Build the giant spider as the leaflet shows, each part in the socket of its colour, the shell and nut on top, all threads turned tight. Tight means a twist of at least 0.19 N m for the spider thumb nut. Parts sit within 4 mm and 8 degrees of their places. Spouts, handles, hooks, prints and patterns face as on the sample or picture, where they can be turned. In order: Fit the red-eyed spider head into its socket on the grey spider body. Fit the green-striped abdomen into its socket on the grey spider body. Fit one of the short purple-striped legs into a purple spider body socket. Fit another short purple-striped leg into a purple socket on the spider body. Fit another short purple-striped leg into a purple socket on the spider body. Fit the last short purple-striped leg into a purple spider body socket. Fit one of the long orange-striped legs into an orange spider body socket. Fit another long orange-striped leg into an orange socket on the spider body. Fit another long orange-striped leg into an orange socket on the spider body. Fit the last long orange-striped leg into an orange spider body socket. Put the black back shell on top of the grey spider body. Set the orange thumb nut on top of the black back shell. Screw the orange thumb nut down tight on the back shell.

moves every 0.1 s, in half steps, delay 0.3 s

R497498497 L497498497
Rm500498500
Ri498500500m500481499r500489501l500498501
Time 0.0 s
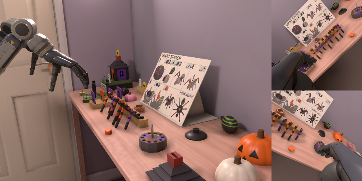C514 R439546475500600500597500524096t515488623i521606624m504606625r487607622l472604602e360549463 L393542544500600500403500476096t515512623i521394624m504394625r487393622l472396602e316536574

Ri496500500m500456485r500458494l502476507 L500498497
R500500497i495500500m502445462r502437467l506446496
Rm502460456r503450448l507439468
Ri498500500l505462455
Rl501489465
Rm500499494l500500486
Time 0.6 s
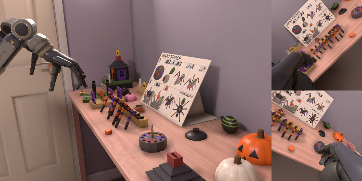C514 R439546474500600500597500524073t515488623i516605624m505548590r489543590l477549597e361549463 L393542544500600500403500476096t515512623i521394624m504394625r487393622l472396602e316536574

Rm500500495r500501495l501500495
R499496499l501501497
R501492501503500497500l500501497
R506482506507500496500l500501499e511498497
R509470511511498494500e521498495
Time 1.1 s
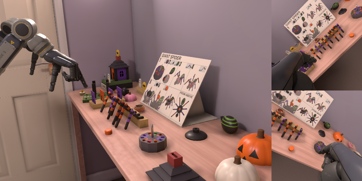C514 R439546475500600500597500524072t515488623i515605624m506544574r490540567l479538561e361549464 L393542544500600500403500476096t515512623i521394624m504394625r487393622l472396602e316536574

R513460515514498491500e528496494
R516448518517498488500e534496491
R515438522520496488500e541494489
R515432525521494487500e546494486
R512426528522494485500e552492480
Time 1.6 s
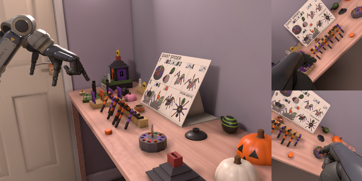C514 R442539478506599508597492525072t515488623i515605624m506544574r490541566l479539560e366548462 L393542544500600500403500476096t515512623i521394624m504394625r487393622l472396602e316536574

R506420528521492484500e556492476
R501422528521488484500e560490469
R495428528519486485500e563490463
R488436527515486490500e565488457
R482448527511484491500e567486450
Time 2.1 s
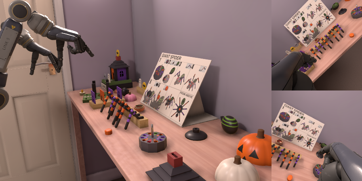C514 R446519487518595527593475528072t515488623i515606624m506544574r490541566l479539560e381546456 L393542544500600500403500476096t515512623i521394624m504394625r487393622l472396602e316536574

R477460525507484493500e564482445
R475472520503484497500e562480440
R474480516500488497500e559476438
R475488515498492496500e555472436
R475496512496494496500e551468435
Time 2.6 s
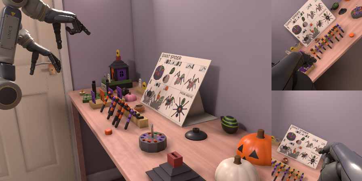C514 R442505496521590539585464537072t515488623i515606624m506544574r490541566l479539560e398541443 L393542544500600500403500476096t515512623i521394624m504394625r487393622l472396602e316536574

R479512508493498499500e545466435
R484528502490500502500e539466433
R490542493487502505500e534464433
R495554485485504507500e529464431
R499566477483508512500e524466431
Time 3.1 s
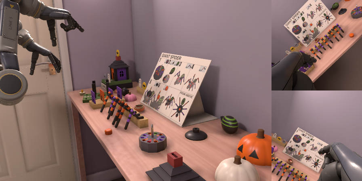C514 R436505499522591535582464543072t515488623i515606624m506544574r490541566l479539560e412532425 L393542544500600500403500476096t515512623i521394624m504394625r487393622l472396602e316536574

R503572467482510513500e518468434
R506574462483512515500e514466436
R509572456483514515500e510470440
R510568452485516513500e504476452
R509564450485516513500e503476453
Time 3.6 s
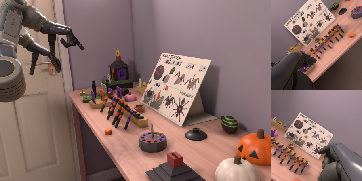C514 R436525492514597518589480541072t515488623i515606624m506544574r490541566l479539560e418523407 L393542544500600500403500476096t515512623i521394624m504394625r487393622l472396602e316536574

R507556452488516513500e502476458
R506546456489514512500e499482472
R505536463490512510500e499484477
R503528470492510506500e500488480
R501518479494506503500e500492486
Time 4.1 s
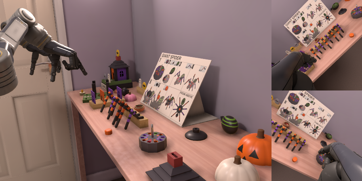C514 R439541480504600505595495530072t515488623i515606624m506544574r490541566l479539560e418516395 L393542544500600500403500476096t515512623i521394624m504394625r487393622l472396602e316536574

R500508489
hold
hold
hold
hold
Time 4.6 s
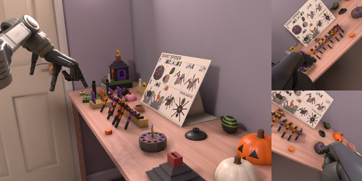C514 R439546475500600499597500524072t515488623i515606624m506544574r490541566l479539560e418514392 L393542544500600500403500476096t515512623i521394624m504394625r487393622l472396602e316536574

R497498497
R496496496
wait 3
Rt500507502i500493502 L496506496500504500500
Rt500512501i500489501 L491516492500508500500
Rt500511501i500488501 L486532489501516499500
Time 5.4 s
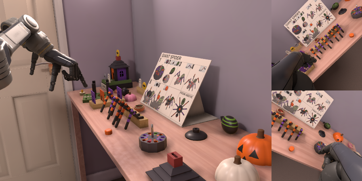C514 R439546475500600499597500524072t515488623i515606624m506544574r490541566l479539560e418514392 L393542544500600500403500476096t515512623i521394624m504394625r487393622l472396602e316536574

Rt500511500i500488500 L481546485501522499500
Rt500510500i500489500 L477550484500526500500
Rt500510500i500495500 L478548482500526500500e455542466
Rt500504500i500496500 L486536486500518500500
Rt500503500 L490522490500510500500
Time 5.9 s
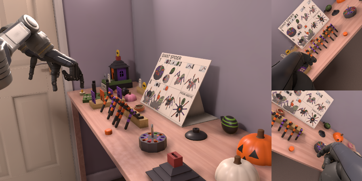C514 R439546475500600499597500524049t515502625i515589625m506544574r490541566l479539560e418514392 L390551541500600500401500489096t515512623i521394624m504394625r487393622l472396602e308547568

Rt500502500i500495500r500500499l500500499 L494510494
Rt500501500i500499500r500499500 L499502499500502500500
Rt500504500i500495500r500500499 L499498499
Rt500501500i500501500r499500500
Rr499500500
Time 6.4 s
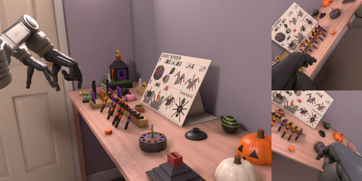C514 R439546475500600499597500524037t515510625i516582625m506544574r490540566l479539560e418514392 L388558539500600500400500501096t515512623i521394624m504394625r487393622l472396602e302551564

Rt500499500r500500501l500500501
hold
L497498497
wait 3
R499496499 L499494499
R499484499e500488500 L499484499e501484501
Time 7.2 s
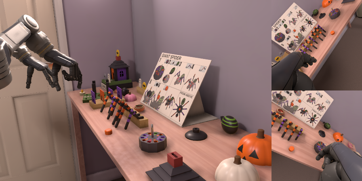C514 R439546475500600499597500524036t515511625i516582625m506544574r490540567l478539560e418514392 L387558539500600500400500502096t515512623i521394624m504394625r487393622l472396602e302551564

R499468499e500470500 L497468497e500470500
R497456497e500460500 L497454497e501458501
R497446497e500454500 L497446497e507450507
R497450497e500456500 L500452497e506454506
R499458499e500460500 L500458497e504458501
R499460499e500460500 L499458499e501460499
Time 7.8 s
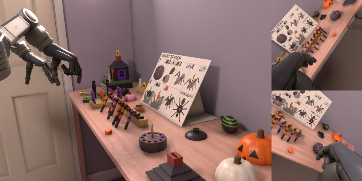C514 R439538475500600499597500524036t515511625i516582625m506544574r490540567l479539560e418506392 L387550539500600500400500502096t515512623i521394624m504394625r487393622l472396602e303542565

R500456497e500458500 L499456499e500458500
R498454496e500458500 L497456497e500456500
R497458497e500460500 L497458497e499458499
R499470499e500464497 L499468499e496466493
R499486499e500480494 L499486499
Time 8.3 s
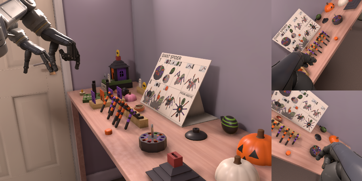C514 R439526475500600499597500524036t515511625i516582625m506544574r490540567l479539560e418494392 L387538539500600500400500502096t515512623i521394624m504394625r487393622l472396602e303530565

hold
hold
hold
hold
hold
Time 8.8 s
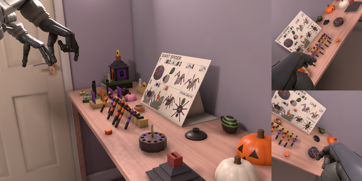C514 R439521475500600500597500524036t515511625i516582625m506544574r490540567l479539560e418489392 L387533539500600500400500502096t515512623i521394624m504394625r487393622l472396602e302526564

B503501502
B508505506
B515509512
B522513517
B529516522
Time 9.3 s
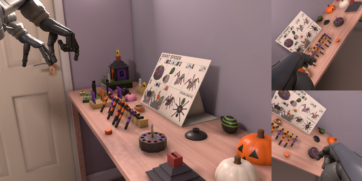C514 R439521476500600500597500525036t515511625i516582625m506544574r490540567l479539560e420489394 L387532540500600500400500501096t515512623i521394624m504394625r487393622l472396602e303526565

B535520527
B540524531
L497498500 B544527534
B548528537
R496498502500500500500 B551530540
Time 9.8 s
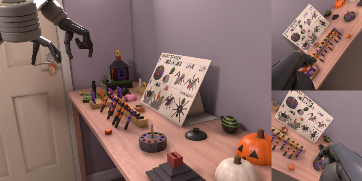C514 R451521501500600500594500534036t515511625i516582625m506544574r490540567l479539560e438489417 L393533561500600500400500492096t515512623i521394624m504394625r487393622l472396602e306526578

B554532542
B555534543
B556534544
B555534544
B555533543
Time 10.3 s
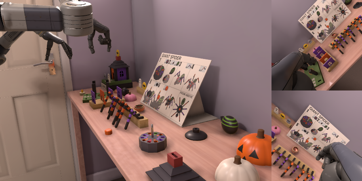C514 R464521551500600500587500549036t515511625i516582625m506544574r490540567l479539560e463489461 L397533600500600500403500475096t515512623i521394624m504394625r487393622l472396602e308526599

B553532541
B550530539
B546528537
B543525534
B538522530
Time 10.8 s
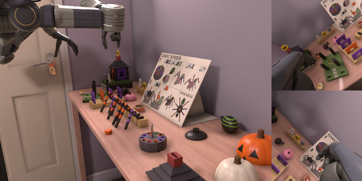C514 R469521595500600499579500561036t515511625i516582625m506544574r490540567l479539560e482489511 L395533633500600500408500462096t515512623i521394624m504394625r487393622l472396602e307526622

B532519525
B526515520
B520511515
B513507510
B506504505
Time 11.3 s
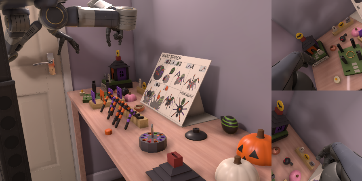C514 R468521629500600499572500570036t515511625i516582625m506544574r490540567l479539560e491489545 L390533659500600500413500451096t515512623i521394624m504394625r487393622l472396602e305526637

hold
hold
hold
hold
hold
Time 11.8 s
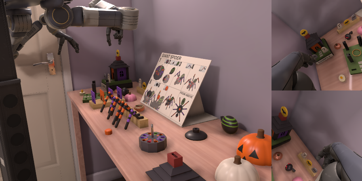C514 R467521632500600500571500571036t515511625i516582625m506544574r490540567l479539560e492489551 L389532661500600500413500450096t515512623i521394624m504394625r487393622l472396602e304526639

hold
hold
hold
hold
R500510500
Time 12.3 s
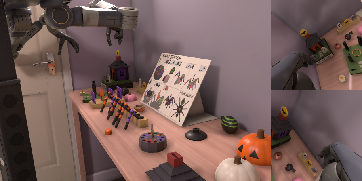C514 R467521633500600499571500571036t515511625i516582625m506544574r490540567l479539560e492489551 L390533662500600500413500450096t515512623i521394624m504394625r487393622l472396602e304526640

R503526506500502500500
R507550513500504500500
R510574518500506500500
R513594524500508500500e492546503
R515608528503508500500e486546509
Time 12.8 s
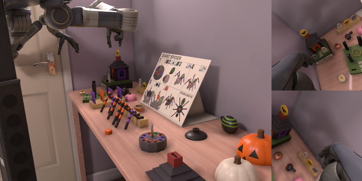C514 R468527635500600499572500570036t515511625i516582625m506544574r490540567l479539560e491493552 L390533662500600500413500450096t515512623i521394624m504394625r487393622l472396602e304526640

R515612528503508500500e483550509
R515614528501508499500e478550515
R516614529501508499500e474548519
R513612529501508499500e469548521
R513600524500506500500e469542521
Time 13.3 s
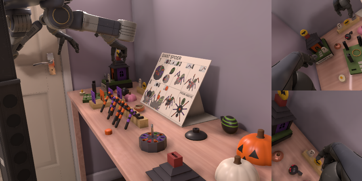C514 R472556643500600499577500564036t515511625i516582625m506544574r490540567l479539560e487505554 L390533662500600500413500450096t515512623i521394624m504394625r487393622l472396602e304526640

R512582520501506501500e474532519
R507556510503504500500
R501534501
R500516497
hold
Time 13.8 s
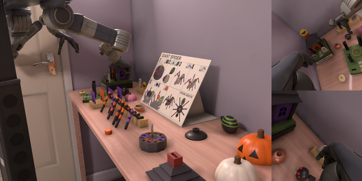C514 R475581649500600499580500560036t515511625i516582625m506544574r490540567l479539560e480515559 L390533662500600500413500450096t515512623i521394624m504394625r487393622l472396602e304526640

hold
hold
R501506496
R501518493
R501536493
R500548494
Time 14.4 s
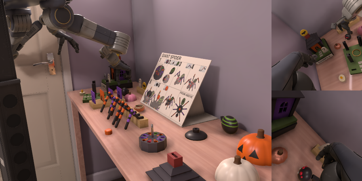C514 R475584649500600500580500560036t515511625i516582625m506544574r490540567l479539560e479517559 L390533662500600500413500450096t515512623i521394624m504394625r487393622l472396602e304526640

R500544494e487514505
R500534497e490508504
R501524499e492508503
R500518497e493508502
R500510497e496504502
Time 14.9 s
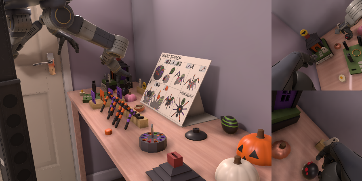C514 R475594648500600500580500560036t515511625i516582625m506544574r490540567l479539560e476521559 L390533662500600500413500450096t515512623i521394624m504394625r487393622l472396602e304526640

hold
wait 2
Rt500505500i500495500
R500500497
Rt500505500i500495500
Rt500504500i500495500
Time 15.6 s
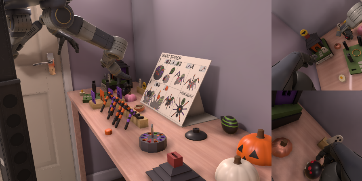C514 R476597648500600500580500560036t515511625i516582625m506544574r490540567l479539560e475522559 L390533662500600500413500450096t515512623i521394624m504394625r487393622l472396602e304526640

Rt500504500i500495500
Rt500504500i500495500
Rt500499500i500498500
Rt500506499i500494499r500500499l500500499
Rt501513497i501488497m501500497r500500497l501500497
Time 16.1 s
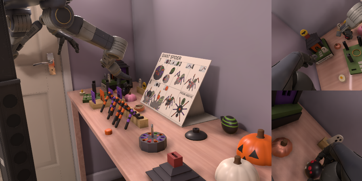C514 R476597648500600500580500560026t515518625i516574626m506543574r490540567l479539560e475522559 L390533662500600500413500450096t515512623i521394624m504394625r487393622l472396602e304526640

R500496497t501518496i501483496
R500486497m500500497r500500497l501501497
R500472497t501517496i502483496m500500497r500500497l501500497
R500452497m500500497r500500497l501500498
R500432497m500500497r500500497l500500498e518474498
R500414497e523462499
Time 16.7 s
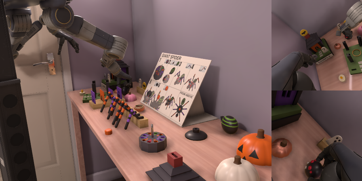C514 R475594648500600500580500560023t515520624i515573625m506544569r490540562l479539555e476521559 L390533662500600500413500450096t515512623i521394624m504394625r487393622l472396602e304526640

R500406497t501517497m500500497r500501497l500500498e523460499
R500412497e518464501
R500424497m500500497r500501498l500501498e514468502
R500446497e510474504
R500466497m500501498r499501498
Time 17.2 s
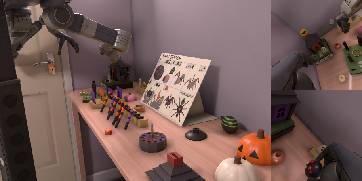C514 R476573648500600500580500560023t515520624i515572625m506544566r490541558l479540553e482512558 L390533662500600500413500450096t515512623i521394624m504394625r487393622l472396602e304526639

R500484497
R500494497m500501499r500501499l500501499
hold
hold
B499498500
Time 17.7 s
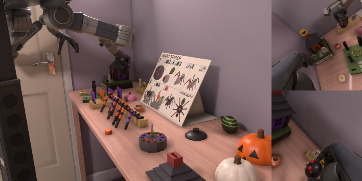C514 R475565648500600500580500560023t515520624i515572625m506545563r490542556l478541551e484509558 L390533662500600500413500450096t515512623i521394624m504394625r487393622l472396602e304526640

B498493500
B496486500
B493479499
B490472499
B488465499
B486458499
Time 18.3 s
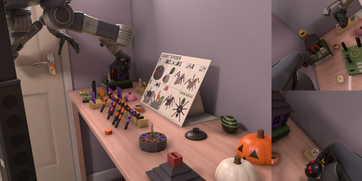C514 R478565644500600500580500560023t515520624i515572625m506545563r490542556l478542551e486509553 L392533657500600499413500450096t515512623i521394624m504394625r487393622l472396602e307526635

B484453499
B483448499
B482444499
B480440499
B479437498
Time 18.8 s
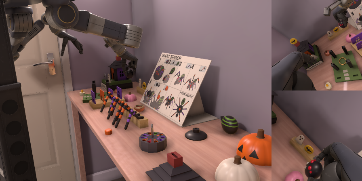C514 R491565617500600500581500559023t515520624i515572625m506545563r490542556l478542551e497509530 L405533631500600500413500451096t515512623i521394624m504394625r487393622l472396602e318526613

B478435498
B478433498
B478433499
B478433499
B478434498
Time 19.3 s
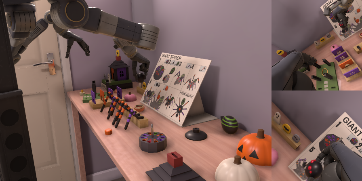C514 R506565587500600500581500559023t515520624i515572625m506545563r490542556l478542551e513509497 L420533601500600500413500451096t515512623i521394624m504394625r487393622l472396602e335526580

B478436498
Rt500517496i502482496r499501499 B479439499
B481442499
B482446499
B484451499
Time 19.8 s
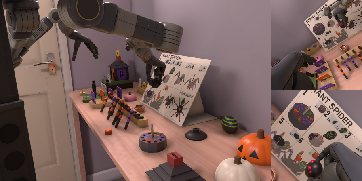C514 R523565552500600500581500558023t515520624i515572625m506545563r490542556l478542551e530509462 L438532567500600500413500452096t515512623i521394624m504394625r487393622l472396602e351526547

B486456499
B488462499
B489468499
B491475499
B494482499
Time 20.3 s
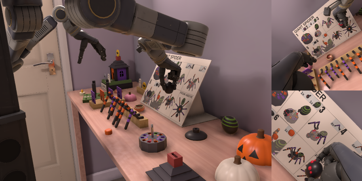C514 R536565527500600500581500558023t514520624i515572625m506545563r490543556l478542551e542509437 L450532542500600500412500452096t515512623i521394624m504394625r487393622l472396602e364526522

B497490500
hold
hold
hold
hold
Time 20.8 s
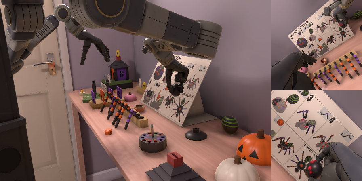C514 R540565519500600500581500558023t514520624i515572625m506545563r490543556l478542551e545509429 L454532534500600500412500452096t515512623i521394624m504394625r487393622l472396602e368526514

hold
hold
hold
hold
hold
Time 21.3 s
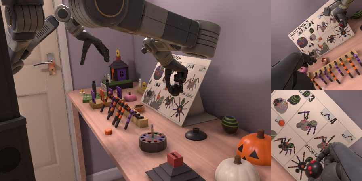C514 R539565519500600500582500558023t514520624i515572625m506545563r490543556l478542551e545509429 L454532534500600500412500452096t515512623i521394624m504394625r487393622l472396602e368526514

hold
R494498486500490500500
R488498472500478500500
R480500454499462499500
R472500440499448499500e531498427
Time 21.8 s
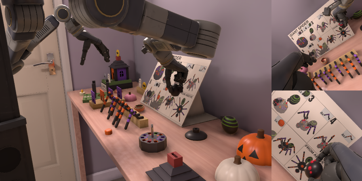C514 R538565518500600500578500562023t514520624i515572625m506545563r490543556l478542551e546509428 L454533535500600500412500452096t515512623i521394624m504394625r487393622l472396602e368526514

R466500434499442499500e531492421
R464500433500442497500e526488420
R464500433500440497500
R467500433497440497500
R467500433497440497500
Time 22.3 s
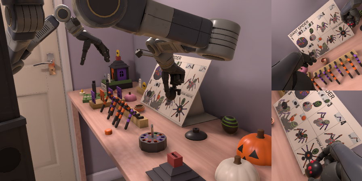C514 R531565504503600500544499590023t514520624i515572625m506545563r490543556l478542551e553508409 L454533535500600500412500452096t515512623i521394624m504394625r487393622l472396602e368526514

R467500433499440499500e513460437
R467500433501442499500e511448445
R466500432500442497500e509444453
R464500433500440497500e506442462
R466500434501440499500t502517496i502483496
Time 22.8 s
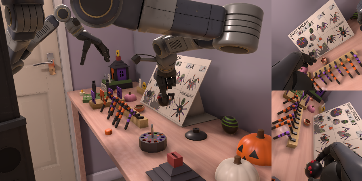C514 R522566486505600501489499599023t514520624i515572625m506545563r490543556l478542551e557499390 L454533535500600500412500452096t515512623i521394624m504394625r487393622l472396602e368526514

R469502434501440499500
R467504433500440497500
R467512433500440497500
R467522436501440499500
R470530444501448499500
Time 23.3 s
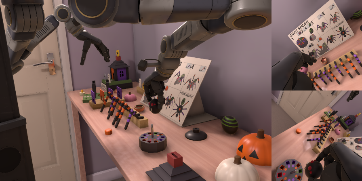C514 R513566468506600505438500579023t515520624i515572625m506545563r490543556l478542551e557488380 L454533535500600500412500452096t515512623i521394624m504394625r487393622l472396602e368526514

R478536454501458499500
R484542465501470499500
R488544475500478500500e496526502
R490546482500484500500e497524509
R493548487500488500500
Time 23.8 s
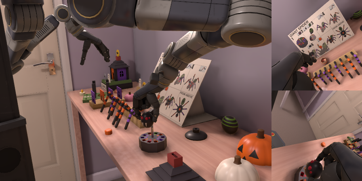C514 R506575454504599509411500545023t515520624i515572625m506545563r490543556l478542551e554498373 L454533534500600500412500452096t515512623i521394624m504394625r487393622l472396602e368526514

R496550490500492500500
R497548494
R500540497
R500528497
R499514499
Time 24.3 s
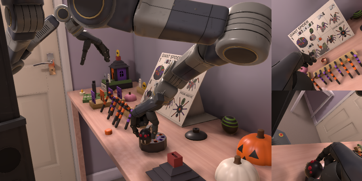C514 R504588452503599510407499536023t515520624i515572625m506545563r490543556l478542551e553506375 L454533535500600500412500452096t515512623i521394624m504394625r487393622l472396602e368526515

hold
hold
hold
R499504499503500497500
R499508499504500496500
R499508499e500500503
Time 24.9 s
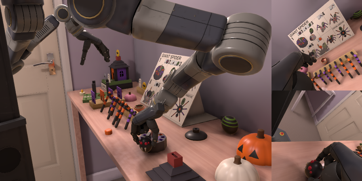C514 R504592451503599510407499536023t515520624i515572625m506545563r490543556l478542551e552508375 L454533535500600500412500452096t515512623i521394624m504394625r487393622l472396602e368526515

R499506499e502500504
R499506499e500502503
R499506499
R500506497
R500506497
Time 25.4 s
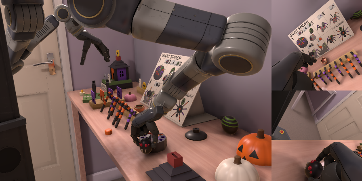C514 R504595452505599511407501536023t515520624i515572625m506545563r490543556l478542551e552509375 L454533535500600500412500452096t515512623i521394624m504394625r487393622l472396602e368526515

R499506499
R499508499
hold
hold
hold
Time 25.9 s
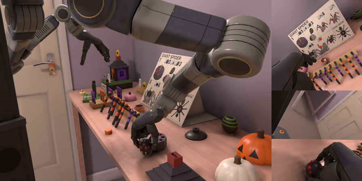C514 R504596452505599511407501536024t515520624i515572625m506545563r490543556l478542551e551510375 L454533535500600500412500452096t515512623i521394624m504394625r487393622l472396602e368526514

Rt500509499i501491499
R499496499t500499500i500499500
R499496499501500499500t500498500i500501500
Rt500497500i500503500
Rt500497500i500504500
Rt500493500i500508500m500499503r500499502l500499501
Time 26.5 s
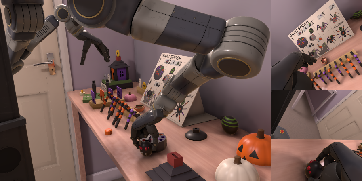C514 R504596452505599512407501536026t514518624i515573625m506545563r490543556l478542551e551510375 L454533535500600500412500452096t515512623i521394624m504394625r487393622l472396602e368526514

R500488497m500499506r501497503l501497503
R499474499r500498506l501498505
R497460503499500501500t501499500m500500506r500499504
R493452510496500502500m500500506l500500502e515470517
R487464526492500503500r500500502l500500502e517480543
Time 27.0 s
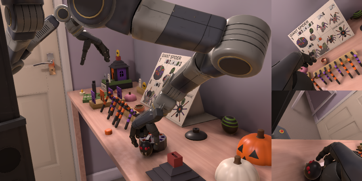C514 R504594452506599512407501536037t514511624i515582625m506544568r490540559l479539554e552508375 L454533535500600500412500452096t515512623i521394624m504394625r487393622l472396602e368526514

R478484537487500505500r500500502e513500565
R477498542486500506500r500500502e507510568
R478504534489500506500r500500502l501500502e501512559
R486510520494500503500r500500502
R496516507499500501500r500500502
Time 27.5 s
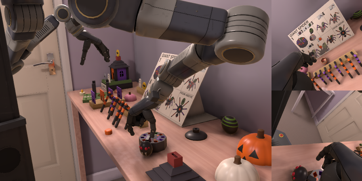C514 R500587459502600503407501536037t515511624i515582625m506544574r490540563l478539557e555505387 L454533535500600500412500452096t515512623i521394624m504394625r487393622l472396602e368526515

R501518501l500500501
R501518501r500500501
R503518503
R503518503
R503514500
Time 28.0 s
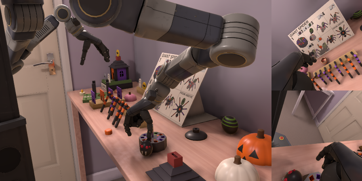C514 R499590462501600500407501536037t515510624i515582625m506544574r490540566l479539559e554508392 L454532534500600500412500452096t515512623i521394624m504394625r487393622l472396602e368526514

Rt498501501
hold
hold
R501494499501500501500t497496500i500505500
R500470497t497495500
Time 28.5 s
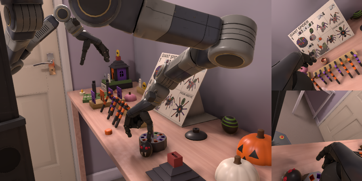C514 R499591463502600500407502536037t517511624i515582625m506544574r490540566l478539559e554509393 L453533534500600500412500452096t515512623i521394624m504394625r487393622l472396602e368526514

R500440500501502501500t499495500e511466491
R508422500501508501500t501498500e515446487
R527422506501524501500e511452469
R550434514503542503500e504460452
R567460520503554503500
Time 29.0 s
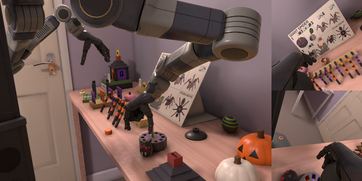C514 R500580463502600500408502539044t514506625i515587625m506544574r490540566l478539559e557501392 L454533535500600500412500452096t515512623i521394624m504394625r487393622l472396602e368526515

R573482522502560504500
R576496522504562504500
R576502522506562503500e496482472
R573504522504562501500
R573504522504562501500
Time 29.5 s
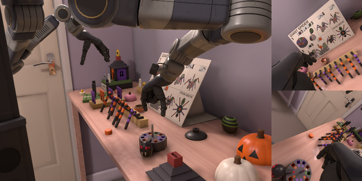C514 R518570469499600502437498578044t515506625i515587625m506544574r490540566l478539559e556495379 L454533535500600500412500452096t515512623i521394624m504394625r487393622l472396602e368526514

R573502522504562501500
R573502522504562501500
R571502524504562501500
R573504522506564500500
R574502521506566497500
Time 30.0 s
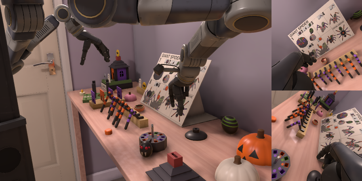C514 R538571476500600506491494599044t515506625i515587625m506544574r490540566l478539559e557490377 L454533535500600500412500452096t515512623i521394624m504394625r487393622l472396602e368526514

R576502522506566497500
R574502524504564498500
R573504525503564497500e486560544
R573504525504564496500e489548555
R571504524504564496500e492538564
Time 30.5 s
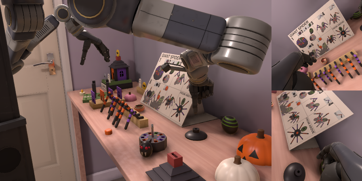C514 R561572483506599509553489584044t515506625i515587625m506544574r490540566l478539559e551513377 L454532534500600500412500452096t515512623i521394624m504394625r487393622l472396602e368526514

R573504522501564496500e493526574
R571504524501562496500e495516584
R569506524501562496500e495506589
R561508520501556496500e494500588
R536516512500534497500
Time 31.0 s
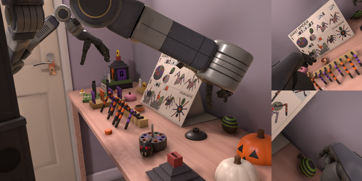C514 R581574490514599506590485540044t515506625i515587625m506544574r490540566l478539559e549521394 L454533535500600500412500452096t515512623i521394624m504394625r487393622l472396602e368526514

R511522503
R500516497
R498506496501500499500
hold
R499500499
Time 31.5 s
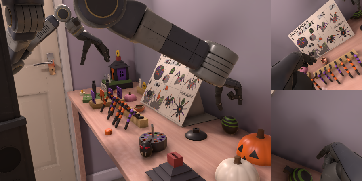C514 R588577492516599503596483520044t515506625i515587625m506544574r490540566l478539559e547522406 L454533535500600500412500452096t515512623i521394624m504394625r487393622l472396602e368526515

hold
hold
R497510497
R496524496500502500500
R497544497
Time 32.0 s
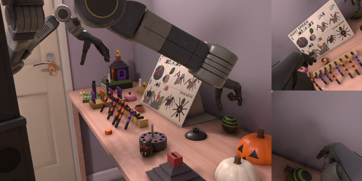C514 R588578492517599503596483520044t515506625i515587625m506544574r490540566l478539559e547522406 L454533535500600500412500452096t515512623i521394624m504394625r487393622l472396602e368526515

R499556499
R499552499e488512510
R499542499e492506509
R500530497
R497522497
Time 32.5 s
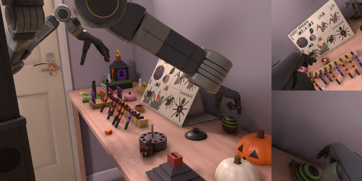C514 R588589492517599503597483519044t515506625i515587625m506544574r490540566l478539559e544526408 L454533535500600500412500452096t515512623i521394624m504394625r487393622l472396602e368526515

R500510497
R500502497
Rm500500501
hold
Rt500503500i501496500
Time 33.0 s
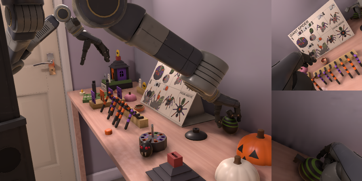C514 R588595492517598503597483519044t515506625i515587625m506544574r490540566l478539559e543528409 L454533535500600500412500452096t515512623i521394624m504394625r487393622l472396602e368526514

R499502499t500504500i501495500
Ri500495500
Rt500503500i500495500
Rt500503500i500495500
Rt500503500i500495500
Rt500504500i500501500
Rt500504500i500501500
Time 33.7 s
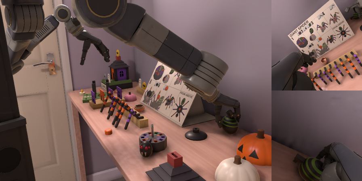C514 R588595492517598503597483519036t515511625i515580625m506544573r490540566l478539559e543528409 L454533535500600500412500452096t515512623i521394624m504394625r487393622l472396602e368526514

Rt500500499i500498500
Rt500505499i500492499m500500499r500500499l500500499
R500500497t501511499i501487499m500500497r500500497l501500497
R500492497t501514499i502485498m500500497
R500478497t501514499m500500497r500500497l501501497
R499466499t500516498i501485498m500500497r500500497l501501497
R499456499m500500497
R499434499t501516498m500500497r500500497l500500498e517476491
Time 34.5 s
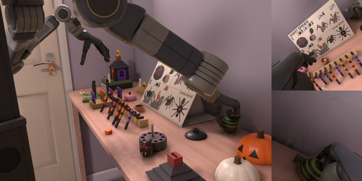C514 R588594492517599503597483519032t515513624i516578625m506544571r490540563l479539557e543527409 L454533535500600500412500452096t515512623i521394624m504394625r487393622l472396602e368526514

R497416497500496500500e524468487
R483412498501482501500m500500497r500501497l500500498e523472470
R467422497501464501500e520478450
R456448494501452501500e514484439
R449474493503444500500m500501498r500501498l500501499e508490436
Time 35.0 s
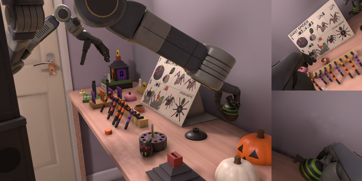C514 R586575492516599504595483525032t515514624i515577625m506544566r490540559l479540553e548522404 L454533535500600500412500452096t515512623i521394624m504394625r487393622l472396602e368526514

R445488494503440500500e505490436
R446494496503440503500e504484443
R446496496502440504500r499502499l500501499e507474452
R446496496503440503500e513460460
R446494496501438501500
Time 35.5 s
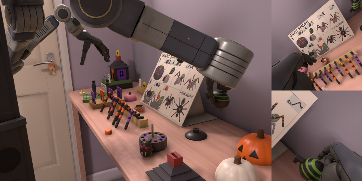C514 R574567492512598513574483565032t515514624i515577625m506545563r490542556l478541551e550518387 L454532534500600500412500452096t515512623i521394624m504394625r487393622l472396602e368526514

R446494496500440503500
R449496496502444504500
R453496497502446504500
R456494500500448503500
R456494500500448503500
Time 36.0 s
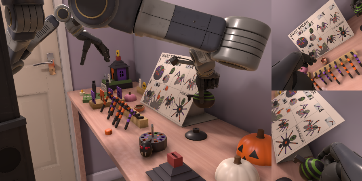C514 R559567491501599517528483594032t515514624i515577625m506545563r490543556l478542551e555503380 L454532534500600500412500452096t515512623i521394624m504394625r487393622l472396602e368526514

R452496498500446503500
R448496497500442503500
R443494499500438503500
R443496499500438503500e497526544
R446502499499440501500e499514554
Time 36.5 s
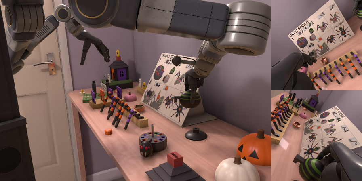C514 R546566491490598515480484597032t515514624i515577625m506545563r490543556l478542551e555506383 L454533535500600500412500452096t515512623i521394624m504394625r487393622l472396602e368526514

R446508499499440501500e499510562
R446516499499442501500e496510568
R449526498499446501500e492512567
R456534500499454501500e487514563
R466540498499464501500e486516553
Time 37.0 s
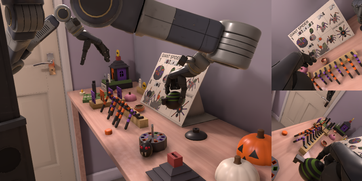C514 R531567490482598506431483571032t515514624i515577625m506545563r490543556l478542551e554511397 L454533535500600500412500452096t515512623i521394624m504394625r487393622l472396602e368526514

R476544496500474500500e486518544
R484548496500482500500e484518534
R489550497499488499500e484518529
R494550497e485520522
R497546497500498500500e486520514
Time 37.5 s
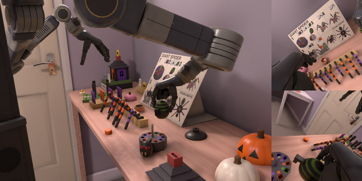C514 R521578490480598498411483542032t515514624i515577625m506545563r490543556l478542551e550515410 L454533535500600500412500452096t515512623i521394624m504394625r487393622l472396602e368526514

R499536499
R499524499
R500508497501500499500
R500500497
hold
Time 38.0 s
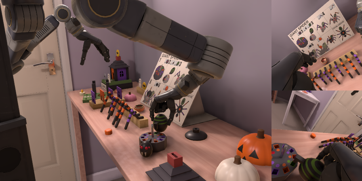C514 R520590490480598496409483538032t515514624i515577625m506545563r490543556l478542551e547520414 L454533535500600500412500452096t515512623i521394624m504394625r487393622l472396602e368526514

hold
R499502499499500499500
R496504499
R496506499
R497506497
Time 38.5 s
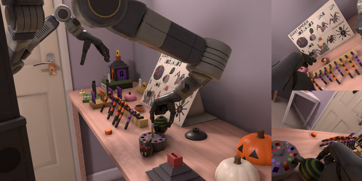C514 R520591490481598496409484538032t515514624i515577625m506545563r490543556l478542551e546520414 L454533535500600500412500452096t515512623i521394624m504394625r487393622l472396602e368526514

R500504497
R501504499
R500506497
R500506497
R500506497501500499500
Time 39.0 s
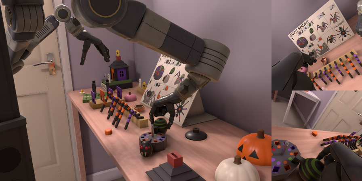C514 R520593490481598496409484538032t515514624i515577625m506545563r490543556l478542551e546521415 L454533535500600500412500452096t515512623i521394624m504394625r487393622l472396602e368526514

R500506497
hold
hold
hold
R500500497t500508499i501492499
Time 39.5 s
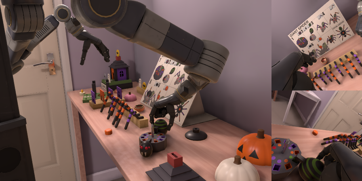C514 R520594490481598497409484538032t515514624i515578625m506545563r490543556l478542551e545521415 L454533535500600500412500452096t515512623i521394624m504394625r487393622l472396602e368526514

R500496497t499500500i500499500
Rt500498500i500501500
Rt500497500i500503500
Rt500497500i500504500
R499496499t500493500i500508500m500499503r500499502l500499501
R499488499t500495500m500500506r501496504l501498505
R498478496t500497500m500500506r500499505l500499504
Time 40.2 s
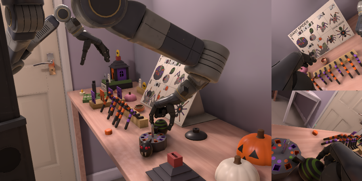C514 R520593490482598497409484538037t515510624i515581625m506545563r490543556l478542551e546521414 L454533535500600500412500452096t515512623i521394624m504394625r487393622l472396602e368526514

R493466493500500497500m500500506r500499503l501498504
R483460489501500493500m500499505r500501504l501499504e518476481
R468474481503500489500m500499504l501499504e519478474
R457490476502500486500r500501503
R451496473504500484500r500500502
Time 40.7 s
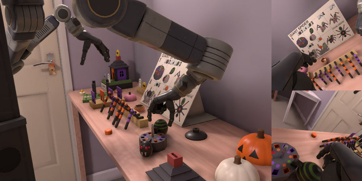C514 R518587489484599497409487538045t515506624i515587625m506544572r490541561l479539556e548518411 L454533535500600500412500452096t515512623i521394624m504394625r487393622l472396602e368526514

R455498474504500484500
R463504478504500487500m500500501r500499501
R474510484503500491500r500499501
R486514489e500498503
R494516494
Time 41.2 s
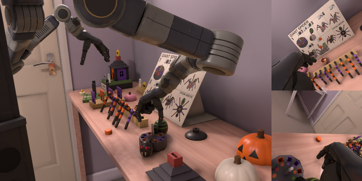C514 R508586483498600500408498538045t515506624i515587625m506543574r490541565l479539559e551515405 L454533535500600500412500452096t515512623i521394624m504394625r487393622l472396602e368526515

R498516496
R497516494t499502500
R498518496t500503500
R498516496500500500500
R498510496
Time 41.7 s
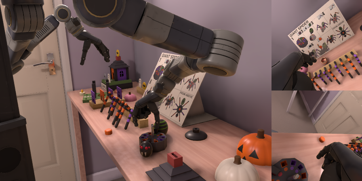C514 R506590482500600500408500538046t515504624i515587625m506543574r490540566l479539559e551516404 L454533535500600500412500452096t515512623i521394624m504394625r487393622l472396602e368526514

Rt499503500
hold
Rt499504501
hold
R500494497
R503484500t500504500
R517484508503500506500
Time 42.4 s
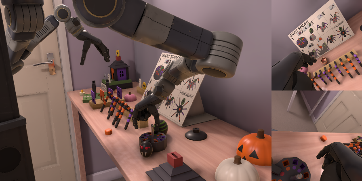C514 R506591482501600500408501538045t515505624i515587625m506543574r490540566l479539559e550517404 L454533535500600500412500452096t515512623i521394624m504394625r487393622l472396602e368526514

R532488516504500510500t500499500
R540494519506498514500
R542498520506498514500t500497500e492512512
R544500520506498514500e492510517
R543504522506498514500e489512523
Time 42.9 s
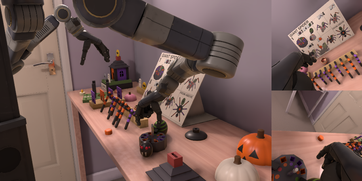C514 R510589484496600502408495538042t515508625i515587625m506543574r490540566l479539559e550518404 L454533535500600500412500452096t515512623i521394624m504394625r487393622l472396602e368526514

R529516513504500510500
R513526507502500504500
R504526501
R500522497
R500514497
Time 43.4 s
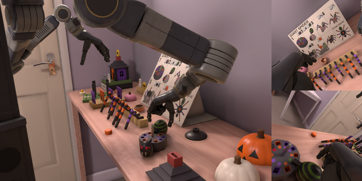C514 R520591490484598506409483536044t515506625i515587625m506543574r490540566l479539559e547522408 L454533535500600500412500452096t515512623i521394624m504394625r487393622l472396602e368526514

hold
hold
hold
Rt500503500i500496500
hold
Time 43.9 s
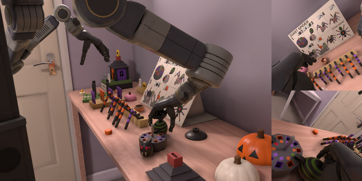C514 R520595490484598507408483536044t515506625i515587625m506543573r490540566l479539559e546523409 L454533535500600500412500452096t515512623i521394624m504394625r487393622l472396602e368526514

Rt500503500i500496500
Rt500503500i500495500
Rt500503500i500495500
Rt500503500i500495500
Rt500503500i501500500
Rt500503500i500501500
Rt500504500
hold
Rt501505499i501494499m500501500
Rt501511499i501487499m500500498r500500497l500501498
Rt501517498i501482498m500500497l501500497
Rt501516498i501483498m500500497r500500497l501500497
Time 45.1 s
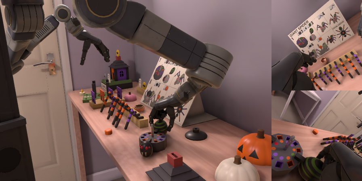C514 R520595490484598507408483536032t515515624i515580625m506544572r490540565l479539559e546523409 L454533535500600500412500452096t515512623i521394624m504394625r487393622l472396602e368526514

Rt501518497i502482497m500500497r500500497l501501498
Rm500500497r500500497l500500498
Rm500500497r500500497l500500498
Rm500500497r500500497l500500498
hold
Rm500500497r500501498l500501498
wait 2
R497500497500498500500m500501499r499501499l500501499
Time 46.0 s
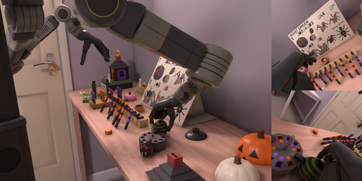C514 R520595490484599506408483536031t515516624i515580625m507544565r491541558l479540552e546523409 L454533535500600500412500452096t515512623i521394624m504394625r487393622l472396602e368526514

R494500500500492500500
R490500502500486500500
R484500502500482500500r500501499l500501499
R480500503500478500500
R480500503500476500500
R480500503500476500500
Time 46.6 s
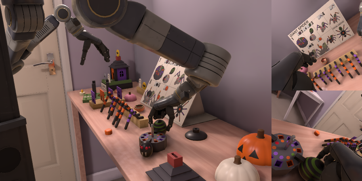C514 R519595491484599505406483528032t514515624i515579625m507545563r490542556l478541551e545523413 L454533535500600500412500452096t515512623i521394624m504394625r487393622l472396602e368526514

R480500500500476500500e490490540
R482500499501480501500e491490533
R487500499501486501500
R491500497500490500500
hold
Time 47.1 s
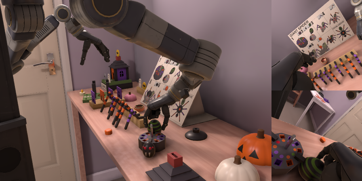C514 R514595492483599501402483507032t515515624i515579625m507545563r490542556l478542551e543521423 L454533535500600500412500452096t515512623i521394624m504394625r487393622l472396602e368526514

hold
hold
R496500499500496500500
R493500499500490500500
R489500497501486501500
R487500499501484501500
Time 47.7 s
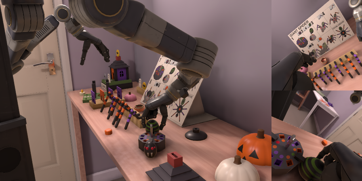C514 R512595492483599500402483503032t515515624i515579625m507545563r490542556l478542551e542520425 L454533535500600500412500452096t515512623i521394624m504394625r487393622l472396602e368526514

R487500499500486500500
R490500496500490500500
hold
hold
R500500497500504500500
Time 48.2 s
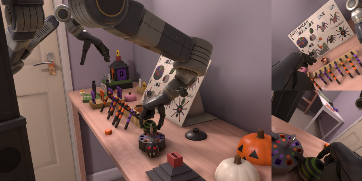C514 R510595492483599498402483490032t515515624i515579625m507545563r490542556l478542551e539520429 L454533535500600500412500452096t515512623i521394624m504394625r487393622l472396602e368526514

R503500497500508500500
R506500497500512500500
R507500498500512500500
hold
hold
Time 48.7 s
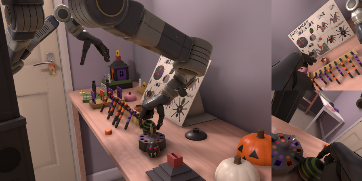C514 R510595492483599499402483493032t514515624i516579625m507545563r490542556l478542551e540520427 L454533535500600500412500452096t515512623i521394624m504394625r487393622l472396602e368526514

hold
R501500499500504500500
R503500497500508500500
R504500496501508501500
R503500497501506501500t503518497r500501500
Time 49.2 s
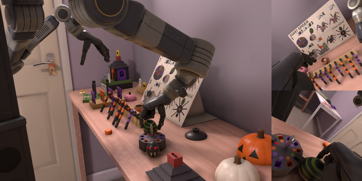C514 R511595492483599500401483498032t514515624i516579625m507545563r490542556l478542551e541521426 L454533535500600500412500452096t515512623i521394624m504394625r487393622l472396602e368526514

R501500499500504500500
R500500497
hold
hold
hold
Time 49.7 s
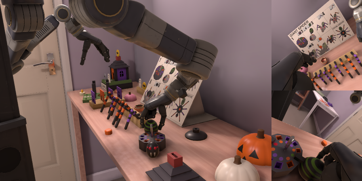C514 R511595492483599501402483503032t515515624i516579625m507545563r490543556l478542550e541521424 L454533535500600500412500452096t515512623i521394624m504394625r487393622l472396602e368526514

hold
Li499500500m500507500r500502500
Li497500500m500533494r500520501l501508504
Li495500500m501555473r501552487l503537506
Li495500500m502550457r502562457l507561486
Lm502527461r502541447l506553460
Ll504526456
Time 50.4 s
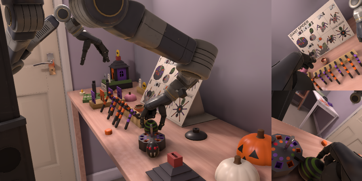C514 R511595492483599501402483503032t515515624i516579625m507545563r490543556l478542550e541521424 L454533535500600500412500452085t515512623i518395624m504429617r488419621l473409608e368526514

Lm500503492r501501488l500503474
Lm500500495r500500498l500500492
Rt502517498i501484498 Lt500499500i500504501m500500496r500500497l501499495
Rt501507499i500493499 L506504494500508500500t500490502i500516502
R500498497t500499500i500501500 L515512490499518499500t500487501i500517501
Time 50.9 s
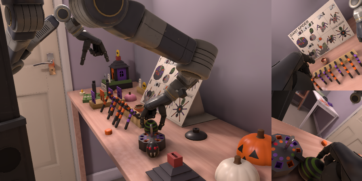C514 R511595492483599501402483503032t515515624i516579625m507545563r490543556l478542550e541521424 L454533535500600500412500452072t515512623i515395624m506457576r490460569l478461563e368526514

R500496497t500498500i500502500 L529524484496532499500t500486500i500513500l500500499
Rt500497500i500503500 L542536479496548499500t500489500i500511500
Rt500497500i500503500 L550544476496556499500t500487500i500513500
Rt500494500i500506500m500499504r500499502l500499501 L552546475494558497500t500486500i500512500
R499490499m500499507r500500504l501498505 L552546475493560499500t500489500i500512500
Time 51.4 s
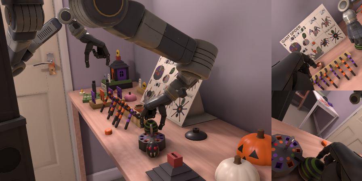C514 R511594492483599501402483503036t515512624i515582625m507545563r490543556l478542550e542521424 L461539531500600497402500480043t515494624i515417625m506457574r490460566l479461560e371529515

R499478499i500503500m500499507r500499504l500498504e510486498 L552544475494560500500t500490500i500511500e548494540
R504452498501504499500m500500506r500497504l501498505e522476488 L555544475494560500500t500491500i500505500e555490544
R510426498500512497500m500500504r500497504l500499504e530468474 L555544475494560500500t500491500i500505500
R523410499498526496500r500499505l501500504e536462459 L553546473496560502500t500500499i500504500
R537404502498540493500m500500502l500500502e538456448 L553546473497560503500t500501500i500501500
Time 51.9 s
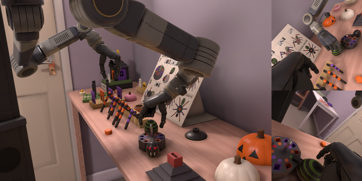C514 R511589492483599501401483504044t515507624i515587625m507543571r490541561l478540555e544518422 L474551526497600491405500530019t515479624i515432625m506457574r490460566l479461560e383529523

R544400503498548490500r500500502l500500502e537450444 L553544473496560504500t500499500i500502500
R544400503497550492500r500500501l500500501e533444448 L553544473496558504500t501492499i501506498m500500499r500499499l500500499
R543400505496552493500e527440457 L552546475497556503500t500496500i500501500m500499500l501500500
R544402506494552492500e522436463 L549546478497554503500t500498500i500502500
R541406506494550492500e516432474 L532540484499538501500t499502501i499497501m500500501
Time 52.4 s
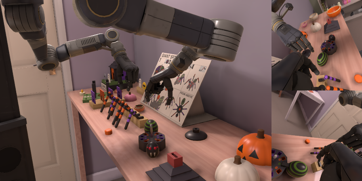C514 R523561493493600504411492544044t515506624i515587625m507543574r490540566l478539560e554505408 L490565518487599491440500580010t516472624i516438625m506457574r490460566l479461559e406525533

R538412506494546494500e512432476 L511532491500516500500t499499500r500500501
R527432504496534496500e507446484 L500520497
R514456502497522497500 Lt500499500
R507478501499512499500
R503492500
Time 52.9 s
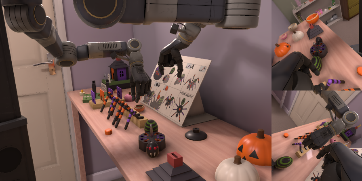C514 R533540495499600501433499574044t515506624i515587625m507543574r490540566l478539560e558488400 L496573515484598493460500592011t515472624i515436626m506456575r490459566l479461560e422524533

R501498499
hold
hold
L496506499
L494516500
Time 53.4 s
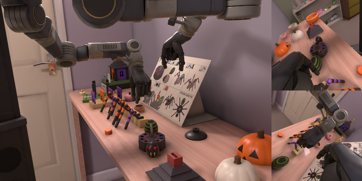C514 R534537495500600500437500578044t515506624i515587625m507543574r490540566l478539560e559485400 L496574516484598493460500591011t515472624i515436626m506456575r490459566l479461560e422524533

L496534502
L497550500
L497550497
L499540499
L499530499
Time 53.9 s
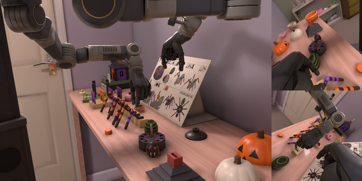C514 R534537495500600500437500578044t515506624i515587625m507543574r490540566l478539560e559486400 L496581516484598493459500591011t515472624i515436626m506456575r490459566l479461560e422526531

L499522499
L499514499
hold
hold
R507498490 Lt500498500i500502500
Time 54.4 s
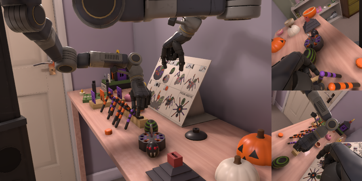C514 R534537495500600500437500578044t515506624i515587625m507543574r490540566l478539560e559486400 L496589516484598493459500591011t515472624i515436626m506456575r490459566l479461560e423529529

R516498480 L499500499t500495500i500505500
R533500462 Li500506500
R550500445e500504453 Lt500495500i501506500
R561500433e499502446 Lt500496500i501506500
R565500429e496506444 L497498497t500496500e503494503
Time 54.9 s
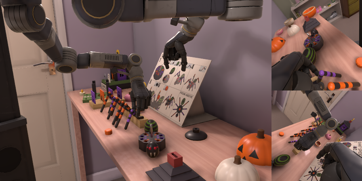C514 R538537491500600500437500578044t515506624i515587625m507543574r490540566l478539560e559487395 L496589516484599493459500591005t515468624i515440626m506456575r490459566l479461560e423529529

R562498432e493508446 L497488497t501496499i501506498m500500499r500500499l500500499
R554498441499500499500 L497478500t501490497i502511496m500500497r500500497l500500498
R539500457 L497466500t501485495i502514494l500500497
R522500474 L499454499m500500497r500500497
R508498488 L500432500t502484495i503515495m500500497r500500497l501500497
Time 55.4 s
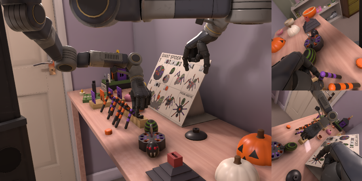C514 R555537473500600500437500578044t515506624i515587625m507543574r490540566l478539560e557488380 L496587516484599493460500591001t515466625i516444626m506456573r490460565l479461559e422528530

L500410497500496500500m500500497r500500497e496472521
L505406486500482500500m500500497r500500497l501500498e486476520
L512416473501464499500i501516494m500500497r500500497l500500498e478488512
L519444463501450496500e470506499
L523470456501442496500m500500497r500499497l500500498
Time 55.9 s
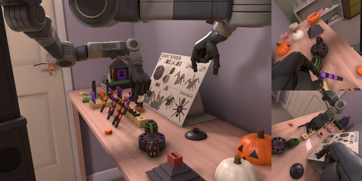C514 R558537470500600500437500578044t515506624i515587625m507543574r490540566l478539560e557489378 L497565514485599492451500587000t515465624i518444626m506456568r490460560l479461555e420523534

R497500497 L524490451501440499500
R499500499 L524496451503438497500t503485495i502515494m500500497l500499499
L526500453504438498500
L526498453504438498500m500499498r499499499l500499499
L526498450504438498500
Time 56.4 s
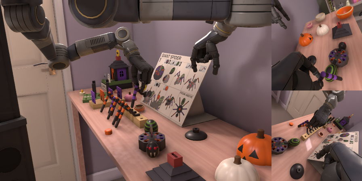C514 R558537470500600500437500578044t515506624i515587625m507543574r490540566l478539560e557489378 L503560503493599489416499554000t515465625i516444626m506456565r490459557l479460552e412527531

L526498450504438498500
L524496451504438498500r500498499l500499499
L526496453504436498500
L527498454504436498500e576514470
L529498453506436500500e590506467
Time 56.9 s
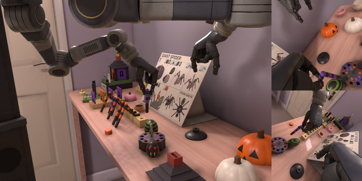C514 R558537470500600500437500578044t515506624i515587625m507543574r490540566l478539560e557489378 L511559490499600491400499499000t515465625i516444626m506455563r490458556l478459551e418534526

L527500451504436501500e599502456
L526500453504438501500e601498447
L526506453504438501500e597492438
L526512453503438503500e590490431
L526522455503442503500e577492427
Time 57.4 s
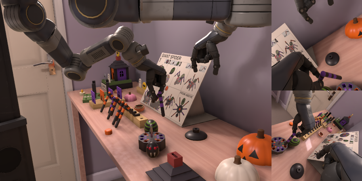C514 R558537470500600500437500578044t515506624i515587625m507543574r490540566l478539560e557489378 L519559477503600496418500443000t515465625i516444626m506455563r490457556l478458551e442536515

L523532458503448503500e562494429
L516540466503458503500e541498440
L511544474501468501500e524500451
L505548483500478500500e510504466
L504550490500486500500
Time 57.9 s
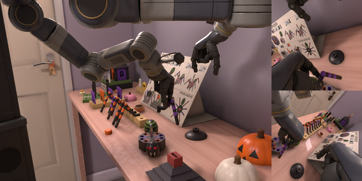C514 R558537470500600500437500578044t515506624i515587625m507543574r490540566l478539560e557489378 L526567466501600500456500410000t515465625i516444626m506455563r490457556l478458551e460534496

L501552493500492500500
L501550496499496499500
L499540499
L497530500500500500500
L497516500
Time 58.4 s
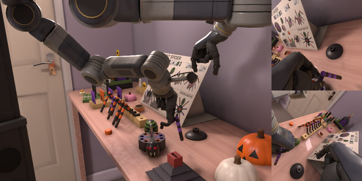C514 R558537470500600500437500578044t515506624i515587625m507543574r490540566l478539560e557489378 L528581463500600500468500405000t515465625i516444626m506455563r490457556l478458551e461537489

hold
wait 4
R496498502 L496498502
hold
R496498502
hold
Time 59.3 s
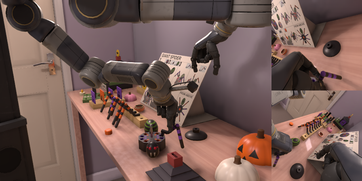C514 R558537470500600500437500578044t515506624i515587625m507543574r490540566l478539560e557489378 L528585463500600500468500405000t515465625i516444626m506455563r490457556l478458551e460538489

hold
L493502504500496492500
L490506507500496486500
L492506503498498490500
L496504502
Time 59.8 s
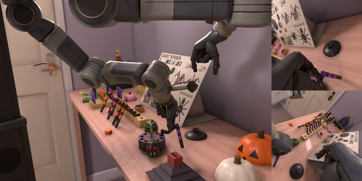C514 R558537470500600500437500578044t515506624i515587625m507543574r490540566l478539560e557489378 L527585463502600500469501405000t515465625i516444626m506455563r490457556l478458551e459539489

L497506500
L499506499
L496504499498500496500
L493502502497500492500
L492506503497500492500
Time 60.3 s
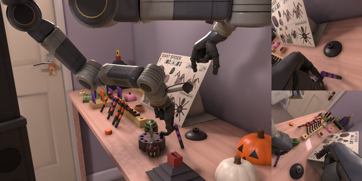C514 R558537470500600500437500578044t515506624i515587625m507543574r490540566l478539560e557489378 L527587464506600499470501405000t515465625i516444626m506455563r490457556l478458551e456540490

L493506502497500492500
L494506500
R497500500 L494506500
hold
hold
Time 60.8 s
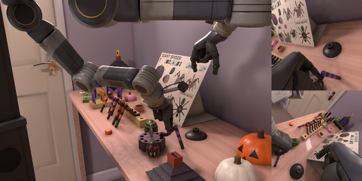C514 R558537470500600500437500578044t515506624i515587625m507543574r490540566l478539560e557489378 L526587464514599497470501404000t516465625i516444626m506455563r490457556l478458551e453543491

L496502502500500500500t501489496i502511496
L496498502t500496499i500504499
L497498500t500501500i500499500
L494498500t500502500i500498500
L486498503503500506500t500503500i499497500e507494504
L476496505507500513500t500504500i499496500
L473494505510502515500i499493500m500501505r500502504l500501504
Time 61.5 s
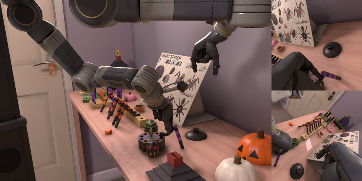C514 R558537470500600500437500578044t515506624i515587625m507543574r490540566l478539560e557489378 L526587464514599497470501405003t515467625i516443626m506455563r490457556l478458551e452543492

L475494503510502515500i500495500m500501504l500501503
L485496505m500501507r500502507l501502505
L493498502502500504500m500500504r500501504l501501502
Lm500499504r500500504l500500502
Li500501499m500500502r500500502l500500502
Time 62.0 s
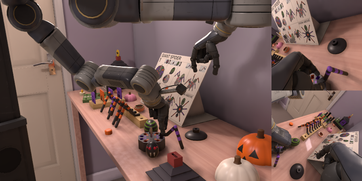C514 R558537470500600500437500578044t515506624i515587625m507543574r490540566l478539560e557489378 L520586466502600504469504405010t515471625i515436626m506456567r490459559l478459554e454542492

Lt499494500i500507500m500500504r500500503l501501504
L497500500i500507500l501501503
L497502500t500494500i501506500
Lt500494499i501508499
Lt500494500
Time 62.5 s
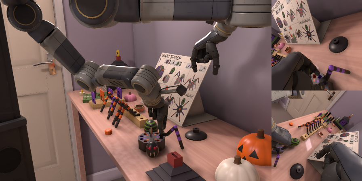C514 R558537470500600500437500578044t515506624i515587625m507543574r490540566l478539560e557489378 L520586466501600504469504405006t515468625i516439626m507456573r490459565l479461558e454541492

L497500500t500495500i500505500
L497502500t500496500i500503500
L497506500t501496499i501504499
L497510500t501489496i502512496m500500498r500500498l500500499
L496512502t501488496i502511496m500500497r500500497l501500497
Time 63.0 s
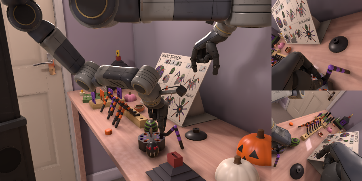C514 R558537470500600500437500578044t515506624i515587625m507543574r490540566l478539560e557489378 L520587466501600504469504405000t515460625i516447626m506456574r490459566l479461559e454542491

L496518502t500494499i500503499m500500497
L496524502t502486496i502511496m500500497r500500497
L496528502t503476490i504521490m500500497r500500497l500499498
L496528502t503480492i503519492m500500497l500500498
Lt503477490i504523489m500500497r500500497l500500498
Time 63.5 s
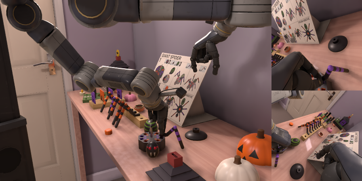C514 R558537470500600500437500578044t515506624i515587625m507543574r490540566l478539560e557489378 L520589466502600504469505405000t514460625i517450625m507456571r490459563l479461557e454542491

Lm500500497l500499498
Lm500500497r500499497l500499498
Rt500502500i500497500 Lt504478491i504521490m500500497l500499498
Rt500510500i500488500 L496496502500500500500t504480492i503520491m500500497r500499498
Rt500511500i500487500 L494474500t504481493i504519492m500499498l500499499
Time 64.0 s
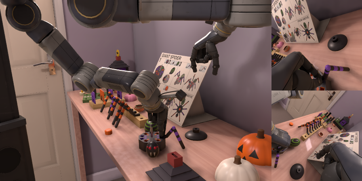C514 R558537470500600500437500578044t515506624i515587625m507543574r490540566l478539560e557489378 L520591466502600504469504405000t513459624i517450625m507456566r490459559l479460553e453543491

Rt500511500i500488500 L494448503t503490497i502508497r499499499
Rt500509500i500488500 L490430510500504500500t502496499i500501499m500500503r500500501l500500501e509484522
Rt500509500i500493500 L480436533500514500500t502497500i500499501m500501506r500501504l501501504e484490546
Rt500509500i500495500 L468450563500526500500m500501507r500501506l501502505e448504566
Rt500501500i500497500 L457466583499534501500t502490497i501506498m500501506r500501506l501501505e418510577
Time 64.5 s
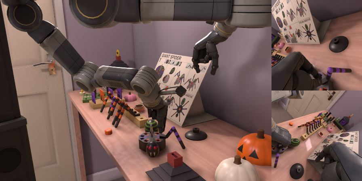C514 R558537470500600500437500578025t515518624i515573625m507543574r490540566l478539560e557489378 L520583466502600504469504405000t513460625i517451625m507455563r490458557l478459551e454541493

Rt501504498i501491498m500500498r500500499l501500499 L453476590499538501500t502484494i502514495m500500501r500500501l500500501e400508579
Rt500501500i500499500m499500500r500500501l501500500 L453480593500540500500t502486495i502513495m500500497r500500497l500500498e390502572
Rt500506499i500497499m500500499r500500499l500500499 L451480592499540501500t502496499i501505499m500500497r500500497e384492564
Rt501510498i501494498m500500497r500500497l500500498 L451480592499540501500t502500499i500499500m500500498r500499498l500499499e383482557
Rt500499500i500502500m500500501r500500501l500500501 L453480593500538500500m500500502r500500502l500500502e382470551
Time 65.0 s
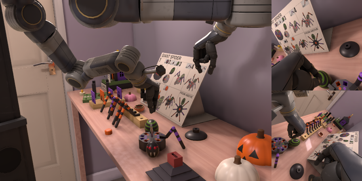C514 R558537470500600500437500578011t515527624i516562625m507543573r490540565l479539559e557489378 L510572486503600502443503418000t513458625i517449626m507456570r490459563l479460557e432542513

Rt500501500i500499500m500500501r500500501l500500501 L451480595500538500500t501498499m500500504r500500504l500500503e385458545
Rt499496502i498506502m500500502r500500502 L451480595499538501500t501496499i500499500m500500505l501501503e389448538
Rt500501500i499500500 L450480593500540503500r500500503e399440531
Rt499498501i499503501 L451480592500540503500t501496499l500500501e409432526
Rt500499500 L454480592499540501500i500498500l500500501e421428522
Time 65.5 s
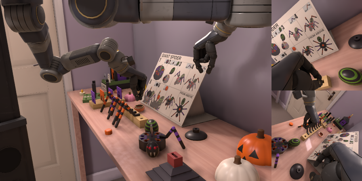C514 R558537470500600500437500578006t515531623i516561624m506543574r490540566l479539560e557489378 L498567510503600501417502444000t514461625i517450625m507457571r490459563l478461557e400533526

L454480592499540501500t501497499m500500501e435428519
Rt500499500 L453480590500540500500
L454480589500540500500
L457480583500538500500t501496499
L462482575499534501500
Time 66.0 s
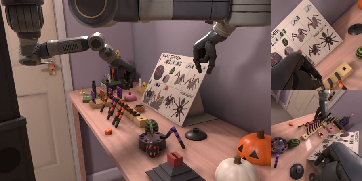C514 R558537470500600500437500578009t515529624i515565626m506543574r490540566l479539560e557489378 L485562536500600500402500479000t514461625i517450625m507457574r490459565l479461559e380515531

L472486553500526500500
L482490533500518500500
L489494514500510500500
hold
hold
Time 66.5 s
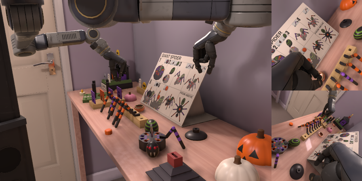C514 R558537471500600500437500578010t515529624i515565626m506543574r490540566l479539560e557489378 L476558556500600500400501508000t514461625i517450625m507457574r490459565l479461559e378510532

L500500497
hold
Lt501497499
L500500497
R500500497
L498500496t501496499
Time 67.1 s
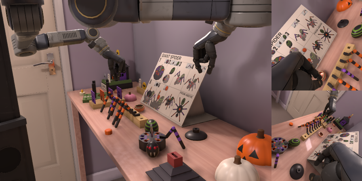C514 R558537470500600500437500578010t515529624i515565626m506543574r490540566l479539560e557489378 L475557557500600499401500511000t514461625i517450625m507457574r490459565l479461559e378510532

hold
L500500497m500500499
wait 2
L499498499i500498500 B500504497
B500511491
B500519484
L494500503500500500500 B501527478
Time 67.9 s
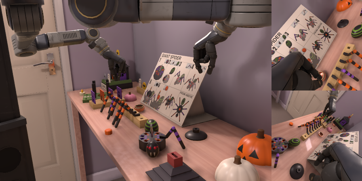C514 R558537470500600500437500578010t515529624i515565626m506543574r490540566l479539560e556489378 L475558557500600499401500511000t514461625i517450625m507457573r490459565l479461559e378510533

Lt501497499 B501535472
B501541467
B501547462
Lt501496499 B502552458
R499498499 B503556453
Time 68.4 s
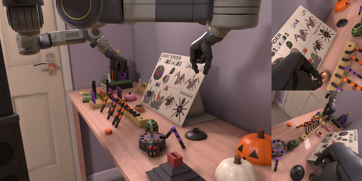C514 R553537470500600500444500583010t515529624i515565626m506543574r490540566l479539560e542489379 L477557563500600500402500519000t514461625i518450625m507457573r490459565l479461559e379510549

Lr500500499 B503560450
B503563448
B503565447
Li500498500 B504566446
B504566446
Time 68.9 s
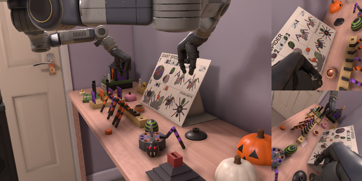C514 R540537473500600500461500592010t515529624i515565626m506543574r490540566l479539560e513489385 L483557579500600500407500537000t514461625i518450625m507457573r490459565l479461559e384510582

Lt501497499 B503565447
B503563449
B503560451
Lt501496499 B503556454
Li500499500l500500499 B502551457
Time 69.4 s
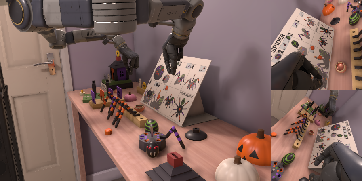C514 R528537478500600500478500598010t515529624i515565626m506543574r490540566l479539560e483489397 L492558593500600499416500554000t514461625i518450625m507457573r490459565l479461559e396510617

R498500496 B501546462
Li500498500 B501540467
B501534473
B501527478
B500519484
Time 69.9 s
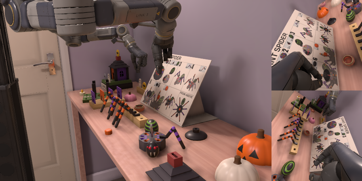C514 R518537484500600500494501600010t515529624i515565626m506543574r490540566l479539560e462489411 L501558603500600499425500567000t514461624i518450625m507457573r490459564l479461558e410510641

B500511491
hold
hold
hold
Lt501497498
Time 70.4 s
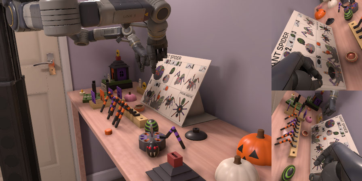C514 R515537487500600499501501600010t515529624i515565626m506543574r490540566l479539560e456489416 L506558607500600499430500571000t514461624i518450625m507457573r490459564l478461558e415510649

hold
L497500503t501496499i500498500
Lt501494498i501500499m500500498r500500499l500499499
Lm500500497r500500498l500499498
Lt501495499i500499500r500500498
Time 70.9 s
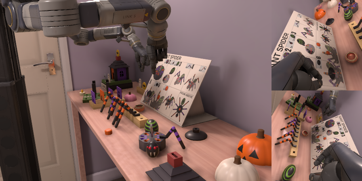C514 R515537487500600500500500600010t515529624i515565626m506543574r490540566l479539560e456489416 L505557606500600500430500571000t514462624i518451625m507457573r490459564l478461558e415510649

Lt501495499m500500498r500500498
Lm500500498l501500499
Lt501496498i500498500m500500499
Lm500500501l501500500
Li500498500r500500501
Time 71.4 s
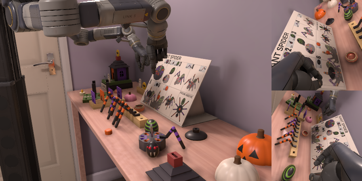C514 R515537487500600500500500600010t515529624i515565626m506543574r490540566l479539560e456489416 L505558606500600500430500571000t514461624i518451625m507456569r490459562l479460556e415510649

Lt500495499i500499500m499500500r499500500
R494500503 Lm500500499
R490504513500498500500 Lt501495499r500499499l500500499
R484510529500496503500 Li500498500
R472518550500492503500 Lt501496498i500498500
R462526569500490503500e525512523 Li500498500
R453532587500488506500e533510532 Li500498500l500500501
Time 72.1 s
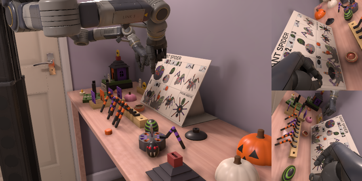C514 R514538489500600500500500600010t515529624i515565626m506543574r490540566l479539560e457490417 L505557606500600500430500571000t513461624i518451625m506457569r490459561l479460555e415510649

R449536597500486506500e541512541 Li500498500l500500501
R446538600500484506500e544518550 Li500498500l501500500
R446536600500486506500e544516555 Li500498500m500500499l500500499
R446538600500486506500e544520564 Li500498500
R446538600500486506500e544522572 Li500498500
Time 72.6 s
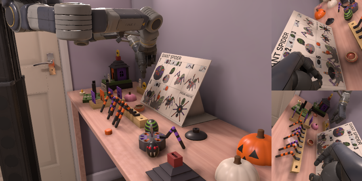C514 R503547511495600499488500599010t515529624i515565626m506543574r490540566l479539560e466493426 L505558606500600500430500571000t513461623i519451625m507457569r490459561l479460556e415510649

R447538599500486506500e542524581 Li500498500
R447536599500486506500e536524584 Li500498500
R446536600499486504500e532522591 Li500498500
R444538599499486504500e527524600 Li500498500
R446538598500486506500e518526603 Li500498500
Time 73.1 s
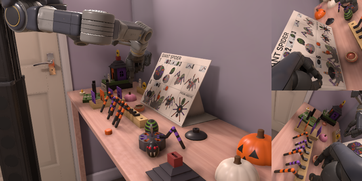C514 R487558541489599497473500596010t515529624i515565626m506543574r490540566l479539560e477498446 L505557607500600500430500571000t513461623i519451625m507457568r490458561l478460555e415510649

R450536593500486506500e508526599 Li500498500
R455532579500488503500e501524589 Li500498500
R467530557500492503500e496520565 Li500498500
R484528526501496501500 Li500498500
R494522503 Li500498500
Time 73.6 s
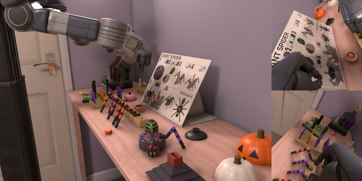C514 R474568565485599493462500592010t515529624i515565626m506543574r490540566l479539560e481505473 L505557607500600500430500571000t513461623i519451625m507457568r490458561l478460555e415510649

R498512496 Li500498500
Li500498500
Li500498500
Li500498500
Li500498500
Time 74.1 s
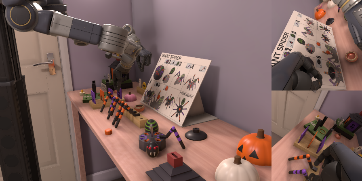C514 R471574571484598493459500591010t515529624i515565626m506543574r490540566l479539560e480508477 L505557606500600500430500571000t513461623i519451625m507457568r490458561l478460555e415510649

Li500498500
R498496496 Li500498500
Li500498500
Li500498500
Li500498500
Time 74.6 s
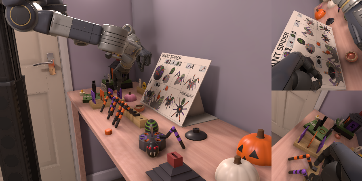C514 R471574571484598493459500591010t515529624i515565626m506543574r490540566l479539560e481508477 L505558607500600500430500571000t513461623i519451625m507457568r490458561l478460555e415510649

Li500498500
Li500498500
R500508497 Li500498500
R500518497 Li500498500
R497536497
R497552497
R497550497499500499500e490522513
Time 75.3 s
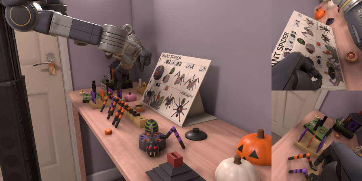C514 R472575571484598493459500591010t515529624i515565626m506543574r490540566l479539560e480509477 L505558607500600500430500571000t513461623i519451625m507457568r490458561l478460555e415510649

R500540497e493514513
R500530497 Lt500497499
R497524497
R497512497
hold
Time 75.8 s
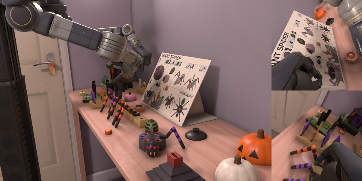C514 R472587571484598492459501591010t515529624i515565626m506543574r490540566l479539560e478515480 L505558607500600500430500571000t513461623i519451625m507457568r490458561l478460555e415510649

hold
R499500499t500502500i500497500 Lt501496499
Rt500505500i501494500
Ri501494500 Li500498500
Rt500504500i501494500 Li500498500
Rt500504500i501494500 Li500498500
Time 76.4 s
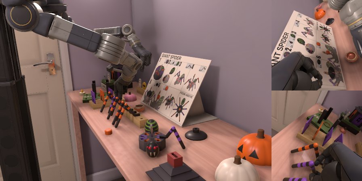C514 R472589571484598492459500591005t515532624i516561626m506543574r490540566l479539560e477516480 L505558607500600500430500571000t513461623i519451625m507457568r490458561l478460555e415510649

Rt500504500 Li500498500
R498488496t500503499i500495498
R498478496t501508497i501490496m500500498r500500498l500500498
R499468499t501514495i502486494m500500497r500500497l501500497
R497456500t502515495m500500497
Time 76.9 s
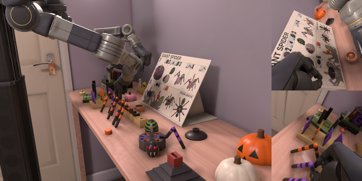C514 R472588571484598492459501591001t515534625i516557626m506543574r490540566l479539560e477515480 L505558607500600500430500571000t513461623i519451625m507457568r490458561l478460555e415510649

R499434499t502515495m500500497r500500497l501501497e515462493
R500414494m500500497r500500497e518450484
R502404474m500500497r500500497l500500498e518448467
R506408450501502499500i502486495m500500497r500500497l500500498e513452443
R515438418503504497500e502468416
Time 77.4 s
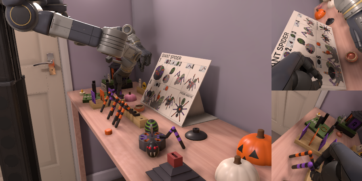C514 R472574570485599493459501591000t515535624i516555625m506544569r490540562l479540555e481507477 L505558607500600500430500571000t513461623i519451625m507457568r490458561l478460555e415510649

R520470392503504497500m500500497r500501497l500501498e487486394
R522490378501502496500e475496387
R522498378501502496500m500500497l500501498e465500392
R522500378501504496500m500501498r499501499e455500396
R522498378501504496500e447500402
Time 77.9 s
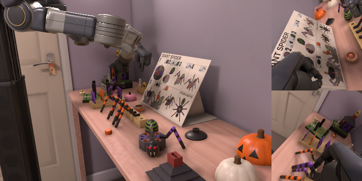C514 R477559547488599495462500592000t515535624i516555626m507544565r491541558l479541552e479500452 L505557606500600500430500571000t513461623i519451625m507457568r490458561l478460555e415510649

R522498378501504496500e440500410
R522498378500502494500m500501499r500502499l500501500e436498417
R522498378500502494500e433496425
R522498378501504496500e430496434
R524498379501504496500e434496445
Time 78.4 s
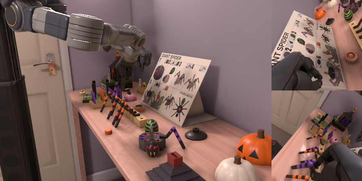C514 R483559514492600497465500594000t515535624i516555626m507545563r490542556l478541551e463499425 L505558606500600500430500571000t513461623i519451625m507457568r490458561l478460555e415510649

R524500379500504494500e435500455
R523508383e443502465
R520518392500502497500e454504476
R515528418500502497500e467508485
R510534440500502497500e483512495
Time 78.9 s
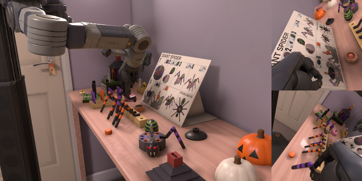C514 R490560482497600499468500595001t515535624i516555626m507546563r490543556l478542551e444499410 L505557606500600500430500571000t513461623i519451625m507457568r490458561l478460555e415510649

R506540459e492516500
R505544472e494520503
R501548482499500499500e497522506
R501548487e499522507
R500550492e500524508
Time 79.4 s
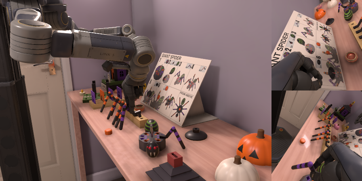C514 R493570466499600500470500595001t515535624i516555626m507546563r490543556l478542551e439503409 L505558606500600500430500571000t513461623i519451625m507457568r490458561l478460555e415510649

R498550496e504524510
R499540499e503520508
R500530500e503516508
R500516500e500510506
Re503502503
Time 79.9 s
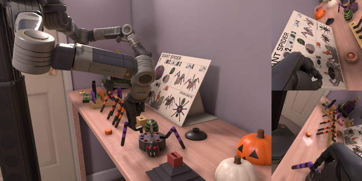C514 R493583464499600500470500595001t515535624i516555626m507546563r490543556l478542551e439510411 L505558606500600500430500571000t513461623i519451625m507457568r490458561l478460555e415510649

R497498500501502499500
hold
R497498500500500500500
hold
R502500504496502504500
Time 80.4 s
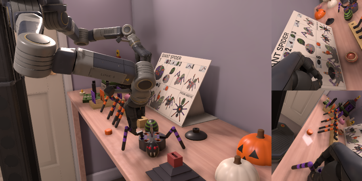C514 R494585464500600500471500596001t515535624i516555626m507546563r490543556l478542551e438511411 L505557606500600500430500571000t513461623i519451625m507457568r490458561l478460555e415510649

R503504508495504509500
R499506507 Li500498500
R497506503
R497504500
R499504499500500500500
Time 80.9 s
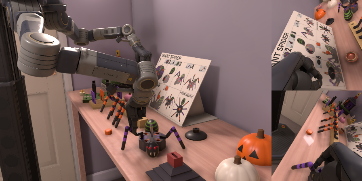C514 R494586465495600497472501596001t515535624i516555626m507546563r490543556l478542551e441511412 L505558606500600500430500571000t513461623i519451625m507457568r490458561l478460555e415510649

R500504500499500504500
R503504503499500507500
R503504503497500509500
R503506500497500509500
R503504500497500506500
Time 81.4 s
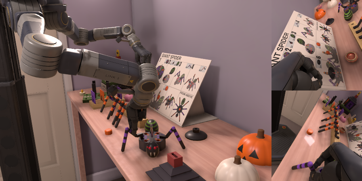C514 R494587465492600497472501596001t515535624i516555626m507546563r490543556l478542551e443511414 L505557606500600500430500571000t513461623i519451625m507457568r490458561l478460555e415510649

R500504500
hold
hold
R499500499t500507498i501493498
R499496499t500499500i500499500
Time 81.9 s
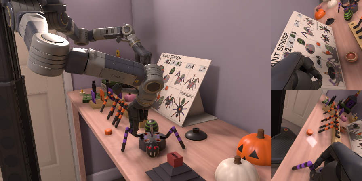C514 R494588465488599495472501596001t516535624i516555626m507546563r490543556l478542551e446511415 L505557606500600500430500571000t513461623i519451625m507457568r490458561l478460555e415510649

Rt500498500i500501500
R500498500t500497500i500502500
R509498503506498494500t500497500i499504500
R520496502510498490500t500496500i499507499m500500502r500499502l500499501e503502503
R526494502511498486500t500498500m500498506r500500504l501498505
R526494502511498486500m500499504r500499504l500499503 Li500497500
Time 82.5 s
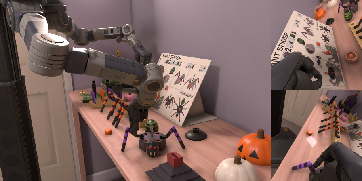C514 R495587465489599495472501596004t516532624i516557626m507546563r490543556l478542551e446512415 L505557606500600500430500571000t513461623i519451625m507457568r490458561l478460555e415510649

R513498501508500491500m500499506r500497504l501498504 Li500497500
Rm499501504r500498504l501498503 Li500498500
Rr500499505 Li500498500
R499498501m500500502l500500502 Li500498500
Rt499504500i500497500m500499504l500500502 Li500498500
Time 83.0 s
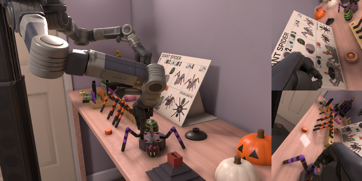C514 R501586466499600504470496595009t516529624i515564625m507544569r490540561l479540556e445513415 L505557606500600500430500571000t513461623i519451625m507457568r490458561l478460555e415510649

Rm500499503r500500501 Li500498500
R497502500t499504500i500496500l500500501 Li500498500
Rt500504500i500496500 Li500498500
Ri500496500 Li500498500
R499500499t500504500i500496500 Li500498500
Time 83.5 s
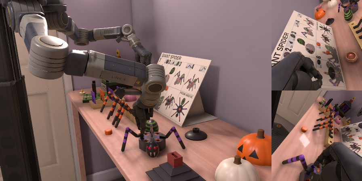C514 R501586466499600504470496595005t515533624i515562625m506544574r490540566l479539559e445513416 L505557606500600500430500571000t513461623i519451625m507457568r490458561l478460555e415510649

R499502499t500504500i500496500 Li500498500
R497506500t500504500i500496500 Li500498500
R499510501t500504500i500496500 Li500498500
R500514500t500504500i501495500 Li500498500
R500516500t500503499i500496499 Li500498500
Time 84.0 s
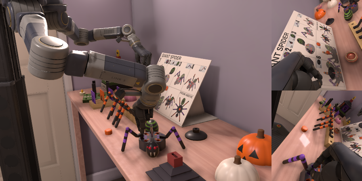C514 R501587466499600504470496595000t515538624i516556625m506544574r490540566l478539559e445514416 L505557606500600500430500571000t513461623i519451625m507457568r490458561l478460555e415510649

R499522499t501511496i502487495m500500498r500500498l501501498 Li500498500
R499526499t502520492i504479491m500500497r500500497 Li500498500
Rt502522491i504477490m500500497l501501497 Li500498500
Rt503521491m500500497r500500497 Li500498500
Rm500500497r500500497l500500498 Li500498500
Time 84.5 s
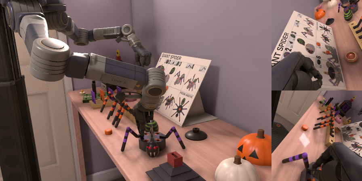C514 R501590467499600504471495595000t515542624i516553626m506544573r490540565l479539558e446515417 L505557607500600500430500571000t513461623i519451625m507457568r490458561l478460555e415510649

Rm500500497r500500497l500500498 Li500498500
Rm500500497r500500497l500500498 Li500498500
R496514499m500500497l500501498 Li500498500
R496516499m500500497r500501497l500501498 Li500498500
R496516499m500500497l500501498 Li500498500
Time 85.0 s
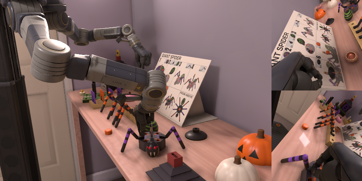C514 R502591467499600504471495595000t515543624i517552626m506544568r490540560l479540554e446516417 L505558606500600500430500571000t513461623i519451625m507457568r490458561l478460555e415510649

R496516499l500501498 Li500498500
Rm500501498r499501499 Li500498500
Li500498500
Rr500501499 Li500498500
R496518496r500501499 Li500498500
Li500498500
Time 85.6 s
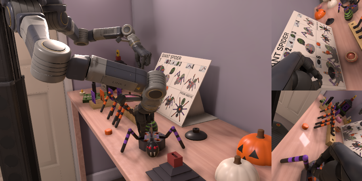C514 R502591467499600505471495595000t515543624i517552626m506545563r490542556l478542551e446516418 L505557606500600500430500571000t513461623i519451625m507457568r490458561l478460555e415510649

R497514497i503479490 Li500498500
R497496500t502512495i502486494m500500502r500500502l500500501e503490497 Li500498500
R499472501t501497499i500501498m500500506r500498506l501498505e503480491 Li500498500
R497442503t500487501i498512500m500497509e498470484 Li500498500
R495420509t500487501i498513500m500499508l501498506e498462482 Li500498500
R488418533500498500500i498510501m500500502r500498503l500499504e504464487 Li500498500
R480426561499498501500m500500502r500499503l500500503e514470497 Li500498500
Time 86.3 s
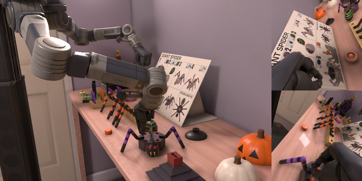C514 R502583467499600504470496595000t515536624i517558625m506543570r490540562l479540556e446512416 L506558606500600500430500571000t513461623i519451625m507457568r490458561l478460555e415510649

R475452590497496506500m500500502r500500502e529480511 Li500498500
R472480608497496506500r500501501e542494526 Li500498500
R468496618497496506500r500501501e548500534 Li500498500
R465498618497496506500r500501501e552506544 Li500498500
R465498618497496506500r500500501e555508552 Li500498500
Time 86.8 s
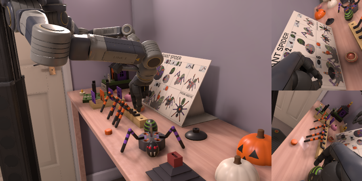C514 R497570486496600502468497595009t515529624i515564626m506543574r490540565l479539559e451505416 L505557606500600500430500571000t513461623i519451625m507457568r490458561l478460555e415510649

R465498618499496504500e560504562 Li500498500
R465500618497496506500e560502571 Li500498500
R466500617496496504500e559502581 Li500498500
R468498618497496503500e555502588 Li500498500
R466498617499496504500e549502594 Li500498500
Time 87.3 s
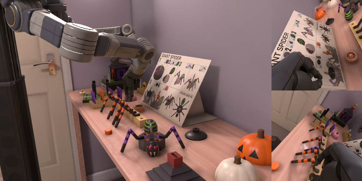C514 R487570518490599498464498593010t515529624i515565626m506543574r490540566l479539559e466506431 L505557606500600500430500571000t513461623i519451625m507457568r490458561l478460555e415510649

R466498617497496506500e542502601 Li500498500
R466500614497496506500e534502607 Li500498500
R470500601497496503500e522502598 Li500498500
R474504580499496501500e512504580 Li500498500
R484514543e503510547 Li500498500
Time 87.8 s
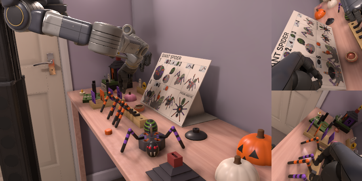C514 R478570553485599493460500592010t515529624i515565626m506543574r490540566l479539559e479506458 L505557607500600500430500571000t513461623i519451625m507457568r490458561l478460555e415510649

R495522511e498514517 Li500498500
R500516497 Li500498500
Li500498500
Li500498500
Li500498500
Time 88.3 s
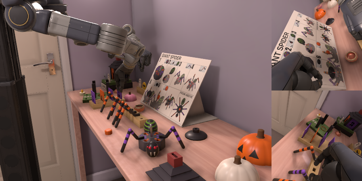C514 R475573562484598492459500591010t515529624i515565626m506543574r490540566l479539559e480508470 L505558607500600500430500571000t513461623i519451625m507457568r490458561l478460555e415510649

R497500497 Li500498500
R497510497 Li500498500
R498522496500502500500 Li500498500
R498540496 Li500498500
R497552497 Li500498500
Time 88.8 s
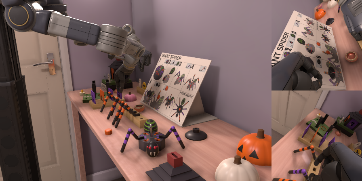C514 R476574562484599493459500591010t515529624i515565626m506543574r490540566l479539559e480508469 L505558607500600500430500571000t513461623i519451625m507457568r490458561l478460555e415510649

R497550497 Li500498500
R497538497e493516510 Li500498500
R497528497e496510507 Li500498500
R499520499e496510507 Li500498500
R499512499 Li500498500
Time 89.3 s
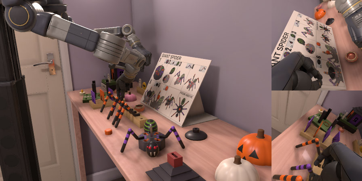C514 R475586561484598493460500591010t515529624i515565626m506543574r490540566l479539559e478515471 L505557607500600500430500571000t513461623i519451625m507457568r490458561l478460555e415510649

Li500498500
Li500498500
Li500498500
Rt500504500i500495500 Li500498500
Rt500505500i500494500 Li500498500
Rt500505500i500494500 Li500498500
R497500497t500505500i501494500 Li500498500
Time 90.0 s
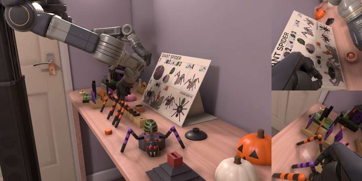C514 R475589562484598493460500591010t515529624i515565626m506543574r490540566l479539559e477516472 L505558607500600500430500571000t513461623i519451625m507457568r490458561l478460555e415510649

Rt500505500i501494500 Li500498500
Rt500502499i500496499 Li500498500
R500498497t501507497i501492496m500500499r500500499l500500499 Li500498500
R500490497t501513495i502487494m500500497r500500497l500500497 Li500498500
R499478499t502515495i503486495l501500497 Li500498500
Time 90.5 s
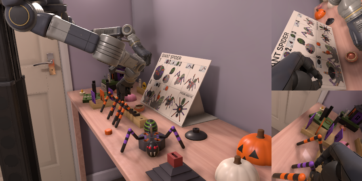C514 R475589562484598493460500592001t515534625i516558627m506543574r490540566l479539559e477516472 L505558607500600500430500571000t513461623i519451625m507457568r490458561l478460555e415510649

R497466497i502487495m500500497r500500497 Li500498500
R497456497m500500497r500500497l501501498 Li500498500
R499434499m500500497l500500498e514464491 Li500498500
R498414496500502500500m500500497r500500497l500500498e517452485 Li500498500
R505408483500516500500m500500497r500500497l500500498e513448463 Li500498500
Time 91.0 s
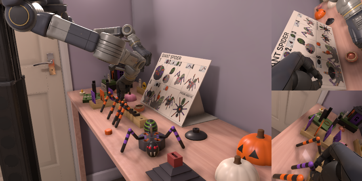C514 R476584561484599493460500591000t515535624i516556625m506543571r490540562l479539556e478513470 L505558607500600500430500571000t513461623i519451625m507457568r490458561l478460555e415510649

R516414468500532500500e507446440 Li500498500
R526440453501546499500m500500497r500501498l500501498e497454422 Li500498500
R528468444501556499500 Li500498500
R530488440501560499500 Li500498500
R531496441500560497500m500501498r499501499l500501499 Li500498500
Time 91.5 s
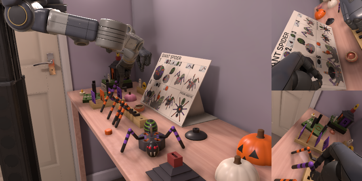C514 R478562557484599496475500597000t515535624i516556625m506544566r490540558l479540553e481499457 L505558607500600499430500571000t513461623i519451625m507457568r490458561l478460555e415510649

R531498441498560496500e480452442 Li500498500
R531498441500562497500e480446451 Li500498500
R530498443499562499500r500502499e479462458 Li500498500
R530498443499562499500 Li500498500
R531498441497562497500 Li500498500
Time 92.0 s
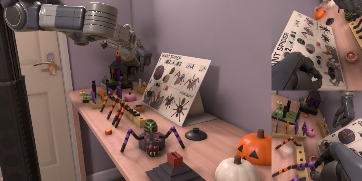C514 R487560542488599504531500595000t515535624i516556625m506545563r490541557l478542551e475488438 L505557606500600500430500571000t513461623i519451625m507457568r490458561l478460555e415510649

R531498441497562497500 Li500498500
R533498443497562497500 Lt501496499i500498500
R533498443497562497500 Li500498500
R531498444497562497500 Li500498500
R531500444497562500500e493520496 Li500498500
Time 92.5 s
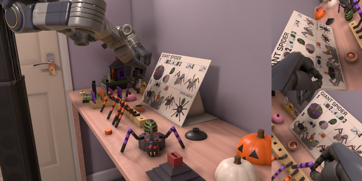C514 R496559526493599508578500562000t515535624i516556625m506545563r490543556l478542551e468491428 L505557606500600500430500571000t513461623i519451625m507457568r490458561l478460555e415511649

R531500444497560500500e499512504 Li500498500
R531500444496560499500e503512506 Li500498500
R531500444494562500500e509516514 Li500498500
R531498444496562502500e510512515 Li500498500
R531498444496560502500e510510515 Li500498500
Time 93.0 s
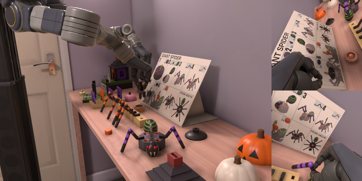C514 R507559509500600508600500504000t515535624i516556625m506545563r490543556l478542551e465497427 L505558606500600500430500571000t513461623i519451625m507457568r490458561l478460555e415510649

R531500444496560502500e513510521 Li500498500
R531500444496560502500e513510521 Li500498500
R533502443496560502500e513512524 Li500498500
R533508443497560500500e512514522 Li500498500
R531516444499560501500e512516525 Li500498500
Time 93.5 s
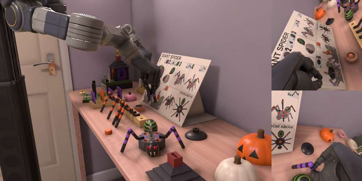C514 R515559495502600504588500453000t515535624i516556625m506545563r490543556l478542551e468500431 L505558606500600500430500571000t513461623i519451625m507457568r490458561l478460555e415510649

R528526450497554503500e511520527 Li500498500
R524534457497548503500e509522525 Li500498500
R519540466499538501500e506522522 Li500498500
R513542474500528500500 Li500498500
R508546480499518499500 Li500498500
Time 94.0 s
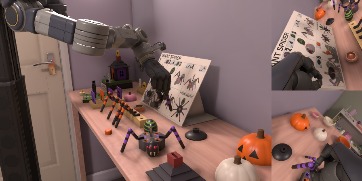C514 R524565480501600501548500412000t515535624i516556625m506545563r490543556l478542551e470505437 L505558606500600500430500571000t513461623i519451625m507457568r490458561l478460555e415510649

R505548486499512499500 Li500498500
R503550491500508500500 Li500498500
R501548496e500518514 Li500498500
R499542499500502500500e500512511 Li500498500
R499530499 Li500498500
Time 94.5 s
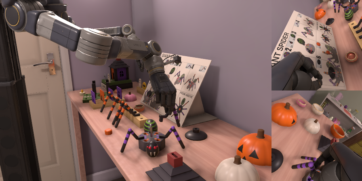C514 R527577475501600500532500405000t515535624i516556625m506545563r490543556l478542551e470512441 L505557606500600500430500571000t513461623i519451625m507457568r490458561l478460555e415510649

R499516499 Li500498500
Li500498500
Rt503515495i502488496 Li500498500
Li500498500
Li500498500
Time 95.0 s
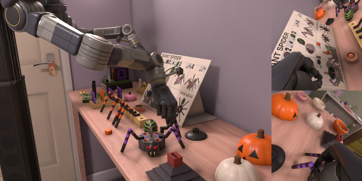C514 R527585475500600500530500405000t515535624i516556625m506545563r490543556l478542551e470514443 L505558606500600500430500571000t513461623i519451625m507457568r490458561l478460555e415510649

R494500497503500497500 Li500498500
R491502497504500496500 Li500498500
R493504499 Li500498500
R497506497 Li500498500
R499506499t501513496i502486495 Li500498500
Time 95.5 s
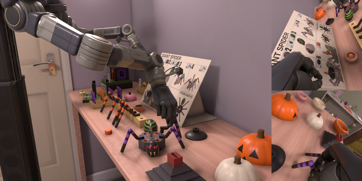C514 R527585475501600501530501405000t516536624i516557626m506545563r490543556l478542551e469515441 L505558607500600500430500571000t513461623i519451625m507457568r490458561l478460555e415510649

R499506499 Li500498500
R496504499501500496500 Li500498500
R494504497503500491500 Li500498500
R493504496504500490500 Li500498500
R493506499504500490500 Li500498500
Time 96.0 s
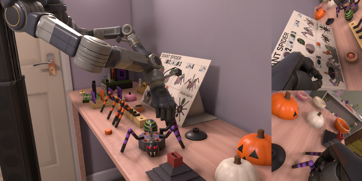C514 R527587475502600502530501405000t516536624i516557626m506545563r490543556l478542551e468516441 L505558606500600500430500571000t513461623i519451625m507457568r490458561l478460555e415510649

Li500498500
Li500498500
Li500498500
Li500498500
Rt501510497i502490496 Li500498500
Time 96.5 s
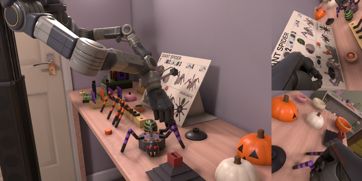C514 R526588474510599504530501405000t516536624i516557626m506545563r490543556l478542551e466517439 L505557606500600500430500571000t513461623i519451625m507457568r490458561l478460555e415510649

R496500499t500503499i500496499 Li500498500
R499496499500500500500t500499500i500501500 Li500498500
Rt500498500i500502500 Li500498500
R496498499t500497500i500503500 Li500498500
R486496498496498504500t500496500i499504500 Li500498500
R474496495492498509500t500496500i499505500m500498503r500498503l500499501 Li500498500
R472494495489498509500t500498500m500497505r500498506l501498505 Li500498500
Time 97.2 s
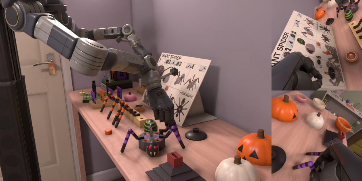C514 R526587474510599504530501405003t516533624i516559626m506545563r490543556l478542551e466517438 L505558606500600500430500571000t513461623i519451625m507457568r490458561l478460555e415510649

R473496494489500509500m500499507r500498506l500499504e509492508 Li500498500
R483496495493500507500m500500504r500500502l500499502 Li500498500
Rm500500503r500500502l500500502 Li500498500
Rm500500502r500500502 Li500498500
Rm500500502 Li500498500
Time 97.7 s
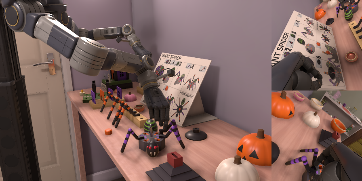C514 R520586473503600496532496405008t515530624i515564626m507542569r490541562l478540555e467516439 L505557606500600500430500571000t513461623i519451625m507457568r490458561l478460555e415510649

Rt500504500i501494500m500501504r500500503l501499503 Li500498500
R499500499 Li500498500
R499502499t500504500i501493500 Li500498500
R497502500t499504500i500493500 Li500498500
R497502500t499504500i500494500 Li500498500
Rt500504500i501494499 Li500498500
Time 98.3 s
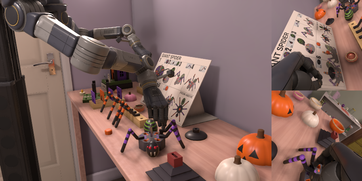C514 R520586473502600496532496405003t516533624i516559626m507543574r490541566l479539559e467516439 L505558606500600500430500571000t513461623i519451625m507457568r490458561l478460555e415510649

R499502499t500504500 Li500498500
R499506499t500504500 Lt500497499i500498500
R497510497t500505500i500499500 Li500498500
R496512499t500502499i500498499 Li500498500
R494514497t501509496i502489496m500500498r500500499l500501499 Li500498500
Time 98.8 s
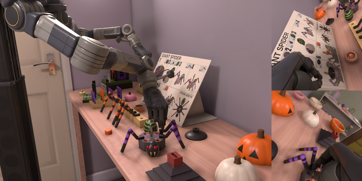C514 R520587473502600496532496405000t515538625i517552625m507543575r490541566l479539560e467516440 L505558606500600500430500571000t513461623i519451625m507457568r490458561l478460555e415510649

R496518499t502517493i504481492m500500497r500500497l500500497 Li500498500
R496520499t502522491i504477490m500500497l501500497 Li500498500
Rm500500497r500500497l501500497 Li500498500
Rm500500497r500500497l501501497 Li500498500
Rm500500497 Li500498500
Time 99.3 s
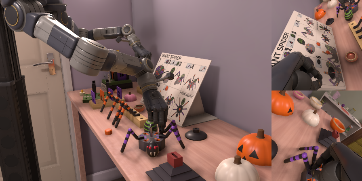C514 R520589473502600495532495405000t515541624i517551625m507543572r490541564l479539558e466518440 L505557607500600500430500571000t513461623i519451625m507457568r490458561l478460555e415510648

Rm500500497r500500497l500500498 Li500498500
R499512499m500500497l500500498 Li500498500
R499516499m500500497r500501497l500500498 Li500498500
R499520499m500500497l500501498 Li500498500
R499524499m500500497r500501498 Li500498500
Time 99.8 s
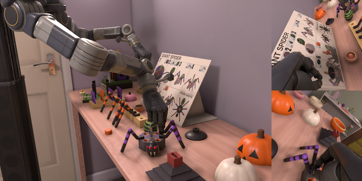C514 R519590473502600496532495405000t515541624i517550625m507543567r490540559l479540553e466518440 L505558607500600500430500571000t513461623i519451625m507457568r490458561l478460555e415510648

R499524499m500501498l500501499 Li500498500
Rr499501499l500501499 Li500498500
Rm500501499 Li500498500
Rr499501499 Li500498500
Rr500501499 Li500498500
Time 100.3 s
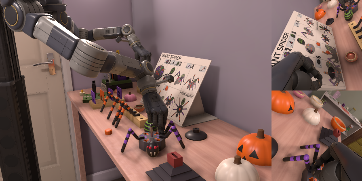C514 R519591473502600496532495405000t514541624i517550625m507545563r490542556l478541551e466519441 L505557607500600500430500571000t513461623i519451625m507457568r490458561l478460555e415510648

Lt501496499i500498500
R497508500 Li500498500
R497498497 Li500498500
R497486492500500500500 Li500498500
R497476483e500484483 Li500498500
R498482473t503519493i503481492 Li500498500
R496496469t504521492i504479490 Li500498500
R498510479t503514495i502487494 Li500498500
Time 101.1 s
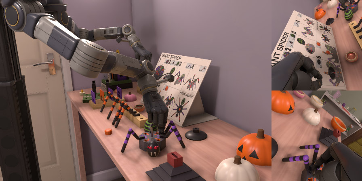C514 R520590472502600496532495405000t514542624i517550625m507545563r490543556l478541551e466517438 L506558606500600500430500571000t513461623i519451625m507457568r490458561l478460555e415510649

R500518492t502507499i501496499m500500503r500499503l501499503 Li500498500
R500518497t504523491i504479490 Li500498500
R499516499m500500501r500500501l500500501 Li500498500
R497520497t503517493i503483493 Li500498500
R497524497i503484494 Li500498500
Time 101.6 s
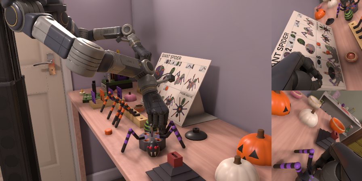C514 R520590467502600496532495405000t514541625i517551626m507545564r490542558l479541552e464517436 L505557606500600500430500571000t513461623i519451625m507457568r490458561l478460555e415510649

Rt504516494 Li500498500
Rt504510497i502490496m500500501 Li500498500
Rt503500501i500500501m500499504r500499503l501499503 Li500498500
R494524497t504512496i502488495m500499506r500498505l501499504 Li500498500
Rt505522491i504478490m500500501r500499501l501500501 Li500498500
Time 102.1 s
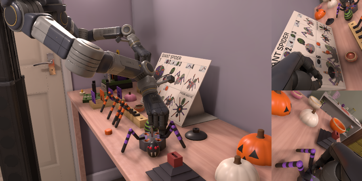C514 R520591467503600495532495405000t512543624i517551625m507545564r490542558l478541552e464518436 L505557607500600499430500571000t513461623i519451625m507457568r490458561l478460555e415510649

Rm500500497r500501498l500501498 Li500498500
Rm500500497r500500497e480538509 Li500498500
Rt505519492i504480491m500500497r500501497l500500498e464562512 Li500498500
Rt505517493i503481492m500501498l500500499e459566517 Li500498500
Re461562521 Li500498500
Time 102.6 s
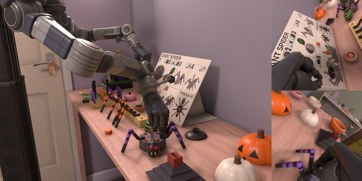C514 R520591467503600495532495405000t512543624i517551626m507544566r490542559l479541553e463520437 L505558607500600499430500571000t513461623i519451625m507457568r490458561l478460555e415510648

Rt505516494i503483493e461560526 Li500498500
Rt504508498i501491497m500500501r500500501e461556529 Li500498500
Rm500499502r500500502l501500501e472540523 Li500498500
Rt504509497i501490496m500499503l501499502 Li500498500
Rt505512496i502487495 Li500498500
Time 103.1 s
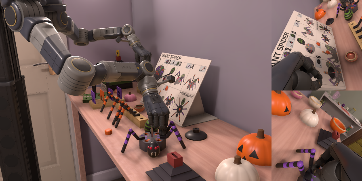C514 R520591467503600496532495405000t512544624i518551625m507545564r490542557l478541552e453535441 L505557607500600499430500571000t513461623i519451625m507457568r490458561l478460555e415510648

Rt505515494i503483493m499500500 Li500498500
Rt505518493i503481492m500501499r500500499l500501499 Li500498500
R494522497m500501498 Li500498500
R494512497502500504500t505511496i502488495m500500501r500499500l500500501 Li500498500
R494496497t505497499i500502499m500499505r499500503
R494464500500498503500t504487501i498512500m500499508r499500504l501498505
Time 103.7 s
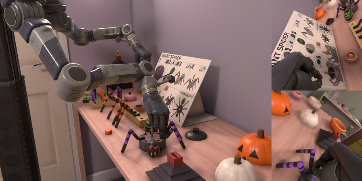C514 R520591467503600495532495405000t511544624i517551625m506544566r490542559l479541553e452537442 L505557607500600499430500571000t513461623i519451625m507457568r490458561l478460555e415510649

R493432504500492500500t503487501i498513500m500500506r500500504l500499505
R486422520501476499500m500500502r500500503l500499504
R478430534501458499500t500495500m500500501r500500502e494482469
R476452543501446499500i500502500m500500501e488484466
R476476546503442497500r500499501e479490467
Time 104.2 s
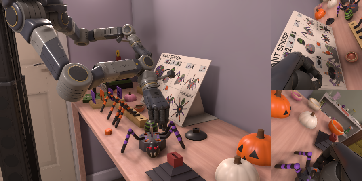C514 R519581468502600496536496407006t515532625i515562625m506544573r490542563l479539558e452535440 L506557606500600500430500571000t513461623i519451625m507457568r490458561l478460555e415510649

R476492546504440498500e475492468
R474498547503438500500r500499501e475490465
R473500549503438500500e477488467 Lt501497499
R473500549504438498500e478486468 Li500497500
R474498547506440500500e481482468 Li500497500
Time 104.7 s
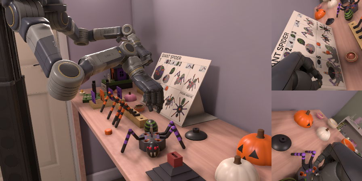C514 R513572480504600500578497438010t515529624i515564625m506544574r490541565l478539559e447531430 L505557606500600500430500571000t513461623i519451625m507457568r490458561l478460555e415510649

R474500547504440501500e488476469 Li500497500
R474500547504438501500e494472472 Li500498500
R476500549504438501500e499468475 Li500498500
R476498549504440501500e509464479 Li500498500
R476500549504440501500e518458484 Li500498500
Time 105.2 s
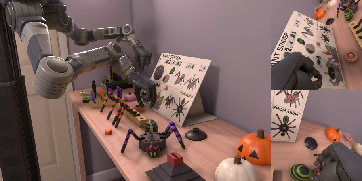C514 R506573494503600505600498491010t515529624i515564625m506544574r490540566l478539559e443526422 L505557606500600500430500571000t513461623i519451625m507457568r490458561l478460555e415510649

R476500549504438501500e528452488 Li500498500
R476500549503438503500e538446495 Li500498500
R476500549503440503500e548442504 Li500498500
R476500549503440503500 Li500498500
R476500549503438503500 Li500498500
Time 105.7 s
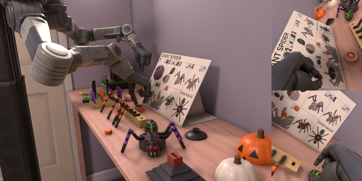C514 R500573508497600508588499548010t515529624i515564625m506544574r490540566l478539559e449514418 L505558606500600500430500571000t513461623i519451625m507457568r490458561l478460555e415510649

R477498550503438503500 Li500498500
R476498552501438501500 Li500498500
R474498550500438503500 Li500498500
R474498550502438504500 Li500498500
R473500552502438504500 Li500498500
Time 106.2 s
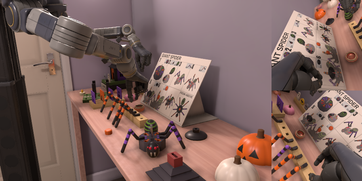C514 R494573521490599506548500588010t515529624i515564625m506544574r490540566l478539559e464500426 L505557606500600500430500571000t513461623i519451625m507457568r490458561l478460555e415510649

R472500550500438503500 Li500498500
R472500550499438501500 Li500498500
R474502550499440501500e538512585 Li500498500
R476504546500444503500e533506584 Li500498500
R485512527499464501500 Li500498500
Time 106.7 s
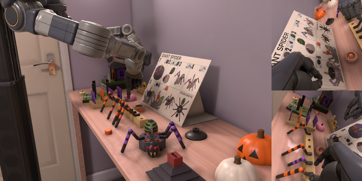C514 R487573535486599498491501600010t515529624i515564625m506544574r490540566l478539559e473507442 L505557606500600500430500571000t513461623i519451625m507457568r490458561l478460555e415510649

R493522507 Li500498500
R497518497 Li500498500
Li500498500
Li500498500
Li500498500
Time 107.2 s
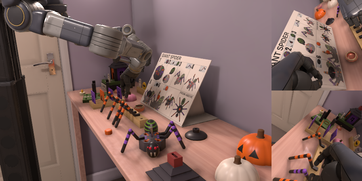C514 R483576543486599492459501591010t515529624i515564625m506544574r490540566l478539559e477509455 L505558607500600499430500571000t513461623i519451625m507457568r490458561l478460555e415510649

Li500498500
Li500498500
R500502497501500501500 Li500498500
R503508497 Li500498500
R503522497501500501500 Li500498500
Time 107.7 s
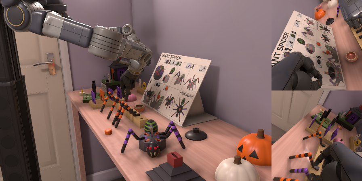C514 R483577543486599492459501591010t515529624i515564625m506544574r490540566l478539559e477509455 L505558607500600500430500571000t513461623i519451625m507457568r490458561l478460555e415510649

R500536497 Li500498500
R499542499 Li500498500
R497536500 Li500498500
R497528497 Li500498500
R500520497500500500500e499508510 Li500498500
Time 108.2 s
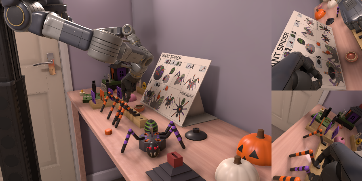C514 R484583543484599493459500591010t515529624i515564625m506544574r490540566l478539559e476514456 L505558607500600500430500571000t513461623i519451625m507457568r490458561l478460555e415510649

R499514499e500502508 Li500498500
Li500498500
Li500498500
Li500498500
Li500498500
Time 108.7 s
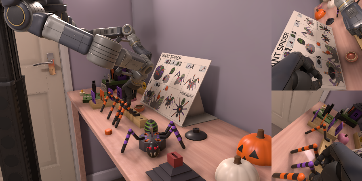C514 R484589543484598493459500591010t515529624i515564625m506544574r490540566l478539559e475516458 L505557607500600500430500571000t513461623i519451625m507457568r490458561l478460555e415510649

Rt500505500i500496500 Li500498500
R497500497 Li500498500
Rt500505500i500495500 Li500498500
R499500499t500505500i500495500 Li500498500
Rt500504500i500495500 Li500498500
Rt500501500 Li500498500
R497494497t501505498i501495498m500500499 Li500498500
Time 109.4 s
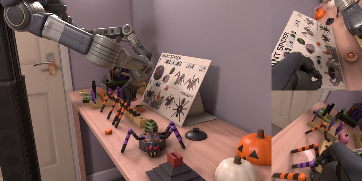C514 R484589543484598493459500591003t515534624i516560625m506544574r490540566l478539559e475516458 L505558607500600500430500571000t513461623i519451625m507457568r490458561l478460555e415510649

R497484497t501511496i502490496m500500497r500500497l501501498 Li500498500
R500474497t501515495i502487495 Li500498500
R500464497m500500497r500500497l501501497 Li500498500
R497448497t501514495i502487495m500500497r500500497 Li500498500
R499424499m500500497l500500498e514460488 Li500498500
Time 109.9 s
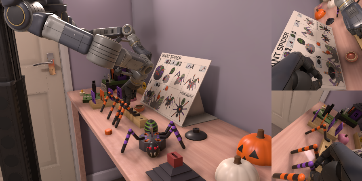C514 R484587543484599493459500591000t515536624i516557625m506544572r490540564l479539558e475515457 L505558607500600500430500571000t513461623i519451625m507457568r490458561l478460555e415510649

R500408489500502500500m500500497r500500497l500500498e512450476 Li500498500
R503404465501510499500e499448446 Li500498500
R505420433503520497500m500500497r500501497l500501498e480458420 Li500498500
R510452402503528494500e455472394 Li500498500
R513480382501534493500m500500497r500501498l500501498e433486384 Lt501496499i500498500
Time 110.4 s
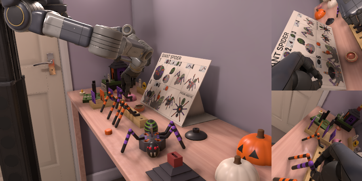C514 R484568542485599493461500592000t515536624i516557625m507544568r490540560l479540555e477504449 L505558607500600499430500571000t513461623i519451625m507457568r490458561l478460555e415510649

R514494375501536493500e418492389 Li500498500
R515498377501536493500t502513496m500501497r500501498l500501498e408490399 Li500498500
R515498377500538492500e402494415 Li500498500
R515502379500536492500e396498426 Li500498500
R514510384500536492500e404496444 Li500498500
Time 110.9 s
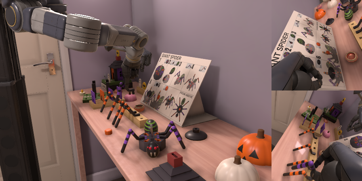C514 R488559513490599499489500599000t515536624i516557625m507544564r490541557l478541552e458499420 L505557606500600500430500571000t513461623i519451625m507457568r490458561l478460555e415510649

R512520398498530493500 Li500498500
R508530425497522494500 Li500498500
R506538448497516497500 Li500498500
R503542465499512499500 Li500498500
R502544474499508499500 Li500498500
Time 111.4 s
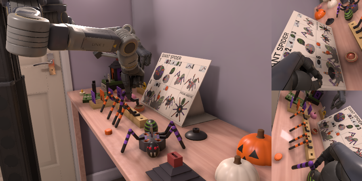C514 R492562483498600501521499598000t515536624i516557625m507545563r490542556l478542551e433500405 L505557606500600500430500571000t513461624i519451625m507457568r490458561l478460555e415510649

R500548483499506499500e492520503 Li500498500
R501550487e496520504 Li500498500
R498550493e497528509 Li500498500
R498546496e502526510 Li500498500
R499538499e502520507 Li500498500
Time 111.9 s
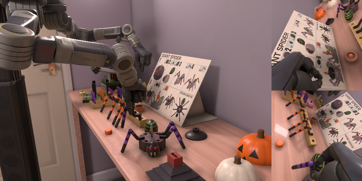C514 R493575476499600500530500596000t515536624i516557625m507545563r490542556l478542551e428506406 L505558606500600500430500571000t513461623i519451625m507457568r490458561l478460555e415510649

R499524501e502512504 Li500498500
R499510501 Li500498500
Li500498500
Li500498500
Li500498500
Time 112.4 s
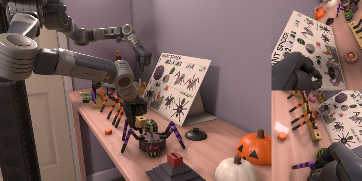C514 R493585475499600500530500596000t515536624i516557625m507545563r490542556l478542551e428511407 L505557606500600500430500571000t513461623i519451625m507457568r490458561l478460555e415510649

R499500499501502501500 Li500498500
R501502496504504504500 Li500498500
R501504496506504506500
R500504497
R499506499
R497506500 Lt500497499
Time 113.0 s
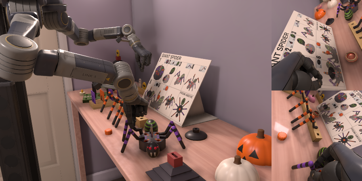C514 R494586474497600502531499595000t515536624i516557625m507545563r490542556l478542551e428512408 L505557606500600500430500571000t513461624i519451625m507457568r490458561l478460555e415510649

R499506501
R501504499502500504500
R503502497503500508500
R504504498504500510500
R503504500502500507500
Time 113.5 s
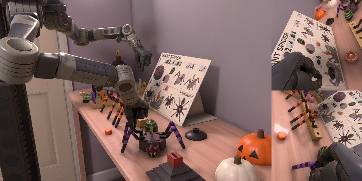C514 R494587474495600504532498595000t515536624i516557625m507545563r490542556l478542551e429513409 L505557606500600500430500571000t513461623i519451625m507457568r490458561l478460555e415510649

R500504500500500503500
hold
hold
R499500499t500508498i501493498 Li500498500
R499496499t500501500i500499500 Li500498500
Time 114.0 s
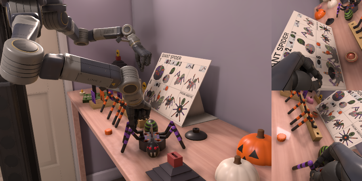C514 R495588474490599506532498595000t516536624i516557625m507545563r490542556l478542551e431514410 L505557606500600500430500571000t513461623i519451625m507457568r490458561l478460555e415510649

R499496499500502497500t500499500i500501500 Li500498500
Rt500497500i500502500 Li500498500
R508498497500500494500t500496500i500503500 Li500498500
R520496491498498487500i499504500 Li500498500
R524496489498498484500t500497500m500500502r500498502l500499501e500500500 Li500498500
R522496491500498486500m500498507r500498506l501498505 Li500498500
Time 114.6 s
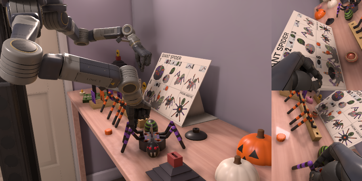C514 R495587474491599505533498595004t516533625i516559625m507545563r490542556l478542551e430514409 L505557606500600500430500571000t513461623i519451625m507457568r490458561l478460555e415510649

R514496494498500490500i500502500m500499505r500499505l500499503 Li500498500
Ri500501500m500499507r500500503l501499505 Li500498500
R499498499500500500500m499500505r500500502l501499504 Li500498500
Rm499500505r500500502 Li500498500
Rr500500502l500499502 Li500498500
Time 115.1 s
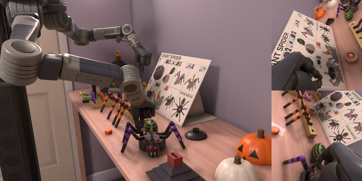C514 R501586472502600504531496595008t515530624i515564626m507544568r490540561l478540555e430514409 L505557606500600500430500571000t513461623i519451625m507457568r490458561l478460555e415510649

R497500500m500500502r500500502 Li500498500
Rr500500502l500500501 Li500498500
R496500502r500500502 Li500498500
Li500498500
Li500498500
Li500498500
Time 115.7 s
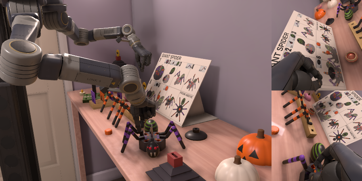C514 R501586472502600504531496595008t515530624i515564626m506543574r490540565l479539559e430514409 L505557606500600500430500571000t513461623i519451625m507457568r490458561l478460555e415510649

Li500498500
Li500498500
R497500500t499505500i500495500 Li500498500
R497502500 Li500498500
Rt500505500i501494500 Lt501496499i500498500
R500502500t500505500i501494500 Li500498500
Rt500505500i500494500 Li500498500
Rt500505500i500494500 Li500498500
R497504500t500505500i501495500 Li500498500
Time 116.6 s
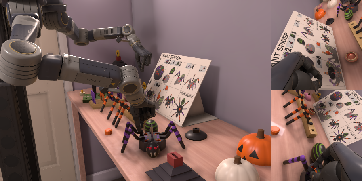C514 R500587472502600504531496595001t515535625i516558626m506543574r490540565l479539559e430515409 L505557606500600500430500571000t513461623i519451625m507457568r490458561l478460555e415510649

R499508499t501503499i501495499 Li500498500
R499510499t501511496i502488496m500500498r500500499l500500499 Li500498500
R499516499t502518493i503481493m500500497r500500497l501500497 Li500498500
R500520500t502523491i504478490m500500497 Li500498500
R500522500m500500497r500500497l501501497 Li500498500
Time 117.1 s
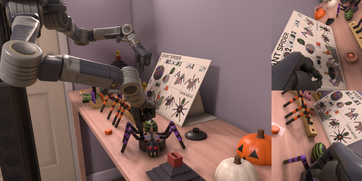C514 R501588472502600504531495595000t515540625i517551626m506543574r490540565l479539559e430516410 L505557606500600500430500571000t513461624i519451625m507457568r490458561l478460555e415510649

R499520499m500500497r500500497l500500498 Li500498500
R497518500t502520492i503481492m500500497l500500498 Li500498500
Rt502518493i503484493m500500497r500500497l500500498 Li500498500
Rt502513496i502488496m500500497r500501498l500501498 Li500498500
Rt500502500i499501500m500501500r499502500l500501500 Li500498500
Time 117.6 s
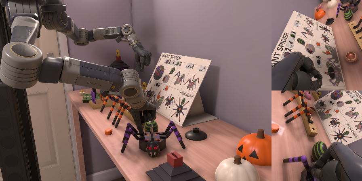C514 R501590472502600504531495595000t515541624i517550625m506544569r490540561l479540555e430517411 L505557606500600500430500571000t513461624i519451625m507457568r490458561l478460555e415510648

R497512500t501503500m500500503r499501503l500500503 Li500498500
R496516499t503523491i503479491m500500502r500500502l500500502 Li500498500
R497520500t503524490i504477490m500500498r500501499l500500499 Li500498500
R497524500i504478490r500501497 Li500498500
R496522502t502502500i500499500r500501498 Li500498500
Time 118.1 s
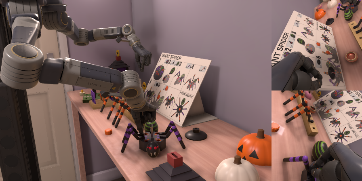C514 R501590472502600504531495595000t514541625i517552625m506544569r490541561l479540555e430517411 L505557606500600500430500571000t513461624i519451625m507457568r490458561l478460555e415510649

R496522499t503509497i501491497m500500502r500499502l501500501 Li500498500
Rt504517494i503483493m500500501r500500501l501500500 Li500498500
Li500498500
Rm500500498r500501498 Li500498500
R496510499t504513495i503485494m500500499r500500499e501496499 Li500498500
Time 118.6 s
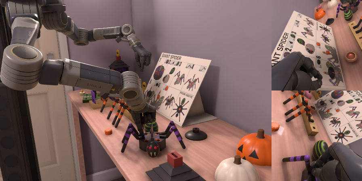C514 R501591472502600504531495595000t513543624i517552626m506544567r490541560l479540554e430518411 L505557606500600500430500571000t513461624i519451625m507457568r490458561l478460555e415510648

R496488502500500500500t503502498i501496498m500500503r500500502l500500502e498486493 Li500498500
R497460503t503490500i499510500m500500506r500499505l501498503e495476487 Li500498500
R496432504t502486500i498514500m500500507l500499505e497464483 Lt501497499i500498500
R489418517500496500500i498511500r500500503e508456483 Li500498500
R484418543501488501500r500500502l500500502e525456491 Li500498500
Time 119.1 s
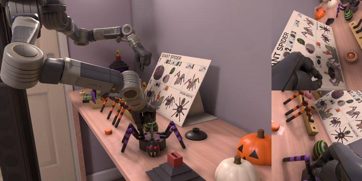C514 R501589472502600504531495595000t514542624i517552626m506544568r490542561l479540555e430515410 L506558606500600500430500571000t513461624i519451625m507457568r490458561l478460555e415510649

R478438573502480504500l500500501 Li500498500
R474466597499474507500r500499501 Li500498500
R469488611499470507500i500501500r500499501e582494536 Li500498500
R466496617499470507500e587498547 Li500498500
R465498618499470507500e589502560 Li500498500
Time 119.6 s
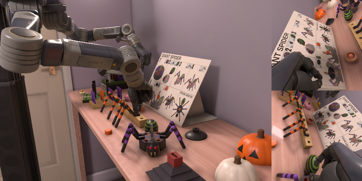C514 R497571484500600505521495598010t516529624i515564625m506544574r490541565l479539559e438506409 L505557606500600500430500571000t513461623i519451625m507457568r490458561l478460555e415510649

R466498617499470507500e590504571 Li500498500
R465498615499468507500e586504581 Li500498500
R465498615499468507500e580506593 Li500498500
R466498617497470509500e573508606 Li500498500
R466500617496470507500e565508617 Li500498500
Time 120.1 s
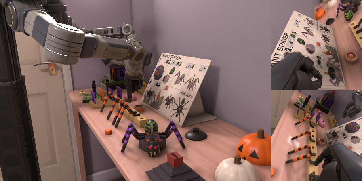C514 R489570516492600501492498600010t516529624i515564625m506544574r490540566l479539560e462506426 L505558606500600500430500571000t513461623i519451625m507457568r490458561l478460555e415510649

R466500608497472506500e551506615 Li500498500
R470502593499476504500e537504604 Li500498500
R479510563500482503500 Li500498500
R489520526 Li500498500
R497518500 Li500498500
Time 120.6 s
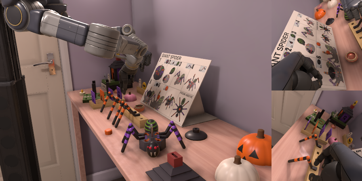C514 R480570547485599494465500594010t516529624i515564625m506544574r490540566l479539560e478507456 L505558607500600500430500571000t513461623i519451625m507457568r490458561l478460555e415510649

R500508494 Li500498500
R498502496 Li500498500
Li500498500
Li500498500
R499504499 Li500498500
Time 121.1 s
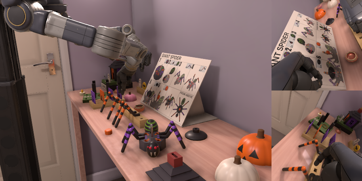C514 R478573552484599494460500592010t516529624i515564625m506544574r490540566l479539560e478509460 L505557606500600500430500571000t513461623i519451625m507457568r490458561l478460555e415510649

R498512496 Li500498500
R498526496497498500500 Li500498500
R498540496 Li500498500
R497544497e495518511 Li500498500
R499538499e495514509 Li500498500
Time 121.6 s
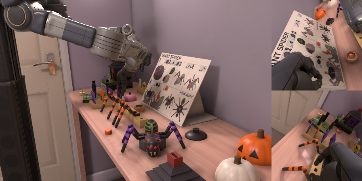C514 R478576552484599493460500592010t516529624i515564625m506544574r490540566l479539560e478511461 L505558607500600500430500571000t513461623i519451625m507457568r490458561l478460555e415510649

R499528499 Li500498500
R497520497 Li500498500
R499512499 Li500498500
R499506499 Li500498500
Li500498500
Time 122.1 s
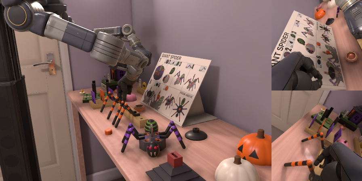C514 R478586552484598492459501591010t516529624i515564625m506544574r490540566l479539560e477515463 L505558607500600500430500571000t513461623i519451625m507457568r490458561l478460555e415510649

Li500498500
Li500498500
Li500498500
Li500498500
R498496496 Li500498500
R500496494 Li500498500
R500498497 Li500498500
Li500498500
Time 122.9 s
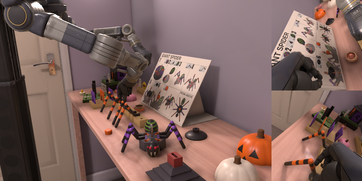C514 R478587552484598492459501591010t516529624i515564625m506544574r490540566l479539560e476515463 L505558607500600500430500571000t513461623i519451625m507457568r490458561l478460555e415510649

Li500498500
Rt499504500i500496500 Li500498500
R497500497t499505500i500495500 Li500498500
Ri500495500 Li500498500
Rt500504500i500495500 Li500498500
R499500499t500504500i500495500 Li500498500
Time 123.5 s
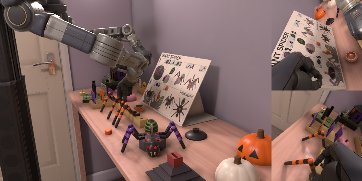C514 R478587552484598492459501591006t515531624i515562626m506544574r490540566l479539560e476515463 L505558607500600500430500571000t513461623i519451625m507457568r490458561l478460555e415510649

Rt500504500i500495500 Li500498500
R499498499t501503499i501496499 Li500498500
R498488496t501508497i502491496m500500498r500501498l500500498 Li500498500
R498478496t501513495i502486494m500500497r500500497l501500497 Li500498500
R499466499t501514495m500500497 Li500498500
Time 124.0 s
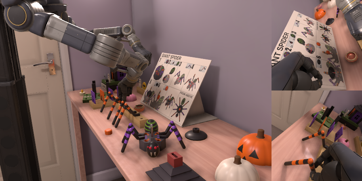C514 R478587552484598492459501591001t515535625i516557626m506544574r490540566l479539560e476515463 L505558607500600500430500571000t513461623i519451625m507457568r490458561l478460555e415510649

R499454499t501514495i502487495m500500497r500500497l501501497e510476493 Li500498500
R499432499m500500497r500500497e514462491 Li500498500
R498412496501504501500m500500497l500500498e514454483 Li500498500
R508406480500518500500t502513496m500500497r500500497l500500498e506450459 Li500498500
R517416464501534499500e496452435 Li500498500
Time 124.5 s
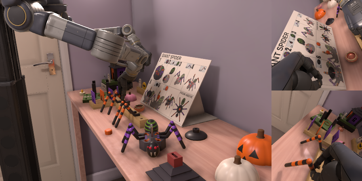C514 R479573552485599493459501591000t515536624i516556625m506544569r491540561l479540555e478510461 L505558607500600500430500571000t513461623i519451625m507457568r490458561l478460555e415510649

R526442453501548499500m500500497r499501497l500501498 Li500498500
R531470444501558499500 Li500498500
R533488443500562497500 Li500498500
R533496443500562497500m500500497r500501499l500501499e469466431 Li500498500
R533498443499560499500e472456443 Li500498500
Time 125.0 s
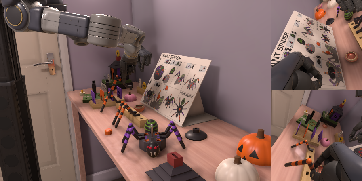C514 R484558543484599499493500600000t515536624i516556625m506544566r490541558l479541552e476498443 L505558606500600500430500571000t513461623i519451625m507457568r490458561l478460555e415510649

R533498443499560499500 Li500498500
R531498444500562497500m500501499r500501499 Li500498500
R531498444500562497500 Li500498500
R531498444499562499500 Li500498500
R533498443496564499500 Li500498500
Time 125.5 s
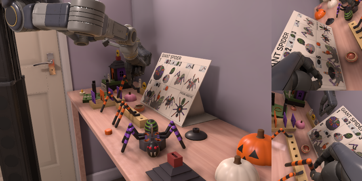C514 R494557527489599506549500587000t515536624i516556625m506545563r490542557l478542552e467488427 L505558607500600500430500571000t513461623i519451625m507457568r490458561l478460555e415510649

R534498444497564497500 Li500498500
R533498445497562497500 Li500498500
R533498445497562500500e490524493 Li500498500
R533498445497562500500e497518500 Li500498500
R534500444496562499500e503512503 Li500498500
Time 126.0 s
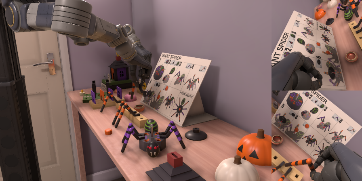C514 R503557512495599509589500545000t515536624i516556625m506546562r490542556l478542551e460491420 L505557606500600500430500571000t513461623i519451625m507457568r490458561l478460555e415510649

R534500444496562499500e507516510 Li500498500
R533506445497562500500e510518512 Li500498500
R531514447497560500500e515518519 Li500498500
R530524451497556500500e515522519 Li500498500
R526534455497550500500e513526521 Li500498500
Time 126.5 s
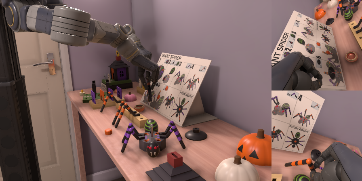C514 R513557497500600508599501488000t515536624i516556625m506546562r490542556l478542551e461496421 L505558606500600500430500571000t513461623i519451625m507457568r490458561l478460555e415510649

R519540466497540500500e512528522 Li500498500
R515544473497530500500e509526520 Li500498500
R508548480499520501500 Li500498500
R505548486500514500500 Li500498500
R503550491500508500500 Li500498500
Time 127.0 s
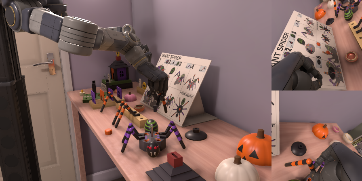C514 R520567486503600505586500448000t515536624i516556625m506546562r490542556l478542551e463503426 L505557606500600500430500571000t513461623i519451625m507457568r490458561l478460555e415510649

R501550496500504500500e502522513 Li500498500
R499542499 Li500498500
R497532500 Li500498500
R499516499 Li500498500
Li500498500
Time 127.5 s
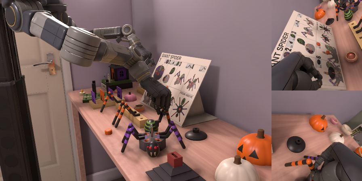C514 R521580484502600505581501442000t515536624i516556625m506546562r490542556l478542551e463510429 L505558606500600500430500571000t513461623i519451625m507457568r490458561l478460555e415510649

Li500498500
Li500498500
R499498499501502499500 Li500498500
R498500496506504497500 Li500498500
R498502496510506496500 Li500498500
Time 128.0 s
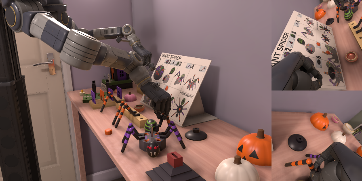C514 R521582484503600505581501442000t515536624i516556625m506546562r490542556l478542551e463511430 L505557606500600500430500571000t513461623i519451625m507457568r490458561l478460555e415510649

R498504496508504497500 Li500498500
R498506496 Li500498500
R499506499 Li500498500
R497506500 Li500498500
R496504499503500497500 Li500498500
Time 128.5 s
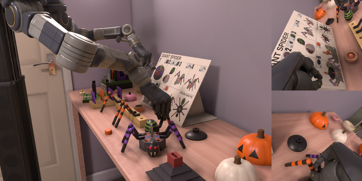C514 R522584484505599510580502439000t515536624i516556625m506546562r490542556l478542551e460513428 L505557606500600500430500571000t513461623i519451625m507457568r490458561l478460555e415510649

R496504496504500496500 Li500498500
R496504496504500496500 Li500498500
R496504496506500497500 Li500498500
R496504496504500498500 Li500498500
Li500498500
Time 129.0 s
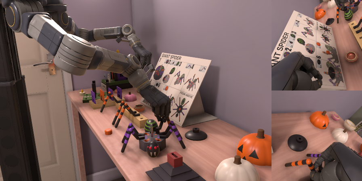C514 R521585484508599513580502440000t515536624i516556625m506546562r490542556l478542551e459514427 L505557606500600500430500571000t513461623i519451625m507457568r490458561l478460555e415510649

Li500498500
Li500498500
Rt501511497i502491497 Li500498500
R499500499t500504499i500497499 Li500498500
R497496500t500499500i500501500e506494503 Li500498500
Rt500498500i499502500e506494503 Li500498500
R497498497499502499500t500497500i500503500 Li500498500
R494500494496500499500t500496500i499504500 Li500498500
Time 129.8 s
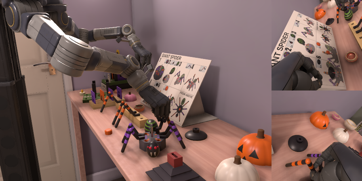C514 R521585484508599514580502440001t515535624i516557625m506546562r490542556l478542551e458514426 L505558606500600500430500571000t513461623i519451625m507457568r490458561l478460555e415510649

R490502490492498503500m500500501r500500501 Li500498500
R484504482485498505500t500498500i499503500m500500502r500499504l500498504 Li500498500
R481506476479500505500i500502500m500499504l500499503 Li500498500
R484504479482500505500i500502500m500498508r500499507l501497504 Li500498500
R487504485487498505500m500499504r500499505l501498503 Li500498500
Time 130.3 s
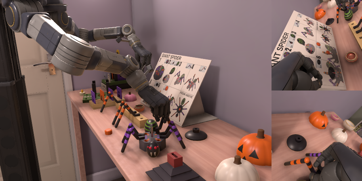C514 R520585482507599509580500440008t515530624i515561625m507546563r490542557l478541552e459513426 L505557606500600500430500571000t513461623i519451625m507457568r490458561l478460555e415510649

R491502492m500498505r500499504l501499503 Li500498500
Rm500499504r500500502 Li500498500
Rl500500501 Li500498500
Rr500500501l500500501 Li500498500
Rm500501501l500500501 Li500498500
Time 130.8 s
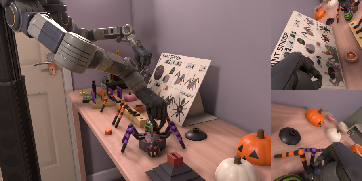C514 R517586478504600497581496441008t515530624i515564625m507543571r490540565l479538557e460512427 L505558606500600500430500571000t513461623i519451625m507457568r490458561l478460555e415510649

Li500498500
Rm499501501l500501501 Li500498500
R497500500 Li500498500
Rm500500501 Li500498500
Li500498500
Li500498500
Li500498500
R499500499t500505500i500495500 Li500498500
R499502499 Li500498500
Ri501495500 Li500498500
Rt500504500i501495500 Li500498500
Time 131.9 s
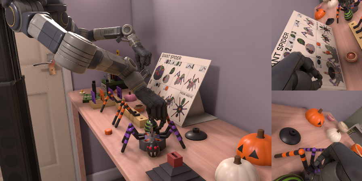C514 R517586478504600497581496441008t515530624i515564625m507543574r490540566l479539560e460512427 L505558606500600500430500571000t513461623i519451625m507457568r490458561l478460555e415510649

R497500500t500504500i501495500 Li500498500
R497502500i500495500 Li500498500
R499504499t499504500i500495500 Li500498500
R499506499t499504500i500496500e506498506 Li500498500
R499510499t500504500 Li500498500
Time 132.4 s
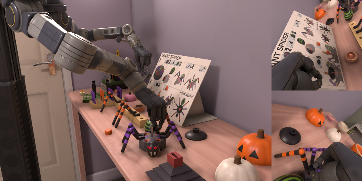C514 R516587478504600498580496441000t515537624i516555626m507543574r490540566l479539560e460513427 L505558606500600500430500571000t513461623i519451625m507457568r490458561l478460555e415510649

R497514497t501505499i501493498 Li500498500
R496518496t502513495i503486495m500500497r500500498l500500498 Li500498500
R497520497t503521491i504479491r500500497l501500497 Li500498500
R497520497t502518493i503483493m500500497 Li500498500
R499518499t501510497i500494498m500500497r500500497l501501498 Li500498500
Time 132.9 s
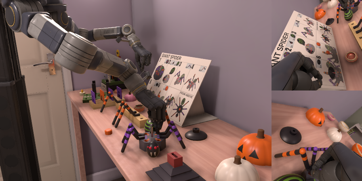C514 R516588478504600498581495441000t515540625i517551625m507543574r490540566l479539559e460513428 L505557607500600500430500571000t513461623i519451625m507457568r490458561l478460555e415510649

Rt503524490i504479489m500500497r500500497l500500498 Li500498500
Rt502508498i501497499m500500497l500500498 Li500498500
Rt503525490i504479489m500500497r500501497l500500498 Li500498500
R496516499m500500497l500501498 Li500498500
R496520499i504478489m500500497r500501497l500501498 Li500498500
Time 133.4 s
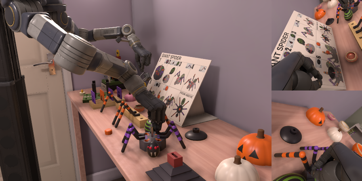C514 R517589477504600497580495441000t514539625i517548625m507543569r490540561l479540555e460514428 L505558607500600500430500571000t513461623i519451625m507457568r490458561l478460555e415510648

R496524499t504524490m500500497l500501498 Li500498500
R494528500m500501498r499501498l500501498 Li500498500
R494526500m500501498 Li500498500
Rm500501499 Li500498500
R496520499m500501499r500501499 Li500498500
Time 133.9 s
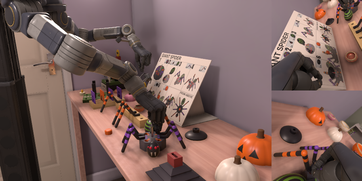C514 R517591477504600497580495441000t513541624i517550625m507544564r490541557l478541552e460515428 L505557607500600500430500571000t513461623i519451625m507457568r490458561l478460555e415510649

Li500498500
Rr500501499 Li500498500
R496512499t504520492i504478490r500501500 Li500498500
R497490500500502500500t503509496i502490495m500499504r500499502l500500501e506492500 Li500498500
R497462500t502494500i499507500m500499506r500498506l501498506e507480496 Li500498500
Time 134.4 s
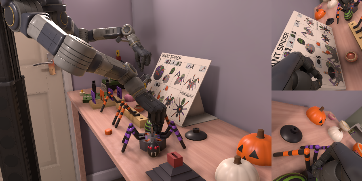C514 R517591477504600497580495441000t513542624i517550625m507545563r490542556l478541551e460515428 L505557607500600500430500571000t513461623i519451625m507457568r490458561l478460555e415510648

R497432503500498497500t502487500i498515500m500498509r500498508l501498505e505468489 Li500498500
R492414509501492499500m500499508r500499507l500499503e504460484 Li500498500
R482408524500480500500l500500502e505454483 Li500498500
R474414542501468499500r500500502e505454486 Li500498500
R468436560503454500500l500500502e504462490 Li500498500
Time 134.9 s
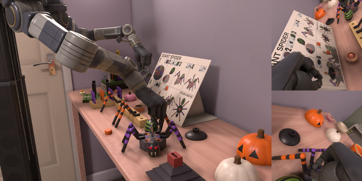C514 R517581478505600497581494441002t515534624i516559625m507543571r490541563l479540556e461508426 L506558606500600500430500571000t513461623i519451625m507457568r490458561l478460555e415510649

R462460575504444501500l500500502e503474494 Li500498500
R458482579504440501500e504480498 Li500498500
R458496579506440500500e506486503 Li500498500
R458504579506440500500e509488505 Li500498500
R458506579504438501500e513486510 Li500498500
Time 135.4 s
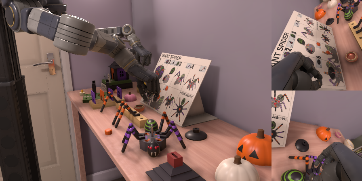C514 R509564494505600502597496477010t515529624i515565625m507543574r490540566l478540559e462499423 L505557606500600500430500571000t513461623i519451625m507457568r490458561l478460555e415510649

R458504579504438501500e516488515 Li500498500
R458506579504440501500e523482522 Li500498500
R460506580504440504500e529478530 Li500498500
R460504580504440504500e533472537 Li500498500
R458504579504440504500 Li500498500
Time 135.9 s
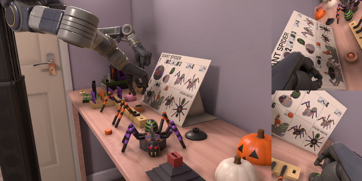C514 R496565518501600508592496539010t515529624i515565625m507543574r490540566l478540559e466495427 L505557606500600500430500571000t513461623i519451625m507457568r490458561l478460555e415510649

R458504579503440503500 Li500498500
R460506580502440504500 Li500498500
R461506576502442504500e543430597 Li500498500
R466504565502450504500 Li500498500
R472502556501458501500e521450586 Li500498500
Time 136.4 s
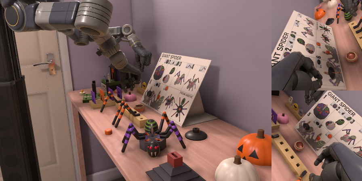C514 R486567538493599508561498580010t515529624i515565625m507543574r490540566l478540559e477485443 L505557606500600500430500571000t513461623i519451625m507457568r490458561l478460555e415510649

R475500556501460501500e514510552 Li500498500
R469502559500456503500e512574525 Li500498500
R465504563502452504500e508594530 Li500498500
R462506569502446504500 Li500498500
R460504577500442503500 Li500498500
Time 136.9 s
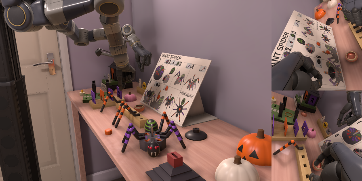C514 R479568556488599503521499598010t515529624i515565625m507543574r490540566l478540559e483481461 L505557607500600500430500571000t513461623i519451625m507457568r490458561l478460555e415510649

R458506576497442503500 Li500498500
R461508570499446501500e487542601 Li500498500
R473514543501466501500 Li500498500
R489522514500486500500 Li500498500
R498518496 Li500498500
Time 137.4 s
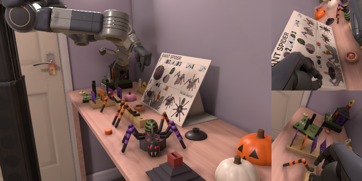C514 R468570576484598495470500595010t515529624i515565625m507543574r490540566l478540559e482500483 L505558607500600500430500571000t513461623i519451625m507457568r490458561l478460555e415510649

R500506494 Li500498500
Li500498500
Li500498500
R499500499 Li500498500
R499506499 Li500498500
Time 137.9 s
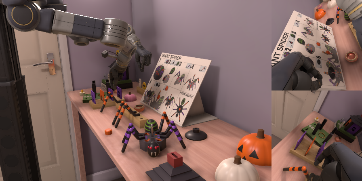C514 R466573580484598493459500591010t515529624i515565625m507543574r490540566l478540559e481503486 L505558606500600500430500571000t513461623i519451625m507457568r490458561l478460555e415510649

R498516496 Li500498500
R498530496 Li500498500
R498544496 Li500498500
R499542499e490524507 Li500498500
R499534499501500499500e493516507 Li500498500
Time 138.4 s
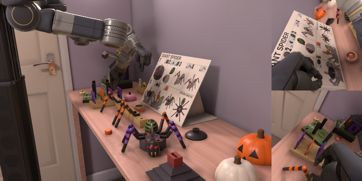C514 R466576580484598493460500591010t515529624i515565625m507543574r490540566l478540559e480505487 L505558607500600500430500571000t513461623i519451625m507457568r490458561l478460555e415510649

R497526497 Li500498500
R497520497 Li500498500
R500510497 Li500498500
Li500498500
Li500498500
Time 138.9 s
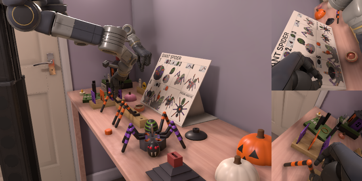C514 R466586579484599493459500591010t515529624i515565625m507543574r490540566l478540559e478510488 L505558607500600500430500571000t513461623i519451625m507457568r490458561l478460555e415510649

Li500498500
Li500498500
Li500498500
Li500498500
R497498497 Li500498500
Li500498500
Li500498500
Li500498500
Li500498500
Rt500504500i500496500 Li500498500
Li500498500
Ri500495500 Li500498500
R497500497t500503500i500495500 Li500498500
Rt500503500i501495500 Li500498500
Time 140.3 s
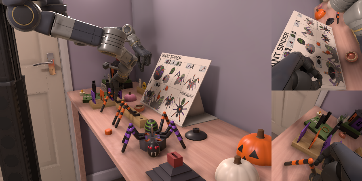C514 R466587579484599493460500591007t515531624i515563625m507543574r490540566l478540559e478511488 L505558607500600500430500571000t513461623i519451625m507457568r490458561l478460555e415510649

Rt500503500i501495500 Li500498500
Rt501500500i500498500 Li500498500
Rt501505499i501494498m500500499r500500499l501500499 Li500498500
Rt501510497i502490496m500500497r500500497l501500497 Li500498500
Rt501513496i502488495 Li500498500
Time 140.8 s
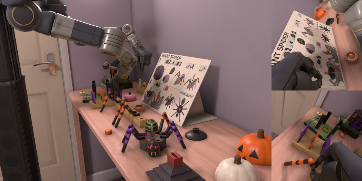C514 R466587579484599493460500591001t515534624i516558626m507543574r490540566l478540559e478511488 L505558607500600500430500571000t513461623i519451625m507457568r490458561l478460555e415510649

Rm500500497r500500497 Li500498500
Rt501514496i502488496m500500497r500500497l501500498 Li500498500
Rm500500497l501501498e490526496 Li500498500
Rt501514495i502487495m500500497r500500497l500500498e481546491 Li500498500
Rm500500497l500500498e477550492 Li500498500
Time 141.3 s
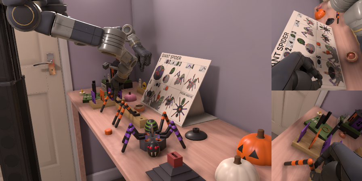C514 R466587579484599493460500591000t515535624i516556625m507543571r490540562l479540556e478511488 L505558607500600500430500571000t513461623i519451625m507457568r490458561l478460555e415510649

Rm500500497r500501497l500500498e476548494 Li500498500
Rm500500497l500501498e474546498 Li500498500
R499498499e472546501 Li500498500
Rm500501498r499501498l500501499e469544504 Li500498500
Re475532506 Li500498500
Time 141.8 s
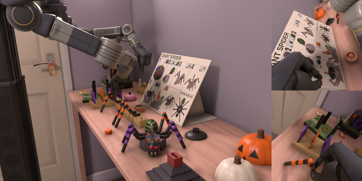C514 R466587579484599493460500591000t515535624i516556625m507544566r490541558l479540552e472523486 L505558607500600500430500571000t513461623i519451625m507457568r490458561l478460555e415510649

Li500498500
Rt502514496m500501499r500502499l500501499 Li500498500
Li500498500
Li500498500
Li500498500
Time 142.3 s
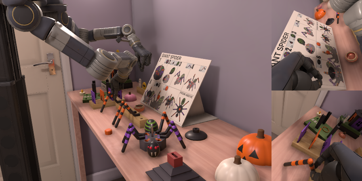C514 R466587579484599493459500591000t515535624i516556625m507545563r490543556l478542551e467530486 L505558607500600500430500571000t513461623i519451625m507457568r490458561l478460555e415510649

R499492499 Li500498500
R500482497 Li500498500
R498470496 Li500498500
R497460497 Li500498500
R499438499 Li500498500
R500414497500502500500e524468495 Li500498500
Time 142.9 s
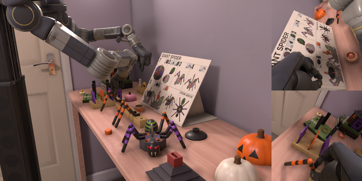C514 R466583579484599493459500591000t515535624i516556625m507546563r490543556l478542551e468529485 L505558607500600500430500571000t513461623i519451625m507457568r490458561l478460555e415510649

R504404479500508500500e525468474 Li500498500
R512406453501518499500e520476447 Li500498500
R525430422501530499500e506496412 Li500498500
R534466394500542497500e484516386 Li500498500
R539490380500548497500e463528376 Li500498500
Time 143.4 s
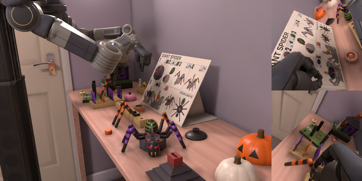C514 R469560573485599496469499595000t515535624i516556625m507546563r490543556l478542551e473523479 L505558607500600499430500571000t513461623i519451625m507457568r490458561l478460555e415510649

R538496379500548497500e447528381 Li500498500
R538498379498548496500e435526391 Li500498500
R538498379498548496500e427524403 Li500498500
R539498380498550496500e421522414 Li500498500
R541500379496550496500e418518427 Li500498500
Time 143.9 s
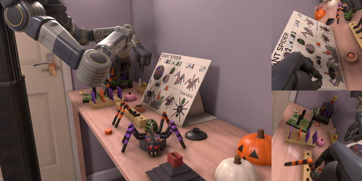C514 R479557544488599502509499600000t515535624i516556625m507546563r490543556l478542551e462529447 L505557606500600500430500571000t513461623i519451625m507457568r490458561l478460555e415510649

R539500377496548496500e416514440 Li500498500
R541500379497548497500e418512450 Li500498500
R539504380497548497500e421510461 Li500498500
R538510384496546496500e426510474 Li500498500
R532522403496540496500e439512486 Li500498500
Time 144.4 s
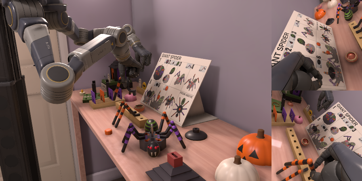C514 R490557512493600505553499585000t515535624i516556625m507546563r490543556l478542551e439534428 L505558606500600500430500571000t513461623i519451625m507457568r490458561l478460555e415510649

R524532429496530499500e450514497 Li500498500
R516540452497520500500e462516505 Li500498500
R510544466499514499500e468516508 Li500498500
R506546476499510499500e471516511 Li500498500
R504548484499506499500 Li500498500
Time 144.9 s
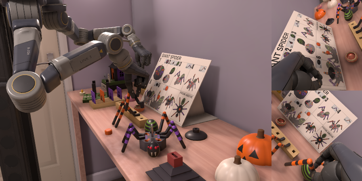C514 R498564489497600505578500563000t515535624i516556625m507546563r490543556l478542551e422538425 L505557606500600500430500571000t513461623i519451625m507457568r490458561l478460555e415510649

R501550490 Li500498500
R500552494500502500500 Li500498500
R498546496 Li500498500
R499536499 Li500498500
R499520499 Li500498500
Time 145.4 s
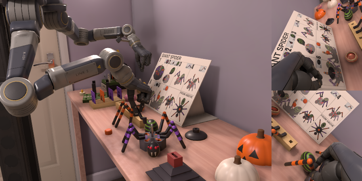C514 R500577485497600504581500558000t515535624i516556625m507546563r490543556l478542551e415542428 L505557606500600500430500571000t513461623i519451625m507457568r490458561l478460555e415510649

Li500498500
Li500498500
Li500498500
R497500500 Li500498500
R500502500501500501500 Li500498500
R503504500503498506500 Li500498500
R503504500503498506500 Li500498500
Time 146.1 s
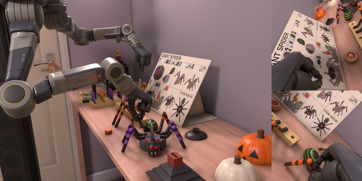C514 R500583484497600504581500558000t515535624i516556625m507546563r490543556l478542551e413544430 L505558606500600500430500571000t513461623i519451625m507457568r490458561l478460555e415510649

R500506500 Li500498500
R499506499 Li500498500
R497506497 Li500498500
R499504499501500501500 Li500498500
R500504497503500503500 Li500498500
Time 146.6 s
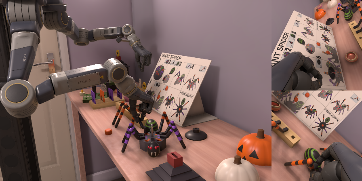C514 R500584485494600506581501559000t515535624i516556625m507546563r490543556l478542551e415544430 L506558606500600500430500571000t513461623i519451625m507457568r490458561l478460555e415510649

R501506496504500504500 Li500498500
R501506496507500504500 Li500498500
R498506496 Li500498500
R498506496501500501500 Li500498500
Li500498500
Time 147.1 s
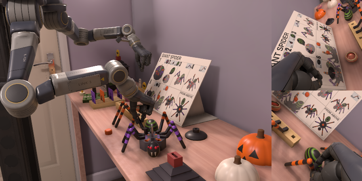C514 R501585484492599509581501559000t515535624i516556625m507546563r490543556l478542551e415543430 L505557606500600500430500571000t513461623i519451625m507457568r490458561l478460555e415510649

Li500498500
Rt502513495i502489496 Li500498500
R497502497t501506498i501495498 Li500498500
R497498500t500499500i500501500 Li500498500
Rt500498500i500501500 Li500498500
R499498499t500497500i500502500 Li500498500
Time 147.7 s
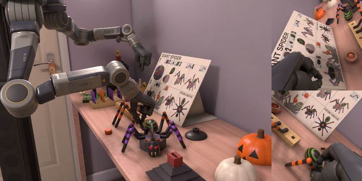C514 R500585484491599510581501559001t516535624i516557625m507546563r490543556l478542551e416543430 L505558606500600500430500571000t513461623i519451625m507457568r490458561l478460555e415510648

R500500494498500496500t500496500i499503500 Li500498500
R503502489497500494500t500496500i499506500m500500502r500499502l500499501 Li500498500
R508504483494500489500t500498500m500498507r500498506l501497503 Li500498500
R513506474490502485500m500499504r500499504l501498506 Li500498500
R513504474491502486500m499499506r500497504l500499504 Li500498500
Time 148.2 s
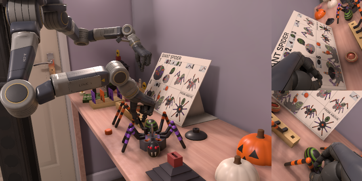C514 R501585483493599509581500559008t515530624i515561625m507546563r490543556l478542551e415543430 L505557606500600500430500571000t513461623i519451625m507457568r490458561l478460555e415510649

R509502481494500489500m499500505r500498504l500500502 Li500498500
R505502489m500500505l500500502 Li500498500
Li500498500
Rm500500502r500500502 Li500498500
Rl500500502 Li500498500
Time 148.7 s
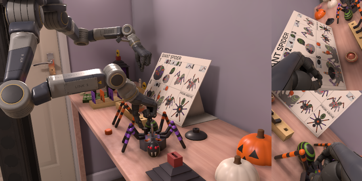C514 R505586478504600503581496559009t515530624i515564625m506544573r490540564l478540557e412544430 L505557606500600500430500571000t513461623i519451625m507457568r490458561l478460555e415510649

Rr500501502 Li500498500
Rl501500501 Li500498500
Li500498500
R497500500l501499501 Li500498500
Li500498500
Li500498500
Li500498500
Li500498500
Rt500504500i501495500 Li500498500
R497502500 Li500498500
Rt499504500i500495500 Li500498500
R499502499t499504500i500495500 Li500498500
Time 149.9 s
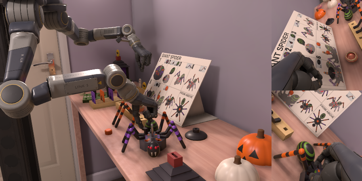C514 R505587478504600503581496559009t515530624i515564625m506544574r490540566l479539560e412544430 L505557606500600500430500571000t513461623i519451625m507457568r490458561l478460555e415510649

Ri500495500 Li500498500
Rt500504500i500494500 Li500498500
R497502500t501504500i501494500 Li500498500
R499506499t500504500 Li500498500
R499510499t500504500 Li500498500
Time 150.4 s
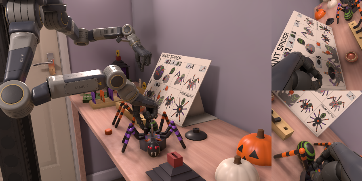C514 R505587478503600503581496559000t515536624i516556626m506544574r490540566l479539560e412544430 L505557606500600500430500571000t513461623i519451625m507457568r490458561l478460555e415510649

R499514499t500504500 Li500498500
R500520497t501506498i501494498r500500499l500500499 Li500498500
R500526497t501514495i502486495m500500497r500500497l500500498 Li500498500
R499530499t502519492i503482492l501500497 Li500498500
R499530499t502512496i502491496m500500497r500500497e500502500 Li500498500
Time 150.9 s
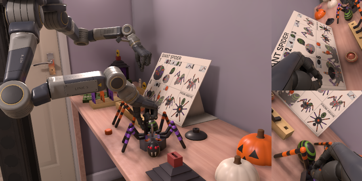C514 R505589478504600503581495559000t515539625i517551625m506544574r490540566l479539560e412544431 L505557606500600500430500571000t513461623i519451625m507457568r490458561l478460555e415510648

R497528500t503524491i504478489m500500497r500500497l501500497 Li500498500
Rt503523491m500500497r500500497 Li500498500
R494520500m500500497r500500497l500500498 Li500498500
Rm500500497r500500497l500500498 Li500498500
Li500498500
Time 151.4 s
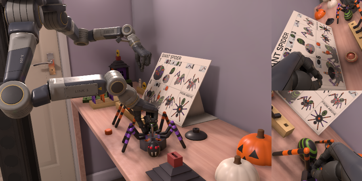C514 R505591477505600503581495558000t515541624i517550625m506544570r490540562l479539556e412544430 L505558606500600500430500571000t513461623i519451625m507457568r490458561l478460555e416510648

Rm500500497r500501497l500501498 Li500498500
Li500498500
Rm500500497 Li500498500
Rm500501498r499501499l500501499 Li500498500
Li500498500
Li500498500
Rr500501499l500501499
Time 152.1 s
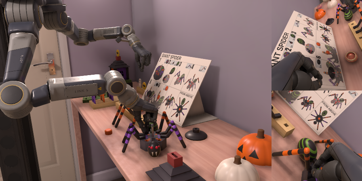C514 R505591478505600503581495558000t514541624i517551625m506545563r490542557l478541552e412544431 L505557607500600500430500571000t513461623i519451625m507457568r490458561l478460555e415510648

R497506500499500501500t503520492i504478490 Lt501499499i500496500m500500501
R497484500500500500500t502518493i503479491r500501499 Lt500506500i499489502m500500503r500500502l501500502
R504454493500496500500i504480491 Lt500513500i498482502m500500505l500500503
R511426483500488500500t502504499i500497499m500500501r500500501l501500501 Lt501513500i497478502m500500505
R519414474499480501500t502502500i500501500m500499504r500499504l501499504 Lt501508500i498489499r499500502l500500502
R527410465497474503500t503513496i502489496m500499505r500499504
R532412464496470504500t503517494i503484494m500500501r500500501l500500501 Lt500500501i499502499r500500502
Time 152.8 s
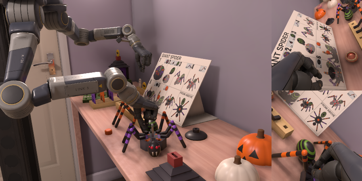C514 R507583476504600502579495562000t513540624i517550625m506545563r490542556l478542551e415541427 L506558606500600500430500571011t513472623i517435628m507457573r490459563l478460557e415510649

R532416467497472503500m500501498r500501498l500501498e567430462 Lt500499501r500501501l500501501
R525432474499478501500t503511496i502490496 Lr500501501
R515454481499486501500t502506498i501495498 Lt501498500r500501501
R505476491499492501500t502503499i501498499m500499502r500499501l501499501 Ll501500500
Ri501496499r500499502l501499502
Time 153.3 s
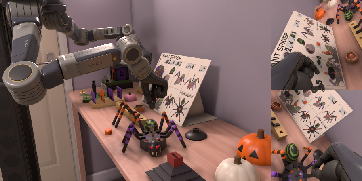C514 R515560467501600500561499579000t513541624i517550625m506545565r490542558l478542552e431525416 L506557606500600500430500571014t514474624i516433626m507457574r490459565l478461559e415510649

Rt502504498r500499502 Lt500499500
Rm500500501
R499500499m500500501r500500501l500500501
Rt501504499
Ri500497499 B500499501
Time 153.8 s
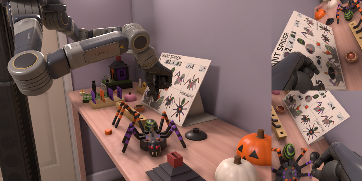C514 R516557466500600500558500581000t514540624i518551626m506544567r490541560l479541554e433523415 L505557606500600500430500571013t515472624i516433626m507457574r490460566l479461559e415510649

B500494504
B500484510
Rt501504498 B500473517
B500462524
Lt500499500 B501454529
Ri501498499 B501447533
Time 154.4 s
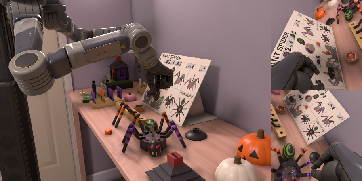C514 R517557466500600499557501582000t514540624i517550625m506544568r490541560l478541555e437523410 L504558606500600499428500570012t515472624i516433626m507457574r490460566l479461559e412510643

B501442536
B501438539
Rt501504499i500500499 B502436541
Rm500500501 B502437540
Ri500501500 B501439538
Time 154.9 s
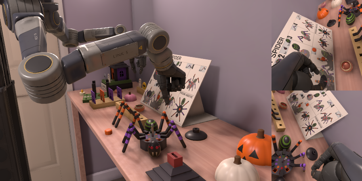C514 R527557453500600500547500589000t514539624i518549625m506544568r490541560l478541555e455523389 L497557591500600500420500560011t515471624i516433626m507457574r490460566l479461559e401510616

B501443536
Rr500500501 B501449533
B501457528
R496498504500500500500t501504498 B500466522
Rl500499501 B500475516
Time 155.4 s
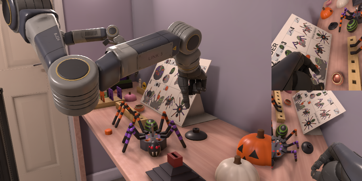C514 R541558441500600500533500594000t514538624i518549625m506544569r490541560l478541555e478523368 L491557573500600500412500548011t515471624i516433626m507457574r490460566l479461559e392510586

B500486509
Rl501500500
Rr500500499
hold
hold
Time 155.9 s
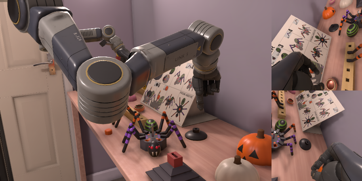C514 R548558437500600500527500596000t514538623i518548625m506544569r490541561l478540556e487523361 L489557565500600500409500542011t515471624i516433626m507457574r490460566l479461559e390510574

hold
Ri500502500
hold
hold
hold
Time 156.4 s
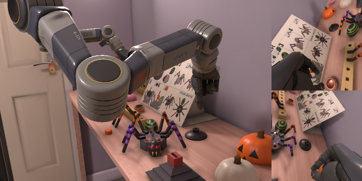C514 R547557438500600500527500596000t514538623i518548625m506544569r490541561l479540555e487523362 L489557566500600500409500542011t515471624i516433626m507457574r490460566l479461559e390510575

Ri500502500 L495504487499508501500
Ri500502500 L495510470496518502500
Ri500502500 L496518446493534504500
Ri500502500 L495528424490548507500
Rt500503499i500502500 L494534411489556509500e557512499
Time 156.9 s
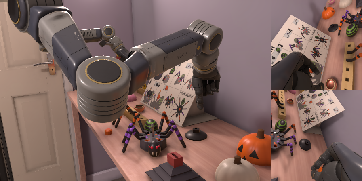C514 R547557438500600500527500596000t514538623i518549625m506544569r490541561l479540555e487523362 L489558564499600499411500546011t515471624i516433626m507457574r490460566l479461559e391511574

Ri500502500 L492534407490560510500
Ri500502500 L492534410493558510500
Ri500502500 L494534420493550510500
Ri500502500 L495532451496530507500
Ri500502500 L497528483
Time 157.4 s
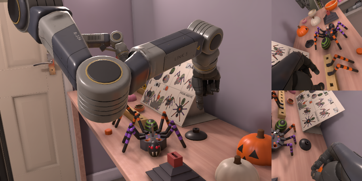C514 R547557438500600500527500596000t513538623i519548625m506544569r490541561l479540555e487523361 L487566542489599493443500582011t515471624i516433626m507457574r490460566l479461559e406515573

Ri500502500 L497516500e504502498
Rt501504499i500502500
Ri500502500
Ri500502500
Ri500502500
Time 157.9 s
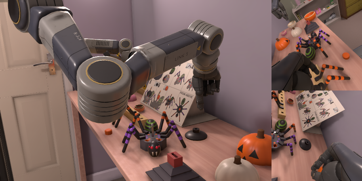C514 R547557438500600500527500596000t513538623i519548625m506544569r490541561l479540555e487523361 L486573534484598493459500591011t515471624i516433626m507457574r490460566l479461559e411517572

Ri500502500
Ri500502500 L497504500
Ri500502500 L497512497499500499500
Ri500502500 L497526497
Ri500502500 L499540499
Ri500502500 L499544499
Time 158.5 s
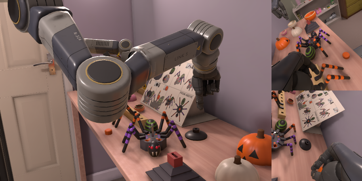C514 R547557438500600500527500596000t514538623i519549625m506544569r490541561l479540555e487523361 L486575534484598493459500591011t515471624i516433626m507457574r490460566l479461559e411518571

Ri500502500 L499538499
L497528500
L497522500e507502498
L499514499e506498500
hold
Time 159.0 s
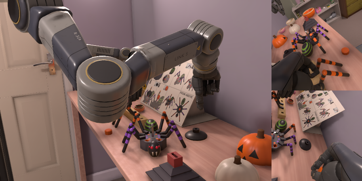C514 R547557438500600500527500596000t514538623i519549625m506544569r490541561l479540555e487523361 L486585534484598492459501591011t515471624i516433626m507457574r490460566l479461559e411523568

hold
L497498500
hold
hold
hold
Rt500503499 L499498501
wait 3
Lt500496500i500506499
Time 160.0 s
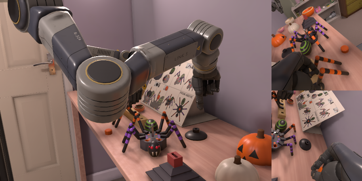C514 R547557438500600500527500596000t513538623i519548625m506544569r490541561l479540555e487523361 L486587534484598493459500591011t515471624i516433626m507457574r490460566l479461559e412522568

L499500499
Lt500496500i500506500
L497500500t500496500
Li500504500
L497498500t500496500i501505500
L499488499t500496500
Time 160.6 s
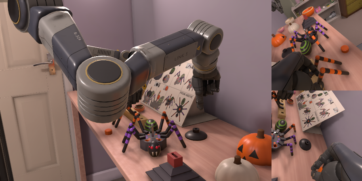C514 R547557438500600500527500596000t513538623i519548625m506544569r490541561l479540555e487523361 L487587534484598493459500591003t515466624i516439626m507457574r490460566l479461559e412522568

L499478499t500496499i501505498
Ri500502500 L497468500t501491497i502510496m500500497r500500497l500500498
Ri500502500 L497458500t501486495i502515494
Ri500502500 L499436499i502514495m500500497r500500497l501500497
Ri500502500 L498414496t501486495i502515495m500500497r500500497e502464518
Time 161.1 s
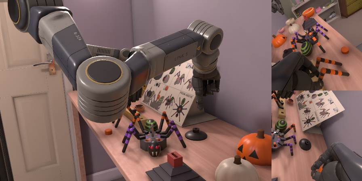C514 R547557438500600500527500596000t513538623i519548625m506544569r490541561l479540555e487523361 L486583534485599493459500591000t515465625i516442626m507457574r490460565l479461559e411521569

Rt501504499i500502500 L501404479500496500500t502486495m500500497l501499497e503458520
Ri500502500 L505408455501492499500m500500497r500500497e507464515
Ri500502500 L512438420500486497500e516480507
Ri500502500 L517470395501480496500m500500497r500499497l500500498
Ri500502500 L518490382501476496500
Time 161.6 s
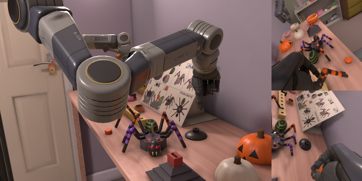C514 R547557438500600500527500596000t513538623i519549625m506544569r490541561l479540555e487523361 L487561529485599493456500590000t515464624i516443626m507456569r490460561l479460555e411512574

Ri500502500 L517496378501476496500e548502487
Ri500502500 L517496378503476494500m500500497r500499498l500499499e562494484
Ri500502500 L518496379504476496500e576494475
Ri500502500 L518498379503474494500e585498462
Ri500502500 L518500379503474494500m500499499r499499499l500499499e591502451
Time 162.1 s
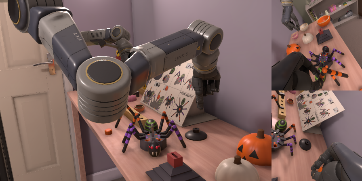C514 R547557438500600500527500596000t514538623i519549625m506544569r490541561l479540555e487523361 L493557498491599493439500579000t515464624i516443626m507456565r490459558l479460552e423511571

Ri500502500 L518506385501476496500e590512437
Rt501503499 L516516394503478497500e582520429
L512528418503482497500e558524436
L507536443503488497500
L503540465500492497500
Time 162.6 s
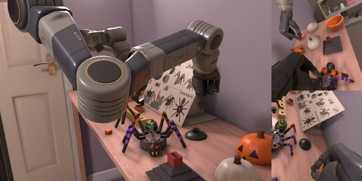C514 R547558438500600500527500596000t514538623i519549625m506544569r490541561l479540555e487523361 L498558466495600495423500564000t515464624i516443626m507455563r490458556l478458551e446513557

L502544474500494497500
L501546482501496499500
L498548487500496500500
L498550493e493522490
L497550497e493518493
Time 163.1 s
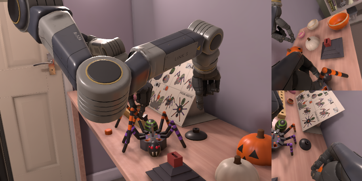C514 R547557438500600500527500596000t514538623i519548625m506544569r490541561l479540555e487523362 L500570455497600496419500558000t515464624i516443626m507455563r490458556l478458551e451520546

L500540500
L499530501
hold
L496502502
hold
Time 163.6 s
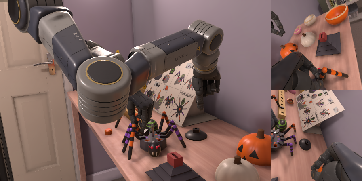C514 R547558438500600500527500596000t514538623i519548625m506544569r490541561l479540555e487523361 L500582454497600495418500557000t515464624i516443626m507455563r490458556l478458551e449525544

L497500500
hold
L500500503496498502500
L500500506490496504500
L502502507487496505500
L500502506487496505500
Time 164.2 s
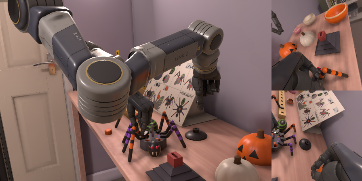C514 R547558438500600500527500596000t514538623i519548625m506544569r490541561l479540555e487523361 L500583454497600494418501557000t515464624i516443626m507455563r490458556l478458551e448526544

L499504504
L499506501
L497506500
L497506500
L499504501496500502500
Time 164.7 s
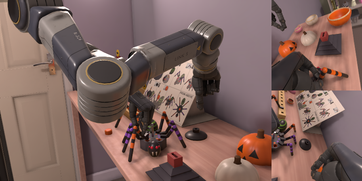C514 R547558438500600500527500596000t514538623i519548625m506544569r490541561l479540555e487523361 L501584455494599486416502554000t515464624i516443626m507455563r490458556l478458551e446528546

L499504504494500503500
L499506504494500503500
L499506504494500503500
L499506504497500503500
hold
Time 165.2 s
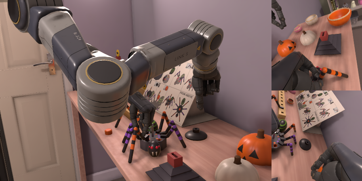C514 R547557438500600500527500596000t514538623i519548625m506544569r490541561l479540555e487523362 L501585455492598483416503555000t515464624i516443626m507455563r490458556l478458551e445528547

hold
L499502501t502490497i502511496r500499500
L497498500t501496499i501504499r500499500
L497498500t500501500i500499500r500501500
L499498501500500497500t500502500i500498500r500501500
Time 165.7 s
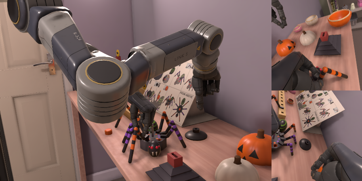C514 R547558438500600500527500596000t514538623i519548625m506544569r490541561l479540555e487523362 L501585455491598482416502555000t516464624i516443626m507455563r490458556l478458551e445528547

L500500506504500496500t500503500i499497500
L503504511508500494500t500504500i499496500
L510504521515502487500i499495500m500502503r500500503l500502504
L515504525519504483500m500501507r500501504l500501503e506490503
L512504522517502485500i500498499m500501507r500501507l501502506e507490501
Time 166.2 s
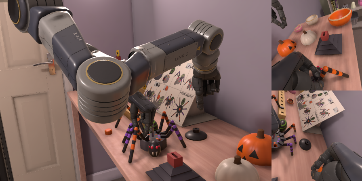C514 R547557438500600500527500596000t514538623i519548625m506544569r490541561l479540555e487523361 L502585456493599485416503555005t516467624i515439626m507455563r490458556l478458551e445528547

Ri500502500 L507504515511500491500m500500503l501501504
L503502508507500496500m499500502r500501504l501501504
Lm499500502r500500502
Lr500500502l500500502
L496498502i500501500m500500502
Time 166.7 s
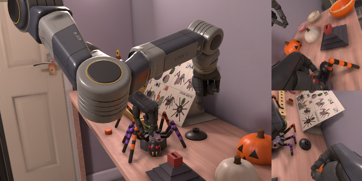C514 R547558438500600500527500596000t514538623i519548625m506544569r490541561l479540555e487523362 L506587462503600498418504556008t516469624i515436625m507457570r490460564l479461558e446526547

Lm500500502
Lt500496500i500503500m500499503
L497500500t499495500i500504500
L497502500
Lt499496500i500504500
L497502500t500496500i500504500
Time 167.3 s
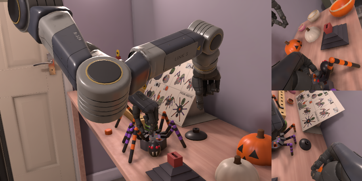C514 R547558438500600500527500596000t514538623i519548625m506544569r490541561l479540555e487523362 L506586462504600498418504556006t516468624i516437625m506457574r490460566l478461560e446527547

Lt500496500i500504500
L497502500t500496500i500504500
L499504501t500495500i500504500
L499508501i500505500
L497514503t500498500
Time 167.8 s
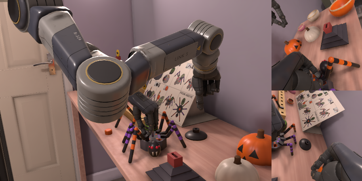C514 R547558438500600500527500596000t514538623i519548625m506544569r490541561l479540555e487523362 L506587462504600498418504556000t515461624i516443625m506456575r490460566l478461560e445527547

Ri500502500 L499520504t501494498i501507498m500500499l501500499
L499528504t502485495i503515494m500500497r500500497l501500497
L499534504t503478491i504522490
L500536503t503478491i504522490m500500497r500500497l501500497
L500538503501500501500m500500497r500500497l501500497
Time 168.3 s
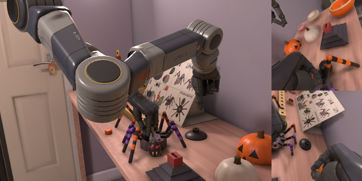C514 R547557438500600500527500596000t514538623i519548625m506544569r490541561l479540555e487523362 L506588462504600497418505557000t514457624i516446626m506456574r490460566l479461559e445528547

Ri500502500 L497534503m500500497
Lm500500497r500500497l500500498
Ri500502500 Lm500500497r500499497l500500498
Ri500502500 Lm500500497l500499498
Ri500502500 Lm500500497r500499498l500499498
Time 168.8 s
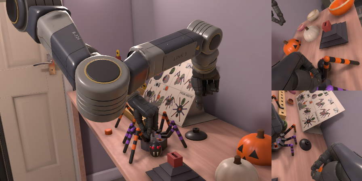C514 R547557438500600500527500596000t514538623i519548625m506544569r490541561l479540555e487523362 L506591462505600497418506557000t513455624i516447626m506456569r490460561l479461555e444529546

Ri500502500 Lm500500497r500499498
Ri500502500 L497526503l500499499
Ri500502500 L497528503m500499498r499499499
Ri500502500 L494528503r499499499l500499499
Ri500502500 L494528503l500499499
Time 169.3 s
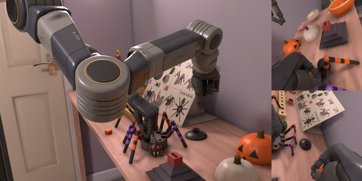C514 R547557438500600500527500596000t514538623i519548625m506544569r490541561l479540555e487523362 L506591462505600497418506557000t513455624i516447626m506456564r490458557l479460552e444529546

Ri500502500 Lr500499499
Ri500502500
Ri500502500
R501498499i500502500 L496524504t504480491i504521490
R503494494i500502500 L497502503501500501500t503488495i502514494m500500502r500501502l500501501
R507486487i500502500 L499476501500500500500t502504499i500500498m500501504r500501503l501502505
R511470474i500502500 L499446501t502515501i499490500m500501509r500502508l500501506e510476515
R515454461 L494426506499502499500t501515501i498489500m500501505r500501505l501501507e515462522
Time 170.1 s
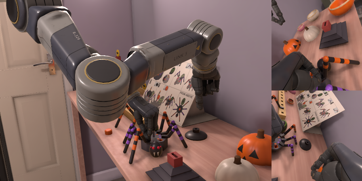C514 R547557437500600500527500596000t514538623i519548625m506544569r490541561l479540555e487523361 L506591461505600497418506557000t513455624i516446626m506455563r490457556l478458551e444529546

R517444450 L489422526500506500500i499490501e505450538
R523440444 L484426548497512503500m500500502r500500502l501501503
R523446450 L479448580496520507500t500501500r500500502
R519454460 L474474603496526507500m500500502r500500502
R513466471 L472490614495528509500m500500502r500500502
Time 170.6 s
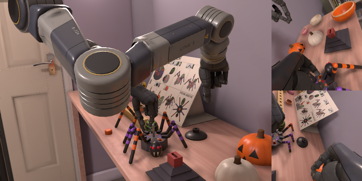C514 R553545426500600500527500596000t514538623i519548625m506544569r490541561l479540555e488516358 L505573467505600495421506560010t515471625i515436626m506456571r490459563l479461559e445519555

R507478484500498500500 L470496615496528510500
R501490493 L470498615496528510500
L470500613496530510500
Ri500502500 L470500613499530510500
L472500611499528510500e466502509
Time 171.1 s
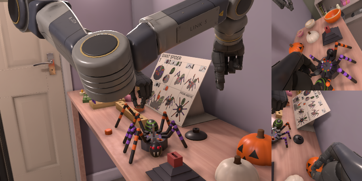C514 R556537419500600500526500597000t514538623i519548625m506544569r490541561l479540555e490511357 L498570493496600492436503577011t515471625i515435626m506456574r490459566l479461560e427507571

L476504595499524510500e483498506
L481508573499520507500e493502502
L488516541e501506499
L495522514501504501500
L497516500
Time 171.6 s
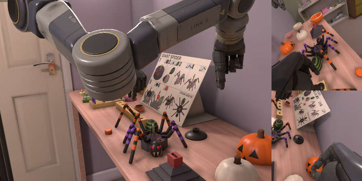C514 R556538419500600500526500597000t514538623i519548625m506544569r490541561l479540555e490512356 L491570521486599492456501590011t515471625i515435626m506456574r490459566l479461560e418508574

L497506497501500501500
hold
hold
L499508501
L499518501
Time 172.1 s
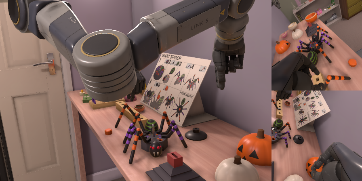C514 R556537419500600500526500597000t514538623i519548625m506544569r490541561l479540555e490512356 L490573524484599493459500591011t515471625i515435626m506456574r490459566l479461560e418509574

L499534501
L499546501
L497542500
L499532499e507510493
L497524500
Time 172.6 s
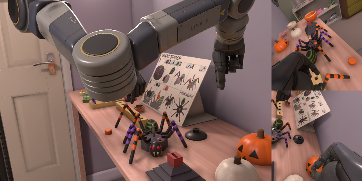C514 R556537419500600500526500597000t514538623i519548625m506544569r490541561l479540555e490512356 L491580525484598493459500591011t515471625i515435626m506456574r490459566l479461560e418513572

L497518500
L497510500
hold
hold
L499500499t500495500i500505500
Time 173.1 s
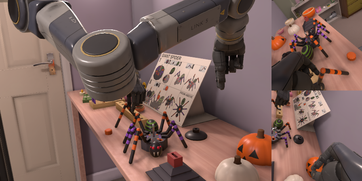C514 R556537419500600500526500597000t514538623i519548625m506544569r490541561l479540555e490512356 L490587525484598493459500591011t515471625i515435626m506456574r490459566l479461560e419516570

Lt500494500i500506500
Lt500494500i500506500
Ri500502500 Lt500495500i501506500
Lt500495500i501506500
Lt501496498i501505498
L497490500t501491496i501510496m500500498r500500498l500500498
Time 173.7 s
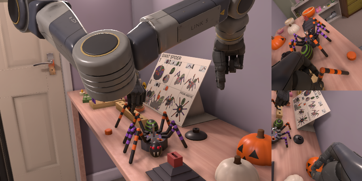C514 R556537419500600500526500597000t514538623i519548625m506544569r490541561l479540555e490512356 L491587525484599493459500591002t515466625i516440626m506456574r490459566l479461560e419516570

L497478500t501486494i502514494m500500497r500500497
L499464501t501485495m500500497l501500497
L499454501m500500497r500500497
L497432500m500500497r500500497l501499497e500464514
L498410496500496500500m500500497e499452518
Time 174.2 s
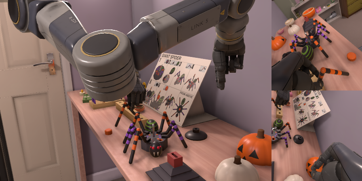C514 R556538419500600500526500597000t514538623i519548625m506544569r490541561l479540555e490512356 L491584525484599493459500591000t515464624i516443625m506456572r490459564l479461558e419514571

L508404480500484500500m500500497r500500497l500500498e498452517
L517414459501468499500m500500497l500500498e502458513
L527444437503454497500e509462508
L532474426503444497500t502486495m500500497r500499497l500499498e523464502
L533490424500444497500e540460496
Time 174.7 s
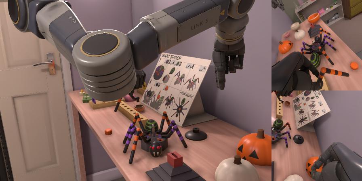C514 R556537419500600500526500597000t514538623i519548625m506544569r490541561l479540555e490512356 L492563522485599492452500588000t515464624i516443625m506456567r490459560l479460554e418503576

L531498430500446497500e546466492
L528500433503448497500m500499498r499499499l500499499e553496482
L528498430503448497500e557540469
L531496427503446497500e565558457
L535496426503442497500
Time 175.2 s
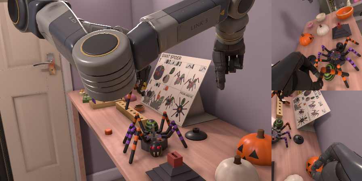C514 R556538419500600500526500597000t514538623i519548625m506544569r490541561l479540555e490512357 L501558503492599490416499554000t515464624i516443625m507455564r490459557l479459552e428495574

L536496421504438498500
L539498418504436498500
L539500418504436498500e603514386
L539506418506436500500e594506372
L536512421506438500500e577508364
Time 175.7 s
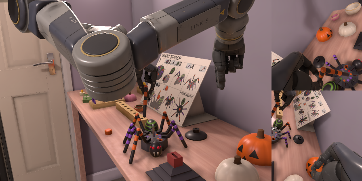C514 R556537419500600500526500597000t514538623i519548625m506544569r490541561l479540555e490512356 L512557479499600490400499499000t515464624i516443625m507454563r490458556l478459551e451507556

L527526431503448500500e552512376
L521534446503458500500
L515540461501470499500
L509544473500480500500
L507546484500486500500
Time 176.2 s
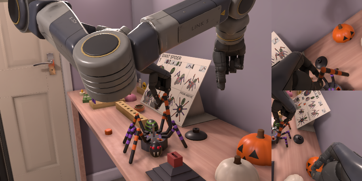C514 R557538419500600500526500597000t514538623i519548625m506544569r490541561l479540555e490511356 L521561461502600495412500453000t515464624i516443625m507454563r490458556l478459551e469509523

L504548487500490500500
R497498500 L501550493500494500500e497516475
L498550496e495514482
L499540499e495514487
L499530501e494512494
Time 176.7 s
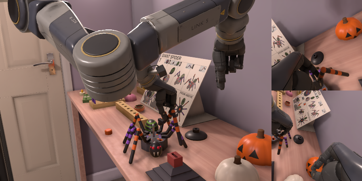C514 R556538419500600500526500597000t514538623i519548625m506544569r490541561l479540555e490511357 L524574455503600496421499439000t515464624i516443625m507454563r490458556l478459551e469515511

Rt501504499 L497514503
L496502502
L497498500
hold
Ri500502500 L497498500500498497500
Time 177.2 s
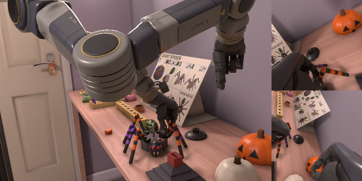C514 R556537419500600500526500597000t514538623i519549625m506544569r490541561l479540555e490511356 L524583455503600496421500438000t515464624i516443625m507454563r490458556l478459551e468517510

L494502503497496492500
L492506503495496487500
L494506503
Ri500502500 L496504502
Ri500502500 L499504501
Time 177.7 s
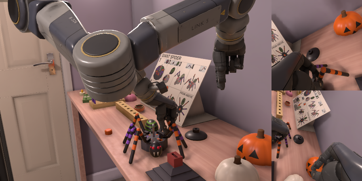C514 R556538419500600500526500597000t514538623i519549625m506544569r490541561l479540555e490511356 L524584455509599494423503437000t515464624i516443625m507454563r490458556l478459551e467519511

Ri500502500 L499506501
Ri500502500 L494504503497500497500
Ri500502500 L493504504496500496500
Ri500502500 L494506506494500494500
Ri500502500 L494504503496500496500
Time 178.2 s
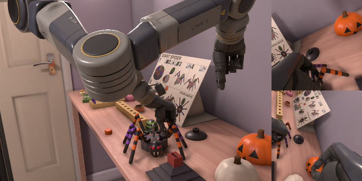C514 R557538419500600500526500597000t514538623i519549625m506544569r490541561l479540555e490511357 L524585455510599493423503436000t515464624i516443625m507454563r490458556l478459551e466520512

Ri500502500
Ri500502500 L496504502
Ri500502500
Ri500502500
Ri500502500 Lt501491497i502510496r500499500
Ri500502500 L497500500t500497499i500503499r500499500
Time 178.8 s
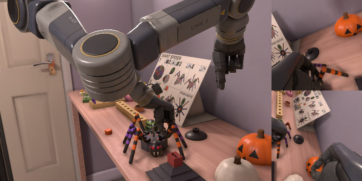C514 R556538419500600500526500597000t514538623i519549625m506544569r490541561l479540555e490511357 L523585455512599491423504436000t515464624i516443625m507454563r490458556l478459551e465521514

Ri500502500 L497496500501498499500t500501500i500499500r500501500
Ri500502500 Lt500502500i500498500r500501500
Ri500502500 Lt500503500i499497500
Ri500502500 L494500506503500503500t500504500i499496500
Rt500503499i500502500 L490502513506502506500m500500501
L484502520512502508500m500500502r500502503l500501504
L478504526514502511500i500499500m500501504r500501506l500501503e504492501
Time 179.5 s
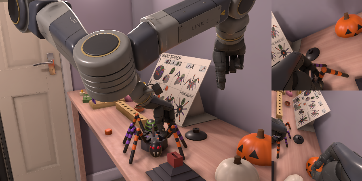C514 R557538419500600500526500597000t514538623i519549625m506544569r490541561l479540555e490511357 L523585455513599492424504436005t515467624i515439625m507454562r490458556l478459551e465521513

L482502522513502510500m500502508l501503504e506490500
L488500516509500505500m500501504r500500503l501501504
Lm500502505r500500502l501501504
Ri500502500 L496500502501500501500m500501504r500500502l500499503
Ri500502500 Lr500500502l500500502
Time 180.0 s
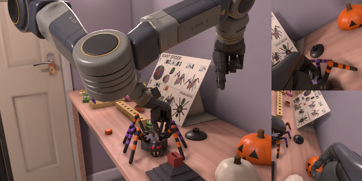C514 R556537419500600500526500597000t513538623i519549625m506544569r490541561l479540555e490511356 L519586461505600502422505437008t515469624i515436626m507456569r490460562l478461556e466519514

Ri500502500 Lr500500502
Ri500502500 Lt500496501i501506500m499499502r500500502
Ri500502500 L497500503
L497502503t500496500i501506500
L497502500t500494500i500506500
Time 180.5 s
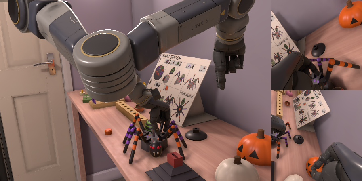C514 R556537419500600500526500597000t513538623i519549625m506544569r490541561l479540555e490511357 L519586461504600503422505437007t515469624i515437626m507457573r490460565l478461560e466519514

Lt500494500i500506500
L497500500t500495500i501506500
L496502502t500495499i501504499
L497506503t500492497i501509497m500500499r500500499l501500499
L497510503t501485495i502514495m501500497r500500497l501500498
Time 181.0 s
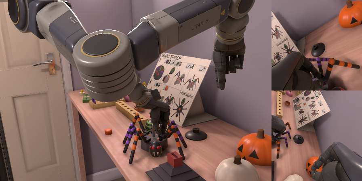C514 R556537419500600500526500597000t513538623i519549625m506544569r490541561l479540555e490511357 L519587461504600503422505437000t515461625i516447626m506457575r490460566l478461560e466520514

L497512503t500496499i500501500l501500497
L496518504i500499500m500500498l500499499
L496524504t501491498i501504499r500499500
L496530504t502485495i502512495m500500498r500499499l500499499
L497532503t501489497i501507497r500499498
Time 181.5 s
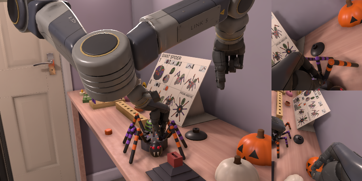C514 R556537419500600500526500597000t513538623i519549625m506544569r490541561l479540555e490511357 L519588461504600503422505437000t514460625i517450625m507457572r490460563l479461557e465521514

L497534503t503476490i504521490m500500497r500500497l500500498
Li504522490m500500497r500500497l500500498
Li505524489m500500497l501499498
Lm500500497r500499497l501499498
Lm500500497l500499498
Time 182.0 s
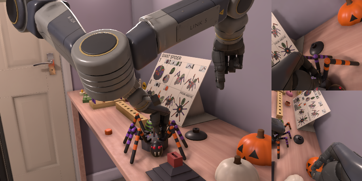C514 R556537419500600500526500597000t513538623i519549625m506544569r490541561l479540555e490511357 L519591462505600503422505437000t514457624i517448626m506456568r490459561l478460555e465522513

Lm500500497r500499497l500500498
Lm500499498l500500498
Ri500502500 Lr500499498l500499498
R499504507500504500500t501501499i500504500r500500501 L494506503t504480492i504523489m500499499
R498510520500508500500t500491500i498514502m500500503r500500502l500500502 L496484502500500500500t504481492i504523490e506490503
R497524541500518500500t500481500i497526502m500500505l500499504e500510506 L493462510500504497500i504522490e506482522
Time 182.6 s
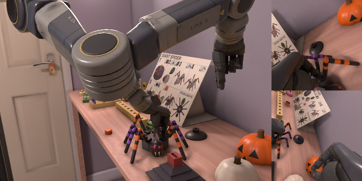C514 R556537419500600500526500597000t513538623i519549625m506544569r490541561l479540555e490511357 L519591461505600503422506437000t513457624i517448626m506456564r490458556l478459551e465522513

R495538564500530500500t500481501i497527501m500500505r500500502l500499504e502518513 L487444526500512497500t503487495i502514494e503478549
R491552585500538500500t501488500i498516498r500500502e506528522 L477438547499522501500t503490497i501509496m500500501r499500501l501501501e494476582
R491560602499544499500t501496500 L469440567500532503500t504483494i502517493e480472608
R493566609499548499500r500500502 L467442576500538503500t503482493i502519492e468466618
R494568610500550500500i500499500 L465442577499540501500e455460617
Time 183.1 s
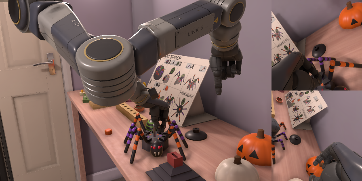C514 R556545429499600500543500590023t514520624i516573627m506544574r490541563l479539559e490516359 L518583465506600502418506442000t513457624i518449626m506455563r490457556l478458551e465518524

R493568609501550499500t501501501r500499501 L464442576500540503500t503491497i500510496e445454613
R494568608501550499500r500499501 L462442575500538503500t503494498i499506498e435450606
R494570608500550500500 L462442575500538503500t503498499i500503499m500501502r500500502l500500501e425442600
R494570608499550499500t500501500 L464442576500538503500t502497499m500501504r500501503l500501503e413438591
R493564601499546499500 L465442577500538503500m500501504r500501504e403434582
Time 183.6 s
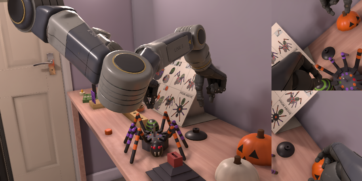C514 R555563458499600500578500563025t515519624i516575626m506544574r490541565l479539559e498525376 L509567485504600501403504475000t513457624i517449626m506455564r490458557l479459552e452506555

R494558588500540500500t500501500i499499500 L467442576500540503500i501503499m500500503l501501502e397426570
R496550557501528499500 L465442574500540503500t501496498i500502499m500500502l501501502e391424556
R498538523500514497500e494512538 L465442574500538503500t501497498i500501499m500500502r500500502e393420539
R500522500 L468446569500536503500t501499499i499498500m500500503r500501502l500500502e402426525
R498510496500500500500 L470450560501534501500t501497499i500499500m500500503r500501503l500500502
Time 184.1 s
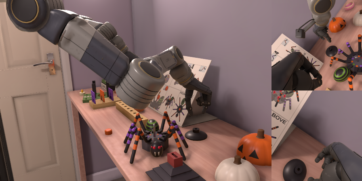C514 R554581485499600500596501527024t515520624i515574626m506544574r490540566l479539559e503530403 L499551506502600500401502511000t513460625i518449625m506456568r490459561l478460555e425487576

L477458547500528500500t501495499i501500500
R500500497 L485476530499518501500r500500501
L490488516500510503500t501496499i500499500
Lt501497499e496498502
Li499498500
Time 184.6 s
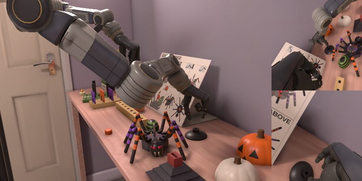C514 R554585486500600500597500524024t515520624i515574626m506544574r490540566l479539559e502532405 L492538523501600499408501540000t513461624i518451625m506456572r490460564l478461558e404476580

L498500496500500500500
Li500499500
L499500499
hold
hold
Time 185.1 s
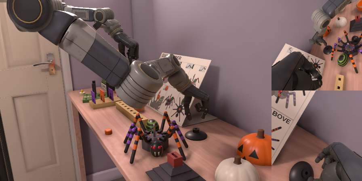C514 R554585486500600500597500524024t515520624i515574626m506544574r490540566l479539559e502532405 L491537524500600499409501542000t513461624i518451625m506456572r490460564l478461558e404476580

hold
hold
hold
hold
Li500498500
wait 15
Li500498500
hold
Lt501497498
hold
hold
Lt501495499i500499500m500500498r500500498l501500499
R499502499 Lm500500497r500499498l501500498
R497510497 Lr500499498
R497520497 Lm500500498r500499498l500499498
R498534496 Lt501496499r500500499
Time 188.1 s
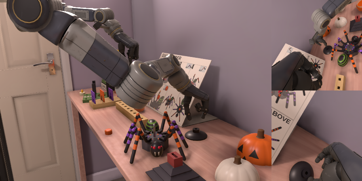C514 R554585486500600500597500524024t515520624i515574626m506544574r490540566l479539559e502532405 L491537524500600499409500542000t513461624i518451625m506456570r490459562l479460556e404476580

R497540497
R497536497 Lt501497498l500500501
R497526497501500499500 Lm500500501
R499520499 Lt501496498i501499500
R499514499 Lm500499500l501500500
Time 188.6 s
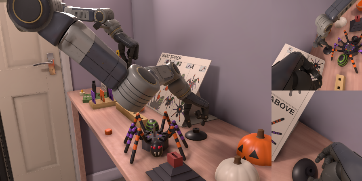C514 R554594486500600500597501524023t515520624i515574626m506544574r490540566l479539559e499535406 L491537524500600499409500542000t513461624i518451625m506456569r490459561l478460555e404476580

Lm500500499l501500499
Li500498500r500500499
hold
hold
R500500497t500505500i500493500 Li500498500
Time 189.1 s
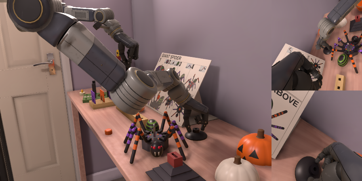C514 R554597486500600500597500524023t515520624i515574626m506544574r490540566l479539559e498536406 L491537524500600499409500542000t513461623i519451625m506456568r490459561l479460555e404476580

Li500498500
R499500499t500505500i500492499 Li500498500
Rt500504500i501492499 Li500498500
Rt500504500 Li500498500
Rt500505500i501495500 Li500498500
Rt500504499i500497499 Li500498500
Rt501510497i501490497m500500497r500500498l500500498 Li500498500
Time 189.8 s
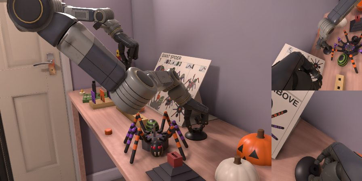C514 R554597486500600500597500524012t515526625i516564626m506544574r490540566l479539559e498536406 L491537524500600499409500542000t513461623i519451625m506456568r490459561l479460555e404476580

R499490499t501516495i502484494r500500497 Li500498500
R499478499t501517495m500500497l501500497 Li500498500
R500468497t501517495i502483494m500500497r500500497 Li500498500
R499460499i503484495m500500497r500500497l501501498e514484494 Li500498500
R499440499m500500497l500500498 Li500498500
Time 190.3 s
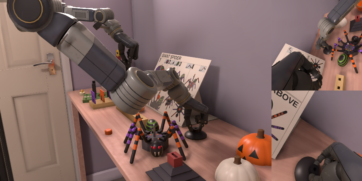C514 R554595486500600500597500524010t515528624i515563625m506544571r491540563l479539557e499536406 L491537524500600499409500542000t513461623i519451625m506456568r490459561l479460555e404476580

R497420497m500500497r499500497l500500498 Li500498500
R493404496 Li500498500
R480400492500496500500i502483494m500500497r500501497l500501498e521470487 Li500498500
R453418480500494500500e509482473 Li500498500
R426448468499490501500t502517495m500500497r500501498l500501498e491504461 Lt501496499
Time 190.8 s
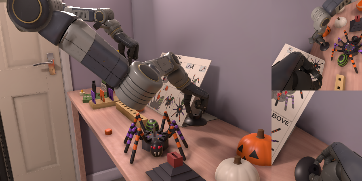C514 R553575486500600501597500524010t515528624i516563625m506544567r490540559l479540554e503531403 L491537524500600499409500542000t513461623i519451625m506456568r490459561l479460555e404476580

R406480460499488501500e472524454
R396502456500488500500e458534449
R391514457501488501500m500501499r500501499l500501499e451536447
R396516459499486501500e449532452
R410516464499488501500e455524460
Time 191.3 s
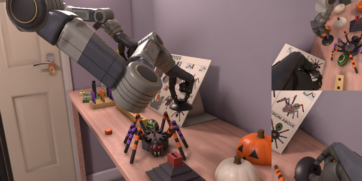C514 R534566478501600500595499532010t515528624i515563625m507544563r490541557l478541552e498533392 L491537524500600499409501542000t513461623i519451625m506456568r490459561l479460555e404476580

R429518474499492501500r499502499e462518467
R459522485e475510479
R486524495499498501500e487506490
hold
R499504499
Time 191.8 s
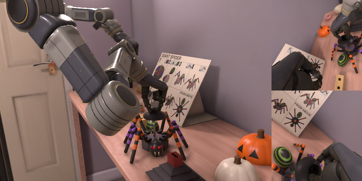C514 R513570470500600500591500540010t515528624i515563625m507545563r490543556l478542551e487539382 L491537524500600499409501542000t513461623i519451625m506456568r490459561l479460555e404476580

R499500499
Li500497500
hold
R499504499501500499500
R500512500503500497500 Li500498500
R500518500503500497500 Li500498500
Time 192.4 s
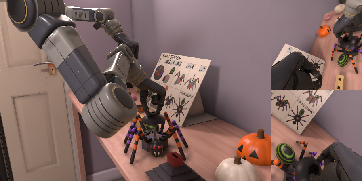C514 R513573469500600500591500541010t515528624i515563625m507545563r490543556l478542551e486539382 L491537524500600499409500542000t513461623i519451625m506456568r490459561l479460555e404476580

R500520497 Li500498500
R499518499 Li500498500
R499514499 Li500498500
R499508499t503517495 Li500498500
Li500498500
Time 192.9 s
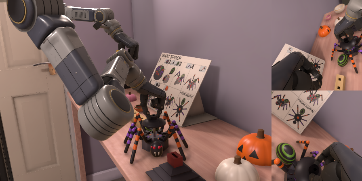C514 R513577470501600501591498541010t515528624i515563625m507545563r490543556l478542551e484540380 L491537524500600499409500542000t513461623i519451625m506456568r490459561l479460555e404476580

Li500498500
Li500498500
R499500499
R499508499
R499520499
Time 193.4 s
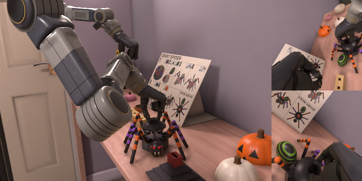C514 R513578470501600501591498541010t516528624i515563625m507545563r490543556l478542551e483541380 L491537524500600499409500542000t513461623i519451625m506456568r490459561l479460555e404476580

R499528499
R499532499 Lt500497499
R499526499
R499518499
Lt501497499
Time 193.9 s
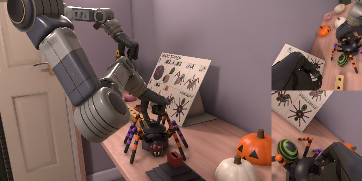C514 R513583470501600501591498541011t516528624i515563625m507545563r490543556l478542551e482542379 L491537524500600499409500542000t513461623i519451625m506456568r490459561l479460555e404476580

Li500498500
Li500498500
Li500498500
Rt501513497i502487496 Li500498500
R499500499t500504499i500496499 Li500498500
R499498499t500499500i500501500 Li500498500
Rt500498500i500502500 Li500498500
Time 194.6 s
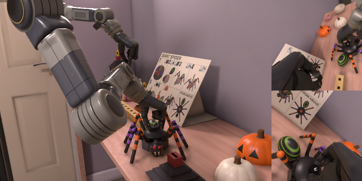C514 R513586470501600501591498541012t516527624i515564625m507545563r490543556l478542551e481542379 L491537524500600499409500542000t513461623i519451625m506456568r490459561l479460555e404476580

R499496499t500497500i500503500 Li500498500
R499486499t500496500i500504500e508494500 Li500498500
R499472499t500494500i500507500m500499505r500498504l501498502e511492500 Li500498500
R499450499t500496500i500506500m500499506l500499503e516492504 Lt501496499i500498500
R499434499m500500506r500498507l501498506e520492508 Li500498500
R499442499m500500506r500500504e517494508 Li500498500
R499462499i500501500m500500505r500500502l500500502e513496507 Li500498500
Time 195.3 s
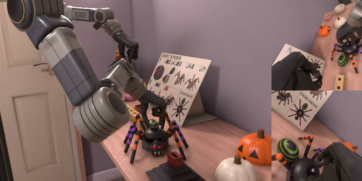C514 R513580470501600501591498541022t516521624i515571625m507544567r490542559l478540553e483541380 L491537524500600499409500542000t513461623i519451625m506456568r490459561l479460555e404476580

R499480499m500499504r500500502l500500502e507498504 Li500498500
Rm500500502r500500502e506498500 Li500498500
Rr500500502 Li500498500
Rr500500502l501500501 Li500498500
Li500498500
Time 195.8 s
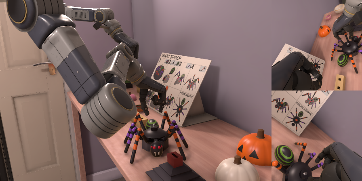C514 R513571470501600501591498541023t515520624i515573625m507543574r490541564l478539558e486539381 L491537524500600499409500542000t513461623i519451625m506456568r490459561l479460555e404476580

Rt499496501i500505501m499500504 Li500498500
Rt499487502i501513502m499504522l500500501
Rt500476501i504521501m498526543r500499500
Rt500473498i506523498m499551544
Ri506518497m499552526
Rt500490497i505511497m503538507
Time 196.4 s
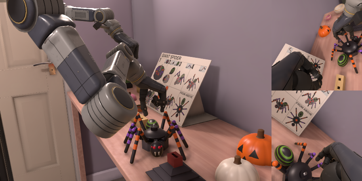C514 R513571470501600501591498541046t515507626i516587627m505549599r490541566l479539560e486539381 L491537524500600499409500542000t513461623i519451625m506456568r490459561l479460555e404476580

Ri503505499m502518500
hold
R497500500t500506501i500496501m500497500
R490500504501498499500t500516501i500485501m500488500
R482498510501494499500t500517501i500486501m500488500
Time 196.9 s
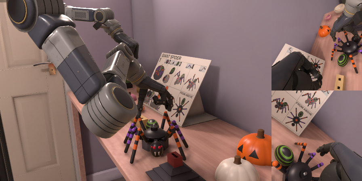C514 R513571470501600501591498541096t515488623i524607624m506606625r490540566l478539560e486539381 L491537524500600499409500542000t513461623i519451625m506456568r490459561l479460555e404476580

R462498522500488500500t500514500i500488500m500488500
R443498537499482501500t500514500i500488500m500488500
R425498550499476501500t500513500i500488500m500488500
R412498557500472500500t500506500i500489500m500488500e514508555
R404496563500470500500t500503500i500495500m500495500e514508563
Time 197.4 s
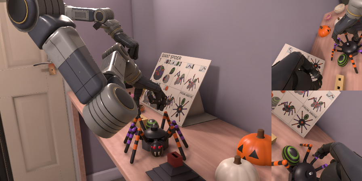C514 R506571475501600501587498549064t515509624i523587626m506589625r490540566l478539560e487541385 L491537524500600499409500542000t513461623i519451625m506456568r490459561l479460555e404476580

R404496563499470501500t500502500i500496500m500495500e510510573 Lt500497499
R404502563500470503500i500499500m500499500e505510576
R405508562501470501500t500500501i500499500m500498500e500506575 Li500497500
R419526553500474500500t500502500i500498500m500498500 Lt501497499
R439548541500480500500t501509499i500494499m500495499r500500498l500500498
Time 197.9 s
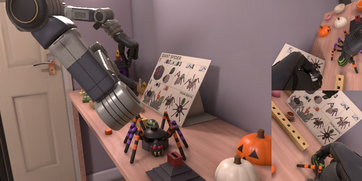C514 R481571492500600501571500571044t515517624i523576626m506577625r490540566l478539560e490543403 L491537524500600499409500542000t513461623i519451625m506456568r490459561l479460555e404476580

R461562524501488501500t500501500i501500500m500499500r500500501l501500500 Li500498500
R480566509i500502500r500500501 Li500498500
R493554502l500500501e491504489 Li500498500
R499536499e498500493 Li500498500
R500518497 Li500498500
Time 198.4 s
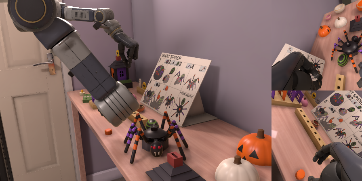C514 R466584502500600500559500581039t515520624i524574625m506575625r490540566l479539559e486546411 L491537524500600499409501542000t513461623i519451625m506456568r490459561l479460555e404476580

R500504497500498500500 Li500498500
Li500498500
Li500498500
Li500498500
Li500498500
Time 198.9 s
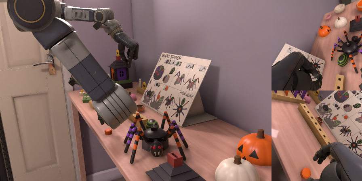C514 R466589502500600500558500581042t515518625i524575625m506575625r490540566l478539560e486546410 L491537524500600499409501542000t513461623i519451625m506456568r490459561l479460555e404476580

Li500498500
R500500497 Li500498500
Li500498500
Li500498500
Li500498500
Lt501496499i500498500
R499502499 Li500498500
R500510497 Li500498500
R500520497500502500500 Li500498500
R500534497 Li500498500
R499540499 Li500498500
R499536499 Li500498500
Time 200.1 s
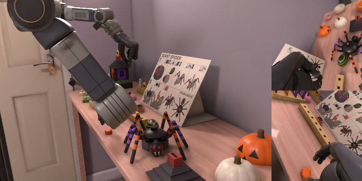C514 R467591502500600500558500581042t515518625i524575625m506575625r490540566l478539560e485547409 L491537524500600499409501542000t513461623i519451625m506456568r490459561l479460555e404476580

R500526497 Li500498500
R498520496501500499500 Lt501497499i500498500
R499514499 Li500498500
R499506499 Li500498500
Li500498500
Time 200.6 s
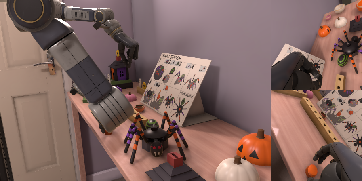C514 R467600502500600500559500581042t515518625i524575625m506575625r490540566l478539560e483548408 L491537524500600499409501542000t513461623i519451625m506456568r490459561l479460555e404476580

Li500498500
Li500498500
Rt500506500i500495500m500495500 Li500498500
R499500499 Li500498500
Rt500506500i500495500m500495500 Li500498500
Rt500505500i500495500m500495500 Li500498500
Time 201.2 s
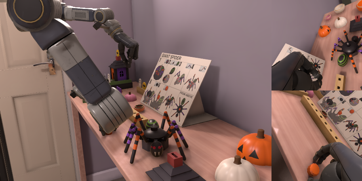C514 R466601502500600501559499581040t515519625i523574625m506574625r490540566l478539560e483548408 L491537524500600499409501542000t513461623i519451625m506456568r490459561l479460555e404476580

R500500497t500505500i500495500m500495500 Li500498500
Rt500505500i500495500m500495500 Li500498500
Rt500501500i500495500m500498500 Li500498500
Rt500505498i500498499m500498499 Li500498500
R499496499t501513496i499496498m500496498r500500497l501500498 Li500498500
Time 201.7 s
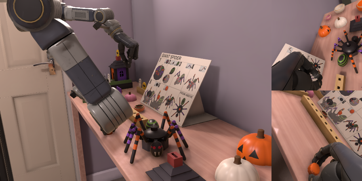C514 R467601502500600501559499581025t515527625i524567626m506567626r490540566l478539560e483548408 L491537524500600499409501542000t513461623i519451625m506456568r490459561l479460555e404476580

R499486499t502519494i499494498m500493497 Li500498500
R499474499i499492498m500492497r500500497l501500497e511494505 Li500498500
R499464499r500500497 Li500498500
R500452497t501515496r500500497l501500497 Li500498500
R500430497r500500497 Li500498500
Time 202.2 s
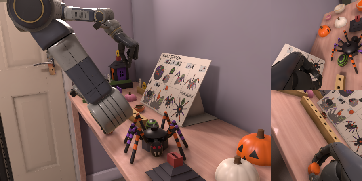C514 R467598502500600501559499581022t515529624i524566625m506566625r490540563l479539558e484548408 L491537524500600499409501542000t513461623i519451625m506456568r490459561l479460555e404476580

R504414496500492500500r500500497l500500498 Li500498500
R510416490500476500500r500501497l500500498e544468497 Li500498500
R519432483500460500500 Li500498500
R526456478500448500500r500501498l500501498 Li500498500
R529478475500442500500 Li500498500
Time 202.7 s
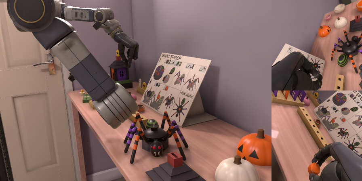C514 R468580501500600501552499585022t515529624i524566625m506566625r490540559l479539554e490544409 L491537524500600499409501542000t513461623i519451625m506456568r490459561l479460555e404476580

R529490475500440500500 Li500498500
R531494477500438500500t502516496r500501499l500501499 Li500498500
R531496477499438501500 Li500498500
R531496477499440501500 Li500498500
R531496477500440500500r499501499l500501499 Li500498500
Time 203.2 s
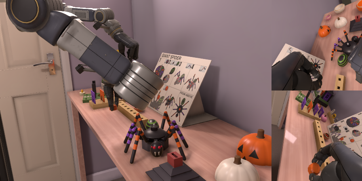C514 R476573496500600500501500600022t515529624i524566625m506566625r490541557l478541552e505526397 L491537524500600499409501542000t513461623i519451625m506456568r490459561l479460555e404476580

R532494478500440500500 Li500498500
R531494477500440500500 Li500498500
R528494477501440501500 Li500498500
R528494477501438501500 Li500498500
R528494477501438501500 Li500498500
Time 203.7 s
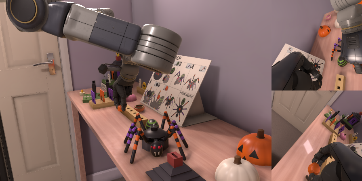C514 R485572490501600500448501585022t515529624i524566625m506566625r490542556l478542551e513509394 L491537524500600499409501542000t513461623i519451625m506456568r490459561l479460555e404476580

R528494477500438500500 Li500498500
R528496477500438500500e512484542 Li500498500
R529496478500438500500 Li500498500
R529494478499438499500 Li500498500
R529494478499440499500 Li500498500
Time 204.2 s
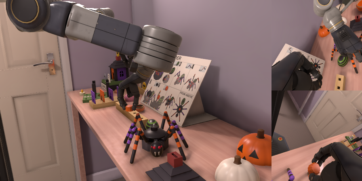C514 R493571484499600500410499543022t515529624i524566625m506566625r490542556l478542551e514509400 L491537524500600499409500542000t513461623i519451625m506456568r490459561l479460555e404476580

R531496477500440500500 Li500498500
R529496475500440500500e507476548 Li500498500
R529494475500438497500 Li500498500
R531494477500438497500 Li500498500
R529496478500440500500 Li500498500
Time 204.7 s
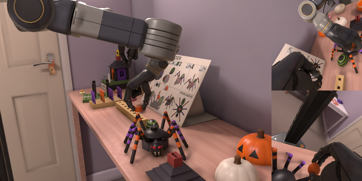C514 R502570478499600500401499487022t515529624i524566625m506566625r490542556l478542551e516504412 L491537524500600499409500542000t513461623i519451625m506456568r490459561l479460555e404476580

R529496478500440500500e501478534 Li500498500
R531496477500440500500e501476528 Li500498500
R528496477499442499500e501478523 Li500498500
R521504481499454499500e499490516 Li500498500
R511516488500476500500e497502511 Li500498500
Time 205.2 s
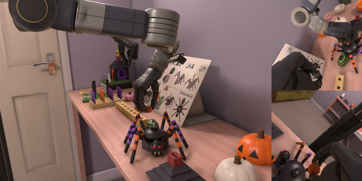C514 R510568472499600500424500435022t515529624i524566625m506566625r490542556l478542551e517499421 L491537524500600499409500542000t513461623i519451625m506456568r490459561l479460555e404476580

R501520496500492500500 Li500498500
R499512499 Li500498500
Li500498500
Li500498500
Li500498500
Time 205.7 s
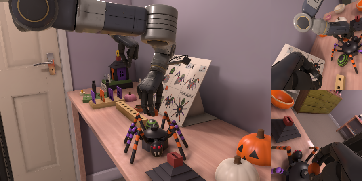C514 R513572470500600499440499420022t515529624i524566625m506566625r490542556l478542551e517498423 L491537524500600499409500542000t513461623i519451625m506456568r490459561l479460555e404476580

Li500498500
R500500497 Li500498500
R499508499 Li500498500
R497520497 Li500498500
R496530499 Li500498500
R497534500 Li500498500
R499528499 Li500498500
R499520499 Li500498500
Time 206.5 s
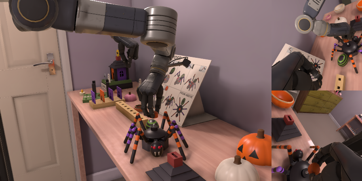C514 R513575470500600499440499420022t515529624i524566625m506566625r490542556l478542551e516501424 L491537524500600499409501542000t513461623i519451625m506456568r490459561l479460555e404476580

R499516499 Li500498500
R499514499 Li500498500
Li500498500
Li500498500
Li500498500
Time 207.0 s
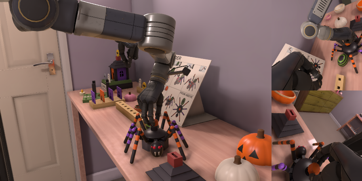C514 R513582470500600499440499420022t515529624i524566625m506566625r490542556l478542551e515504425 L491537524500600499409501542000t513461623i519451625m506456568r490459561l479460555e404476580

Li500498500
R499502499500502500500t503517495i498491497m500492497r500501500 Li500498500
R499504499500520500500t503521493i498489497m499490496e501500496 Li500498500
R500504497501542501500 Li500498500
R500506497503568500500 Li500498500
R498508496501592499500i498488497e501524441 Li500498500
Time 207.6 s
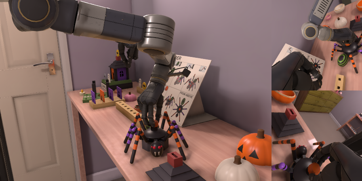C514 R513582470500600499435499424021t516529624i524566625m506565625r490543556l478542551e515504425 L491537524500600499409501542000t513461623i519451625m506456568r490459561l479460555e404476580

R498506496500604500500e498524424 Li500498500
R500506494501608501500 Li500498500
R500508494501608501500e483532399 Li500498500
R498506496500608500500e476526395 Li500498500
R498506496500608500500 Li500498500
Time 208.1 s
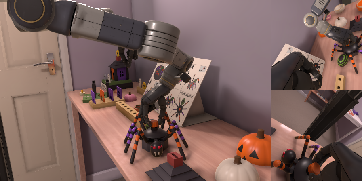C514 R513582470500600500400500495021t516529624i523566625m505565624r490543556l478542551e515510407 L491537524500600499409501542000t513461623i519451625m506456568r490459561l479460555e404476580

R500506494500608500500e456526395 Li500498500
R498506496500606500500 Li500498500
R498506496500604500500e455506416 Li500498500
R498506496501596499500t501521493m501491497 Li500498500
R497506494500584500500e458518452 Li500498500
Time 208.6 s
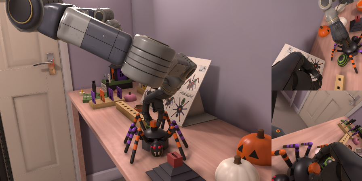C514 R513582469500600500441500581021t516529624i523566625m505565624r490543556l478542551e506516380 L491537524500600499409501542000t513461623i519451625m506456568r490459561l479460555e404476580

R497506494500578500500e452538466 Li500498500
R496508496500578500500 Li500498500
R496506496500580500500 Li500498500
R497506497499582501500 Li500498500
R497508497499592501500 Li500498500
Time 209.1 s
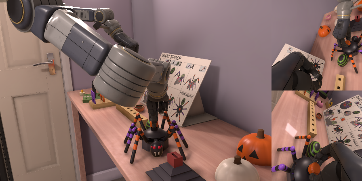C514 R513582469500600500517499599021t514530624i524566625m506566625r490543556l478542551e494521367 L491537524500600499409501542000t513461623i519451625m506456568r490459561l479460555e404476580

R497506497499600499500 Li500498500
R499504499499606499500t505520493m499489496 Li500498500
R499506499499606501500e436574605 Li500498500
R500506497499592501500 Li500498500
R499504499499578499500 Li500498500
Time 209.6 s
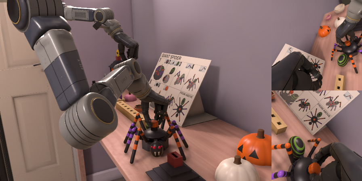C514 R513582469501600501586499551021t514529624i524565625m506566625r490543556l478542551e472547380 L491537524500600499409500542000t513461623i519451625m506456568r490459561l479460555e404476580

R497506497497572500500t503522493m500491497 Li500498500
R496506496499566501500 Li500498500
R497506497500554500500 Li500498500
R497506497500530500500 Li500498500
Li500498500
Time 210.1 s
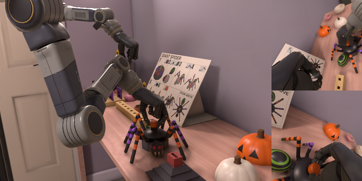C514 R513582470501600500598499480021t515529624i523565625m506565624r490543556l478542551e467555402 L491537524500600499409501542000t513461623i519451625m506456568r490459561l479460555e404476580

Li500498500
Li500498500
R497504497t502515496i499492497m500494498 Li500498500
R497500497t500504499i500498499m500498499 Li500498500
R497498497t500499500i500501500m500501500 Li500498500
Rt500498500i500502500m500502500 Li500498500
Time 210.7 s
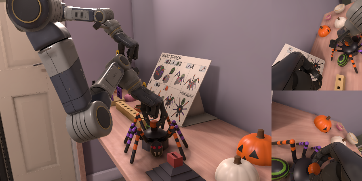C514 R513582470501600500595499468021t515529624i523565625m506565624r490543556l478542551e470554405 L491537524500600499409501542000t513461623i519451625m506456568r490459561l479460555e404476580

R498498496500498500500t500497500i499503500m500503500 Li500498500
R500496497499486501500t500495500i499504500m500504500 Li500498500
R500498497500472503500t500494500i500506500m500506500r500499502l500499501 Li500498500
R500500497501452501500i500504500m500504500r500498506l501498505 Li500498500
R500500497500438500500r500499504l501498504 Li500498500
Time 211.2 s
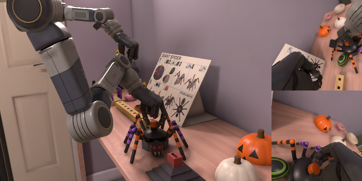C514 R512582470501600500595499470028t515526624i523569625m506569625r490543556l478542551e469554404 L491537524500600499409501542000t513461623i519451625m506456568r490459561l479460555e404476580

R498498496501434499500r500498506l501498506 Li500498500
R499496499501436499500r500499505 Li500498500
R501496499501436499500r500499505l500500504 Li500498500
R501500496499434499500r500500502l500500502 Li500498500
R501502496500424500500r500500501 Li500498500
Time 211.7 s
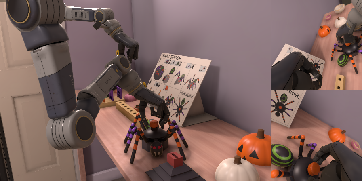C514 R512582470500600500597500525038t515521624i523574625m506573625r490540563l479539557e456557395 L491537524500600499409501542000t513461623i519451625m506456568r490459561l479460555e404476580

R500500497500408500500 Li500498500
R498500496500400500500 Li500498500
R498498496501400501500 Li500498500
R501498496501400501500e600416471 Li500498500
R504498498500400500500 Li500498500
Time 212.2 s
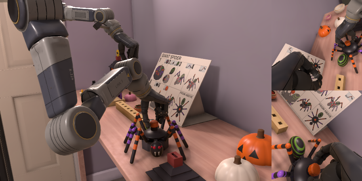C514 R512582470500600499559501581038t515521624i523574625m506573625r490540566l478539559e474543375 L492537524500600499409501542000t513461623i519451625m506456568r490459561l479460555e404476580

R501496501500398500500 Li500498500
R500494503501398501500 Li500498500
R499496501501398501500 Li500498500
R499498501501398501500 Li500498500
R499498501501398501500 Li500498500
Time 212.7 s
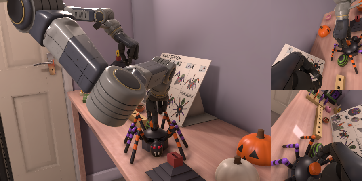C514 R513582469501600499468502595038t515521624i523574625m506573625r490540566l478539559e497526376 L492537524500600499409500542000t513461623i519451625m506456568r490459561l479460555e404476580

R497498500501398499500e550464595 Li500498500
R497498500501398499500e543458597 Li500498500
R497500500500398500500e536454598 Li500498500
R497500500500398500500 Li500498500
R499498499500400500500e514466587 Li500498500
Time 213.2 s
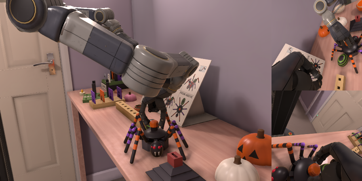C514 R513582469500600500404500529038t515521624i523574625m506573625r490540566l478539559e511517399 L492537524500600499409500542000t513461623i519451625m506456568r490459561l479460555e404476580

R497498497500400500500 Li500498500
R499500499500400500500 Li500498500
R499500499500418500500e500478550 Li500498500
R499500499500440500500 Lt501496499i500498500
R500500497500468500500 Li500498500
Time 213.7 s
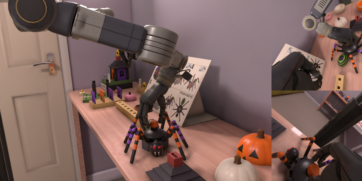C514 R513582469500600500421500438038t515521624i523574625m506573625r490540566l478539559e514509421 L491537524500600499409500542000t513461623i519451625m506456568r490459561l479460555e404476580

R498500496500490500500 Li500498500
Li500498500
R499500499501500499500 Li500498500
Li500498500
R499498499t500503500i501497500m500498500 Li500498500
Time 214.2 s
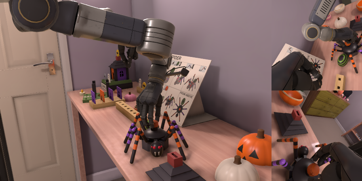C514 R513582469499600500450500413038t515521624i523574625m506573625r490540566l478539559e514506424 L491537524500600499409501542000t513461623i519451625m506456568r490459561l479460555e404476580

Rt500504500i501496500m500496500 Lt501497499i500498500
R498500496t500504500i500496500 Li500498500
Rt500503500i500496500m501496500 Li500498500
Rt500503500i500496500m501496500 Li500498500
R499500499t500498500i500496500m500496500 Li500498500
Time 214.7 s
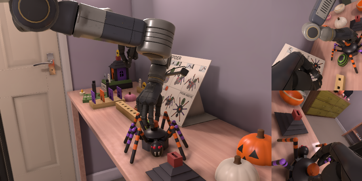C514 R513582469500600500450500413031t515524624i524570625m506570625r490540566l478539559e514506424 L491537524500600499409501542000t513461623i519451625m506456568r490459561l479460555e404476580

R499500499500502500500i500496500m500496500 Li500498500
R499504499500512500500i500495500m500496500 Li500498500
R499506499500526500500i500501500m500496500 Li500498500
R499506499500548500500t500504500i499498500m500499500e498512484 Li500498500
R500506500500568500500t501516497i498493498m499495498r500500498l501501498 Li500498500
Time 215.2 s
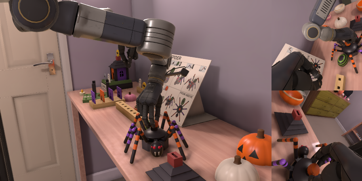C514 R513582469500600500449500414027t515523624i524565625m506565625r490540566l478539559e514507424 L491537524500600499409501542000t513461623i519451625m506456568r490459561l479460555e404476580

R501506499500586500500t502527492i498487496m499490495r500500497 Li500498500
R500506497501598499500t503529489i498485494m499487494l501501497e495528432 Li500498500
R500506497501604499500t503529489i498484494m500486494r500500497 Li500498500
R500504497501606501500t504529490m500486495r500500497l500500498e485530408 Li500498500
R498504496501606501500r500500497l500500498 Li500498500
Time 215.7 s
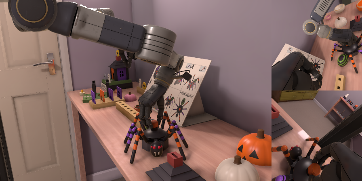C514 R513583470500600500409500457022t515526624i523564625m506563624r490540564l479540558e514512413 L491537524500600499409501542000t513461623i519451625m506456568r490459561l479460555e404476580

R500504494500606500500r500500497l500500498
R500504494500606500500e455534402
R500504494500604500500i498485495r500501497l500501498
R500504494500604500500
R498504493500604500500e440524427
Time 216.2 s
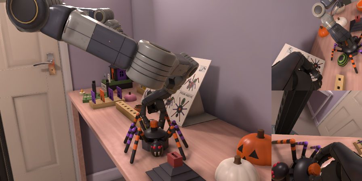C514 R513583470500600500414500552021t514526624i524563625m507563624r490540560l479540554e506521388 L491537524500600499409501542000t513461623i519451625m506456568r490459561l479460555e404476580

R497506494499600499500t506529490r500501499l500501498
R497506494499594499500
R494504494500592500500
R494506494501594501500r499501499e418572502
R494506494499596501500e403592532
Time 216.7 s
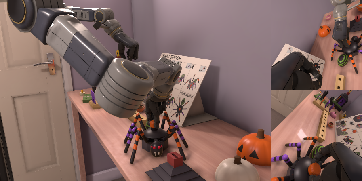C514 R513583470501600499492501600021t514527624i524563625m507563625r490541557l478542551e491528370 L491537524500600499409501542000t513461623i519451625m506456568r490459561l479460555e404476580

R494504497499600501500e398596561
R494504497500604500500
R496502499499606499500
R496502499497598500500e426554612
R494504497499580501500e464528584
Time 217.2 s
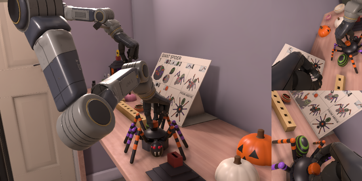C514 R513583469500600500573500568021t515527624i524564625m507563625r489542556l478542551e466549380 L491537524500600499409500542000t513461623i519451625m506456568r490459561l479460555e404476580

R494506497499566501500e510508554
R494504497499560501500
R496504499500556500500
R494504500500552500500
R494504500500534500500
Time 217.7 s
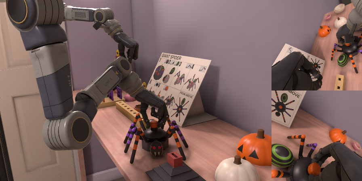C514 R513583469500600500600500492021t515527624i524564625m507563625r489542556l478542551e461556400 L491537524500600499409500542000t513461623i519451625m506456568r490459561l479460555e404476580

hold
R496504502499502501500
hold
hold
R497498500t503523492i498486495m499489495r500501500
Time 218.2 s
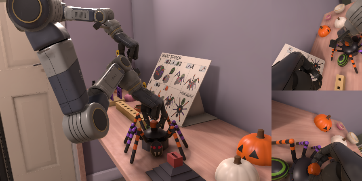C514 R513583469500600500594500467021t516527624i524564625m507563625r489542556l478542551e468555405 L491537524500600499409500542000t513461623i519451625m506456568r490459561l479460555e404476580

R494492500t501509498i499495499m500496499
R494492500t500499500i500501500m500501500r500499500
R497492500500498500500t500498500i500502500m500502500r500499500
R496492499501486499500t500497500i500503500m500503500
R496494499501472499500t500497500i500503500m500503500
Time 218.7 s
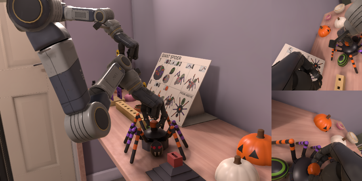C514 R513583469499600500594500467023t516526624i525564626m507563625r490543556l478542551e468555406 L492537524500600499409500542000t513461623i519451625m506456568r490459561l479460555e404476580

R497498497500454500500t500495500i499507500m500507500r500498502l500499501e441514477
R498500496499440501500t500497500m500507500r500499506l501498505
R497500497500434500500m500505500r500499506l500498504
R497498500501434499500l501498504e361510542
R500496500501436499500r500500502l501499504e383500560
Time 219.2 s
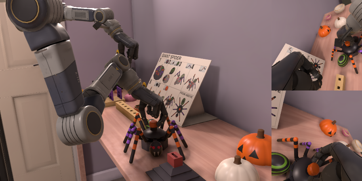C514 R512582469499600499600501493035t516521624i524571626m507570625r490541557l478541551e456557401 L491537524500600499409501542000t513461623i519451625m506456568r490459561l479460555e404476580

R500502497499434499500r500500502l501500504
R503500497500424497500r500500502
R501502496500408500500r500500502
R500500494500400500500t499500500r500500502
R498498496501398499500e606496438 Li500498500
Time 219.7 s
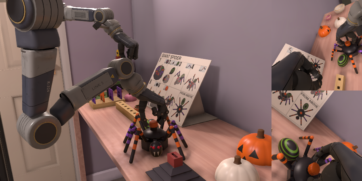C514 R512582470499600499585501553038t516520624i524574626m507573625r490540564l479539559e434558410 L491537525500600499409501542000t513461623i519451625m506456568r490459561l479460555e404476580

R497498497500398500500
R497502494499398501500
R498500496500398500500
R500500497500398500500
R499500499499398501500
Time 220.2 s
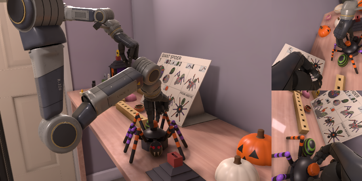C514 R512582470501600499508501600039t515520624i524574626m507573625r490540566l479539559e462555395 L491537524500600499409501542000t513461623i519451625m506456568r490459561l479460555e404476580

R497498500500398503500
R497498500501398501500
R499498499500398500500
R497498497500398500500
R497498500500398500500e564432561
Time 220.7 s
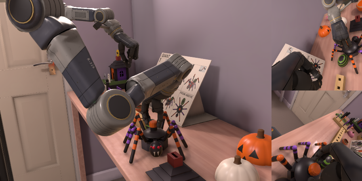C514 R512582469500600500423500564039t515520624i524574626m507573625r490540566l479539559e492541397 L492537524500600499409500542000t513461623i519451625m506456568r490459561l479460555e404476580

R497500500500398500500e567414558
R500500497501400499500e559408559
R500500497501400501500e543414563
R499498499500402500500e529426566
R499498499500416500500e515446551
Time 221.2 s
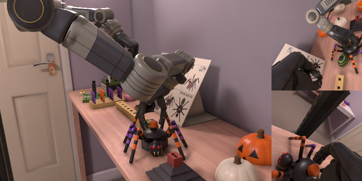C514 R512582470500600500404500473039t515520624i524574626m507573625r490540566l479539559e510521413 L491537524500600499409500542000t513461623i519451625m506456568r490459561l479460555e404476580

R497500497500438500500e508462535
R497500497500464500500
hold
hold
R500500497t500502500i500497500m500498500
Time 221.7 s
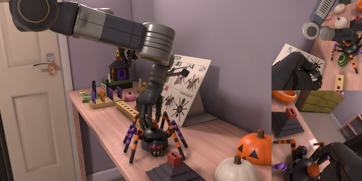C514 R512582470500600500448500415039t515520624i524574626m507573625r490540566l479539559e514507424 L491537524500600499409501542000t513461623i519451625m506456568r490459561l479460555e404476580

Rt500505500i500494500m500495500
Ri500494500
R499500499t500504500i500494500m500495500
Rt500504500i500494500m500495500
R497500497500502500500t500499500i500494500m500495500
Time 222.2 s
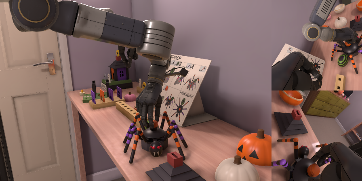C514 R512582469500600500450500414030t515524624i524569626m507569625r490540566l479539559e514507424 L491537524500600499409501542000t513461623i519451625m506456568r490459561l479460555e404476580

R497504497500512500500i500498500m500495500
R499506499500528500500t501507499i499496499m500498499
R499506499501550501500t502520495i499492497m499494497r500500498l500500498e500512483
R499508499501570501500t503530490i498486495m499489495r500500497
R500508497500588500500t503532488i498485494m499488494r500500497l501500497 Li500497500
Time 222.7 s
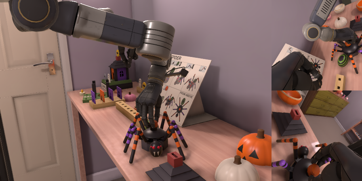C514 R512582469500600500444500417025t515523624i524563626m507564626r490540566l479539559e514509423 L491537524500600499409501542000t513461623i519451625m506456568r490459561l479460555e404476580

R498508496500600500500t504531489i497485495m499487495r500500497e494530431
R497508497501604499500t505530489r500500497l501501498e489530418
R497506497500606500500i497485495r500500497l500500498e481534410 Li500498500
R500508497501606501500t506530489r500500497l500500498 Li500498500
R500508497500606500500e461538402 Li500498500
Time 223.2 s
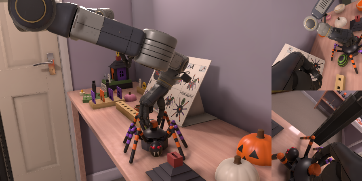C514 R512583469500600500402500478020t513527624i524562625m505563624r490540562l479539556e513514408 L491537524500600499409501542000t513461623i519451625m506456568r490459561l479460555e404476580

R500506497500606500500r500501497l500501498e454534404
R498508496500604500500
R500508494500604500500 Li500498500
R500508494500604500500i497484494r500501499l500501498e437528429 Li500498500
R500508494499602499500e441524443 Li500498500
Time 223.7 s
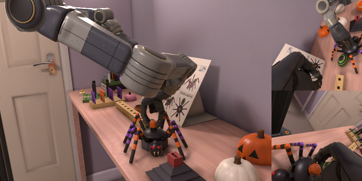C514 R512583470500600500427500569020t513528624i524563625m505564625r490541558l479540553e502524383 L491537524500600499409501542000t513461623i519451625m506456568r490459561l479460555e404476580

R500508494499598499500e438536463 Li500498500
R498508496500596500500t506529489r500501499e426556485 Li500498500
R497508494500596500500e413574511 Li500498500
R498508496499598501500e402586539 Li500498500
R498506496499602501500 Li500498500
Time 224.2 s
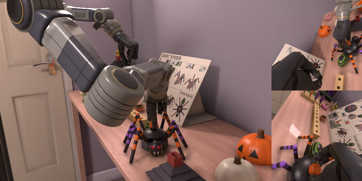C514 R512583470500600500521500598020t513528624i524563625m505564625r490542556l478541551e485534370 L491537524500600499409501542000t513461623i519451625m506456568r490459561l479460555e404476580

R498506496497604500500 Li500498500
R500506497499606499500 Li500498500
R498504496499594499500e422546608 Li500498500
R497506494497572500500e467522576 Li500498500
R497508494499558501500 Li500498500
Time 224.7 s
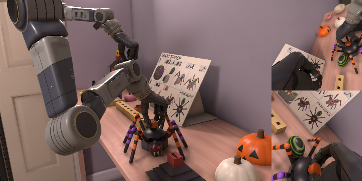C514 R512583470500600501587500549020t514528624i524563625m505563625r490542556l478541551e459555389 L491537524500600499409500542000t513461623i519451625m506456568r490459561l479460555e404476580

R497508494499554501500 Li500498500
R497506494499554501500 Li500498500
R497506494499554501500 Li500498500
R497506494499538501500 Li500498500
R496506496499516501500 Li500498500
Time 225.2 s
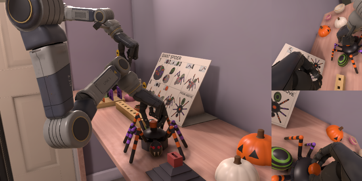C514 R512583470500600501599500489020t515528624i524563625m505563625r490542556l478541551e462556402 L491537524500600499409501542000t513461623i519451625m506456568r490459561l479460555e404476580

R496506496499504501500 Li500498500
Li500498500
Rt503527490i497484494m500489495r499501500 Li500498500
R498502496t501512497i499493498m500495498r500501500 Li500498500
R497496494t500499500i500501500m500501500r500499500 Li500498500
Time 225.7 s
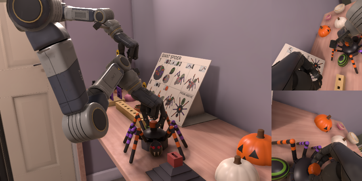C514 R512583470500600500595500467020t515528624i524563625m505563625r490542556l478541551e467555406 L491537524500600499409501542000t513461623i519451625m506456568r490459561l479460555e404476580

R496494496t500498500i500502500m500502500r500499500 Li500498500
R496494496t500498500i500502500m500503500 Li500498500
R498494496500492500500t500497500i500503500m500503500 Li500498500
R498496496500478500500t500494500i499508499m500507500r500499502l500499501 Li500498500
R497500497500458500500t500495500m501506500r500499506l501498505 Li500498500
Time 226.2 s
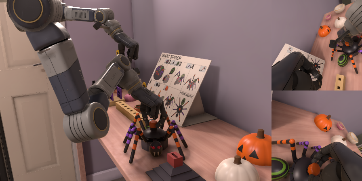C514 R512583470500600500595500467025t515525624i524566626m505566625r490542556l478541551e468555406 L492537524500600499409500542000t513461623i519451625m506456568r490459561l479460555e404476580

R497502497500438500500t500497500i500504500r500499506l500499504e403520483 Li500498500
R497500497500430500500r500499503l501498504 Li500498500
R497498497501430499500r500500502l500499504 Li500498500
R500496500501432499500r500500502 Li500498500
R501496499500434497500r500500502l500501503 Li500498500
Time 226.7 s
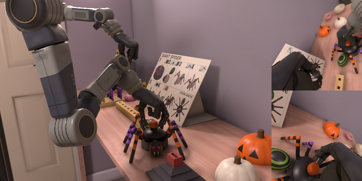C514 R512583469499600499600501504038t515520624i524574625m506573625r490541562l478540555e448559403 L491537524500600499409500542000t513461623i519451625m506456568r490459561l479460555e404476580

R501500496500422497500r500500502l501500502 Li500498500
R501502496500408500500r500500502 Li500498500
R501500496500400500500r500500502 Li500498500
R500498497500398500500 Li500498500
R497500497500398500500e623484432 Li500498500
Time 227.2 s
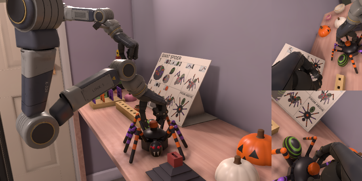C514 R512582470500600500575500566038t515520624i524573625m506573625r490540565l479539559e437559408 L491537525500600499409501542000t513461623i519451625m506456568r490459561l479460555e404476580

R497500497500398500500 Li500498500
R497502494500398500500 Li500498500
R497500497499396501500 Li500498500
R497500497499396501500 Li500498500
R499500499500398500500 Li500498500
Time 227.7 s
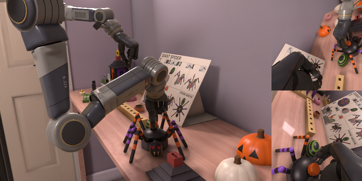C514 R512582469501600500490500599038t515520624i524573625m506573625r490540566l479539560e468553394 L491537524500600499409501542000t513461623i519451625m506456568r490459561l479460555e404476580

R499500499500400500500 Li500498500
R499498499500398500500 Li500498500
R497498497500398500500 Li500498500
R496498499500398500500e568430559 Li500498500
R497500500500398500500e572410558 Li500498500
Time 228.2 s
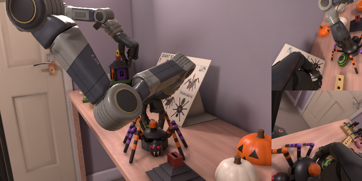C514 R512582469501600500412501548038t515520624i524573625m506573625r490540566l479539560e495538400 L492537524500600499409500542000t513461623i519451625m506456568r490459561l479460555e404476580

R501500499500400500500e564404561 Li500498500
R500498497500400500500e547412564 Li500498500
R499498499500402500500e530422564 Li500498500
R497500497500416500500e515444551 Li500498500
R497500497500438500500e509458537 Li500498500
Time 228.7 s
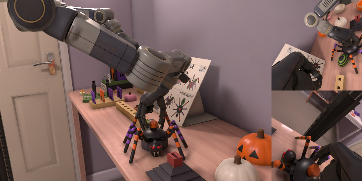C514 R512582469500600500410500456038t515520624i524573625m506573625r490540566l479539560e512516416 L491537524500600499409500542000t513461623i519451625m506456568r490459561l479460555e404476580

R499500499500464500500 Li500498500
R500498497 Li500498500
Li500498500
Li500498500
Li500498500
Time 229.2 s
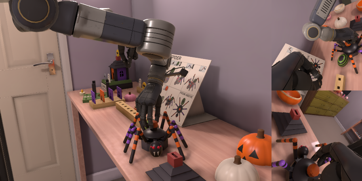C514 R512582470500600500450500413038t515520624i524573625m506573625r490540566l479539560e514506424 L491537524500600499409501542000t513461623i519451625m506456568r490459561l479460555e404476580

Li500498500
Li500498500
R497500497 Li500498500
Li500498500
Li500498500
Li500498500
Li500498500
R499500499t500504500i499494500m500496500 Li500498500
Li500498500
Ri500494500m500496501 Li500498500
R499500499t500503501i500494500m500496501 Li500498500
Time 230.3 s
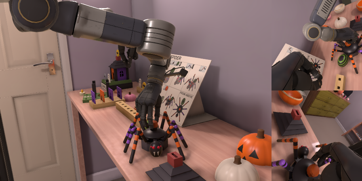C514 R512582469500600500450500414038t515520624i524573626m506573625r490540566l479539560e514507424 L491537524500600499409501542000t513461623i519451625m506456568r490459561l479460555e404476580

Rt500503500i500495500m500495500 Li500498500
Rt500499500i500494500m500494500 Li500498500
R498502496500504500500i500499500m500494500 Li500498500
R498504496500516500500m500495500 Li500498500
R499506499501534501500m500494499e500508492 Li500498500
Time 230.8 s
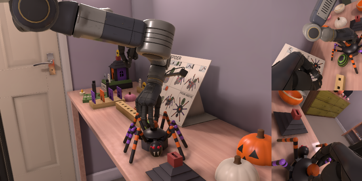C514 R512582469500600500450500414026t515524625i524565626m506565626r490540566l479539560e514507424 L491537524500600499409501542000t513461623i519451625m506456568r490459561l479460555e404476580

R499508499501556501500t501511498i499493498m500496498r500500499l500501499 Li500498500
R501506499500576500500t502523494i498487496m500492495r500500497l500500498 Li500498500
R501506499500592500500t503533489i498483494m499487493l501500497e496524444 Li500498500
R500506497500602500500r500500497l501500497 Li500498500
R501506496500604500500r500500497e488530417 Li500498500
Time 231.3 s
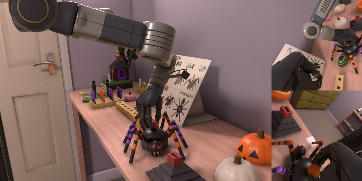C514 R512583469500600500425500434023t515523624i524562625m506560625r490540565l479539559e514510419 L491537524500600499409501542000t513461623i519451625m506456568r490459561l479460555e404476580

R500506494500604500500r500500497l500500497 Li500498500
R500506494500606500500t506530489r500500497e471534400 Li500498500
R500506494500606500500 Li500498500
R500506492500604500500m500486494r500501497l500501498e451532404 Li500498500
R500506492500604500500 Li500498500
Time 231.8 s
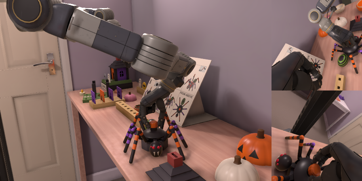C514 R512584470500600500402500521020t513525624i525560625m505561624r490540561l479539555e510518396 L491537524500600499409501542000t513461623i519451625m506456568r490459561l479460555e404476580

R500506492500604500500 Li500498500
R498506490499602501500t507529490i496484494r499501499l500501499e444522431 Li500498500
R496506490499598501500e449518446 Li500498500
R494506492499592501500e443532465 Li500498500
R493506493500592500500r500501499l500501499e430556486 Li500498500
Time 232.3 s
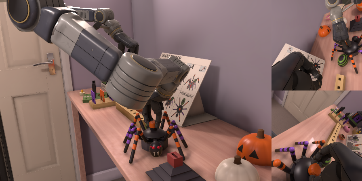C514 R512584470501600500463500593020t514526623i525561625m505562625r490541557l479540552e496525374 L491537524500600499409501542000t513461623i519451625m506456568r490459561l479460555e404476580

R491506495500594500500e415578511 Li500498500
R493506496499598501500e402594539 Li500498500
R493506496499602501500 Li500498500
R493504499499604501500 Li500498500
R494504500499604501500t505528490i497481493r500501499 Li500498500
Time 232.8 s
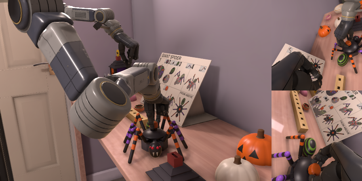C514 R513584469500600500548500588020t515526624i524562626m505562625r490542556l478542551e475542373 L492537524500600499409500542000t513461623i519451625m506456568r490459561l479460555e404476580

R493504502500588500500 Lt501496499i500498500
R492504500500568500500e457524577 Li500498500
R490506499499556501500e503508549 Li500498500
R492506500499552501500e543496530 Li500498500
R493506502499552501500 Li500498500
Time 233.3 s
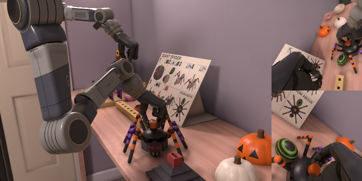C514 R513584469500600500598500519020t516526624i525562626m505561625r490543556l478542551e455557397 L491537524500600499409500542000t513461623i519451625m506456568r490459561l479460555e404476580

R493504502499550501500 Lt501497499i500498500
R492504503501532501500 Li500498500
R492504503501512501500 Li500498500
Li500498500
Li500498500
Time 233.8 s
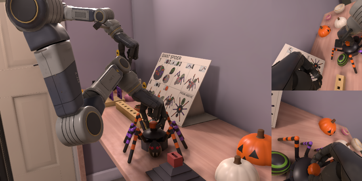C514 R513584469500600499596500472020t516526624i526562626m505561625r490543556l478542551e466556404 L491537524500600499409500542000t513461623i519451625m506456568r490459561l479460555e404476580

Rt503523492i496485494m500489495 Li500498500
R493498504t501509498i498494498m500495498 Li500498500
R493494504t500499500i500501500m500501500 Li500498500
R494492503t500498500i501501500m500502500 Li500498500
R496492502500498500500t500497500i501502500m500503500 Li500498500
R496494502500488500500t500496500i500503500m500503500 Li500498500
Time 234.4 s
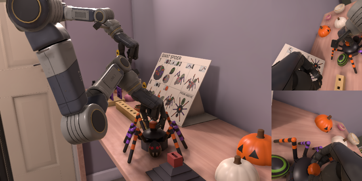C514 R512583469500600500595500470023t516525624i525563626m506562625r490543556l478542551e467555405 L491537524500600499409500542000t513461623i519451625m506456568r490459561l479460555e404476580

R497496500500474500500t500494500i500510499m500509499r500499502l500499501 Li500498500
R499498499500456500500t499497500i498508499m501510499r500498506l501498505e436516483 Li500498500
R497502497500442500500m501507500r500499504l500499504 Li500498500
R497500497500436500500t499501500i498501500m501501500r500499506l501498504 Li500498500
R499498499501436499500r500499505l501498503 Li500498500
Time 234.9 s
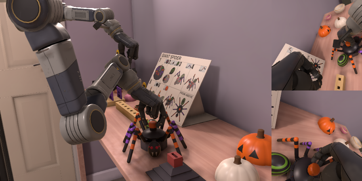C514 R512582470499600500599501484036t516520624i526571626m506570625r490542557l478541552e460557402 L491537524500600499409501542000t513461623i519451625m506456568r490459561l479460555e404476580

R500498500501438499500i500499500r500499505l501499503 Li500498500
R501498499500440497500r500500502 Li500498500
R500500497500434497500r500500501 Li500498500
R501500496500418500500l500500501 Li500498500
R501500496500402500500 Li500498500
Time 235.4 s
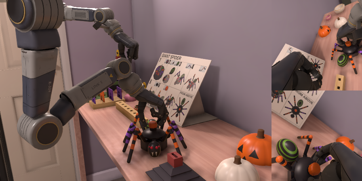C514 R511582470499600500591501541038t515520624i524574625m507574625r490540565l479538558e433558411 L491537524500600499409501542000t513461623i519451625m506456568r490459561l479460555e404476580

R498500496500394500500 Li500498500
R497500497500392500500e627486430 Li500498500
R498500496500390500500 Li500498500
R500500494500392500500 Li500498500
R497500497500392500500 Li500498500
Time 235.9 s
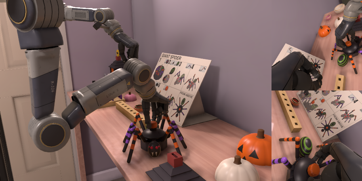C514 R512582470500600500530500595038t515520624i524573625m507574625r490540566l479539559e453558400 L491537524500600499409501542000t513461623i519451625m506456568r490459561l479460555e404476580

R497500497499392501500 Li500498500
R499500499499392501500 Li500498500
R499498499501398501500 Li500498500
R499498499501418501500 Li500498500
R499498499500442500500 Li500498500
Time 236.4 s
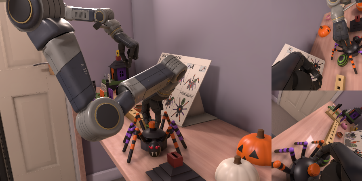C514 R512583470501600500435501576038t515520624i524573625m507574625r490540566l479539559e487544396 L492537524500600499409500542000t513461623i519451625m506456568r490459561l479460555e404476580

R497498497500470500500 Li500498500
Li500498500
Li500498500
Li500498500
Rt500504500i500496500m500496500 Li500498500
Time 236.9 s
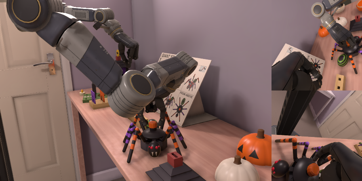C514 R512582470500600500404500529038t515520624i524573625m507574625r490540566l479539559e497537403 L491537524500600499409501542000t513461623i519451625m506456568r490459561l479460555e404476580

R499502499 Li500498500
Ri500496500m500496500 Li500498500
Rt500503500i500496500m500496500 Li500498500
R499500499i500496500m500496500 Li500498500
Rt500503500i500496500m500496500 Li500498500
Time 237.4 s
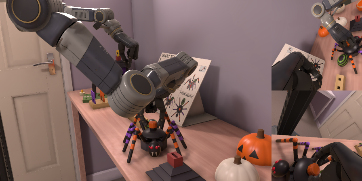C514 R512583470500600500404500529031t515524624i524569625m507570625r490540566l479539559e497537403 L491537524500600499409500542000t513461623i519451625m506456568r490459561l479460555e404476580

R499500499500502500500t500500501i500496500m500496500 Li500498500
R499502499500514500500t500498500i500498500m500496500e497502489 Li500498500
R499506499500530500500t501507498i499497499m499498499 Li500498500
R500508497500550500500t502522493i498491497m499492496r500500498l500501498 Li500498500
R500506497500568500500t504534488i498486495m499487494r500500497l501500497 Li500498500
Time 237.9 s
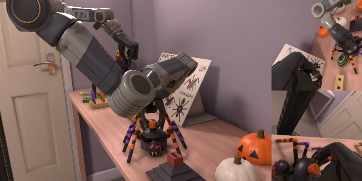C514 R511583470500600500407500536025t515524624i524565625m507564625r490540566l479539559e497537402 L491537524500600499409501542000t513461623i519451625m506456568r490459561l479460555e404476580

R500506497500584500500t504535486i498484494m499486494l501501497 Li500498500
R497508497499594499500i497483494m500485494r500500497l501501497
R497508497499598499500m500485494r500500497
R499508499500594500500r500500497l500500498
R499510499500576500500r500500497l500500498e404536514
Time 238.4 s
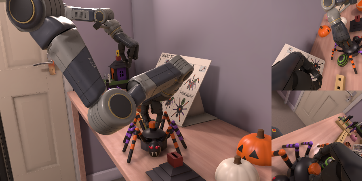C514 R512584470500600500446500584020t514528623i524563625m506564624r490540562l479540556e480548394 L491537524500600499409500542000t513461623i519451625m506456568r490459561l479460555e404476580

R499510499500554500500e430522516
R500510497499530501500r500501497l500501498
hold
Rt510534486m499484493
Ri498485495r499501499l500501499
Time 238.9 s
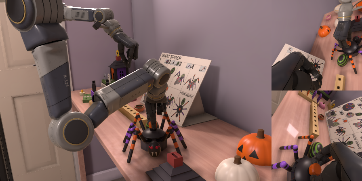C514 R511584470500600500504500600020t511528623i524563625m506564624r491541558l479540552e459556396 L491537524500600499409501542000t513461623i519451625m506456568r490459561l479460555e404476580

R500510497499502499500
R500512497499510499500
R500512497499518501500t510534486r500502499
R500512497499522501500
R500514497499520501500
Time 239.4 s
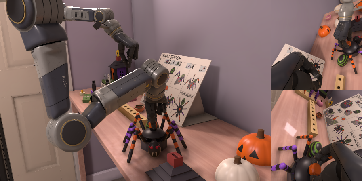C514 R512584470501600500507500600020t512528623i525562625m506564624r490542556l478542551e457557397 L491537524500600499409501542000t513461623i519451625m506456568r490459561l479460555e404476580

R500514497499512501500
hold
hold
R500512497499510501500t512534485i496485494
R500512497499520501500
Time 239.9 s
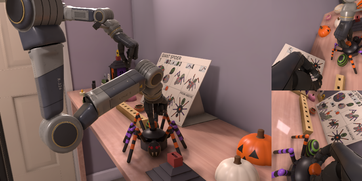C514 R512584470500600500519500598020t512528623i525562625m506564624r490543556l478542551e453558399 L491537524500600499409501542000t513461623i519451625m506456568r490459561l479460555e404476580

R500510497499522501500
R500510497500520500500
R500510497500514500500
hold
hold
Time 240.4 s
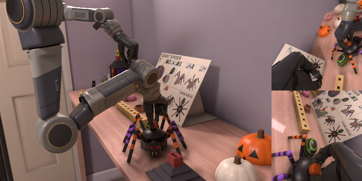C514 R512584470500600501532499595021t512527623i524563624m506564624r490543556l478542551e447559402 L491537524500600499409501542000t513461623i519451625m506456568r490459561l479460555e404476580

R500512497499510501500
R500512497499520501500
R500512497499524501500t513535485i497484494
R501514496497522500500
R501514496497514500500 Li500497500
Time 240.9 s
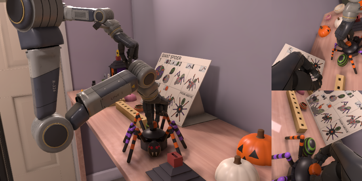C514 R512584470500600501542499591021t512528623i524563624m506564624r490543556l478542551e444559404 L491537524500600499409501542000t513461623i519451625m506456568r490459561l479460555e404476580

hold
hold
R500512497499512501500 Li500498500
R500512497499520501500
R500510497499522501500t515535485
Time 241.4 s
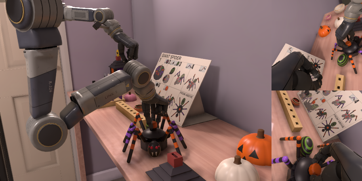C514 R512584470501600500548500588021t512527623i524563624m506564624r490543556l478542551e441559406 L491537524500600499409501542000t513461623i519451625m506456568r490459561l479460555e404476580

R498510496499522501500
R498510496500516500500
hold
hold
R501500496t513528490i498488496m499487495
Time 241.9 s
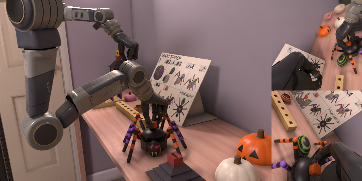C514 R512584470501600500561499579021t512527623i523563624m507564624r490543556l478542551e436559409 L491537524500600499409501542000t513461623i519451625m506456568r490459561l479460555e404476580

R501494496t505510498i499496499m500495499
R501492496t500499500i500501500m500501500 Li500498500
R500492494500500500500t497498500i500501500m500502500
R498494493500488500500t496497500i500502500m500504500 Li500498500
R500496492500472500500t498496499i500503499m500504499
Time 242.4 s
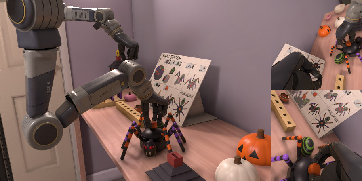C514 R512583470500600500562500579023t515526624i524565625m507564625r490543556l478542551e437559409 L492537524500600499409500542000t513461623i519451625m506456568r490459561l479460555e404476580

R500498494500446500500t501494500i500506500m500506500r500498504l500499504 Li500498500
R500498497500426500500t502496501i499507500r500499503l500499503e600492438
R500500497500416500500t502498501i500504500r500498507l501498506 Li500498500
R500502497501414501500i500501500r500499504l500499503
R499500499501414501500t501501500r500500504l500500503 Li500498500
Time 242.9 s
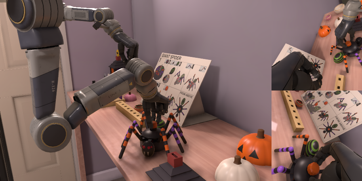C514 R512582469501600499528500596037t513520624i524572625m507572625r490542559l478541553e450558401 L491537524500600499409501542000t513461623i519451625m506456568r490459561l479460555e404476580

R499498499500414500500r500500502l500500502 Li500498500
R497498500500414500500r500500502 Li500498500
R497500500501418501500 Li500498500
R499500499501434501500r500499501l501500501 Li500498500
R499498499500452500500r500499501 Li500498500
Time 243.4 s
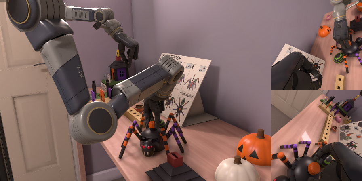C514 R512582469501600500443501582038t514520624i524573625m507573625r490541564l478540558e480548392 L491537524500600499409501542000t513461623i519451625m506456568r490459561l479460555e404476580

R499498499500474500500r500499501 Li500498500
Rr500500501 Li500498500
Li500498500
Li500498500
Rt501504500i500496500m500497500 Li500498500
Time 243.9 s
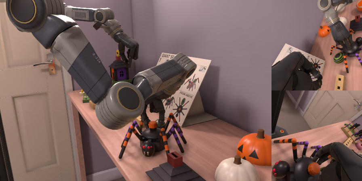C514 R512582469500600500421500562038t514520624i524573625m507573625r490540566l479540559e490542396 L491537524500600499409501542000t513461623i519451625m506456568r490459561l479460555e404476580

R499502499t501505500m500496500 Li500498500
Rt500505500i500496500 Li500498500
Rt500504500i500496500m500496500 Li500498500
Rt500504500i500496500m500499500 Li500498500
Rt500504500i500495500m500501500 Li500498500
Rt500504500i500501500 Li500498500
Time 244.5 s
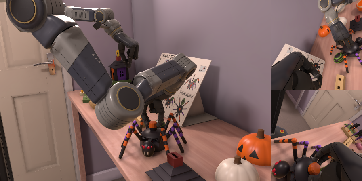C514 R512583469500600500421500562027t515526624i524568625m507569625r490540566l479540559e490542396 L491537524500600499409500542000t513461623i519451625m506456568r490459561l479460555e404476580

R500502497500504500500t500505498i499497499m500497499 Li500498500
R499504499500508500500t502518494i498490497m499490497r500500498l500500498 Li500498500
R499506499500514500500t503530488i498482495m499484495r500500497 Li500498500
R499506499500516500500t504533486i498481494m499484494l500500497 Li500498500
R499508499500518500500t505533486r500500497e487506490 Li500498500
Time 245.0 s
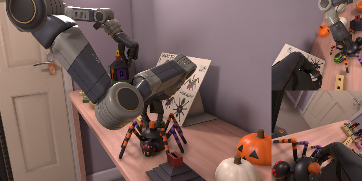C514 R512583469500600500423500564023t515530624i524567625m506568624r490540566l479540559e489543396 L491537524500600499409500542000t513461623i519451625m506456568r490459561l479460555e404476580

R499510499500518500500m499484494r500500497l501501498 Li500498500
R499512499499516499500t507533485r500500497l501501498 Li500498500
R500512500499512499500t509533485r500500497l500501498 Li500498500
R500512500 Li500498500
Rr500501497l500500498 Li500498500
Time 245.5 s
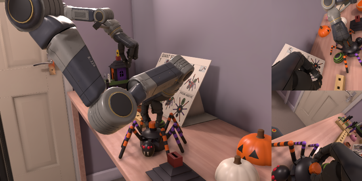C514 R512583469500600500434500575020t511531623i525564625m506567624r490540561l479540555e485545393 L491537524500600499409501542000t513461623i519451625m506456568r490459561l479460555e404476580

Li500498500
Rt511533485l500501498 Li500498500
R501512499500504500500i496484494r499501499 Li500498500
R501512499500510500500 Li500498500
R500512500499518499500 Li500498500
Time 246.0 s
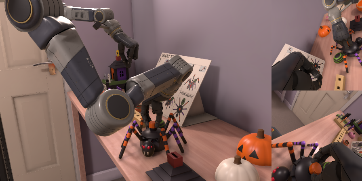C514 R512583469500600500436500576020t511530623i525564625m506567624r490541557l478541552e485545393 L491537524500600499409501542000t513461623i519451625m506456568r490459561l479460555e404476580

R500512500497522500500t512533485r500501499 Li500498500
R503512500499522501500 Li500498500
R503512500500516500500t515534485r500501499 Li500498500
Li500498500
Li500498500
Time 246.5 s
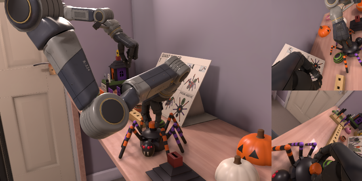C514 R512583469500600500446500584020t510530623i524564624m506567624r490542556l478542551e481547392 L491537524500600499409501542000t513461623i519451625m506456568r490459561l479460555e404476580

Li500498500
Li500498500
R503512500499508499500 Li500498500
R503512500499514499500 Li500498500
R503512500500518500500t514535484 Li500498500
R503512500499516501500 Li500498500
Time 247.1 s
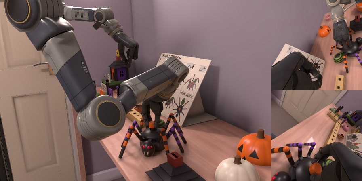C514 R512583469500600501450500587020t512530623i524564624m506567624r490543556l478542551e479548392 L491537524500600499409501542000t513461623i519451625m506456568r490459561l479460555e404476580

R503512500497512500500 Li500498500
Li500498500
R503512500500504500500 Li500498500
Rt515535484m500483493 Li500498500
Li500498500
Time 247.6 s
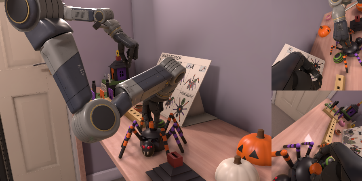C514 R511583469500600500457500590020t512530623i524563624m506567624r490543556l478542551e476549392 L491537524500600499409501542000t513461623i519451625m506456568r490459561l479460555e404476580

Li500498500
R503512500499510499500 Li500498500
R503512500499514499500t516535484i496484494 Li500498500
R501512499500516500500 Li500498500
R501512499499516501500 Li500498500
R503512500499512501500 Li500498500
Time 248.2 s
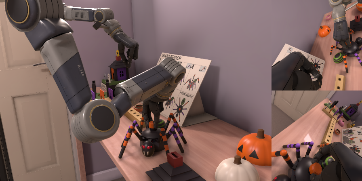C514 R511583469501600500460500592020t512530623i524564624m507567624r490543556l478542551e475550392 L491537524500600499409501542000t513461623i519451625m506456568r490459561l479460555e404476580

Li500498500
Rt517536483 Li500498500
Li500498500
Li500498500
R501512499499510499500 Li500498500
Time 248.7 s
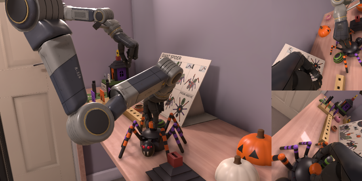C514 R511583469500600501466500594021t512530623i523564624m507567624r490543556l478542551e473551392 L491537524500600499409501542000t513461623i519451625m506456568r490459561l479460555e404476580

R501512499499516499500 Li500498500
R501512499500518500500 Li500498500
R501512499499516501500 Li500498500
R501512499499512501500 Li500498500
Li500498500
Li500498500
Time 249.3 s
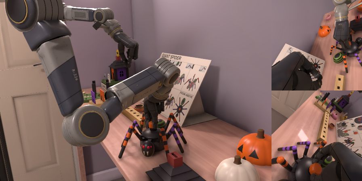C514 R511583469500600500475500597021t512530623i523564624m507567624r490543556l478542551e469553393 L491537524500600499409501542000t513461623i519451625m506456568r490459561l479460555e404476580

Li500498500
Li500498500
R501512499500510500500 Li500498500
R501512499500516500500 Li500498500
R501512499499518501500 Li500498500
R503512500499518501500 Li500498500
Li500498500
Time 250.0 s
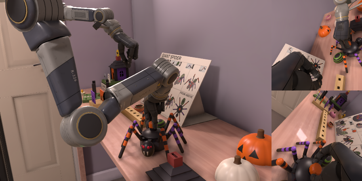C514 R511583469501600501479499598021t511530623i523564624m508567624r490543556l478542551e467554393 L491537524500600499409501542000t513461623i519451625m506456568r490459561l479460555e404476580

Rt519536483i498484495m498482492 Li500498500
Li500498500
Li500498500
Rt514528489i497488496m498486495 Li500498500
R498510496t505510498i498496499m499495499 Li500498500
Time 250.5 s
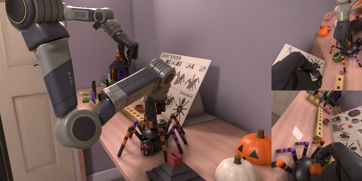C514 R512583470500600501487499599021t512530623i524564625m507567624r490543556l478542551e465554394 L491537524500600499409501542000t513461623i519451625m506456568r490459561l479460555e404476580

Rt500499500i500501500m500501500e498500496 Li500498500
Rt501498500i500502500m501502500 Li500498500
R501508496t502497500i500503500m501503500 Li500498500
R501502499t502496500i500504500m500504500 Li500498500
R500496500t503492500i499508500m499507500r500500503l501498502 Li500498500
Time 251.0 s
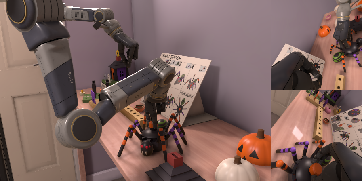C514 R511584470500600501487500599024t509528623i524565625m507569624r490543556l478542551e465554393 L491537524500600499409501542000t513461623i519451625m506456568r490459561l479460555e404476580

R500490500t503494501i499508501m499504501r500499504l500499503 Li500498500
R499488501i500504501m499500501r500498507l501498506 Li500498500
R497492500r500499504l500499504 Li500498500
Rt501500500i500499500r500500503l500500503 Li500498500
Rr500500502l500500502 Li500498500
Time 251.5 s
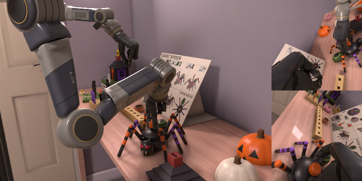C514 R512583470500600500488500599040t514520624i524574625m507575625r490541560l478540555e466554393 L491537524500600499409500542000t513461623i519451625m506456568r490459561l479460555e404476580

Rr500500502 Li500498500
Rt501504500i500495500m500496500r500499503l501499502 Li500498500
R499500499m500495500 Li500498500
R499502499t500504500i500494500m500495500 Li500498500
Rt500504500i500494500m500495500 Li500498500
R499500499t500504500i500494500m500495500 Li500498500
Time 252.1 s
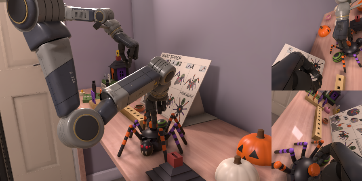C514 R512582470500600500488500599031t515523624i524569626m506570625r490540566l479539560e466554393 L491537524500600499409500542000t513461623i519451625m506456568r490459561l479460555e404476580

Rt500504500i500494500m500498500 Li500498500
Rt500499500i500498500 Li500498500
R500500497500494500500t500506499i499496499m500497499r500500499l500500499 Li500498500
R500500497500486500500t501513497i499494498m500494498r500500497l500500497 Li500498500
R500500497500478500500t501512497l501500497 Li500498500
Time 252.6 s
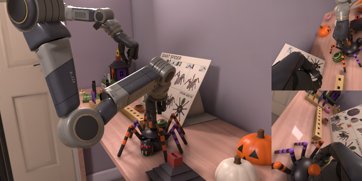C514 R512583470500600500488500599025t515526625i524564626m506567626r490540566l479539560e466554393 L491537524500600499409501542000t513461623i519451625m506456568r490459561l479460555e404476580

R499500499500472500500i499493498r500500497 Li500498500
R497500497500470500500m500494498r500500497l501501497 Li500498500
R497500497500470500500t498513496i499491497 Li500498500
R497500497500476500500t497514496m500493497r500500497l500500498 Li500498500
R497500497500482500500t496515496i499490497r500500497l500500498 Li500498500
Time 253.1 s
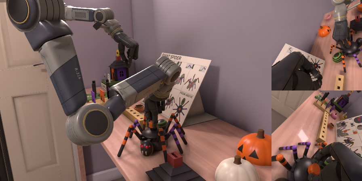C514 R512583470500600500468500595022t518527624i524564626m506565625r490540562l479539556e474551392 L492537524500600499409500542000t513461623i519451625m506456568r490459561l479460555e404476580

R497500497500490500500l500500498 Li500498500
Rt495515496r500501498l500501498 Li500498500
Li500498500
Li500498500
R499498499501498499500t494515495m500495498r499501499l500501499 Li500498500
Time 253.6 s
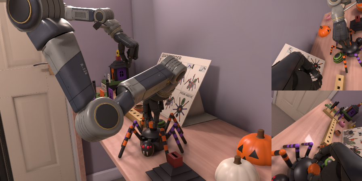C514 R512583470500600500456500590022t519527624i524564626m506564625r490541558l479540552e478549392 L491537524500600499409500542000t513461623i519451625m506456568r490459561l479460555e404476580

R499500499501492499500 Li500498500
R499500499500486500500 Li500498500
R499498499500480500500t493515495r500501499l500501499 Li500498500
R499500499500476500500 Li500498500
R499500499500478500500 Li500498500
R499498499500482500500 Li500498500
Li500498500
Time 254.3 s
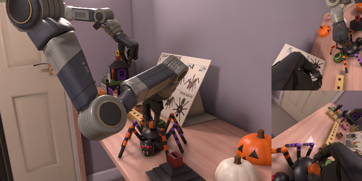C514 R512583470500600500446500584022t518527624i524564626m506565625r490542556l478542551e482547393 L491537524500600499409500542000t513461623i519451625m506456568r490459561l479460555e404476580

Li500498500
Li500498500
Li500498500
Rt498511497i499494498m500495498r500501500 Li500498500
Rt499504499i500498499m500498499 Li500498500
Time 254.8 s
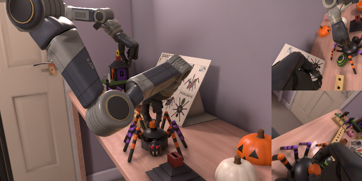C514 R512583470500600500438500578022t514527624i524563625m506566625r490542556l478542551e484546394 L491537524500600499409500542000t513461623i519451625m506456568r490459561l479460555e404476580

Rt500499500i500501500m500501500r500499500 Li500498500
R497498497t500498500i500502500m500502500r500499500 Li500498500
R497496497t500497500i500503500m500503500 Li500498500
R497486497t500496500i500504500m500504500 Li500498500
R499472499t500489500i500514500m500511500r500500503l500498504 Li500498500
R499448499t500491500r500499504l500499503e525482497 Li500498500
R500426500i499509500r500499507l501498505 Li500498500
R499412499l501499502 Li500498500
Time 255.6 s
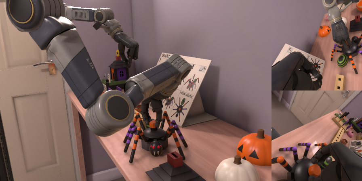C514 R512580470500600500438500578036t514521624i524571626m506572625r490542557l478541551e485545393 L491537524500600499409500542000t513461623i519451625m506456568r490459561l479460555e404476580

R499408499t501499501r500499504l500500502 Li500498500
R499410499r500500502l500500502 Li500498500
R499418499r500500502 Li500498500
R497440500 Li500498500
R499464499r500500501l500500502 Li500498500
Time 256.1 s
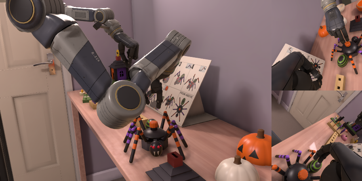C514 R512559470501600500438500578050t515514624i524579626m506579625r490540564l478540556e494538394 L491537524500600499409500542000t513461623i519451625m506456568r490459561l479460555e404476580

R497482497 Li500498500
Li500498500
R499500499l501500501 Li500498500
Li500498500
Li500498500
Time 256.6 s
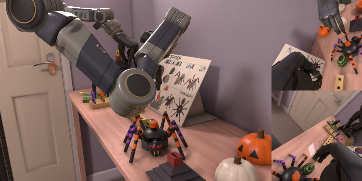C514 R512548470500600500438500578050t515514625i523579626m506579625r490540566l478540559e498534395 L491537524500600499409500542000t513461623i519451625m506456568r490459561l479460555e404476580

Li500498500
Lt501500499i501496500
Lt500510501i499487503m500500503r500500502l500500502
Lt500521501i498474503m500500505r500499503l501502503
Lt500522501i497470502m500500505r500500504l500502503
Lt501514500i497478499r500500502l500501502
Lt501505500i498488498r500500502
Lt501500500i499498497r500501502l500499501
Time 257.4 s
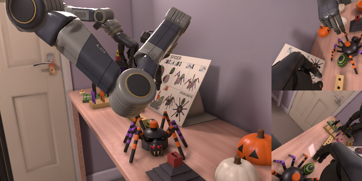C514 R512548470500600500438500578050t515514625i523579626m506579625r490540566l479539559e498534395 L491537524500600499409500542014t513475624i518436628m506456572r490459563l479461557e404476580

Li500503498
Lt501499500
Lt501499500i500502499
hold
Lt500499500i499501500
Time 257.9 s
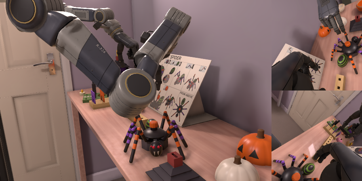C514 R512548470500600500438500578050t515514625i523579626m506579625r490540566l479539559e498534395 L491537524500600499409500542028t514483624i516423626m506456574r490460566l478461559e404476580

hold
Lt500498500
Lt500499500
hold
hold
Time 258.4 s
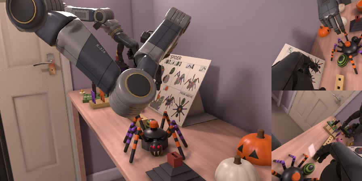C514 R512548470500600500438500578050t515514625i523579626m506579625r490540566l479539559e498534395 L491537524500600499409500542026t515482624i515425626m506456574r490460566l478461559e404476580

hold
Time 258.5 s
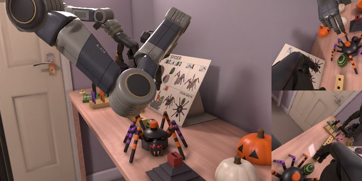C514 R512548470500600500438500578050t515514625i523579626m506579625r490540566l479539559e498534395 L491537524500600499409500542026t515481624i515425626m506456574r490460566l478461559e404476580

hold
hold
hold
hold
hold
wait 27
done
